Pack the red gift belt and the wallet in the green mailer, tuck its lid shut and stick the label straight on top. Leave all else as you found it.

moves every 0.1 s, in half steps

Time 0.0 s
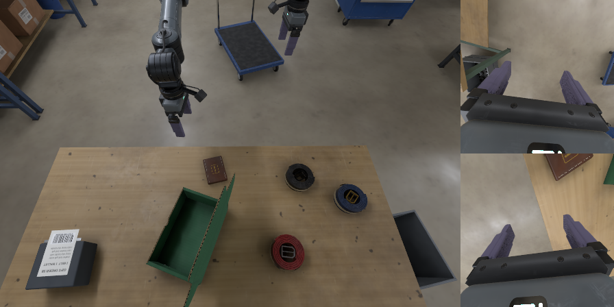C561 R463653362507599491489492401094e453595457 L555636445495600494489506599094e576596535

hold
B501500497
B502500488
B504500477
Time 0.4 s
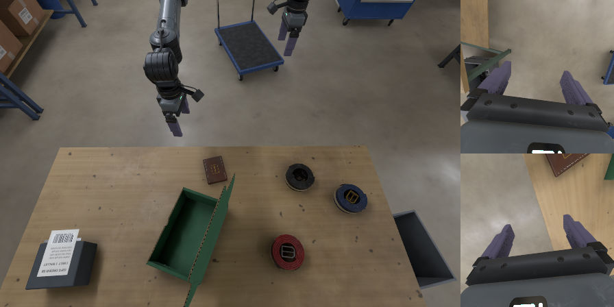C561 R460653363507599491487492401094e452595458 L554636443495600494492506599094e576596534

B507500466
B509500456
B511499446
B512499438
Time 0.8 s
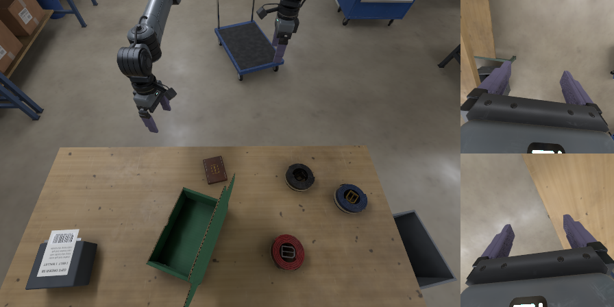C561 R439653367506599490472492404094e446595462 L543636433494600495506506600094e579596521

B513499432
B514499428
B515499425
B515499423
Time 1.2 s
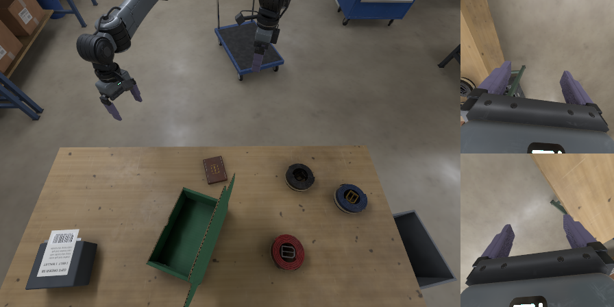C561 R408653379503599489452492413094e437595470 L525636420493600496528506596094e580596498

B515499424
B515499426
B514499430
B513500436
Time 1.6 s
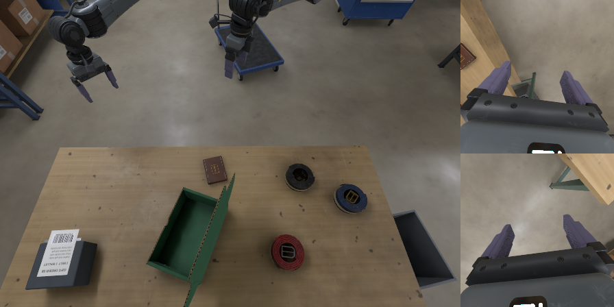C561 R381653398501599489433492426094e430595480 L504636411492600498549506587094e575596475

B511500443
B509500451
B508499461
B506499472
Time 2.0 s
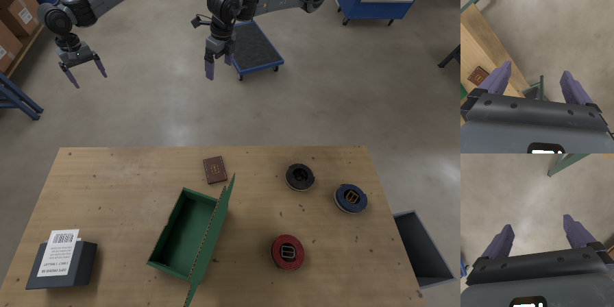C561 R367653413499599489424492436094e426595488 L491636409492600499561506579094e569596461

B503500483
B501500493
hold
hold
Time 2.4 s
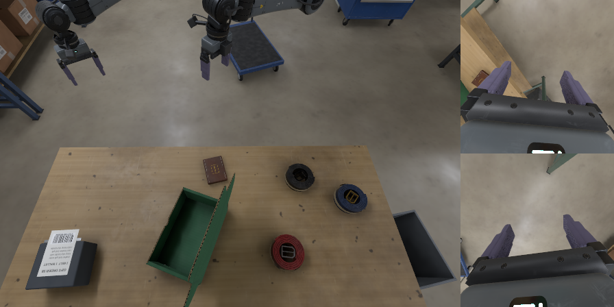C561 R365653415499599489422492437094e425595490 L489636409492600499562506578094e567596458

hold
hold
L494506486498502499500
L486514466496502498497
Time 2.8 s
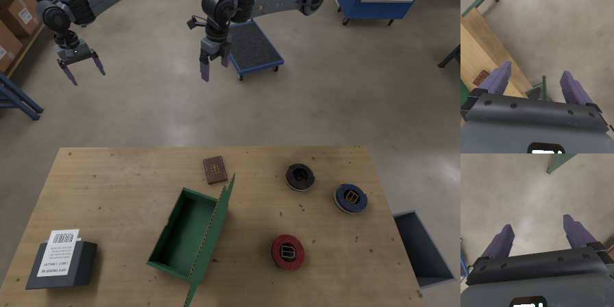C561 R365653415499599489422492437094e425595490 L488637406492600498563506578094e567597458

L477526441496504495500
L472534420494506495494
L467538408492508494500
L465538407493510492495
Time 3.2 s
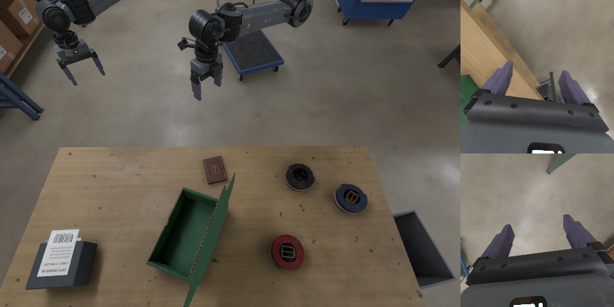C561 R365653415499599489422492437094e425595490 L481644389497600494567506574085e556602448

L465536407493512492500
L468534406492514494497
L469532405493516492500
L469530405494518490496
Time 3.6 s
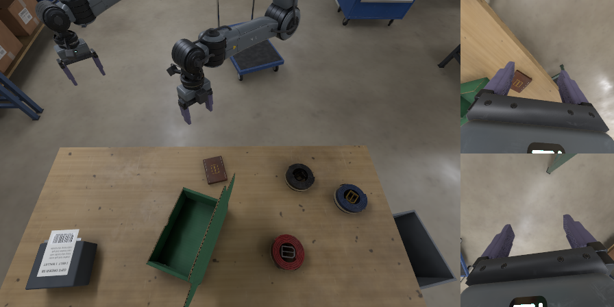C561 R365653415499599489422492437094e425595490 L475651371502600490574505567082e543604433

L470528403494522490500
L472524402494526490495
L473520400496530491500
L473516400496538491493
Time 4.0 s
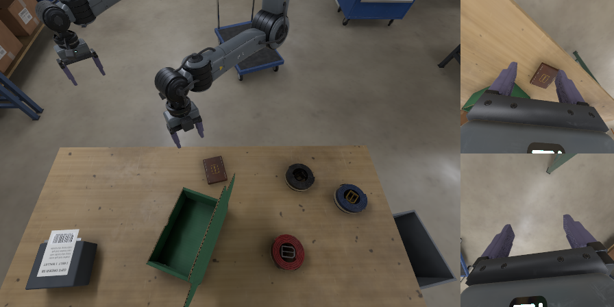C561 R365653415499599489422492437094e425595490 L468657346508599485588500548067e532602417

L477508398497546492500
L481502398497552492491
L485494395497562494500
L490490393496568498491
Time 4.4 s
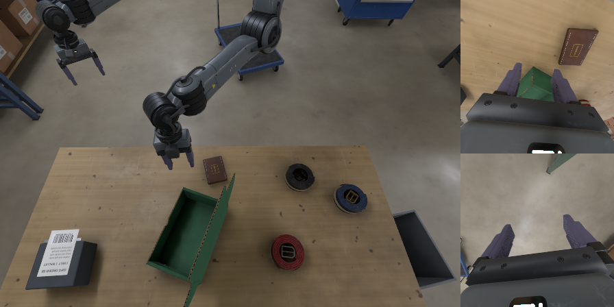C561 R365653415499599489422492437094e425595490 L464657322506598480600495506051e523595400

L494492395491566504500e495458432
L496496401486558509497e507460436
L497500424488542510500
L496502453491524509500
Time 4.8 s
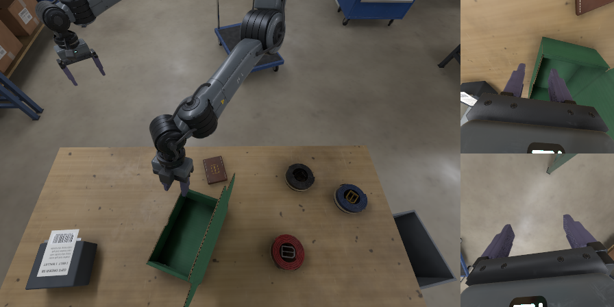C561 R365653415499599489422492437094e425595490 L463657303492596473595499469045e522586387

L498504478495510506500
hold
hold
L500500500
hold
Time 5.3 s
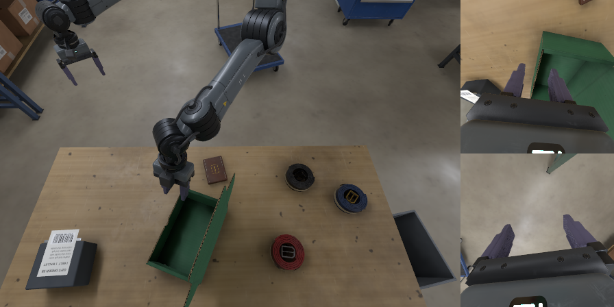C561 R365653415499599489422492437094e425595490 L463657301490595471594500467045e522585385

L499506497
L497514496
L495526493
L494536490
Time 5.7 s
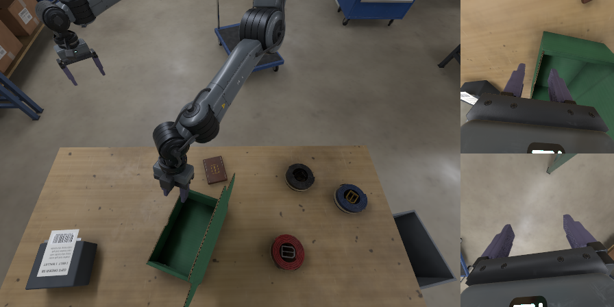C561 R365653415499599489422492437094e425595490 L462661300490595471594500467045e520584384

L496538487
L498536487497500501500
L497526492
L500516496
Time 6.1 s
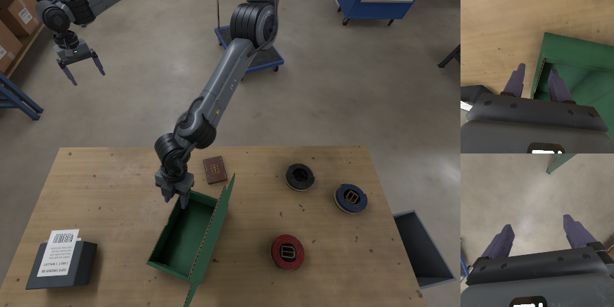C561 R365653415499599489422492437094e425595490 L462668298490595470594500467045e515579381

L500506496
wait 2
L499500502500500500460
L500500500500500500460
L500500500500500500460
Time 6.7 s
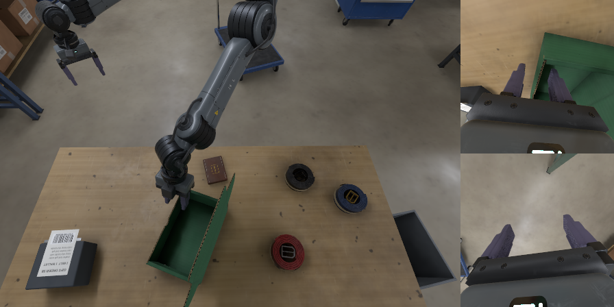C561 R365653415499599489422492437094e425595490 L462669298490595470594500467045e514578380

hold
hold
L500500500500500500464
hold
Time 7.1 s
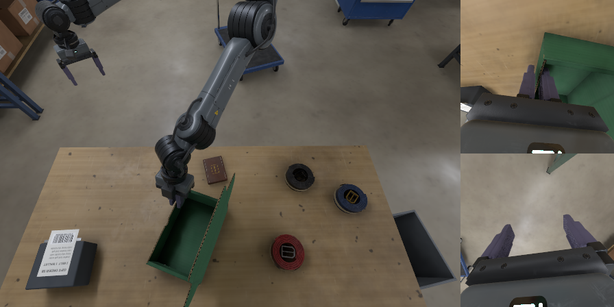C561 R365653415499599489422492437094e425595490 L462669298490595470594500467007e514578380

hold
hold
hold
hold
hold
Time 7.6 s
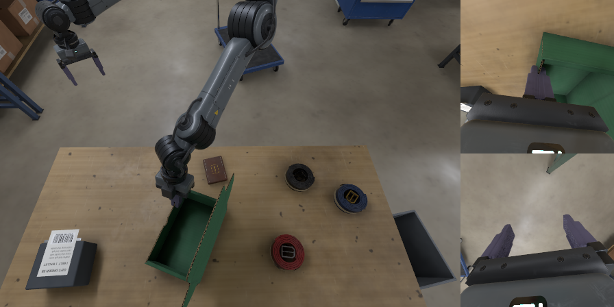C561 R365653415499599489422492437094e425595490 L462669298490595470594500467003e514578380

L492500511500506500500
L484502526500512500500
L474502545500520500500
L464502560500528500500
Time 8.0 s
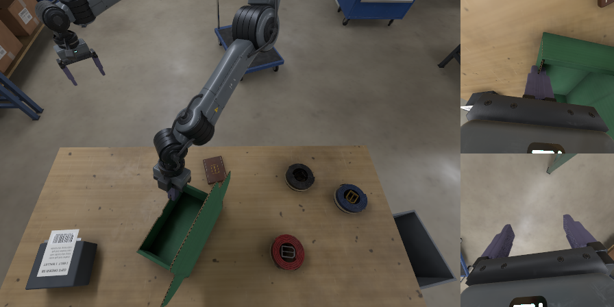C561 R365653415499599489422492437094e425595490 L457669305486595471590500456003e517582384

L462502568500534500500
L465502572500536500500
L470502575502540501500
L474502575502542501500
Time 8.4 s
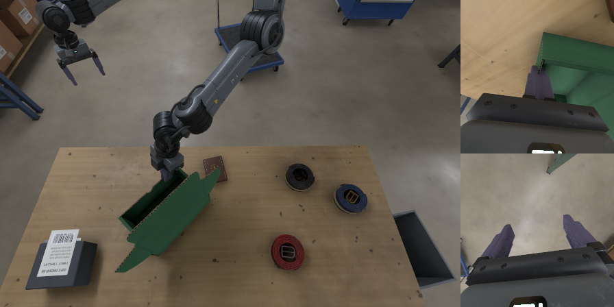C561 R365653415499599489422492437094e425595490 L450669321479595477573500432003e522589390

L481502576500542500500
L485502576500542500500
L491502572500544500500
L499502567500544500500e528508508
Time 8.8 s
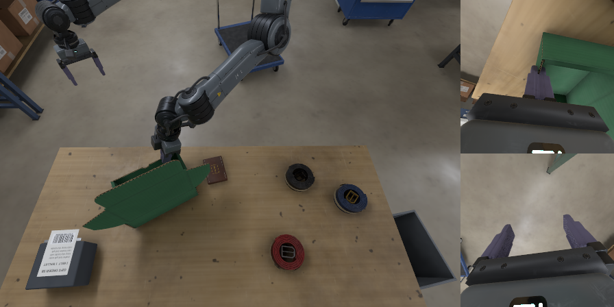C561 R365653415499599489422492437094e425595490 L447669335473595483551499414003e528593395

L507502565500544500500
L512502563503544499500
L518502561503542499500
L523502555500540500500
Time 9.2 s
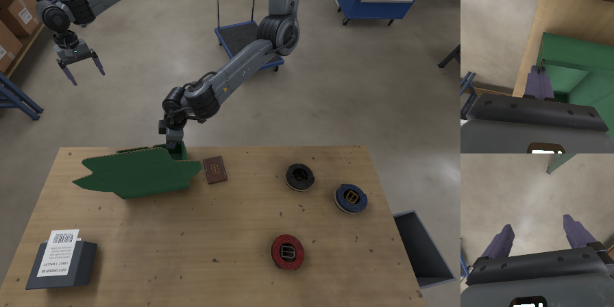C561 R365653415499599489422492437094e425595490 L450669351469595494516499401003e535594397

L521502542500532500500
L514502525500522500538
L505502512
L503502504
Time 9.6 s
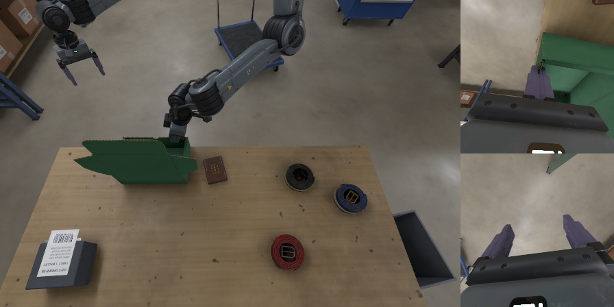C561 R365653415499599489422492437094e425595490 L452669356469595498502499400003e539594397

hold
hold
hold
hold
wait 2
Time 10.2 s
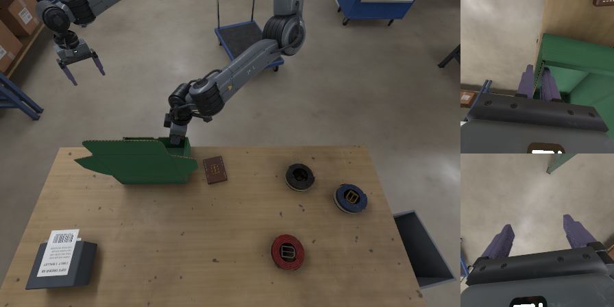C561 R365653415499599489422492437094e425595490 L452669356469595498502499400018e539594397

hold
hold
hold
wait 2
L504482500
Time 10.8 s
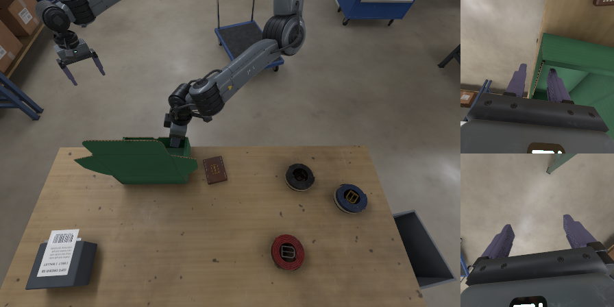C561 R365653415499599489422492437094e425595490 L452669356469595498503499400041e539594397

L513462500
L529440492496498503500
L543424487493492505503
L561424478486484513500
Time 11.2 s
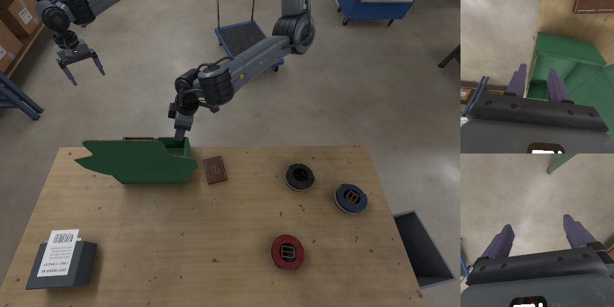C561 R365653415499599489422492437094e425595490 L460654354465594493507495400041e546594398

L574434467479476518505
L580440459478470520500
L580440451476464524508
L582446443478458525500e596484571
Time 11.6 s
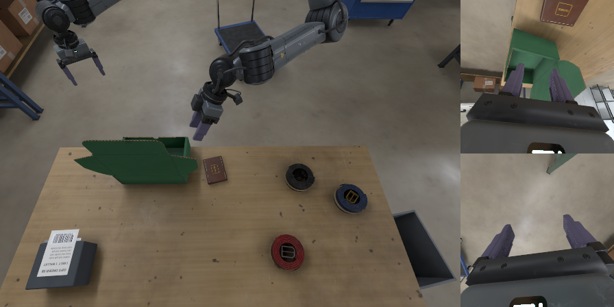C561 R365653415499599489422492437094e425595490 L477641345456584468533482407049e569592407

L583456440480454526504
L582466430481450524500
L584474422483444523503
L583486415488440523500
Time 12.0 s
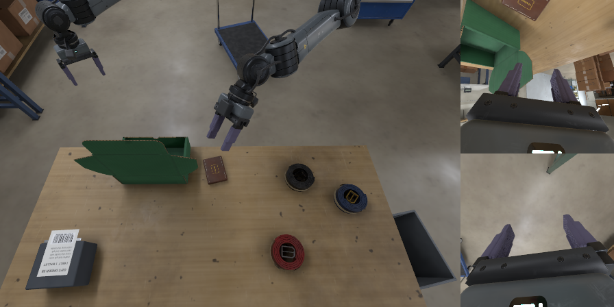C561 R365653415499599489422492437094e425595490 L495634329460571441569481430056e581590422

L580498411491438522504
L577508409494438520500
L574514410498440517504
L574516410500444513500
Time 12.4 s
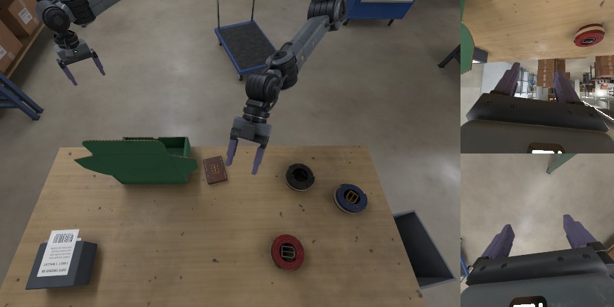C561 R365653415499599489422492437094e425595490 L510635312478565427592490463064e575594425

L573516412503446511503
L574514415507450508500
L573510416511454506503
L577502418513460505500
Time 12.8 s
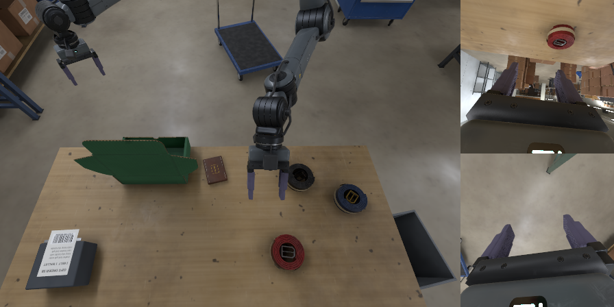C561 R365653415499599489422492437094e425595490 L528638291503569427600498503070e564597415

L577494423515464506503
L579488431518470505500
L579480435521478504503
L579470440522484505500
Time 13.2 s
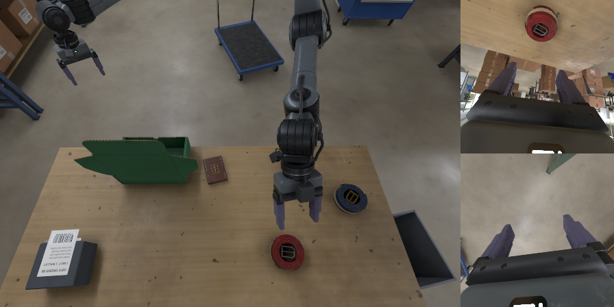C561 R365653415499599489422492437094e425595490 L545635276514578440597500523076e556593400

L579462444522486505500
L580458451522490505500
L578452455524494506504
L576448458526498507500
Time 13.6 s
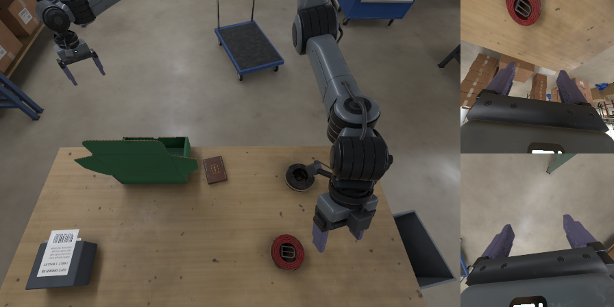C561 R365653415499599489422492437094e425595490 L563625265514588456596499529080e553582382

L571448463523500508500
L554460474517502507500
L534474486512502504500
L516488495506500501500
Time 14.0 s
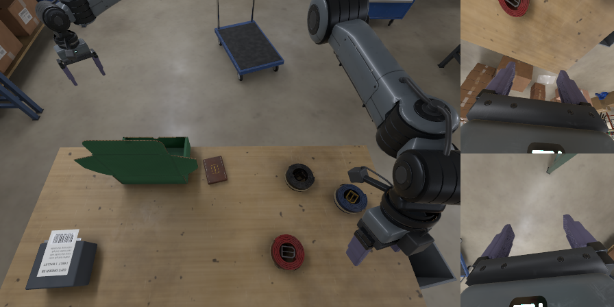C561 R365653415499599489422492437094e425595490 L573618260510593466596500528080e555565368

hold
hold
B499501499
B493505491
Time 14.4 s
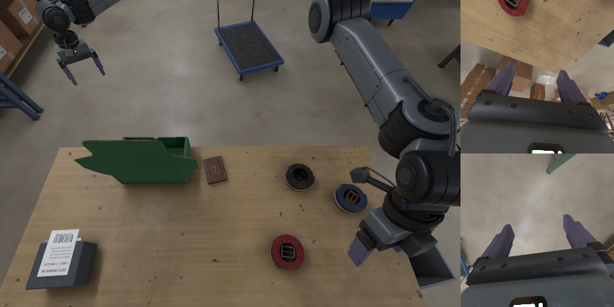C561 R365653416499599489422492438094e426595490 L573617260510594466596500528080e555563367

B482514475
B471524459
B463532448
B459535443
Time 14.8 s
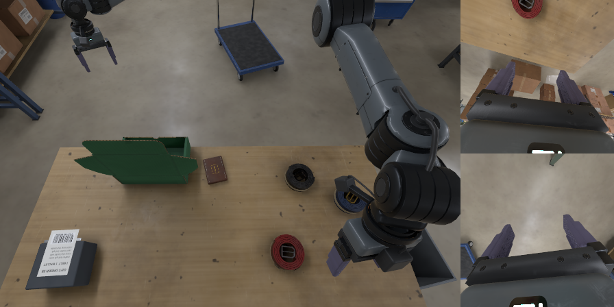C561 R375653435498599489415492448094e441595499 L560617254505594466599500515080e556564363

B461533444
B466529451
B475521465
B487510482
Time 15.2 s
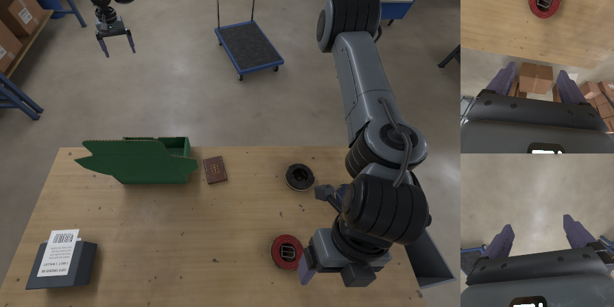C561 R387653454496599489409492460094e463595509 L547617249501594465600500502080e557564358

hold
hold
hold
hold
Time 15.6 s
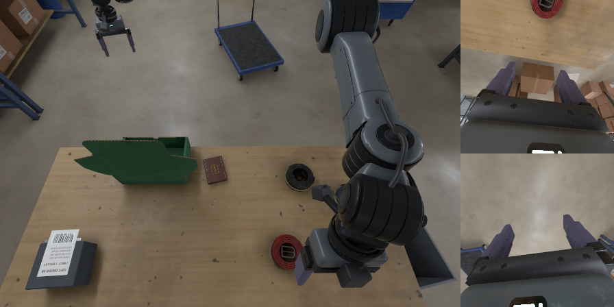C561 R386653454496599489409492460094e464595510 L546617249501594465600500502080e557564358

hold
hold
hold
R500506500e500506500 L500506500e500506500
R500516500e500516500 L500516500e500516500
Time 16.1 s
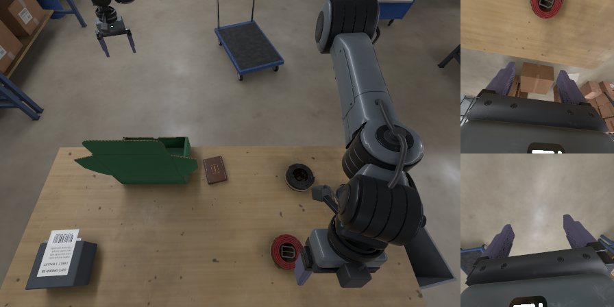C561 R386654454496599489409492460094e464595510 L546618249501594465600500502080e557564358

R500528500e500528500 L500528500e500528500
R500536500e500538500 L500536500e500538500
R500544500e500542500 L500544500e500542500
R500552500e500542500 L500552500e500542500
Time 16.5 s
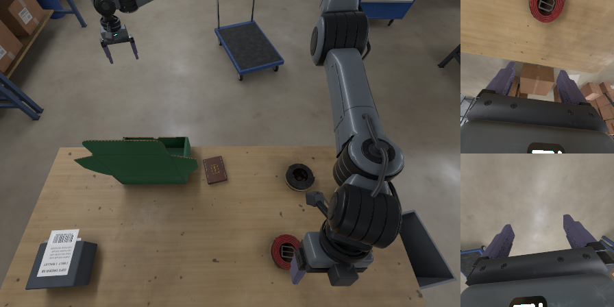C561 R386663454496599489409492460094e464603510 L546627249501594465600500502080e557572358

R500552500e500542500 L500552500e500542500
R500544500e500542500 L500544500e500542500
R500540500e500540500 L500540500e500540500
R500538500e500540500 L500538500e500540500
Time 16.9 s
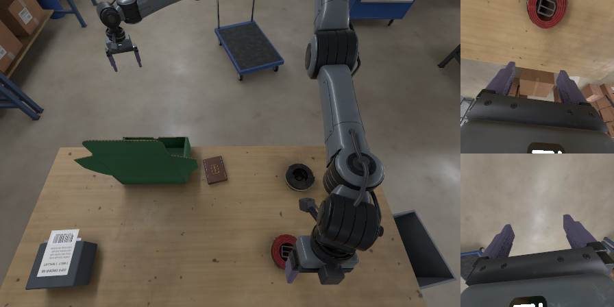C561 R386673454496599489409492460094e464612510 L546637249501594465600500502080e557581358

R500540500e500540500 L500540500e500540500
R500540500e500540500 L500542500e500540500
R500538500e500540500 L500538500e500540500
R500540500e500540500 L500538500e500540500
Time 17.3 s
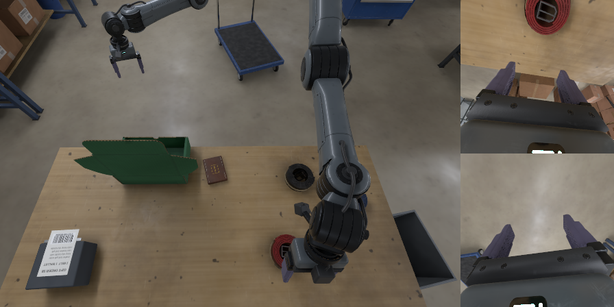C561 R386682454496599489409492460094e464621510 L546646249501594465600500502080e557590358

R500538500e500540500 L500538500e500540500
R500538500e500540500 L500540500e500540500
R500540500e500540500 L500538500e500540500
R500542500e500540500 L500540500e500540500
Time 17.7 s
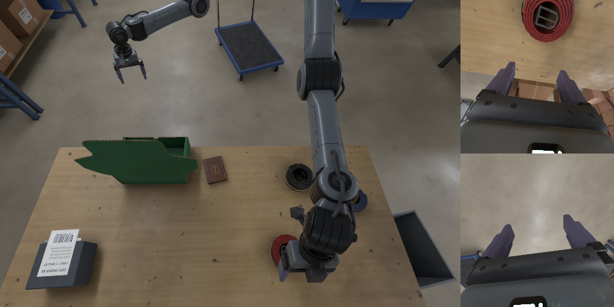C561 R386691454496599489409492460094e464630510 L546655249501594465600500502080e557599358

R500540500e500540500 L500540500e500540500
R500540500e500540500 L500540500e500540500
R500538500e500540500 L500538500e500540500
R500538500e500540500 L500538500e500540500
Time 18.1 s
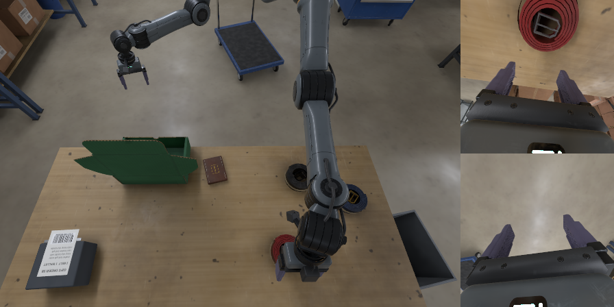C561 R386699454496599489409492460094e464639510 L546664249501594465600500502080e557607358

R500534500e500540500 L500536500e500540500
R500526500e500540500 L500526500e500538500
R500514500e500526500 L500514500e500524500
hold
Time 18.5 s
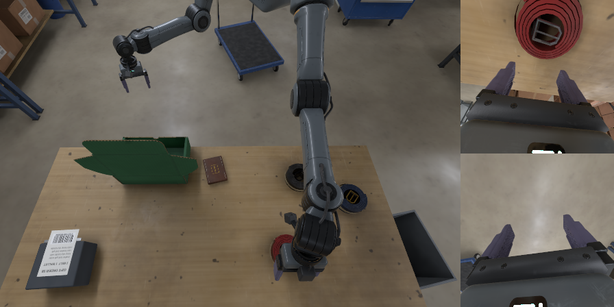C561 R386704454496599489409492460094e464647510 L546668249501594465600500502080e557615358

hold
hold
hold
hold
L500510500
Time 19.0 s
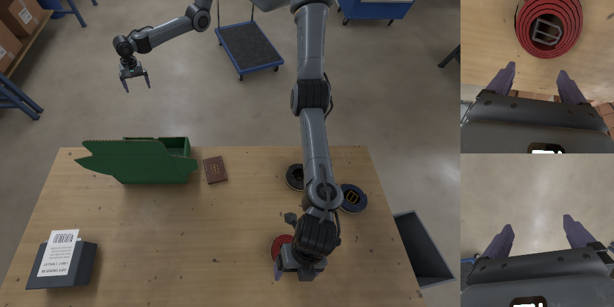C561 R386704454496599489409492460094e464646510 L546668249501594465600500502080e557615358

L501522498
L503536499
L504546502
L503544508500498500500
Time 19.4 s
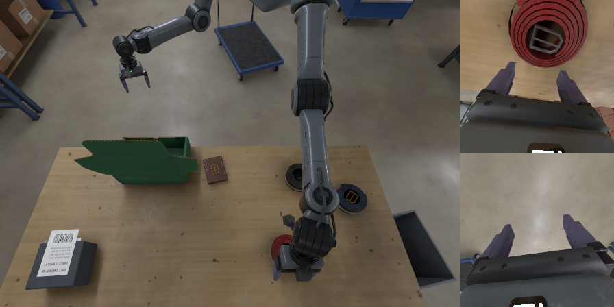C561 R386704454496599489409492460094e464646510 L546676249501594465600500501080e557614357

L501532519
L499518540500500500500
L497508562
L497506575
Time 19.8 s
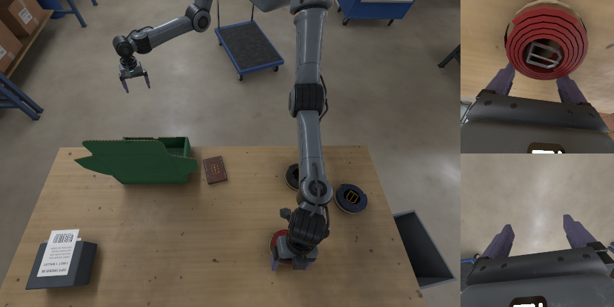C561 R386704454496599489409492460094e464646510 L546680257501594465600500502080e559626365

L494506576
L492504575
L490504576
L488504575
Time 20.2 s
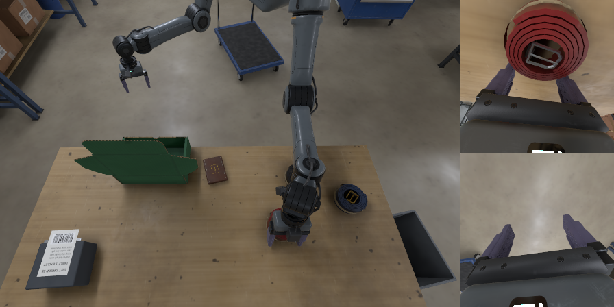C561 R386704454496599489409492460094e464646510 L545680271501594465600500502080e559640381

L483504575503500499500
L482504574
L478502572
L478502572
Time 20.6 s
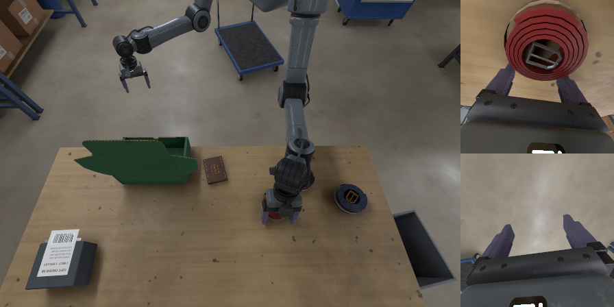C561 R386704454496599489409492460094e464646510 L541680287501594465600499502080e558648394

L476502571
L475502570
L473502569
L472502571
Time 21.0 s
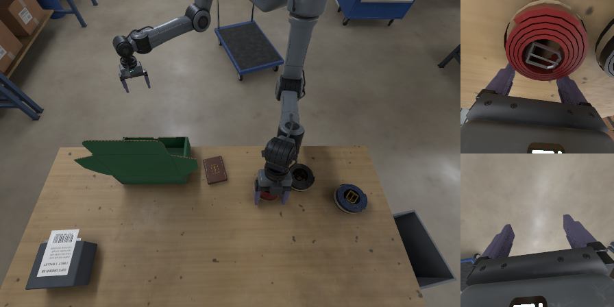C561 R386704454496599489409492460094e464646510 L535680305501594465600500502080e558653407

L470502570
L469502567
L470502566
L468502565
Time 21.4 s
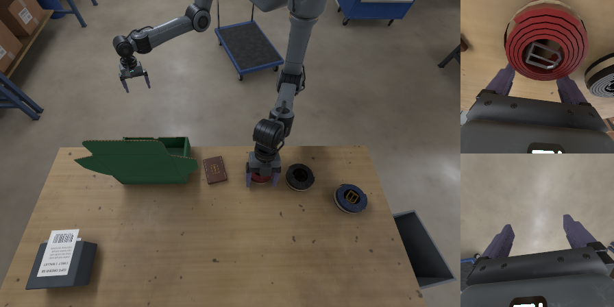C561 R386704454496599489409492460094e464646510 L529680320501594465600499502080e562655418

L468502562
L476502546
L484502530
L493502514
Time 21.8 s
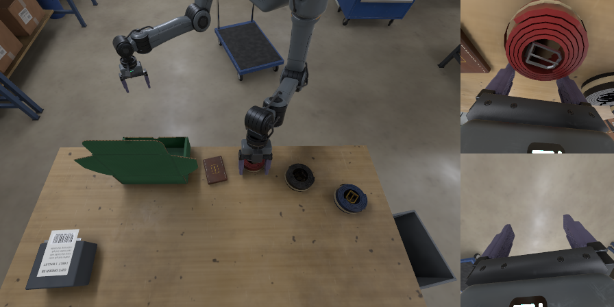C561 R386704454496599489409492460094e464646510 L523680331501594466600500502080e566655424

hold
hold
R499486502 L500494496
R500468500 L499484493
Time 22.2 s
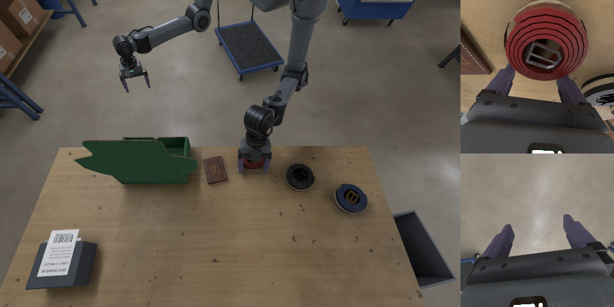C561 R386703454496599489409492460094e464646510 L523680331501594466600500502080e566656424

R500442500 L498458490e469502490
R500426500 L500438491e460500486
R498436499 L500444496e467500485
R498458499 L501462498
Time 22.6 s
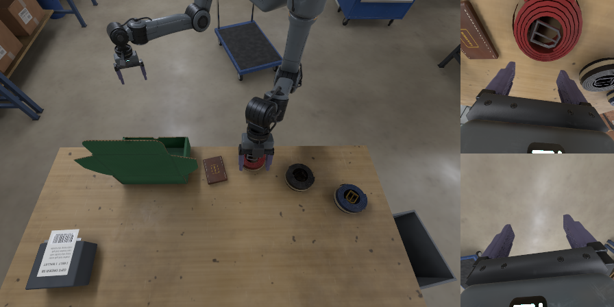C561 R386689454496599489409492460094e464646510 L523669329501594466600500502080e559656421

R502480501 L500482500
L500494500
hold
hold
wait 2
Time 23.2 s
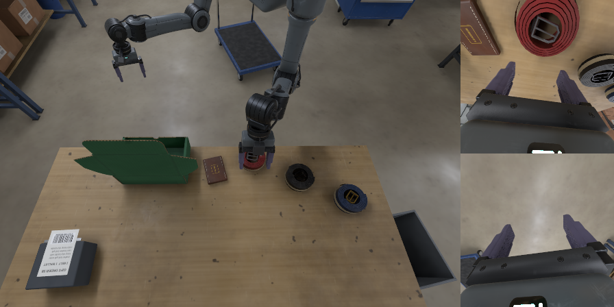C561 R386687454496599489409492460094e463646510 L523666329501594466600500502080e557656420

R500498500 L500498500
R500488500e500486500 L500488500e502486501
R500474500e500472500 L500474500e501472503
R498462499e500462500 L500462500e499462502
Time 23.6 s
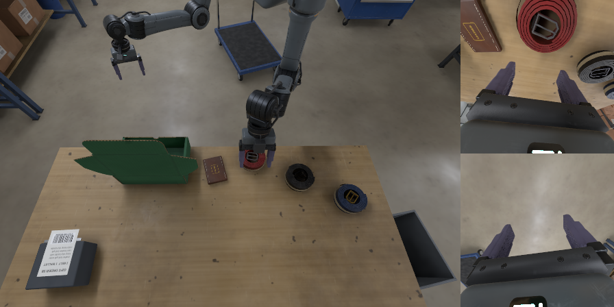C561 R386682454496599489409492460094e463643510 L523662329501594466600500502080e557653420

R500454500e498460499 L500454500e496460498
R500450500e498458499 L500450500e496458498
R500454500e500458500 L500454500e498458499
R500458500e500458500 L500458500e500458500
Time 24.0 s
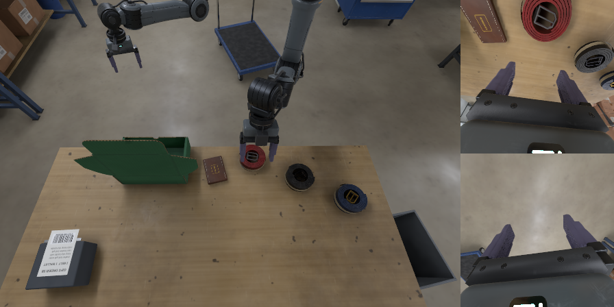C561 R386672454496599489409492460094e463634509 L523652329501594466600500502080e557643420

R500460500e500458500 L500460500e500460500
R500460500e500460500 L500460500e502460501
R500460500e500460500 L500462500e502460501
R500460500e500460500 L500460500e500460500
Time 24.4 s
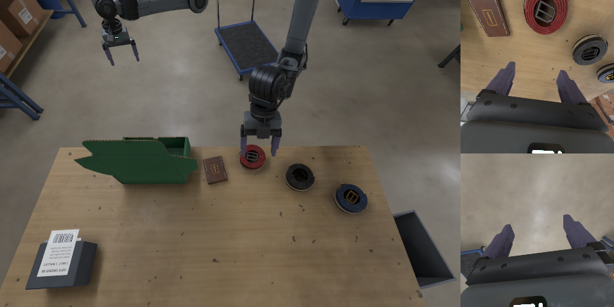C561 R386664454496599489409492460094e463625509 L523644329501594466600500502080e557634420

R500458500e500460500 L500458500e500460500
R500460500e500460500 L500460500e500460500
R500462500e500460500 L500462500e502460501
R500464500e500460500 L500464500e502460501
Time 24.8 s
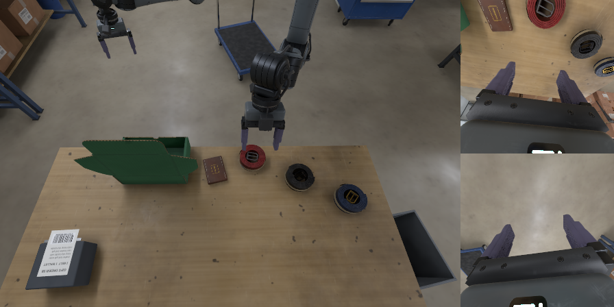C561 R386654454496599489409492460094e463616509 L523634329501594466600500502080e557625420

R500470500e502460501 L500470500e504460505
R500480500e502470501 L500480500e504468505
hold
hold
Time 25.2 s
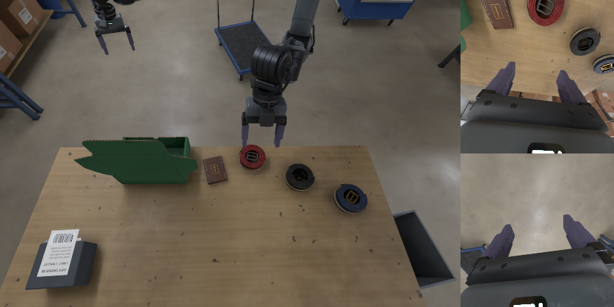C561 R386651454496599489409492460094e463609510 L523631329501594466600500502080e558619420

hold
hold
hold
B500500501
B501499506
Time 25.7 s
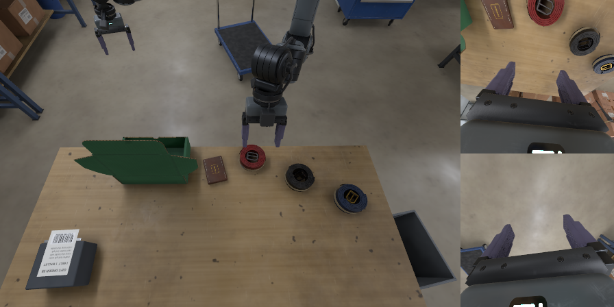C561 R386651454496599489409492460094e463610509 L524630329501594466600500502080e558619420

B501498515
B500498525
B500497533
B501496541
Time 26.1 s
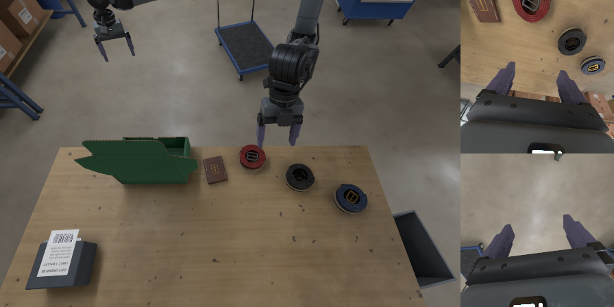C561 R389651442497599489412492452094e461610505 L536630330504594466599500511080e561619423

B502495549
B502494557
B501494563
B501494568
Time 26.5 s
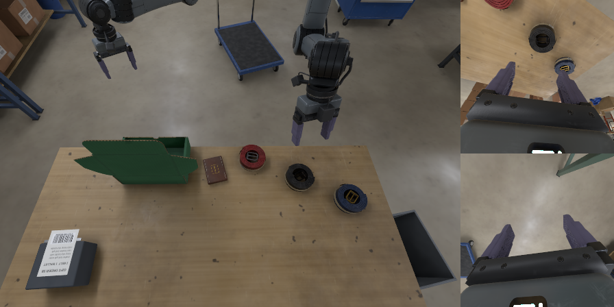C561 R398651419499599489422492437094e457610494 L563630335510594467596500528080e570619430

B502493572
B503492576
B502492578
B502493580
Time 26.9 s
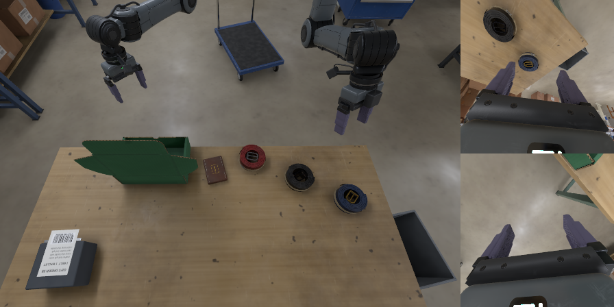C561 R415650391501599489439492421094e455610479 L595630348517594470587500550080e580619442

B502493580
B502492579
B502492577
B502493573
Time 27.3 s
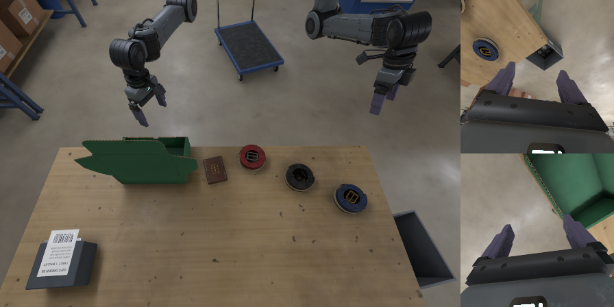C561 R439651367504599490460492409094e457610462 L625630369524594475572500569080e587619457

B502494569
B502494564
B502494559
B501495552
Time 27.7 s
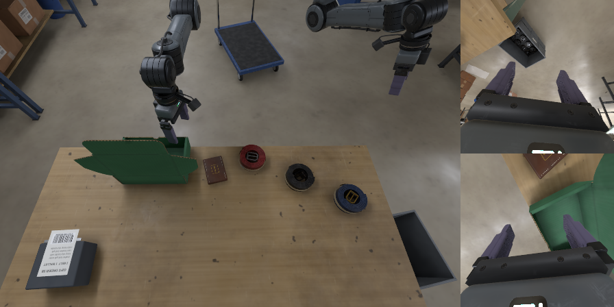C561 R463651353506599491478492403094e462610449 L644630390528594480557500582080e590619470

B501496544
B501497536
B501497528
B500498518
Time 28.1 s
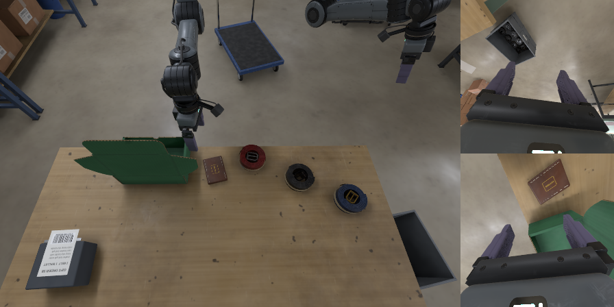C561 R476651348507599491488492401094e466610442 L652630403530594483549500587080e591619478

B500499509
hold
hold
hold
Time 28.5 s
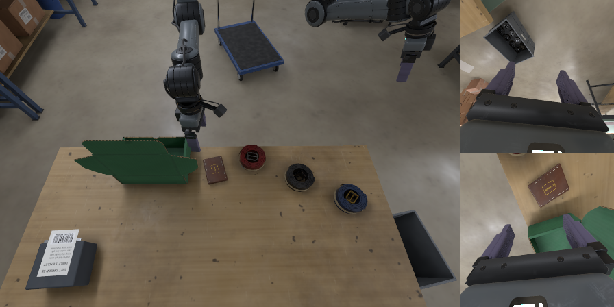C561 R477650347507599491489492401094e467610441 L653630404530594484548500588080e591619479

R500500500
hold
hold
R500500500500488500500 L489508487501502498500
R500498500502472501500 L476518472504506497500
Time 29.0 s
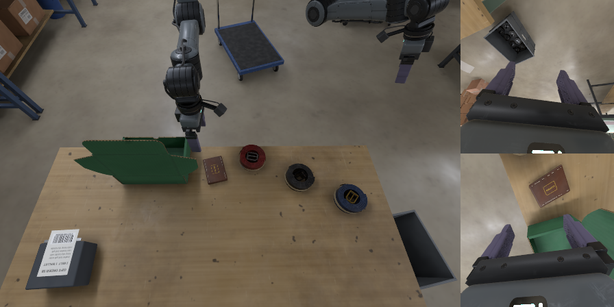C561 R477651347508599492496492400094e467610441 L651632402531594484549499587080e592619480

R499498497501450503500 L459532454506510497500
R500496496501432503497 L443542436506514497500
R501496498499422502500 L432548431506518497500
R502498496500420500500 L428546431508522497500
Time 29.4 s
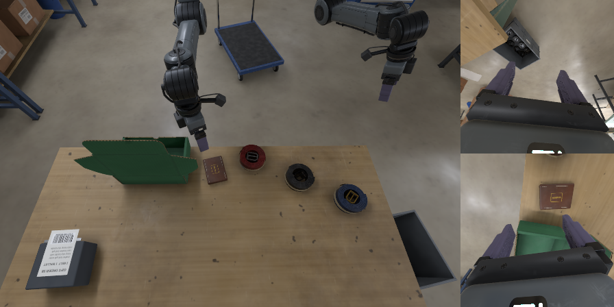C561 R477650347509600496547493412091e468608439 L639641389532594486558492581080e600618480

R504500497499420497500 L424544433510526498500
R506500497497420496497 L420540433509532500500
R509502496497420494500 L414536437510540503500
R511506497496420491500 L409534441512548504500
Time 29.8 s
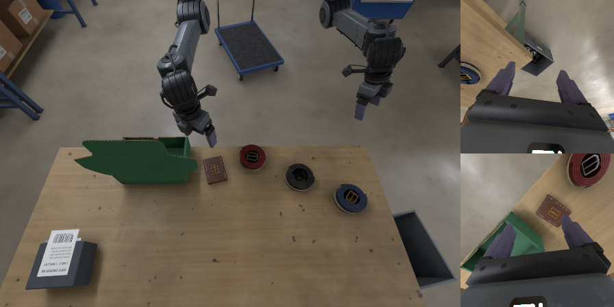C561 R479650346513599501589488456088e471605435 L621650375528595486578486561080e602617471

R512506495494422490500 L403530447511556506500
R515508497492422489497 L400526454511564508497
R521510495489422487500 L394520460511570510500
R523512494487424486500 L394514465510576512500
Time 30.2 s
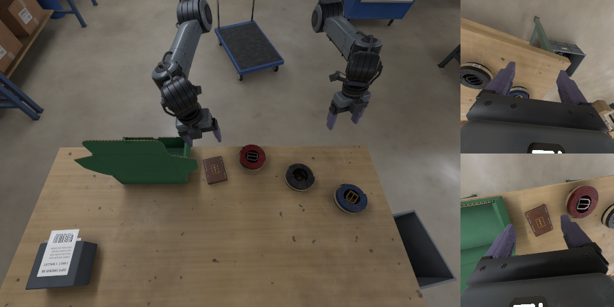C561 R483652345521598504597479515085e473602430 L598655365514598483598488514079e592616462

R527514496483424484500 L399510474509580514500
R530518495482424484495e491482477 L403508478507580513500
R536522496479426484500e483482476 L406508482505580512500
R541524495476426485500 L406508480502580513500
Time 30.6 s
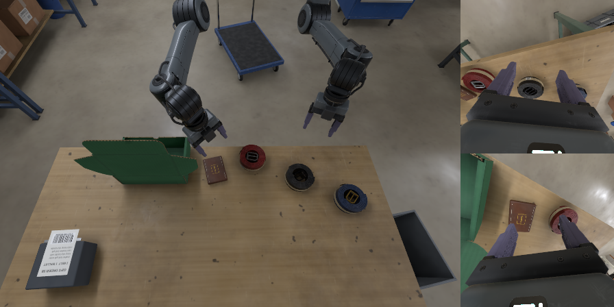C561 R490657344529595504569476569080e471598425 L577657360495599486589498454077e577614454

R547530496474426489500 L406510480501582512500
R554534497472426492495 L407514479499582511500
R561542500472428497500 L407520471496580512500e495468436
R563542501474434502500 L404526463496578512497e518460426
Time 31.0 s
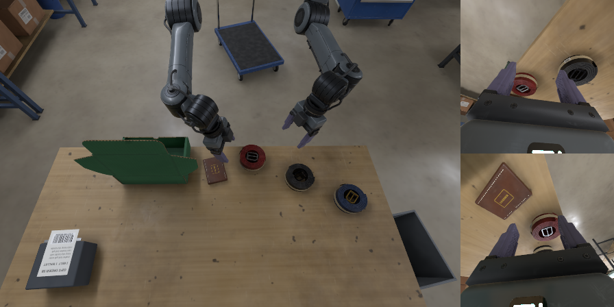C561 R501664344532595503525489596075e466595421 L558661355481598491551502414077e571608442

R552534500479450505500 L409530454495572509500
R532524499487468507500 L417536452494562508500
R514512498493484505500 L441532462495542506500
L467522473496524503500
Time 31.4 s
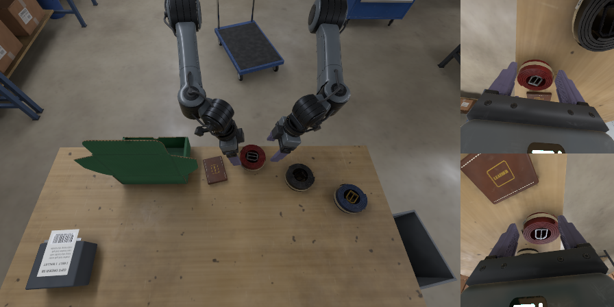C561 R509669343527596500497500600075e467593420 L539668345473596500505501400074e576596425

L487512486497510501500
L498504495
hold
L501500498
R500500500
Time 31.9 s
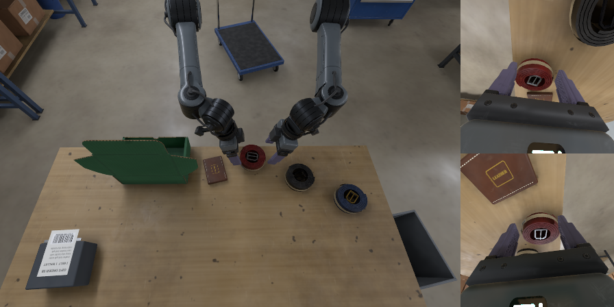C561 R509669344527596500498500600075e467593420 L538669344473596499502500400074e576594423

hold
hold
R502506501 L500506500
R502514501 L500514500
R504524500 L500526500
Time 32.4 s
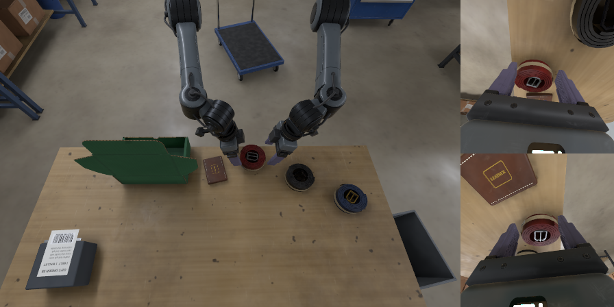C561 R509672344527596500498500600075e467593420 L538671344473596499502500400074e576593423

R504534500 L497536501
R504540500 L496540500
R506540501 L495540502
R512524499 L489526499
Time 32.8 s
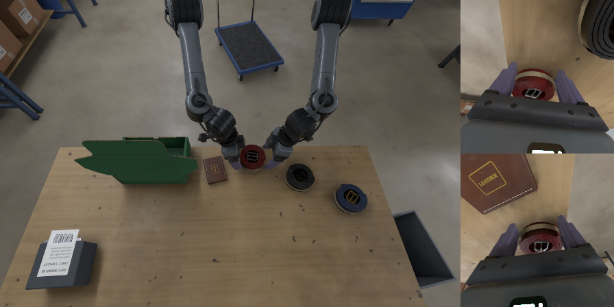C561 R510680344527596501498500600075e468590417 L537680344473596500502500400074e575591420

R516512499 L485512499
R514504498 L485504499
R509502500 L491502500
R509500500
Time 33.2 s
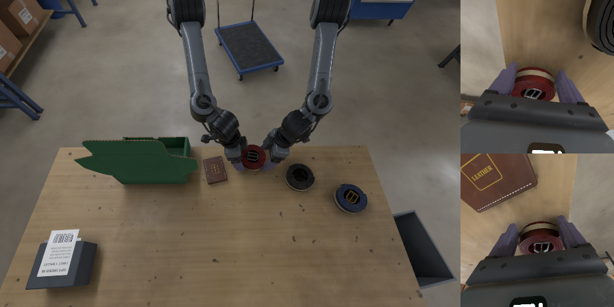C561 R512681344527596501498500600076e470589416 L535681344473596499503500400074e573589419

R508500502501500498497 L495500502
hold
L495500502501502503497
L495500502501502503497
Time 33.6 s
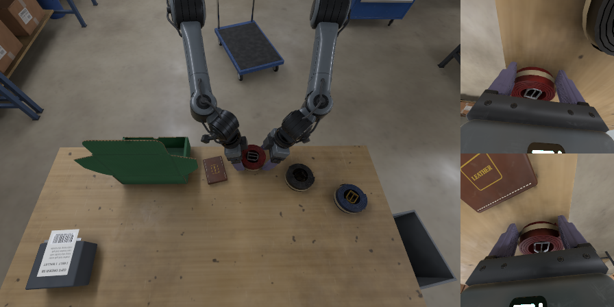C561 R512681344527596501498500600076e470589416 L535681344473596500502500400074e573588419

hold
R506500501501500498497
R506500501501500498497
R506500501499500497497 L495500502499500502497
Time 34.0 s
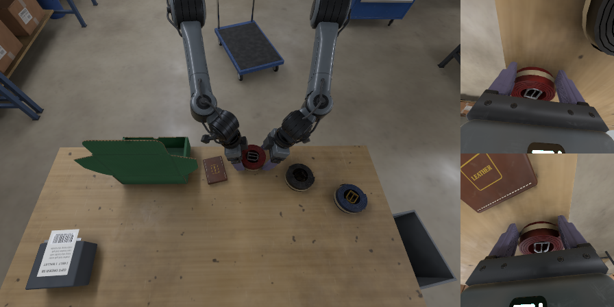C561 R512681344527596501498499600075e470588416 L535681344473596500502500400074e573588418

R506500501499500497497 L495500502499500502497
R506500501500500500497 L495500502499500502497
R506500501500500500497 L495500502502500501497
R506500501499500497497 L495500502502500501497
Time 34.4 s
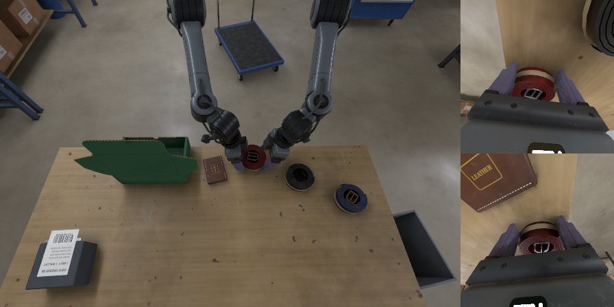C561 R512681344527596501498500600075e470588416 L536681344473596500502501400074e573588418

R506500501499500497497 L495500502499502502497
R506500501501500498497 L494500503499502502497
R506500501501500498497 L494500503499500502497
R506500501498500499497 L492500503501500503497
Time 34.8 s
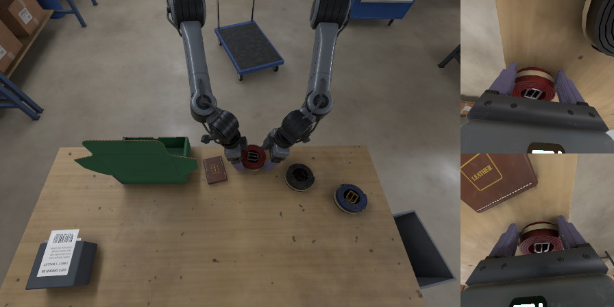C561 R512681344527596501498499600074e471588416 L536681344473596499503500400073e573589419

R506500501498500499497 L492500503501502503497
R506500501499500497497 L492500503499502502497
R506500501499500497497 L492500503499500502497
R506500501501500498497 L492500503501500503497
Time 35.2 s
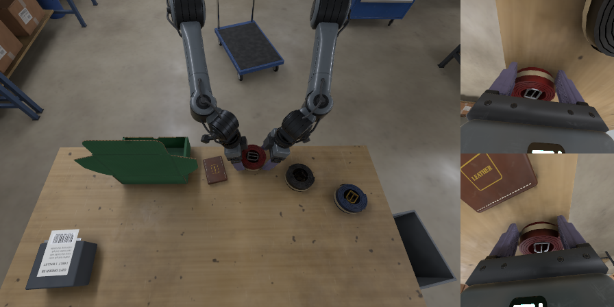C561 R512681344527596501498500600074e470589416 L536681344473596499503500400073e573589419

R506500501501500498497 L492500503501502503497
R508500502499500497497 L492500503499502502497
R508500502498500499497 L492500503499502502497
R508500502500500500497 L492500503501500503497
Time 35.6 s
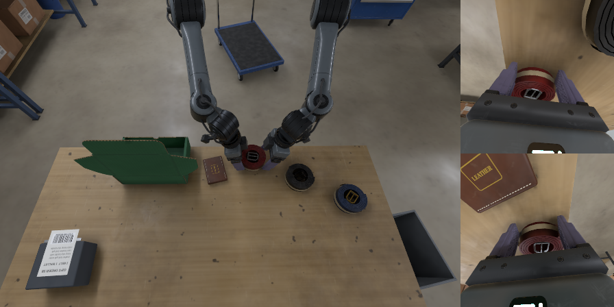C561 R512681344527596501498500600074e470589416 L536681344473596499502500400073e573589419

R509500500501500498497 L492500503501500503497
R508500502499500497497 L492500503499502502497
R508500502499500497497 L492500503499502502497
R509500500499500497497 L492500503501500503497
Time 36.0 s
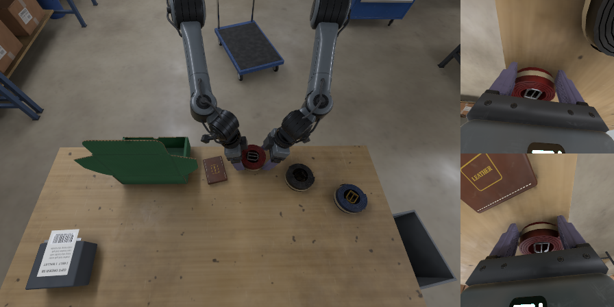C561 R512681344527596501498500600074e470589416 L536681344473596499502500400072e573589419

R509500500499500497497 L492500503501500503497
R509500500499500497497 L492500503501500503497
R509500500499500497497 L492500503501502503497
R509500500499500497497 L492500503501502503497
R509500500499500497497 L492500503499500502497
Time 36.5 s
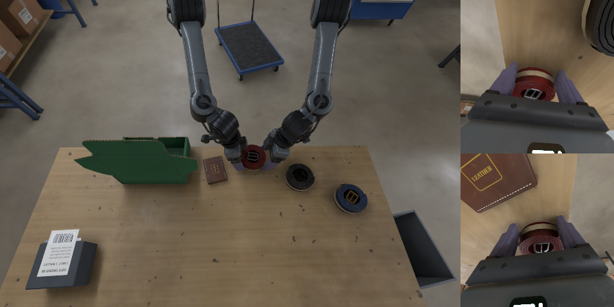C561 R512681344527596501498500600074e470588416 L536681344473596500502500400072e573588418

R509494500499500497497 L492494503499500502497
R508486502501500498497 L492486503501502503497
R509470500501500498497 L491470500501502503497
R508454497499500497497 L493454501499500502497
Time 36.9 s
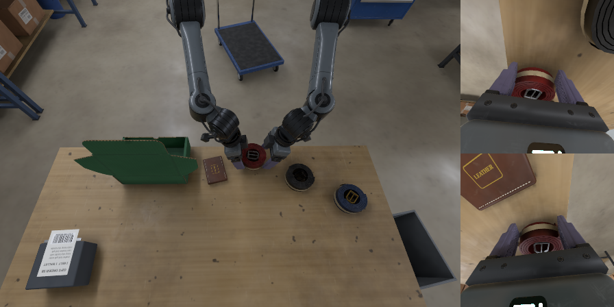C561 R512678344527596501498499600073e470590417 L536678344473596500502500400072e574590420

R509442500499500497497 L492444503499500502497
R509438505499500497497 L491440504501502503497
R508436502499500497497e508516515 L491438504500502504497
R507440504499500497497 L491440504501500503497
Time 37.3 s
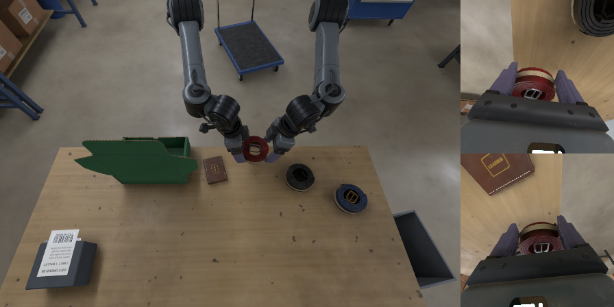C561 R512665344526596500498500600073e469594420 L536665344473596499502500400072e574594423

R507450504501500498497 L492450507501502503497e480504508
R508464502502500496497 L491464504501502503497
R508478502500500496497 L492480503501500503497
R509490500499500497497 L492492503501500503497
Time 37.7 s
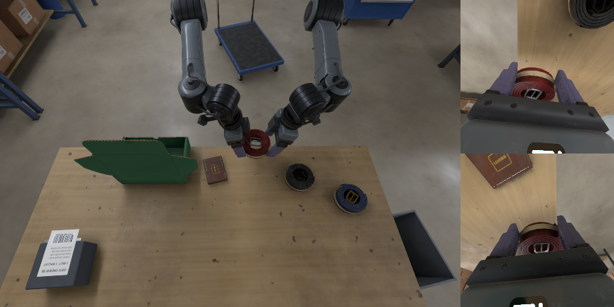C561 R512658345527596501498500600073e471594421 L536657345474596499502500400072e572594424

R509496500499500497497 L492498503501502503497
R507496499499500497497 L491500500500502504497
R507498499499500497497 L490500502500500504497
R509498500499500497497 L492500503501500503497
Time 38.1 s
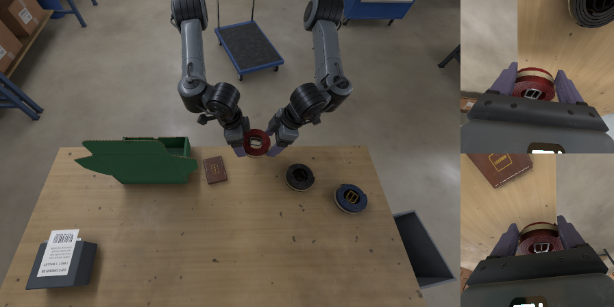C561 R512657345526596501498500600073e471594421 L536657345473596499503500400072e572594424

R509498500499500497497 L492498503501502503497
R510498498499500497497 L493498501499502502497
R507498499499500497497 L493500501499500502497
R507498499499500497497 L490500502501500503497
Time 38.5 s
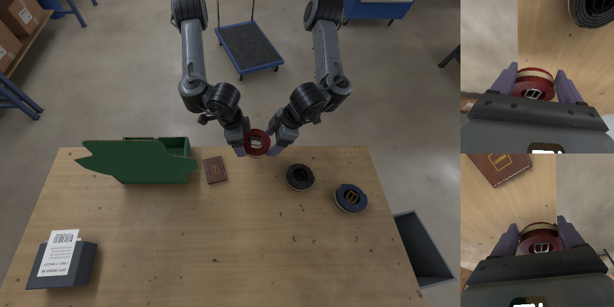C561 R512657345526596501498500600073e471594421 L536657345473596499503500400072e572594424

R507498499499500497497 L490500502501502503497
R510496498499500497497 L493498501501502503497
R509498500499500497497 L493500501501502503497
R509498500499500497497 L492500503501500503497
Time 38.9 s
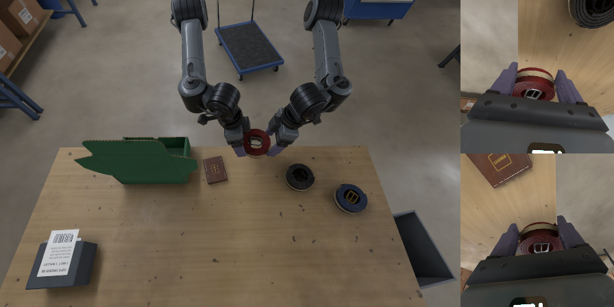C561 R512657345526596501498500600072e471594421 L536657345473596500502500400071e572594424

R507498499499500497497 L492500503499500502497
R507498499499500497497 L490500502499502502497
R507498499499500497497 L491500500500502504497
R510496498499500497497 L493500501500502504497
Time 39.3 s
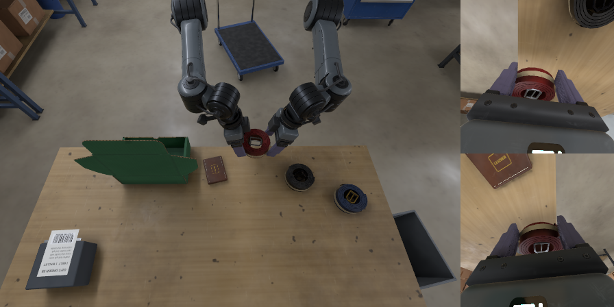C561 R512657345526596501498500600072e471594421 L535657345474596499502500400071e572594424

R510498498499500497497 L493500501501500503497
R509498500499500497497 L492500503499500502497
R507498499499500497497 L490498502499502502497
R509498500499500497497 L492498503501502503500
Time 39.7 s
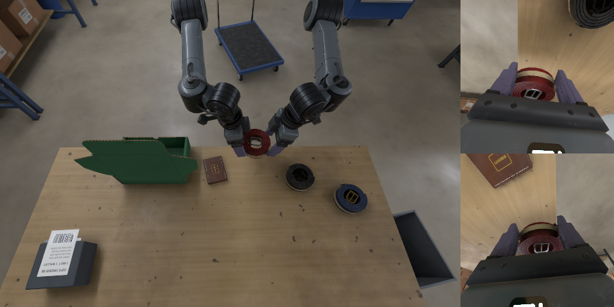C561 R512657345526596501498500600072e471594421 L536657345474596499503500400071e572594424

R509496500499500497497 L493498501501502503497
R509496500499500497497 L493500501501502503497
R507498499499500497497 L490500502501500503497
R507498499499500497497 L490500502501500503497 B500498500
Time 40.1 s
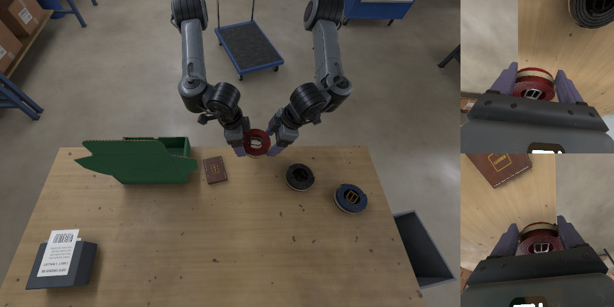C561 R512657345526596501498500600072e471594421 L536657345473596500503500400071e572594424

R509498500499500497497 L492500503499502502497 B500490500
R507498499499500497497 L490500502498502504497 B501479500
R503498499499500497497 L486500502500500504497 B502469500
R501498498499500497497 L484500501501500503497 B502459499
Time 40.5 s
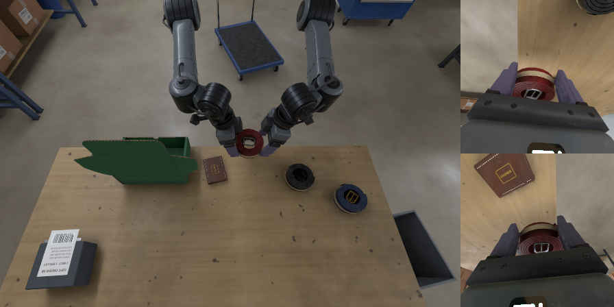C561 R506657345526596501498500600072e463594421 L530657345473596499502500400071e563594423

R505496498499500497497 L488498501501502503497 B502451500
R504498500499500497497 L487500502501502503497 B503444500
R507498499499500497497 L488500501501500503497 B503439500
R508498497499500497497 L489500499499500502497 B503436500
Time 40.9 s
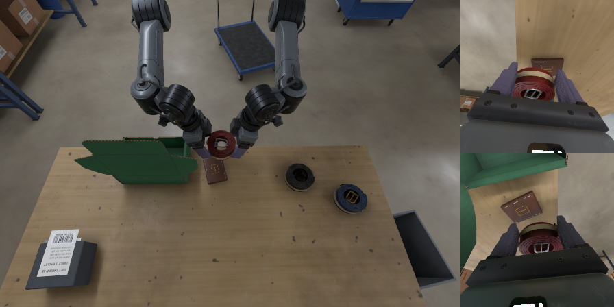C561 R483657343526596501498500600072e439594419 L507657343474596500502500400071e539594421

R507498499499500497497 L490500502498500504497 B503435500
R509498500500500496497 L492500503500502504497 B503435500
R509496500500500496497 L492498503501502503497 B503437500
R508496497499500497497 L491498500499500502497 B503441499
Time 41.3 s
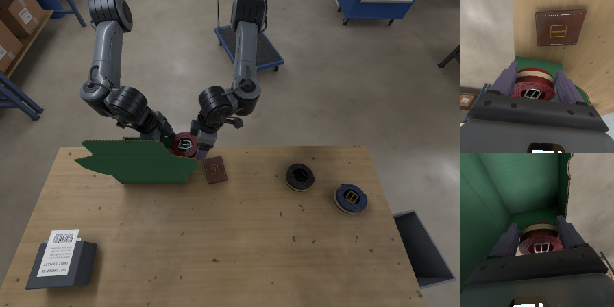C561 R451657341527596501498500600072e410594417 L474657341473596500502500400071e511594419

L493500501499500502497 B503446499
R511498501499500497497 L494500503501502503497 B502454500
L495500502501502503497 B502462500
L496500503499502502497 B502471500
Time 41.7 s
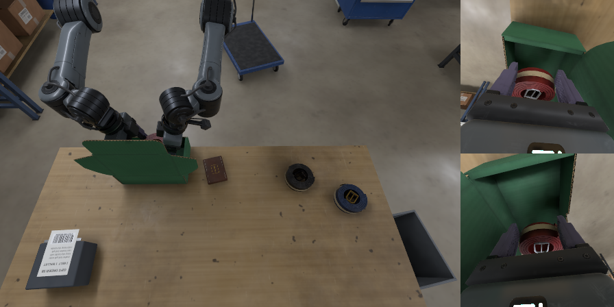C561 R429657339526596501498500600072e389594415 L453657339473596500502500400071e489594418

L495500502499500502497 B501482500
L495500502501500503497 B500493500
L497500501501502503497
L497498501501502503497
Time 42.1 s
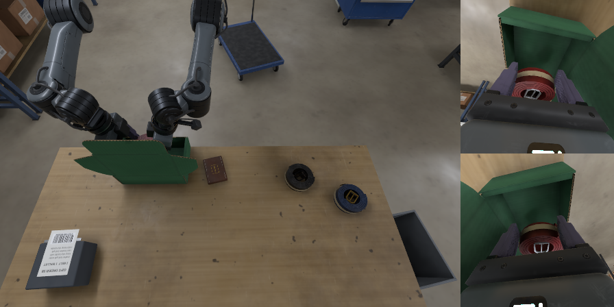C561 R424657339526596501498500600072e384594415 L448657339474596500502500400071e485594417

L493498501500500504497
R507498499499500497500
L490500502499502502497
L491500500499502502497
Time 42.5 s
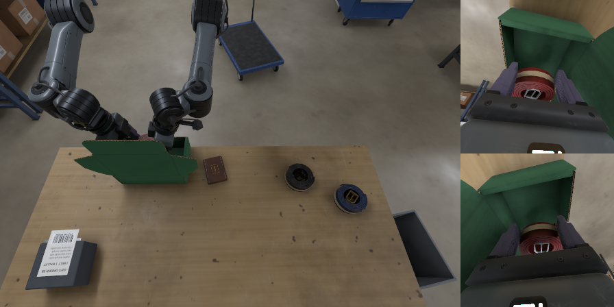C561 R425657339527596501498500600072e384594415 L449657339474596499502500400071e485594418

L490500502501500503497
L490500502501500503497
L490498502500502504497
L490500502500502504497
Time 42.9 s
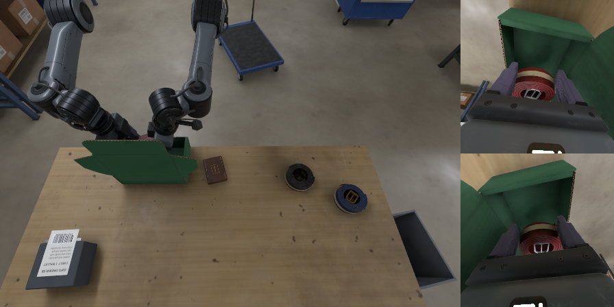C561 R425657339526596501498500600072e384594415 L449657339473596500502500400071e485594417

R510504498 L488504501
R511510497 L486512502498500504497
R513524496498500495497 L482526500500500504497
R517540498499500493497 L481544501500502504497
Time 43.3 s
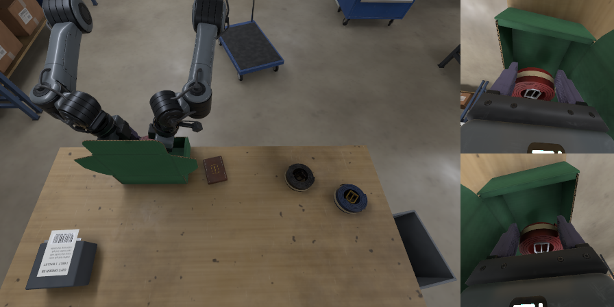C561 R424659338526596501498500600072e383594415 L448659339473596499503500400071e486594417

R517550498498500495500 L481554501500502504497
R519554499498500495497 L480558503498502504497
R520554497498500495497 L482558504497502505497
R520550497 L480554503
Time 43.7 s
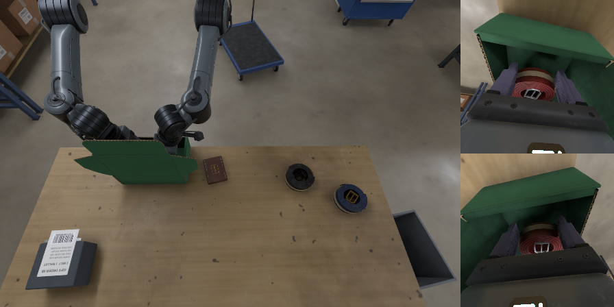C561 R424673338527596501498499600072e382592413 L448673339473596500503500400071e488593416

R520536497 L479540501
R519522499 L478526502
R519512499 L478514502
R519506499498500495515 L480508503500502504516
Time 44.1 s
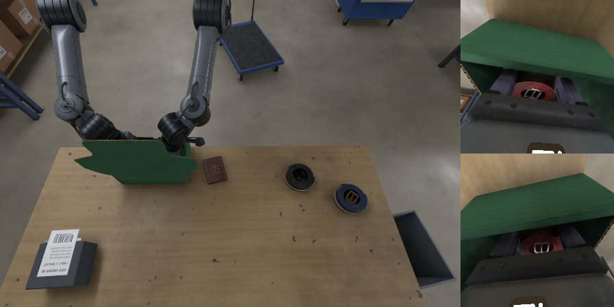C561 R424679338527596501498500600072e382590411 L448679338473596499503500400071e487591414

hold
R519498499 L480500503
hold
hold
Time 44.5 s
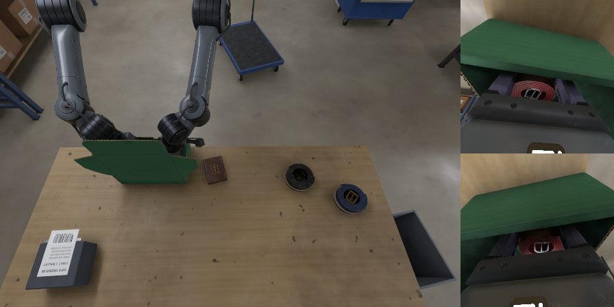C561 R426680338528596500498500600082e383590411 L447680338472596499502500400081e486590414

hold
L500500500
hold
hold
R498490499 L502490501
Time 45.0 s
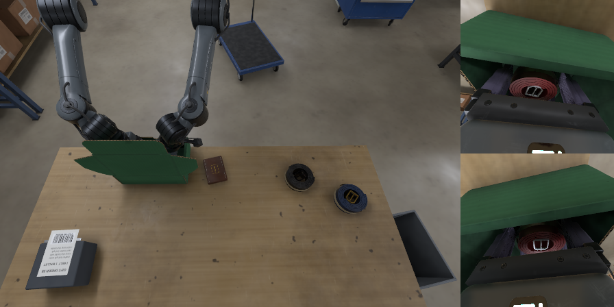C561 R427680338529596500498500600087e383590411 L446680339471596499502500400087e486590414

R496478498 L504476500
R492460498 L511456501
R486444502 L518438500
R477428501 L526422502500498500500
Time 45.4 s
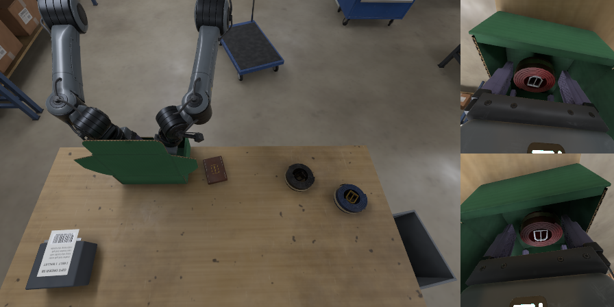C561 R425671338529596500498501600087e381593414 L448671339471596499502500400087e488593416

R466418500498500499500 L538418504501492498500
R450422496486500497500 L565442514500474491500e494534537
R433436494471498496500e480548551 L586476525501452485503
R419452500462498496500 L595504538501436485500
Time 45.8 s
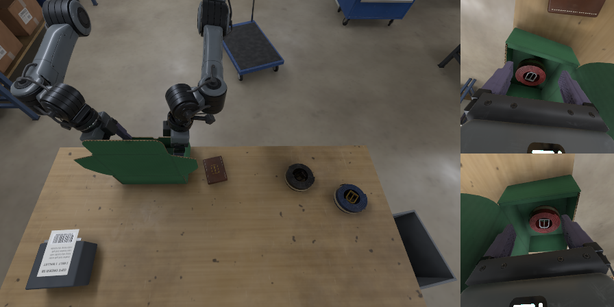C561 R414654337531594488498513599087e378600421 L461658342478597493522498402087e488601425

R413458497455498495500 L592516535500430487500
R413460493454498494500 L582522529497426492500
R420462494456498493500 L568524522495422497504
R441470496464498495500 L554528513495422502500
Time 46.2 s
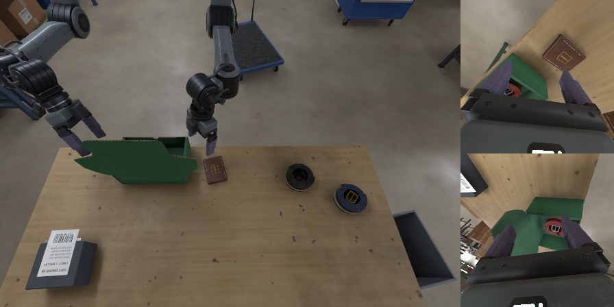C561 R398646336534586461498542591087e364611437 L478661348489598484565495424092e494612441

R463478497477500497500 L544528498495422506500
R484488496488500498500 L533526481493422510500
L522524466491424509500
R498502499 L513524448489426508500
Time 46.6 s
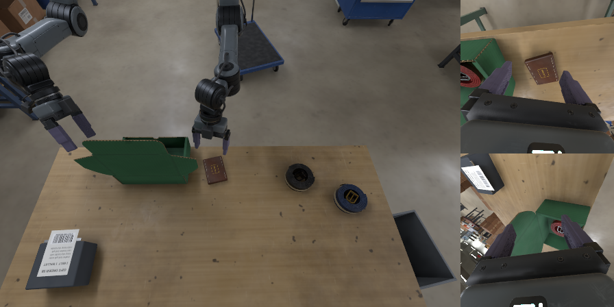C561 R391642336536578449499555584087e360613443 L487668345498597474598497482092e502614446

L508520437486430506500
R498500499 L505512444487448504500
L503506461492468503500
L502502479497484501500
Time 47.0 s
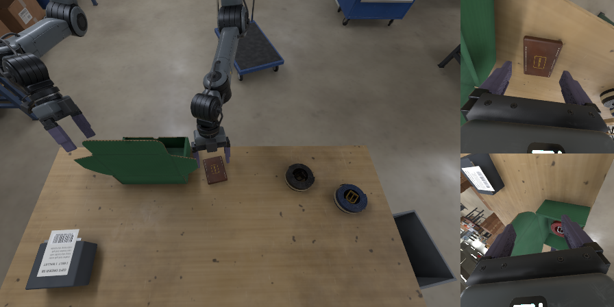C561 R391642336536578449499555584087e360613443 L488671334506594467598501521092e503610440

hold
L498500499
hold
hold
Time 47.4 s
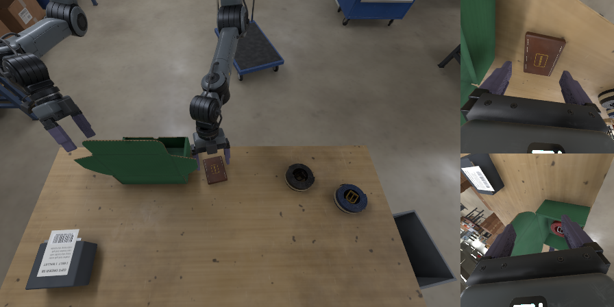C561 R391642336536578449499555584087e360613443 L488671333507594467597501525092e503610438

hold
L504504500498500499500
L509512500499500497500
L506528501
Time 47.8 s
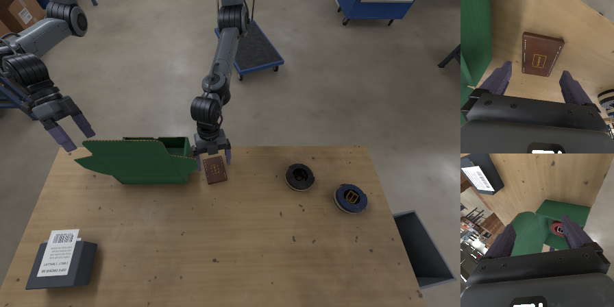C561 R391642336536578449499555584087e360613443 L489673333508594467597500525092e504610439

L502540501
L498538499
L498530499
L500520500
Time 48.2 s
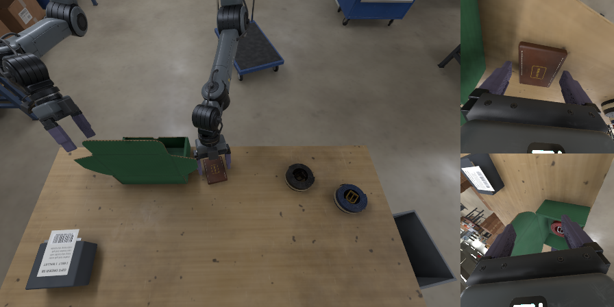C561 R391642336536578449499555584087e360613443 L489681332508594467597500525092e503609437

L502512501
hold
hold
L498500499498500499460
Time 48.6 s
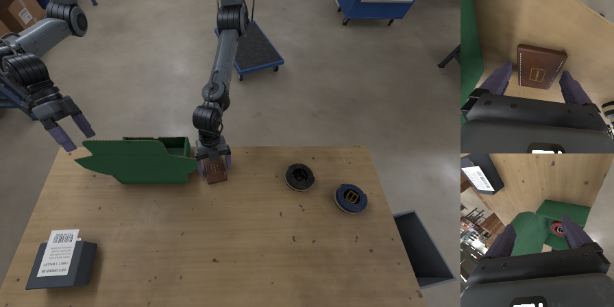C561 R391642336536578449499555584087e360613443 L489682333508594467597500525092e503609437

L499502502500500500460
L499500502500500500460
L500500500
L500500500500500500460
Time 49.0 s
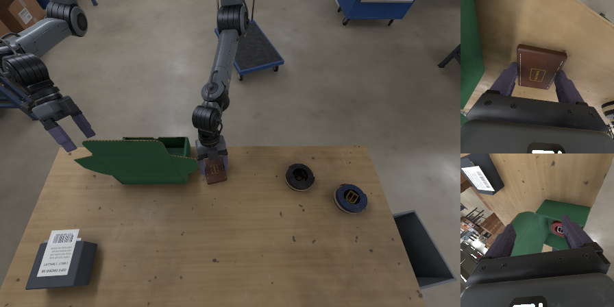C561 R391642336536578449499555584087e360613443 L489682333508594466597500525071e503609437

L500500500500500500490
L500500500500500500490
L500500500500500500490
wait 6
L500484500
L499466502
L493440510502502501500
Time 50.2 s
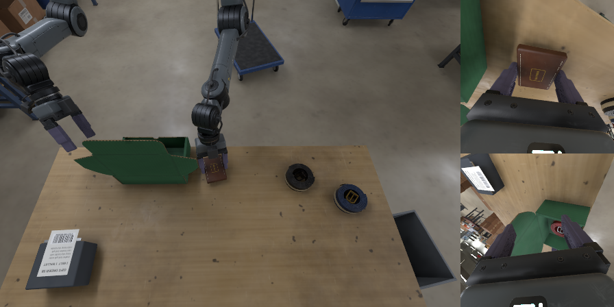C561 R391642336536578449499555584087e360613443 L489678333508594466597500525071e504610438

L483422520504504502500
L464422538505508503500
L447432549506512505500
L430444547502516505500
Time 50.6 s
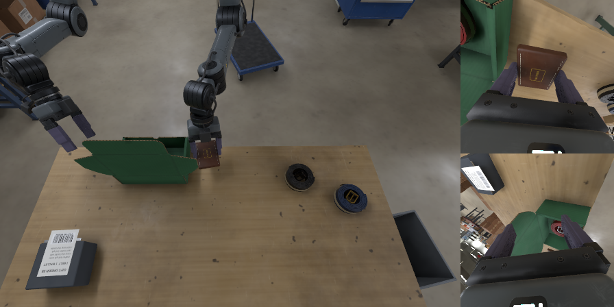C561 R391642336536578449499555584087e360613443 L482662340504595469598502519071e501613445

L419452534498518504500
L408462517492518503500
L402472503489516503500
L400488488491512500500
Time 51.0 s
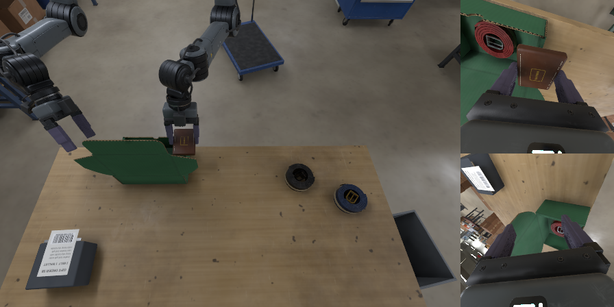C561 R391642336536578449499555584087e360613443 L462654345497593464600505506071e496614448

L400500475495510497500
L406510464497506496500
L414520462503502495500
L437536469506500497500
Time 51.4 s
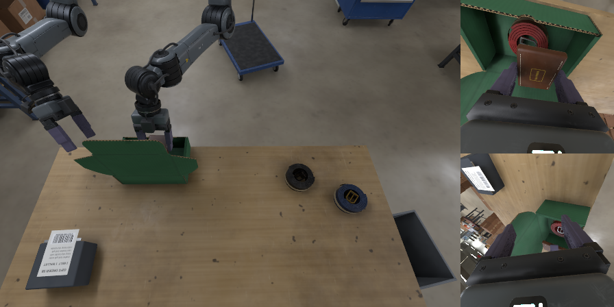C561 R391642336536578449499555584087e360613443 L444655339499593462600502501071e490608435

L462548478505498498500
L484558492503498499500
L496558498
L500548500
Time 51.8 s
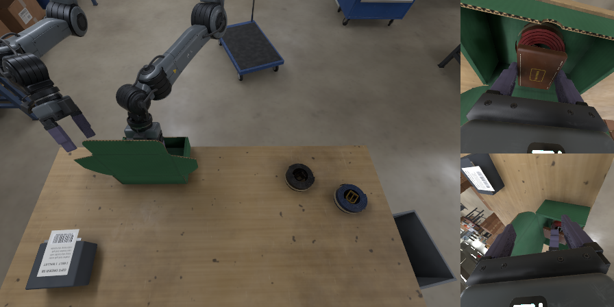C561 R391642336536578449499555584087e360613443 L436666335501594465600500502071e484604430

L500532500e500494491
L500518500e504496493
L502510501500500500517
hold
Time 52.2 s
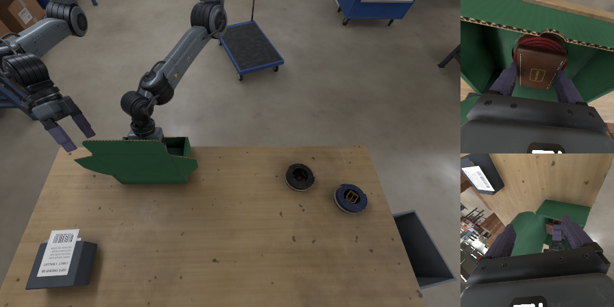C561 R391642336536578449499555584087e360613443 L436673335501594465600500502071e484603429

hold
hold
hold
hold
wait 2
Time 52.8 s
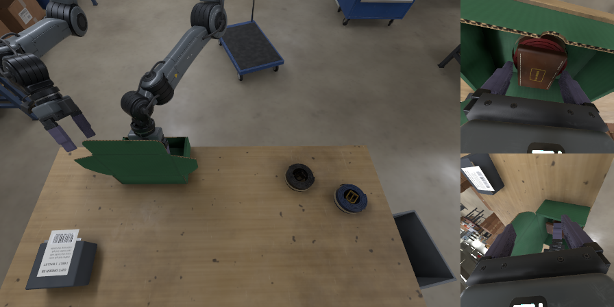C561 R391642336536578449499555584087e360613443 L436673335501594465600500502088e484603429

R499488488501502503497 L500484500
R498472474502504505497e513486466 L504462500501502498497
R495448454504508509500 L519438503503510495500
R496432439507512513500 L539426507506522492500
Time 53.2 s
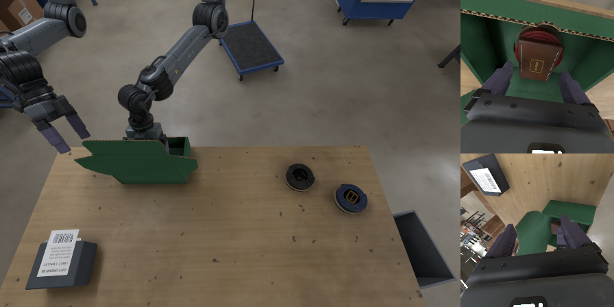C561 R390636330531580449500553585084e362610436 L438665336501594466600499499088e486604430

R503424434511514513497 L566438512511540488500
R511420436515514510500e559436405 L589456515514554482486
R525420443520514506497e591428412 L601468510511562483500
R544426455528512499500e599418423 L601472501509564487492
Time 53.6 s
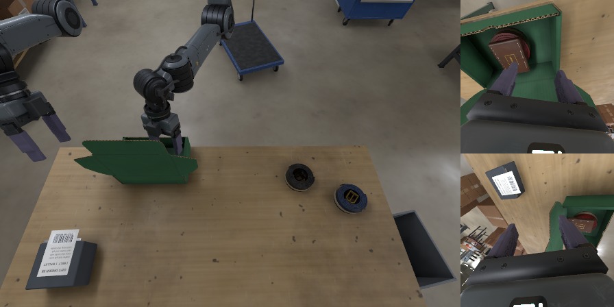C561 R392619316520587456505544590078e375596416 L455654338500596473592490462071e491607434

R562436476537506490497e593406431 L600472489506568492500
R573448498542496481500e572402441 L596470480505570498491
R575466517542486477497 L588468474502570505500
R566478525537482477500 L577464466501570512492
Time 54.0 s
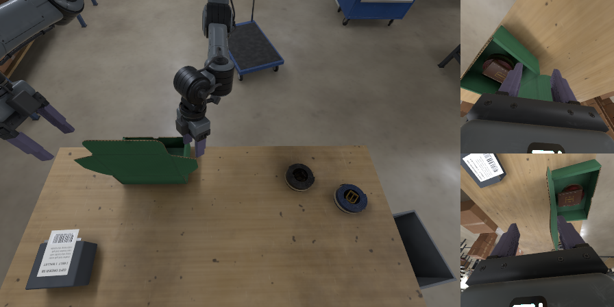C561 R407607315533593484506515599072e390575403 L476647334488597479560490420054e490604429

R548488525526484480497 L554458461500568518500
R529494518516488486500 L529448457500562525492
R513498509508494493497 L503438456501552532500
L483432459502542535500
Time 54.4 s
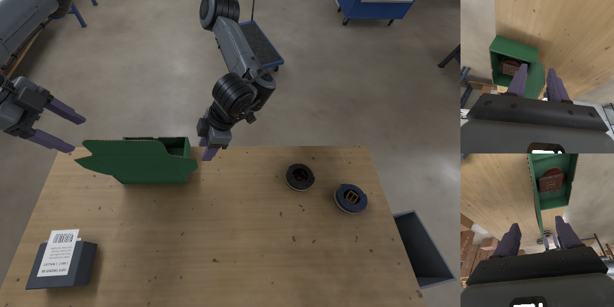C561 R415606319544590500498500600066e392568400 L484636325462592490518497402038e494585409

R500500500500500500497 L476444469501530528500
L480464483501518519500
R499502502500500500497 L489484494502508510500
L498496499501502503497
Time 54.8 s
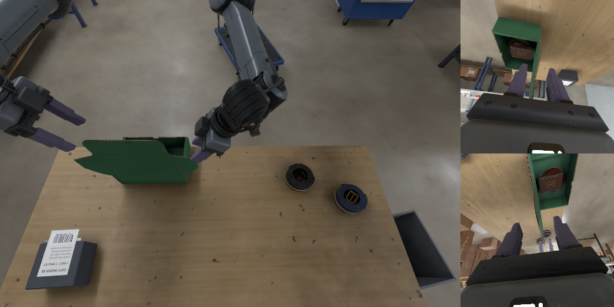C561 R415606319544590500498500600060e392568400 L480627321447585498502499400038e502572402

R500500500500500500497
hold
R500500500500500500497
R500500500
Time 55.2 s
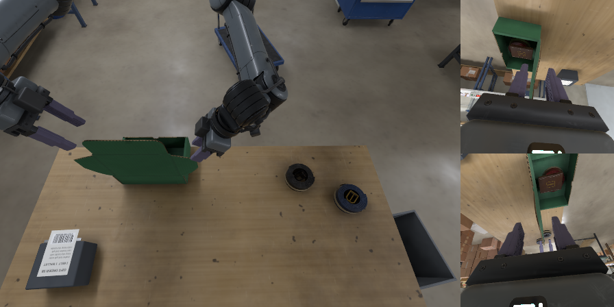C561 R415606319544590500498500600054e392568400 L480627321447585499502500400035e502572402

R500500500500500500497
hold
R500500500500500500497
hold
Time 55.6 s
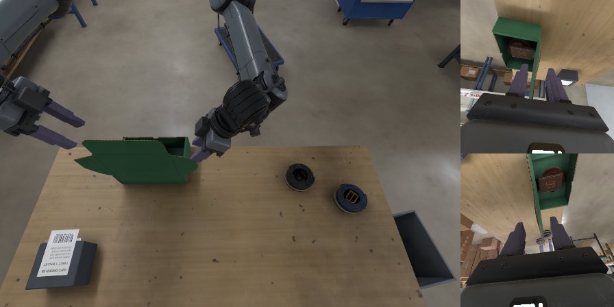C561 R415606319544590501498500600048e392568400 L480627321447585499502500400035e502572402

R500500500500500500497
hold
R500500500500500500497
hold
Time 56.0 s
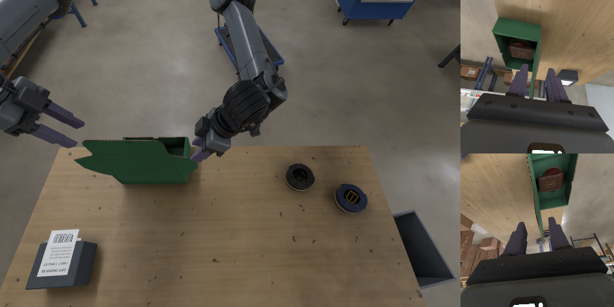C561 R415606319544590501498500600042e392568400 L480627321447585499502500400035e502572402

R500500500500500500497
hold
R500500500500500500497 L498500499
R502506501 L496506498
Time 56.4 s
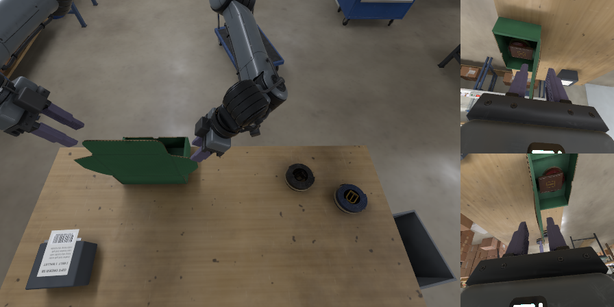C561 R415606319544590501498500600036e392568400 L480627321447585499502500400035e502572402

R506516501501500503500 L492516498
R511528501 L484528501
R513536500 L478536500
R515540501 L476538499
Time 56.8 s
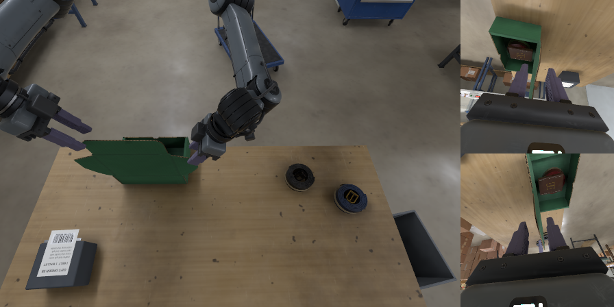C561 R417611319543590501498500600036e391571400 L476633320447585499502500400035e501574402

R516538499500500500500 L479536498499498502500
R513528500 L485526499
R506518501499500502500 L491516500500500500500
L496508498
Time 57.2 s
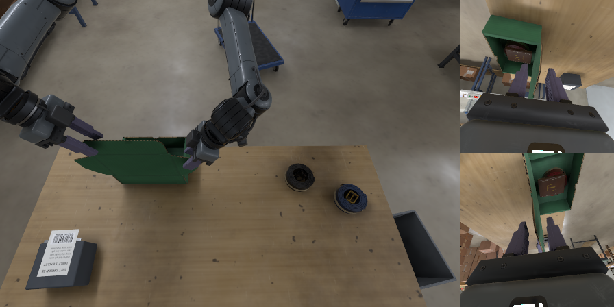C561 R420618319542591501498500600036e389573401 L473639320447585499502500400035e500575403

R501500498500500500500
hold
R500500500500500500464 L500498500500500500465
hold
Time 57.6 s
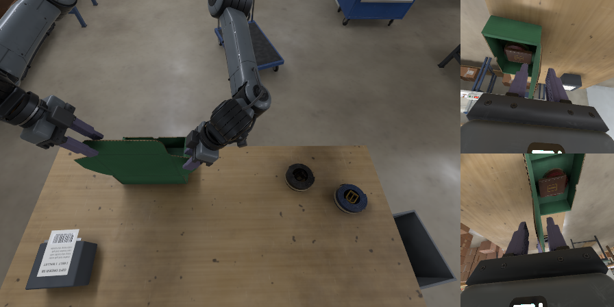C561 R420618319542591501498500600036e389573401 L473639320447585499502500400035e500575403

hold
hold
hold
hold
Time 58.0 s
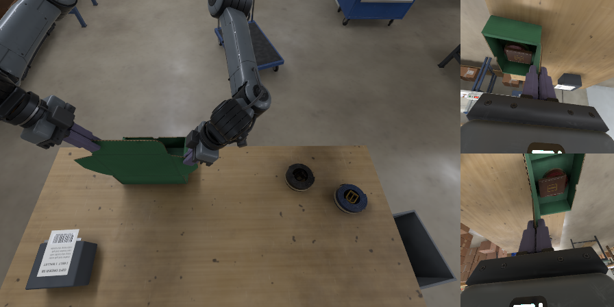C561 R420618319542591501498500600006e389573401 L473639320447585499502500400003e500575403

hold
hold
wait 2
R501500503491500500500
R499502506480500499500
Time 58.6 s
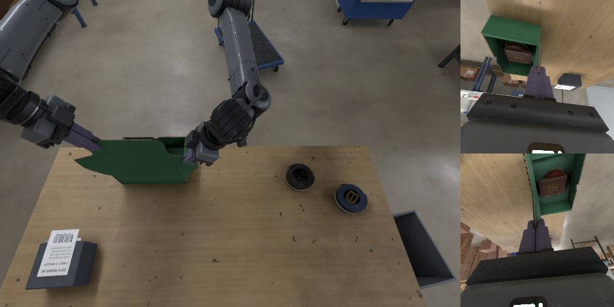C561 R420618319542591500498501600006e390574402 L473639320447585499502500400002e500575403

R500504513465500498500
R498506517453500500500
R499510520448500500500
R496512521446500499500
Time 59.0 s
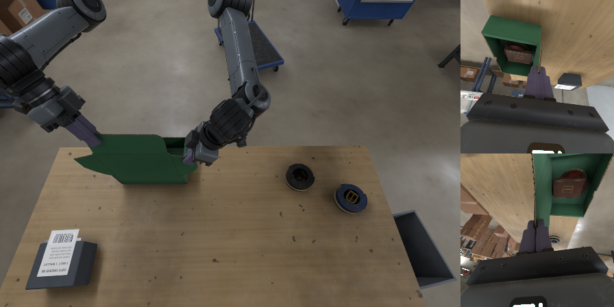C561 R419618322542585469498535594006e396591416 L473639320447585498502499400002e500575403

R496516521446500499500
R499518520446498499500e399600612
R500522518445498498500e397580615
R501524516443498497500e404558614
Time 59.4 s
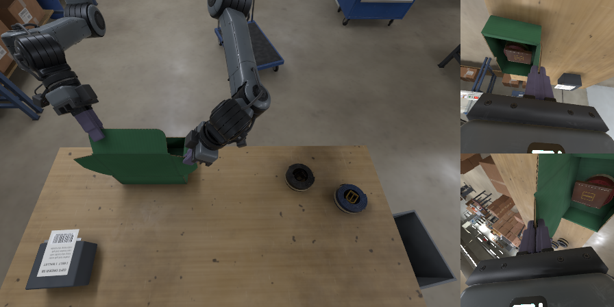C561 R420620325543568441498566575006e377612439 L473639320447585498502499400002e500576403

R499526515443500497500e423540604
R498528512445500498500e450526591
R498528508445500498500
R498526504444502500500
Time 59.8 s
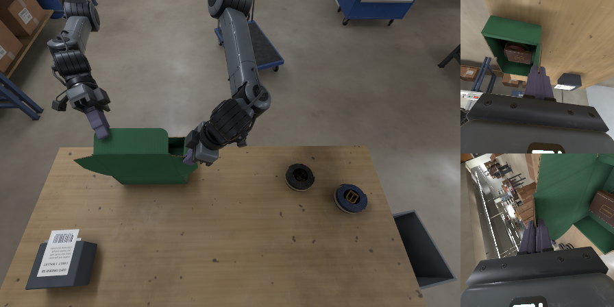C561 R420624329545533417499593536006e365618458 L473639320447585498502499400002e500575403

R500528500444502500500
R499530497445500498500
R499530497445500498500
R500526496444502500500
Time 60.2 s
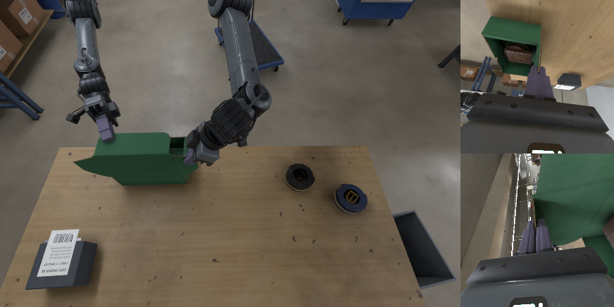C561 R420629329545495411500600494006e365618462 L473639320447585498503500400002e500575403

R499526493446502499500
R499524493448500500500
R500518496460500499500
R499514497475500500500
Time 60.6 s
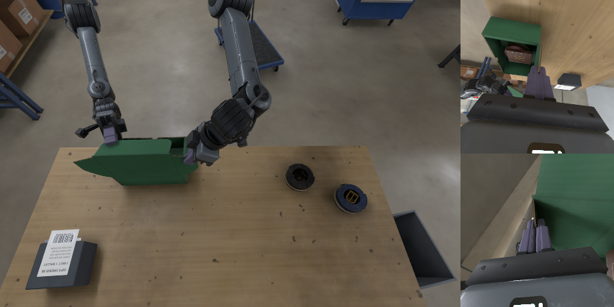C561 R420633328544464418501592461006e369616450 L473639320447585498502500400002e500575403

R499510497488500501500
hold
hold
hold
hold
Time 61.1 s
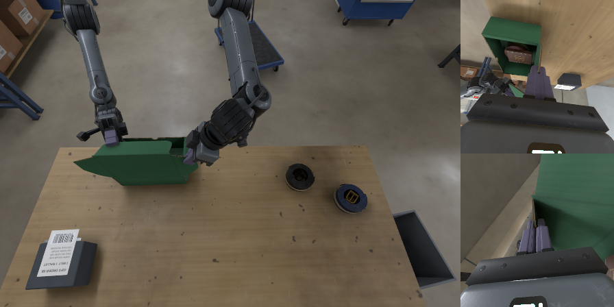C561 R420633327544457421501588453006e370615447 L473639320447585498502499400002e500575403

R499502502508500502500
R499498502520500501500
R499490506536500501500
R500484509546500502500
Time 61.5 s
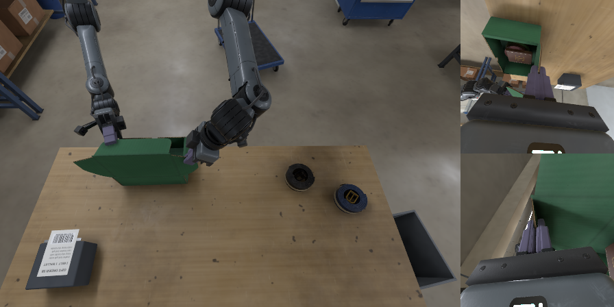C561 R419632328545474414501596472006e367617455 L473639320447585498502499400002e500575403

R501482507551500502500e490512558
R500482504554500501510e497506539
R500480504555500502500
R500480504555500502527
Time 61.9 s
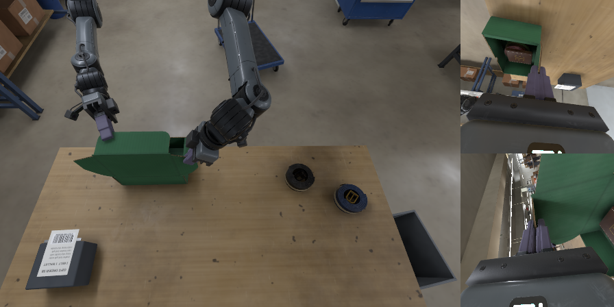C561 R419627330545512411499599513013e365619464 L473639320447585498502499400002e500575403

R498478504555500502500
R492472507554500501514
R472460524550504499500e499496472
R455452538547510500500e508498477
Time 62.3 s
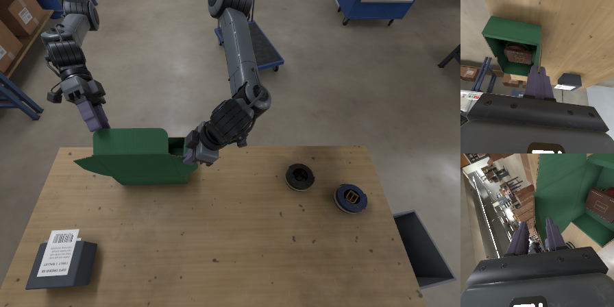C561 R415620334543545421501587550034e364618459 L473639320447585499502500400002e500575403

R441466519547524497500e524494463
R431482482546534495500e551486437
R431504450549528496500e587468399
R437522435552514496500
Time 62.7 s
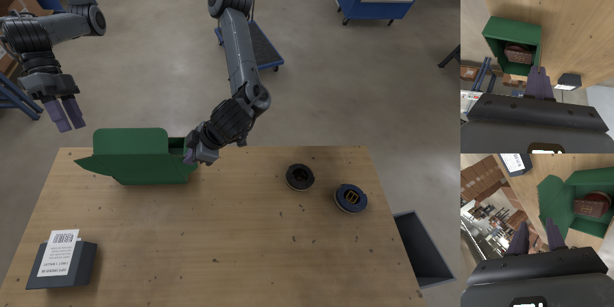C561 R400617328529570435515564575034e375614445 L473639320447585498502500400002e500576403

R455532443553500494500
R472534458552488491500
R488530471549482488500
R496526478547480484500
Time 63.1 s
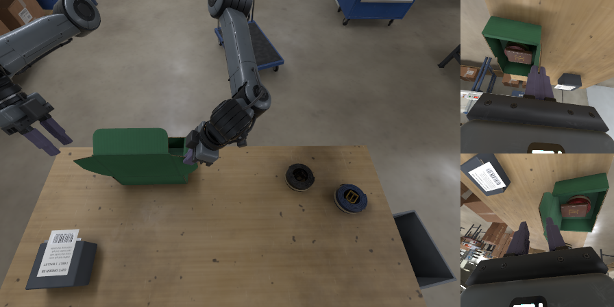C561 R394624320541586468512530595034e388595417 L473639320447585499502500400002e500575403

R500524487544478485500
R501520494541478486500e436426437
R510526498533482488500e443446459
R518538500520488492500e456468477
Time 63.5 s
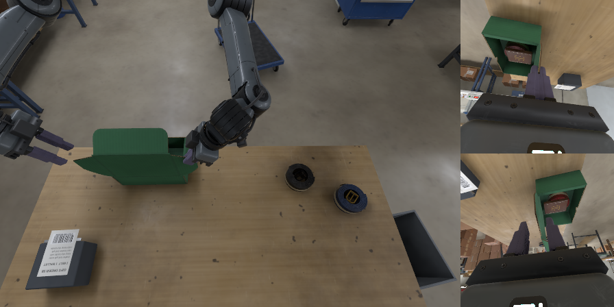C561 R396630318552585499498502600034e376578402 L473639320447585498502500400002e500575403

R523546503508496497500e474490493
R524544501e492504503
R520534501e502508505
R513522500500500500466e503506504
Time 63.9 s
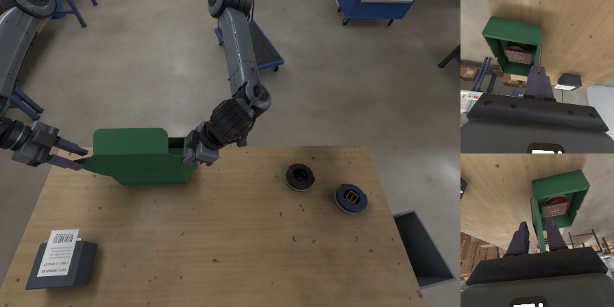C561 R400638319552585502497500600034e373577401 L473639320447585498502500400002e500575403

R507510499e502502501
hold
hold
hold
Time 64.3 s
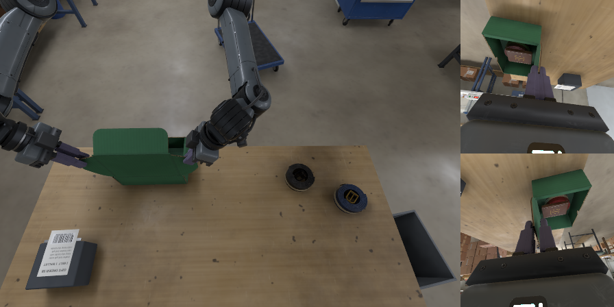C561 R401639318553585502497500600007e373577402 L473639320447585498502500400002e500575403

hold
hold
hold
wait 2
R501500503500508500500 L499500502500492500500
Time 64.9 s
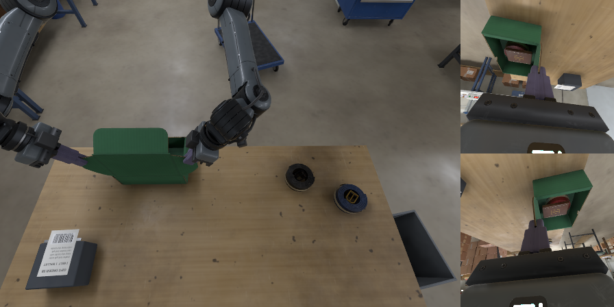C561 R401639318553585501497500600002e373578402 L473639320447585499502500400002e500575403

R503500508498518499500 L496500507499482502500
R503502515498530499500 L496502516497470501500
R503502520496540498500 L494504520497460501500
R506504523496544498500 L493504521495456502500
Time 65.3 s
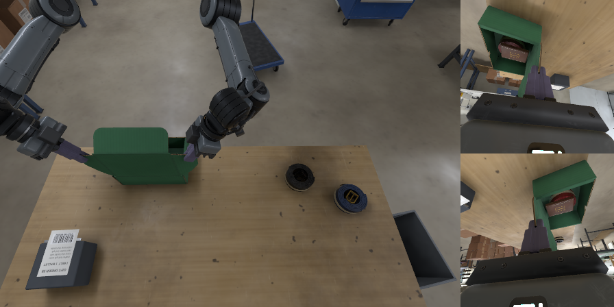C561 R401639321552585488519502598002e382589410 L472639322448584485524498403002e492587411

R507504522495546497500 L492504523495454502500
R509504523493546496500 L492504523494454503500
R509504523493546496500 L491506522494454503500
R509506523491546495500e506558582 L489506521494454503500
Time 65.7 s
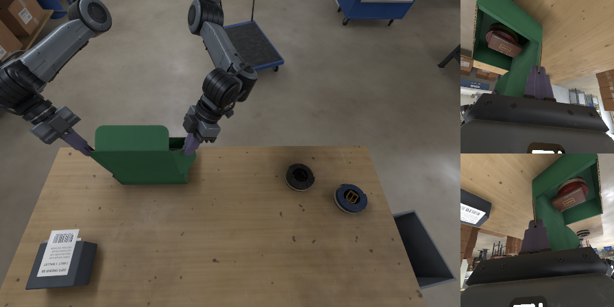C561 R402639326545583466552507585002e392602427 L471639327456582464556494417002e481602427

R509506521491546495500e479558584 L489506521491454504500
R510506519491544495500e461552583 L488508519491454504500
R512506520492544494500e455544582 L488508519493454505500
R513506518492544494500e450538578 L486508518492456507500
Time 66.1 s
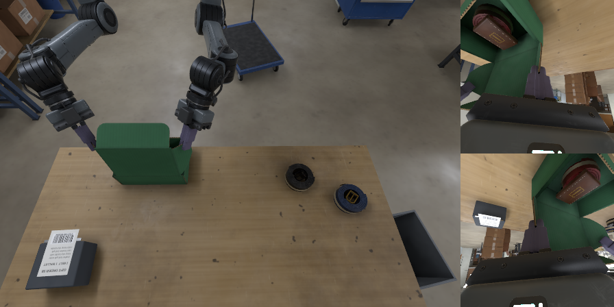C561 R404640330533578447578509562002e386613445 L468640331469577445581491442002e484613448

R514508516490546493500e447530567 L486508518491456509500
R516508517489544490500e445520553 L484508517491456509500
R516508517489542490500e449510537 L484510514490456511500e540510537
R517510516489542490500 L483510511490458511500
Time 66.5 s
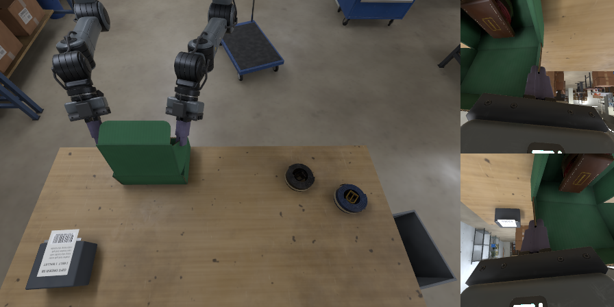C561 R407642334517571432595507531002e373618457 L465642335486570430596494474002e494618460

R518510514489542487500e491502513 L482510513489458512500
R518512514487540486500e514502512 L484512514486460513500
R515514515484536487500 L485514515485464512500
R509518518478522491500 L489518517480478508500
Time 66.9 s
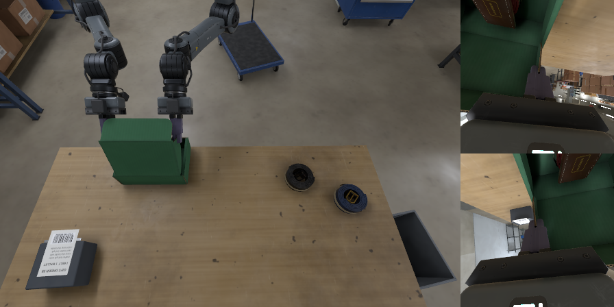C561 R411644337500562421600499499002e374618460 L462644338503561421600502506002e495618462

R503522520473508495500 L495522518474490502500
R501524521471500499500 L498526521473498499500
R499526520472498501500 L501526521472502497500
R498526517471496503500 L502526517472506497500
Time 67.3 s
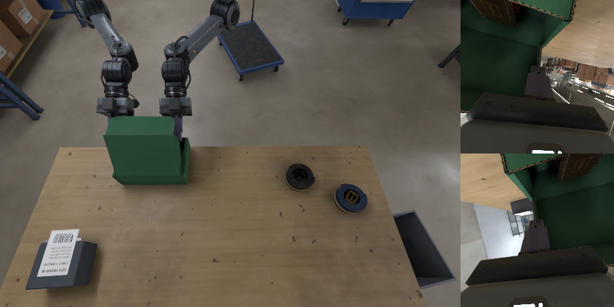C561 R411648341498543410600497497002e371620468 L461648342506542410600504509002e497619470

R498526517473494504500 L502526514473506495500
R497528514473494504500 L502528514473504495500
R498528512473494504500 L502528514473504495500
R498528512473494504500 L502528513474504493500
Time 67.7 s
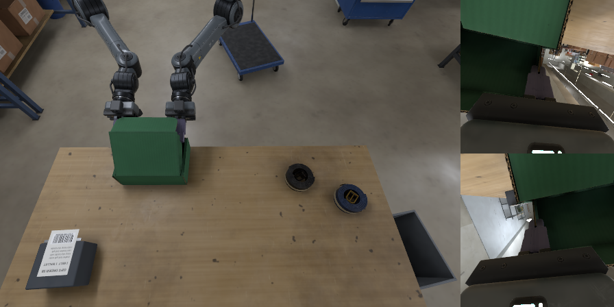C561 R410654344501521402600499501002e368620472 L461654345503521402600502504002e500620473

R499528511475496505500 L502528510476504494500
R498522508480496503500 L501522507482504495500
R500514504488498501500 L500514504490502497500
R501508503496498500500 L499508502496500498500
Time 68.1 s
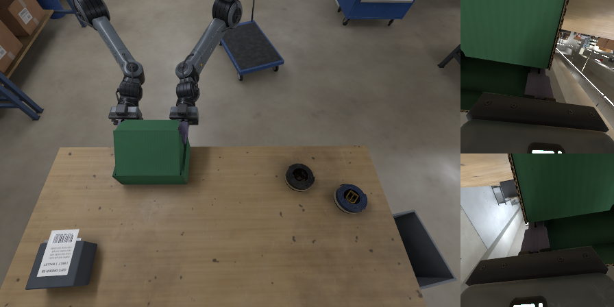C561 R410658346503505400600502503002e370620471 L462658347501505400600499501002e498620472

hold
hold
R499502502502500501520
hold
hold
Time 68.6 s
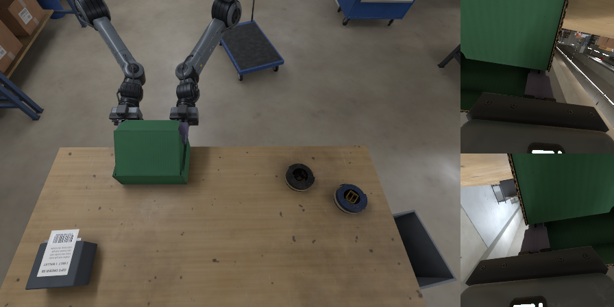C561 R410658346503505400600502503002e370620471 L462658347501504400600498501002e498620472

R501502503502498501500
hold
hold
hold
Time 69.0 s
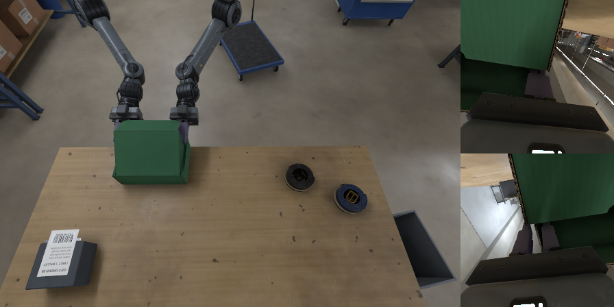C561 R410659346504505400600503504022e369620471 L462658347501504400600498501002e498620472

R498498508
R497498523
R497498544501500503500
R497494557503498508505
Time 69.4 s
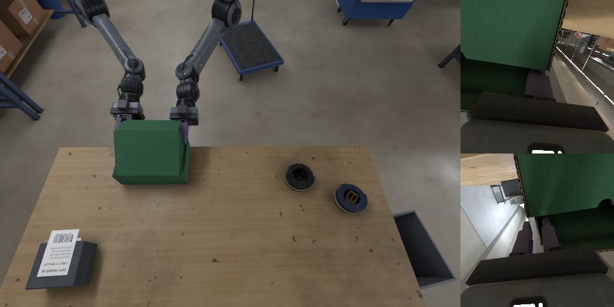C561 R410658353504506400600504504022e368620475 L462658347501504400600498501002e498620472

R493484564509488530500
R491474561518478552510e398482535
R491466552523474559500e396476518
R497462541525476560506e417476508
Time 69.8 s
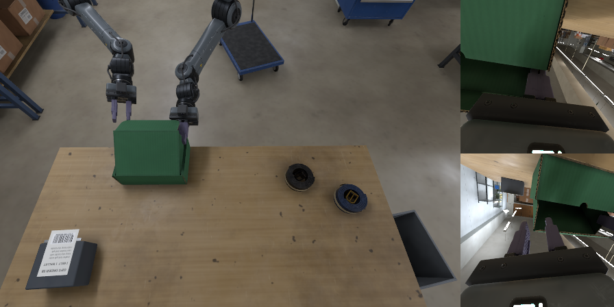C561 R408652366514524404589538523038e349616483 L462658347501504400600498501002e498620472

R504456527529478556500e443482493
R509454514532478551506
R517452498536478544500
R525454486540480539505
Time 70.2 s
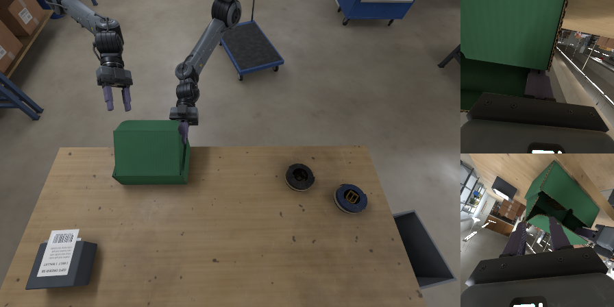C561 R411642368515553417565558549049e341614479 L462658347501504400600498501002e498619472

R535460476543478534500
R541470469543474529505
R543480466542474527500
R545490465542472527505
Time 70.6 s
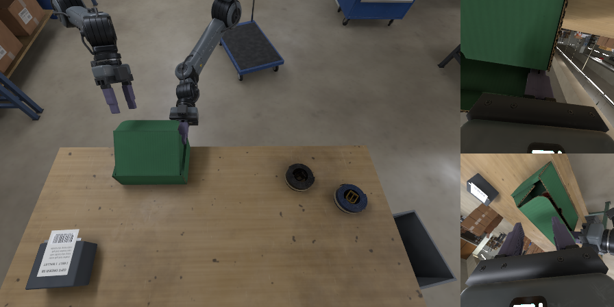C561 R420636361514580441539550577059e354617462 L462658347501504400600498501002e498620472

R552500466543470525500
R552508469543468525504
R551516472542466527500
R549520476538468527500
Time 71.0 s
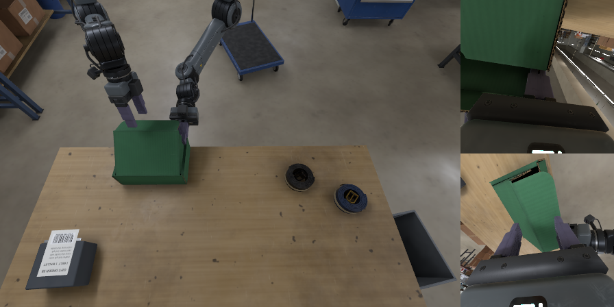C561 R431639355507596473509526596063e381614446 L462658347501504400600498501002e498619472

R538518484527476521500
R523512491518486514500
R508508497510494507500
hold
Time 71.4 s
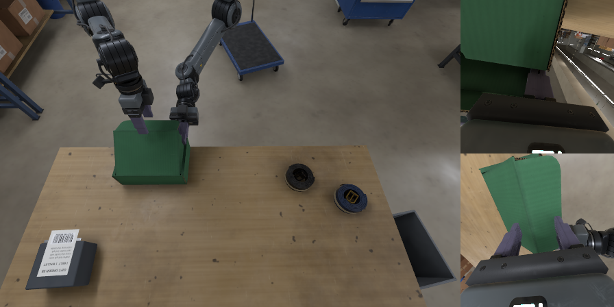C561 R436641353500599485497515599063e389608436 L462658347501504400600498501002e498619472

hold
R500500500
R500502500
R500508500
R498516499498500499500
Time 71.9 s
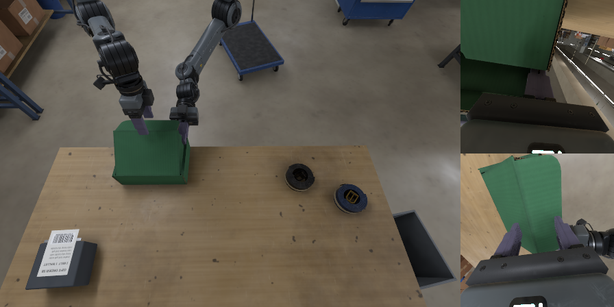C561 R436642353500599485498515599063e389608436 L462658347501504400600498501002e498619472

R499528497
R499534497498500499500 L500502500502500501520
R498526495494500499500
R498514495491500500500
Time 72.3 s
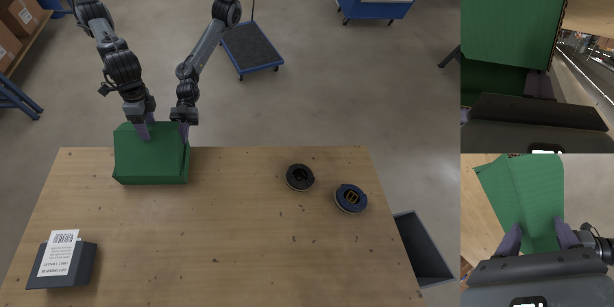C561 R436648352501598482498518598063e388609437 L462658347501504400600498501004e498619472

R499506497494498499500
L502498501
L502498510
L499500520
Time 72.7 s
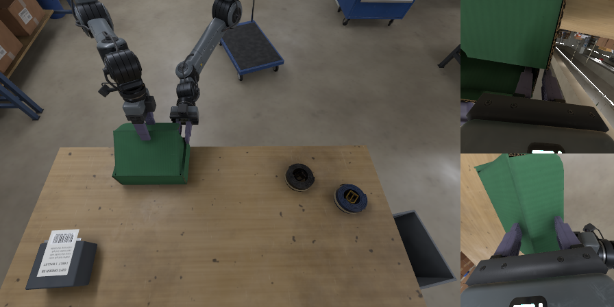C561 R436648351501598480497520598063e387610438 L462658348501505400600499501022e498620473

R500502500 L498500538502502501500
L505498546505506503517
L525500529515518506500
L541500503525530509533
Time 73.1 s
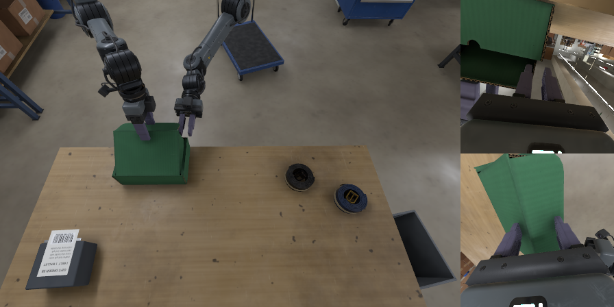C561 R435649351501598480497520598063e387610438 L465659355491514401600502491022e507619480

L553500489531536510500
L547500484531536510536e625460473
L532502469523528508500
L514508456515518506500
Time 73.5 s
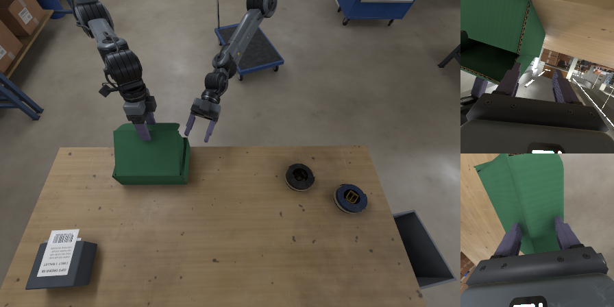C561 R436649351501598480497520598063e386610438 L473659350468531410595512471060e531612475

L497512453508510502500
L492514460
L491518477
R498502499497500501500 L495518493
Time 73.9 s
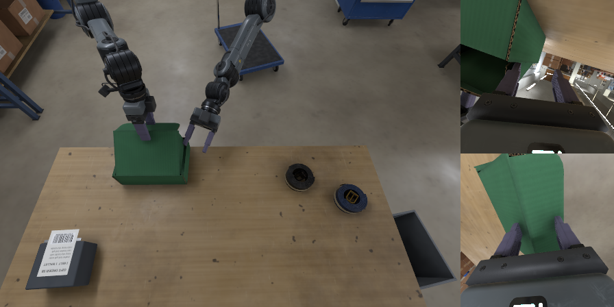C561 R436649351501598479497521598063e387610438 L472662343466532412594513468060e529612467

R500506496493500501500 L497514501
R499510493491500500500 L498516504
R498514486488502501500 L497516505503500499500
R499518479487500500500
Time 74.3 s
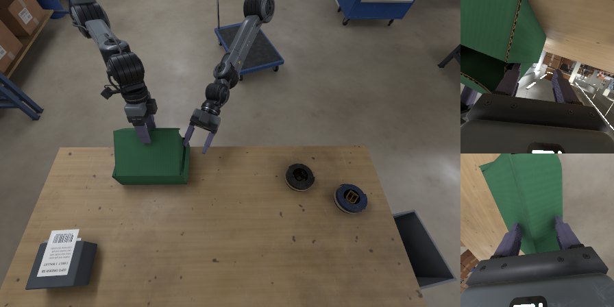C561 R436651349501596472498528596063e384610438 L472662342465531411594514468060e528612467

R500518478496500500500
R500518478503500499500
R500520482498500499500
R499524493491500500500
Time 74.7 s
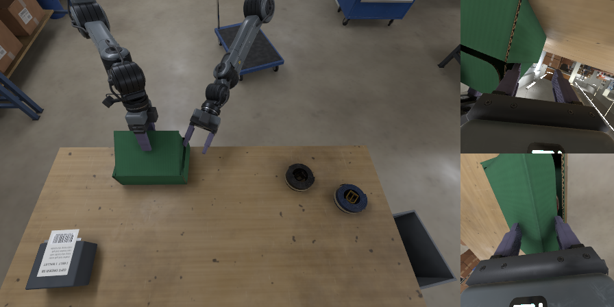C561 R436655344501595470498530595063e384609435 L472662342465531411594515468060e528613467

R497526501484500501500
R497524505479500501500
R498520508482500500500
R497514505489500499500e485508512
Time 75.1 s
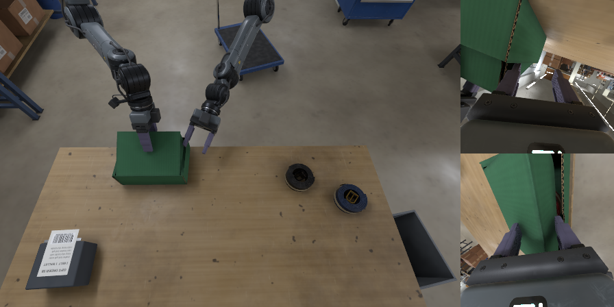C561 R436659345501591458498542591064e377611438 L472662342465531411594515468060e528613467

hold
R498504504
hold
hold
R498502508504498502506
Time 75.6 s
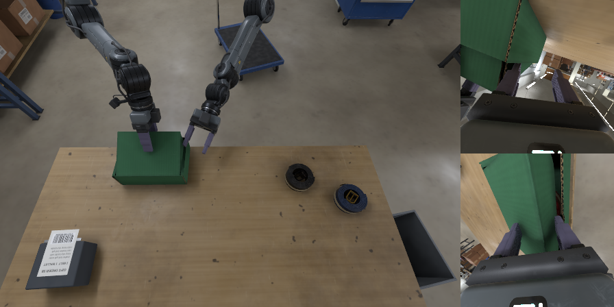C561 R436659345502590457498543590064e377611439 L472662342465531411594515468060e528613467

R498502512508500502520
R499502520513500500500
R498502526518500500526
R499500524518498500500
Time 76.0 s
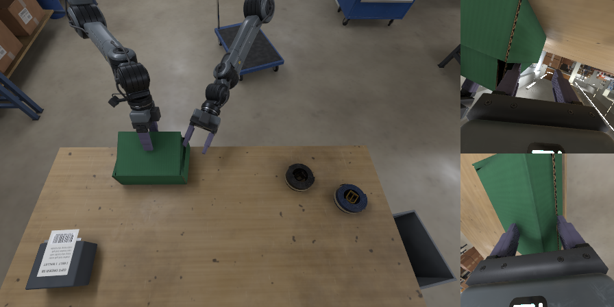C561 R436659348501594465498535594080e380612440 L472662342465531411594515468060e528613467

R500498513512500499500
R500500509506500501500
hold
R498504504
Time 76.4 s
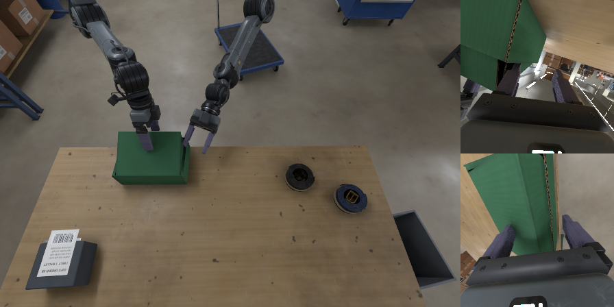C561 R436659350501596470497530595090e382612440 L472662342465531411594515468060e528613467

R498510504
R498520508
R498532512
R497532510
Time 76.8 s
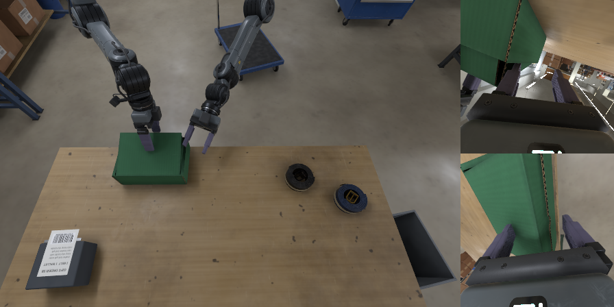C561 R436662351501595470498530595091e381612441 L472662342465531411594515468060e528613467

R498528508
R497526505
R497526505
R497520505
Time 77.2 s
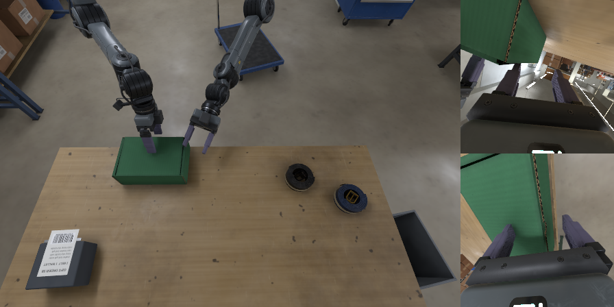C561 R436667352501595470497530595091e381612442 L472662342465531411594515468060e528613467

R498514504
R498510504
hold
hold
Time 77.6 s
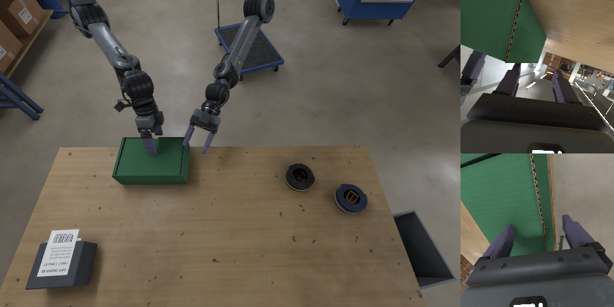C561 R436668352501595469497531595091e381612442 L472662342465531411594515468060e528613467

R497488505 L501504507
R495468504502500501497 L506492510
R483442493496502500500 L519470524
R465428480491502500493 L534448538
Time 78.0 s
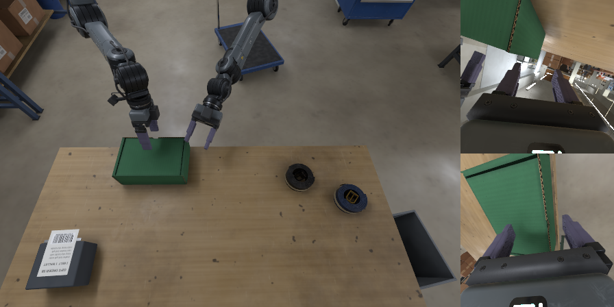C561 R433659351501595467498533595090e379613442 L475658346466532412594514468060e531611469

R440446464485502499500 L542448558
R420470451478504500489 L544456566
R406482446474506502500 L534468556
R405480444471506503494 L523478534
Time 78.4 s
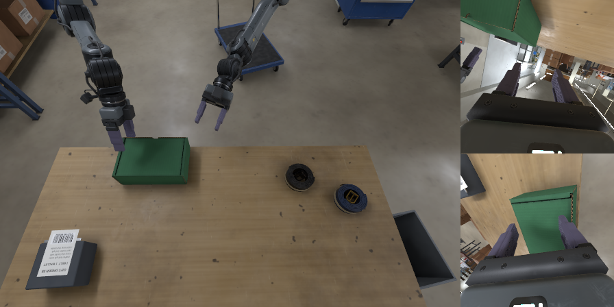C561 R415652341499588452501548588072e368613442 L483649359465533412594514468060e544605481

R404480443470504502500e435496509 L510488515
R404482445469504504493e435494511
R404484450466506505500
R403484449461506505493
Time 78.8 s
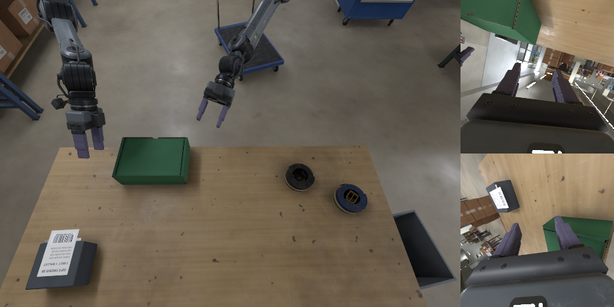C561 R394648329494573432502568573058e353612444 L484648360465533412594514468060e546603483

R401484448461506505500
R403488449459506505492 L500500500
R403490449457506505500
R403492449457506505492
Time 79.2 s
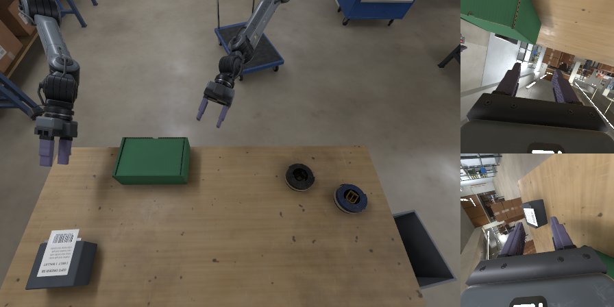C561 R372645317489548413502588548043e340608445 L484648360465532412594514468060e546603483

R403496447457506505500
R406500446457508505493
R408504447458508503500
R416508449462508500500
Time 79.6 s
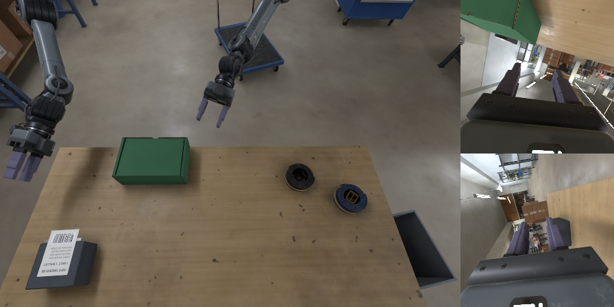C561 R351645305483518403502598518034e341606441 L484648360466532412594514468060e546603483

R436508462472506501500
R463506476484504501500
R483506489491502500500
R496502495496502498497
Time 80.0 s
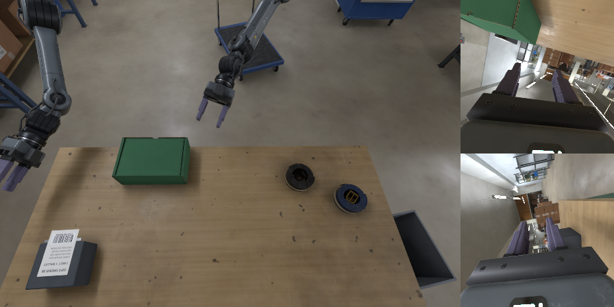C561 R343646301481506402501600506034e347605434 L484648360466532412594514468060e545603483

hold
R500500500502500501500
hold
R500502500500500500500
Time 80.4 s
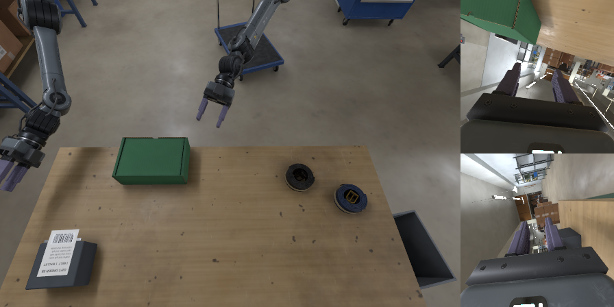C561 R343646300480507402501600507031e347605434 L484648360465532412594514468060e546603483

hold
R500500500
hold
hold
hold
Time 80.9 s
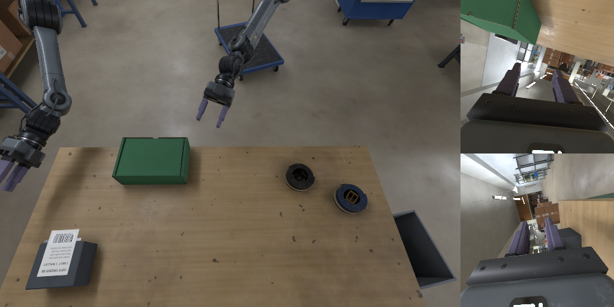C561 R343646300480506402502600506031e348605434 L484648360465532412594514468060e546603483

B500499505
B500496518
B499491536
B499487551
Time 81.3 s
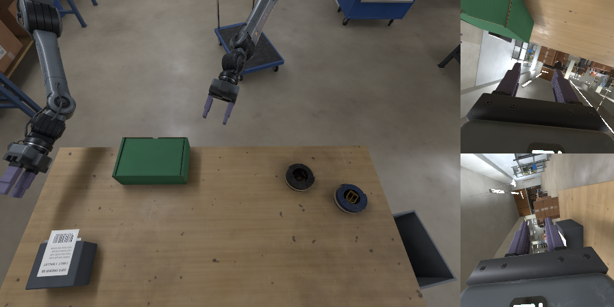C561 R352646296486506401501600506031e349605429 L489648363470532410595513473060e544603489

B499485558
B500485558
B500487552
B500491539
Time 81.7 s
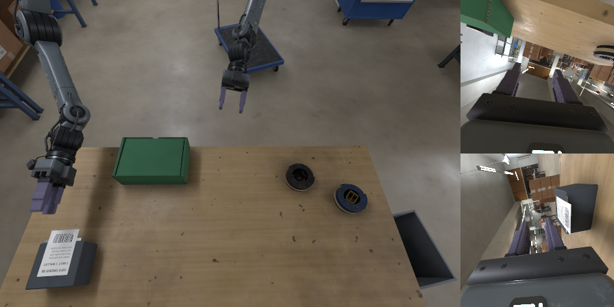C561 R382646284504506400500600506031e354605415 L504648375488533406599514492060e535603508

B499495520
hold
hold
hold
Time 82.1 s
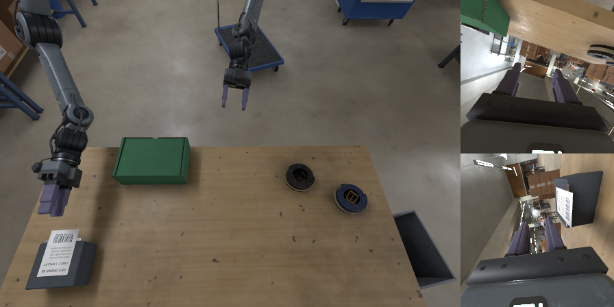C561 R385646283506507400500600507031e355605413 L505648377490532406599514494060e533603512

hold
hold
hold
R500502500 L500502500
R500510500e500510500 L500510500e500510500
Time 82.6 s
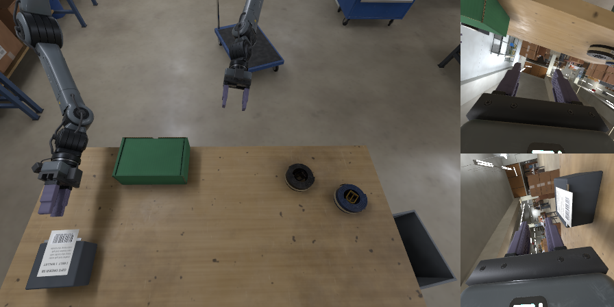C561 R385647283506507400500600507031e355605413 L505648377490532406599514494060e533603512

R500526500e500528500 L500526500e500526500
R500542500e503540499 L500540500e500540500
R500550500e505542498 L500550500e498544499
R502548501e505542498 L500550500e496544498
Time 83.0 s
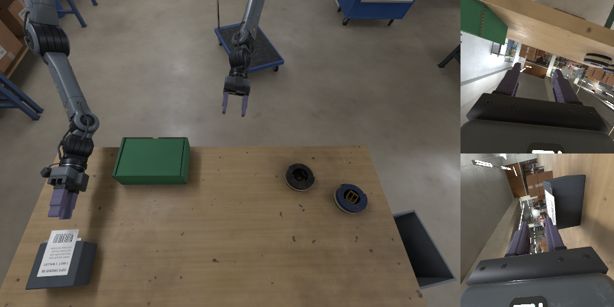C561 R385656283506507400500600507031e356612412 L505658377490533406599514494060e533611512

R500544500e503540499 L500544500e497542501
R500540500e503540499 L500540500e500540500
R501536498e497540501 L500536500e502538501
R502526501e487540502 L500524500e505534503
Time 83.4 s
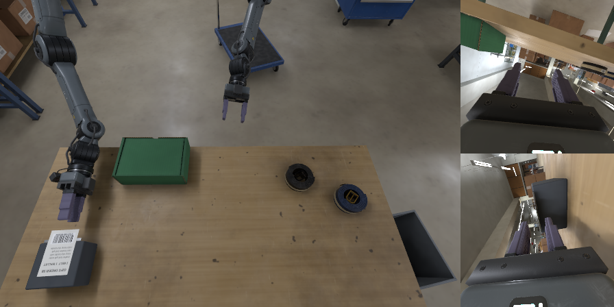C561 R386664283506506400500600506031e356621412 L505666377490532406599514494060e532620512

R500510500
hold
hold
hold
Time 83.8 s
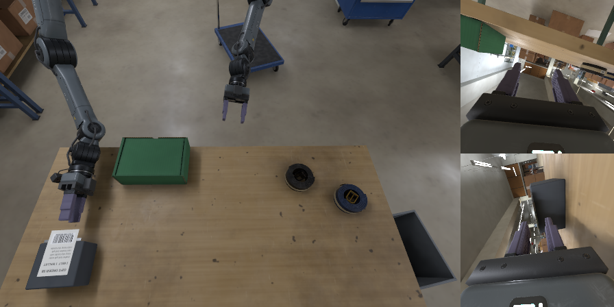C561 R386665283506506400500600506031e355624413 L505667377490532406599514494060e533622512

hold
R500500496 L500502500
R501500489
R501498480
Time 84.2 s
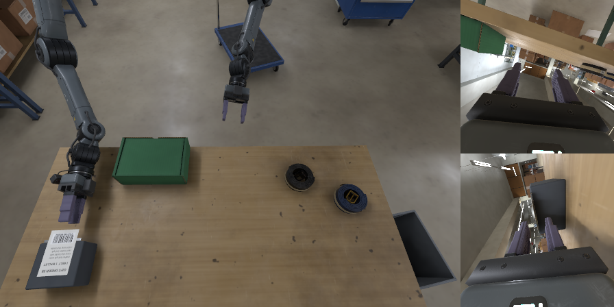C561 R386665281506506400500600506031e356624412 L505667377490532406599514494060e533622512

R501500473
R501500469
R501500469
R500500478
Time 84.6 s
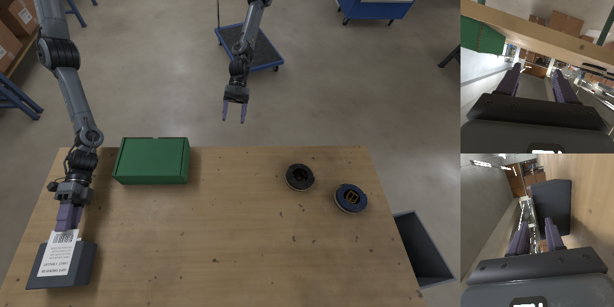C561 R386665275506506400500600506031e363620406 L505667377490532406599514494060e533622512

R500500487
R501502494502500501500
hold
hold
R499500502500500500469
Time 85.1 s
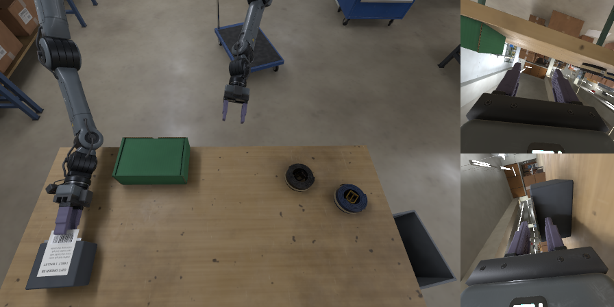C561 R386665273506507400500600507031e365618404 L505667377490532406599514494060e533622512

hold
hold
hold
hold
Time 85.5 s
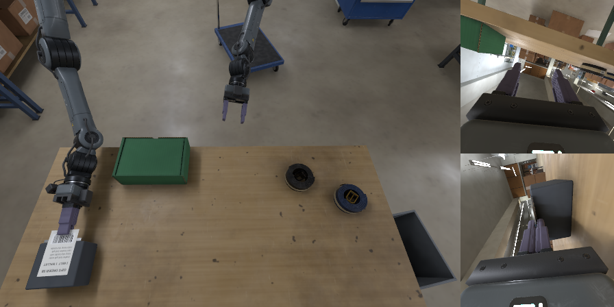C561 R386665274506507400500600507004e365619404 L505667377490532406599514494060e533622512

hold
hold
hold
R500504504
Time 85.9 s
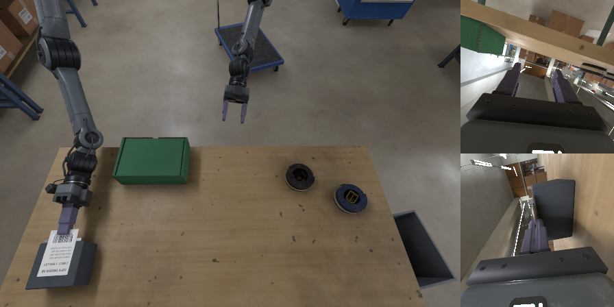C561 R386664274506506400500600506000e365619404 L505667377490532406599514494060e533622512

R499502511
R499498524
R497494537
R495484540
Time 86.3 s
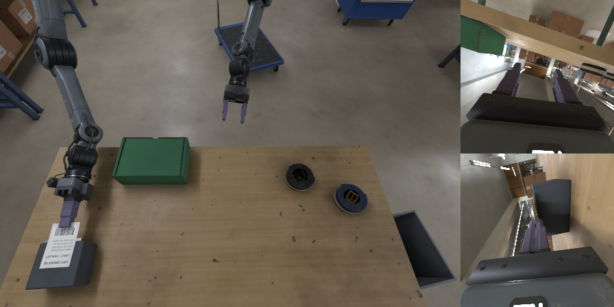C561 R385663279506507400500600507000e358622409 L505667377490533406599514494060e533622512

R497474539
R498470542
R496466546
R497464544
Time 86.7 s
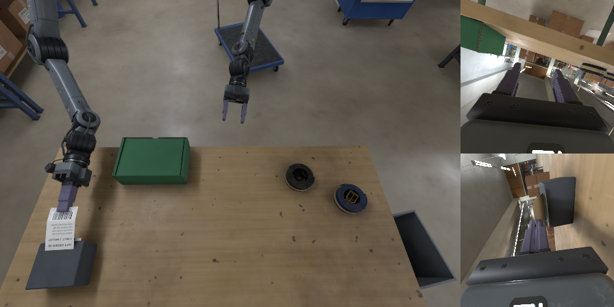C561 R385656289506507400500600507000e345625417 L505667377490533406599514494060e533622512

R497466539
R499474529
R498484517
R499494506
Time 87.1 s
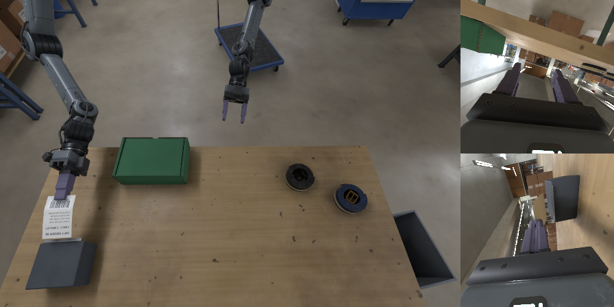C561 R384652294506507400500600507000e338625422 L505667377490532406599514494060e533622512

hold
R502500501
hold
R501500503 L498500499500500500496
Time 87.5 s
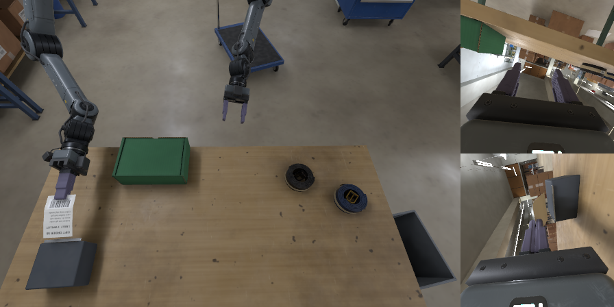C561 R384651295506507400500600507000e338625423 L505667377490532406599514494060e533622512

R507496513 L484496492503504495500
R516492529503502499500 L466490482507510490487
R530488550504502500500 L442480468513518484500
R545484569506502501500 L424472456519524481479
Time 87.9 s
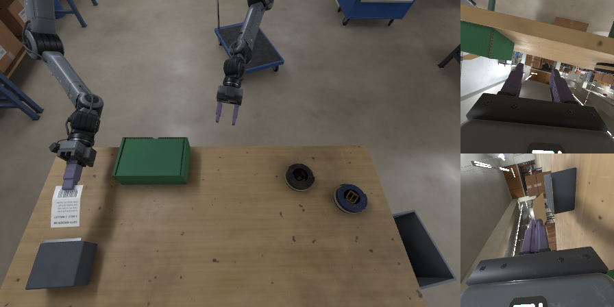C561 R389649303505509401500600509000e337626426 L496664371484540410599505484043e533623507

R555482576506502501500 L416466449523526483500
R561486577504502500500 L414462448524528485492
R567490576504502500500 L417460447523528487500
R569492570504502502500 L421462445523526490492
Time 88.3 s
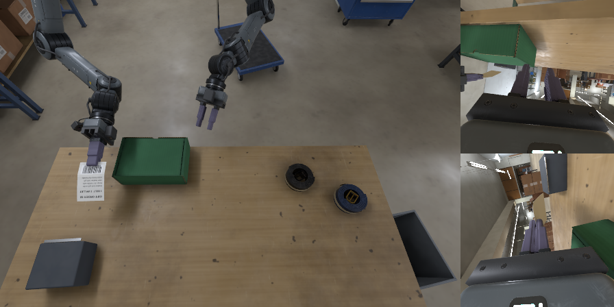C561 R403646321504514401500599514000e340630434 L477656360472557423594499465024e532625485

R571494567502502501500 L419464444523526491500
R574498566504502502500 L420464442522526493493
R578504566504502502500 L420468442522526493500
R580506562504502500500e569518520 L419470439519524494493
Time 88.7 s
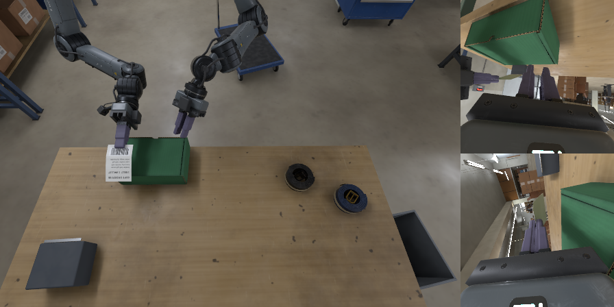C561 R420647335503517401499599517000e352635440 L459648346462570439585500448009e523621457

R578510559505502498500 L419474439514524494500
R574512552505502498500 L417480438513522493500
R557512541 L418486437509520491500
R536508526503500499500 L423490440506518492492
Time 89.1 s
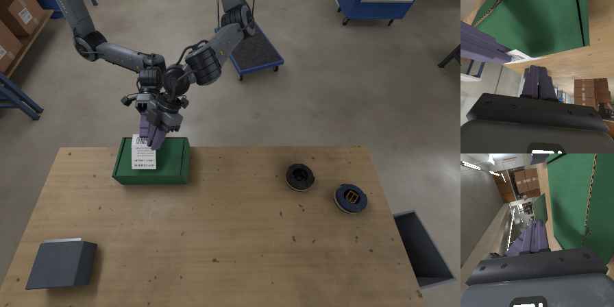C561 R434649346502520402500598520000e366638444 L442645332458577452576501435001e508609433

R516504513 L441494453505514494500
L461498471503508495500
L484500487501504498500
L497500496
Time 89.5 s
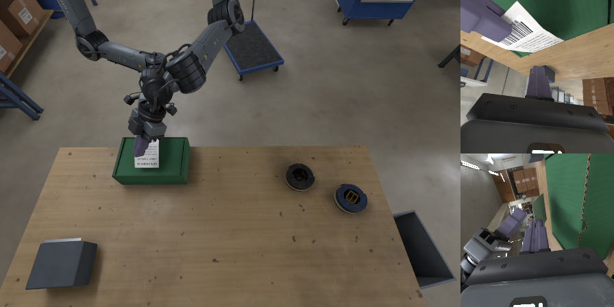C561 R436649347502520402500598520000e368638445 L434644327457579456572500430000e498600423

hold
hold
R499506497502500501500 L500508500
R499512497 L501518498
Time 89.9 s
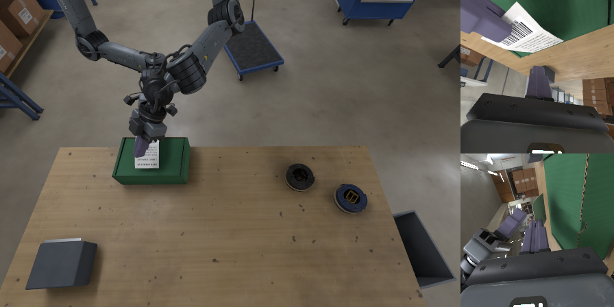C561 R435650346502521402500598521000e368638445 L434645327457579456572500430000e498600423

R501520498 L501532498
R500530500 L498540499
R500534500 L499548502
R500534500 L500548500498498499500
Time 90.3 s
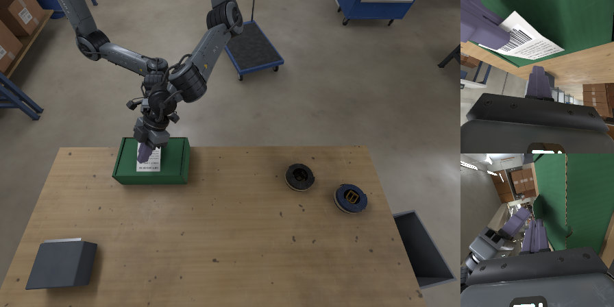C561 R435655346502521402499598521000e368638446 L434653326457579456572500430000e497602425

R500524500 L501544498
R500516500 L500536500
L500532500
L500528500
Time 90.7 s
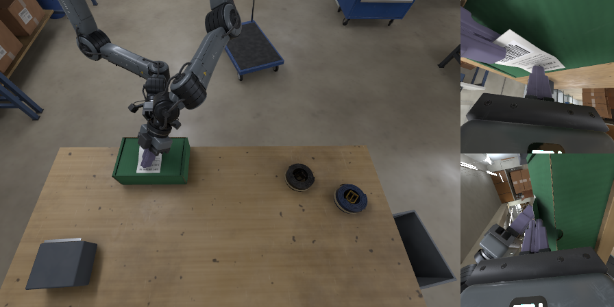C561 R436659346502521402499598521000e369638446 L434662326457579455572500431000e496604426

L500520500
R499500502500500500513 L502520501
L502520501
hold
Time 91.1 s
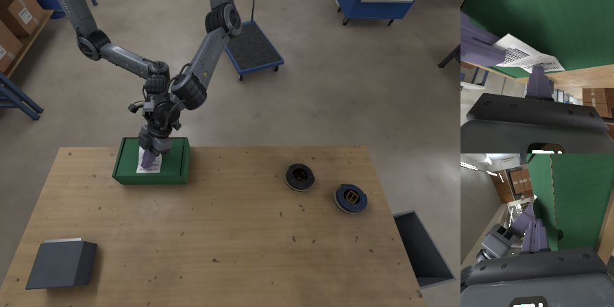C561 R436659346502521402500598521000e369638446 L434662326457578455572500431000e496605426

hold
hold
hold
hold
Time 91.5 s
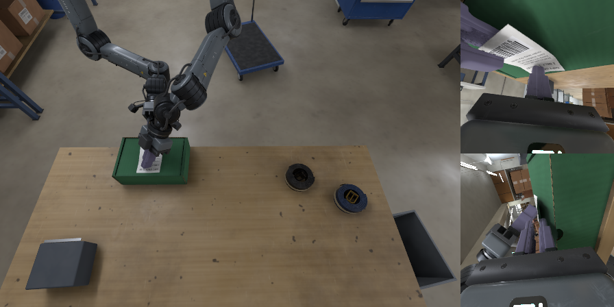C561 R436659346502521402500598521013e369638446 L434662326457578455572500431000e496605426

hold
R499500506
R499498515
R499498527
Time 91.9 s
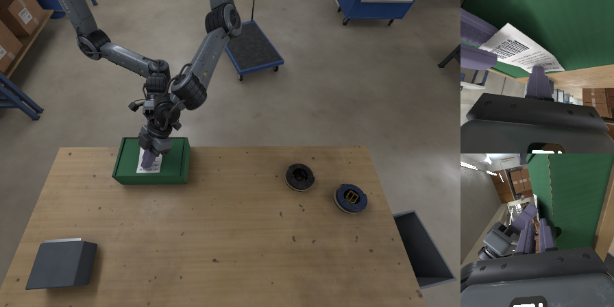C561 R436659348502521402500598521013e368638447 L434662326457578455572500431000e496605426

R498498538
R499494558
R498488573500500500518e497504562 L501516503
R499480576e504502583 L501500503
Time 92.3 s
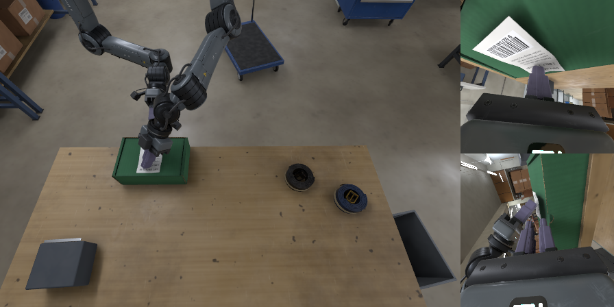C561 R435657362502521402499598521013e367639456 L434662326457578455572500431000e496605426

R498472569500500500539e503498576 L502482505
R499468558e503496563 L501474519
R498470542498502499534e506494553 L501480532
R499480529e506494537 L499498540
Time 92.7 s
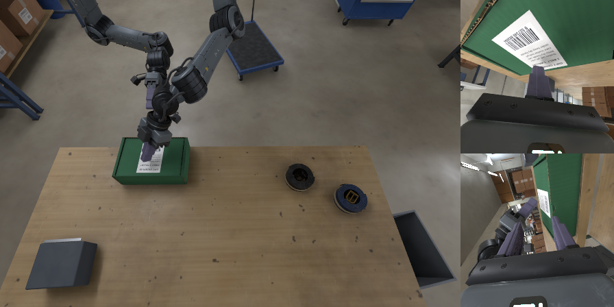C561 R435651373501521402500598521060e368638471 L434658331458579455572499431000e499607428

R500488518 L500512538
R501494507 L497528523
L499538506
L500526500
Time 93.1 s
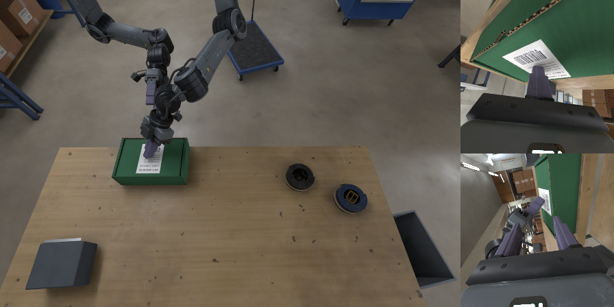C561 R435649375501521402500598521060e368638473 L434663335457578455572499431000e501611433

L501514503
L503498504
L502480505
L500472518
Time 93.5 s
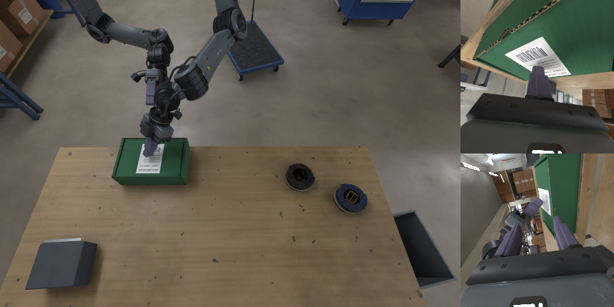C561 R435650375501521402500598521060e368638473 L434661336458579455572500431000e501611433

L498480533
L498498542
L499512540
L500530522
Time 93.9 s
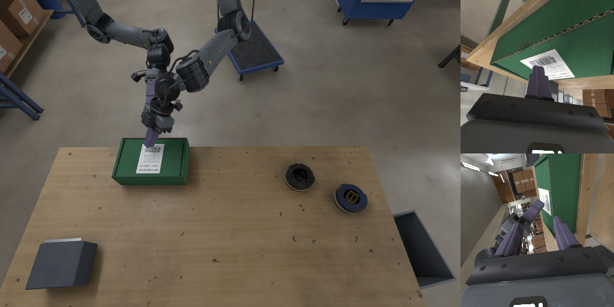C561 R435650375501521402500598521060e368638473 L434660344458579455572500431000e505616438

L500538504
L500526500
R500500500 L501512503
L501494503e505494494
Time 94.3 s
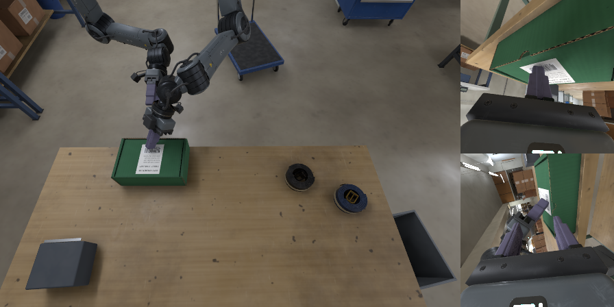C561 R435650375501521402500598521060e368638473 L434663345457578455572500431000e505617440

L503476504503500499510
L502464505500502500509
L502462510500502500530
L505454521500500500500
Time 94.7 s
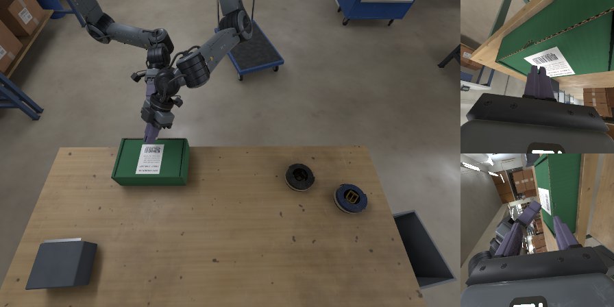C561 R435650375501521402500598521060e368638473 L434657346457579456572500430003e506615438

L508438529500500500540
L509432534500500500540
L507434531500500500540
L504450522501500498540
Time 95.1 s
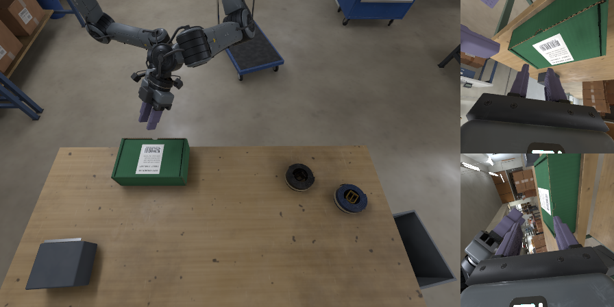C561 R435650375501521402500598521060e368638473 L436641353457578455572499431039e509615439

L503466515503500499528e511484488
L501484507502500501500e514486491
hold
hold
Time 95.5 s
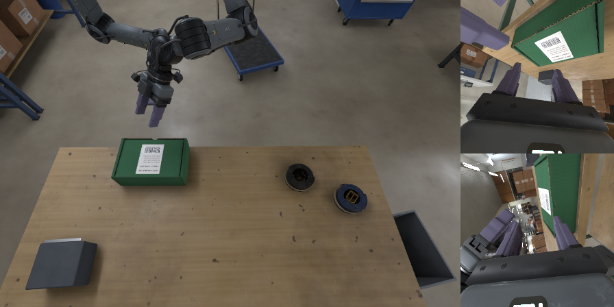C561 R435650375501521402500598521060e368638473 L436638355457579455572500431060e511612437

hold
L500498500
hold
hold
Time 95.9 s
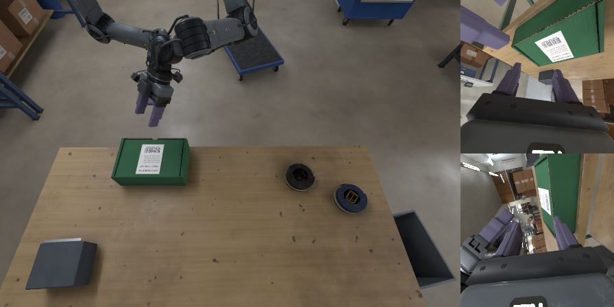C561 R435650375501521402500598521060e368638473 L436638355457579456572500431060e511612437

hold
hold
hold
hold
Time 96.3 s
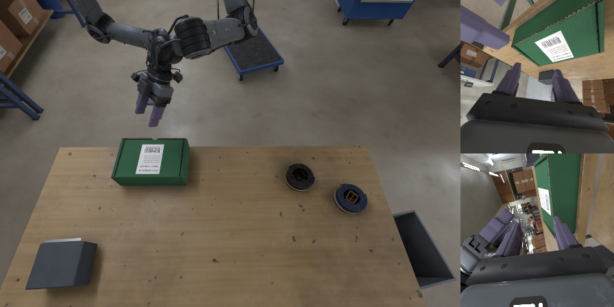C561 R435650375501521402500598521060e368638473 L436638355457579456572500431060e511612437

hold
hold
hold
hold
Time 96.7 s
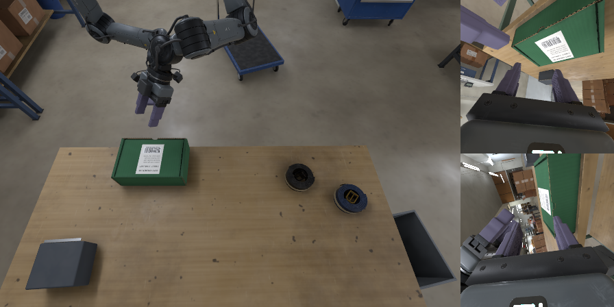C561 R435650375501521402500598521060e368638473 L436638355457579456572500431060e511612437

done
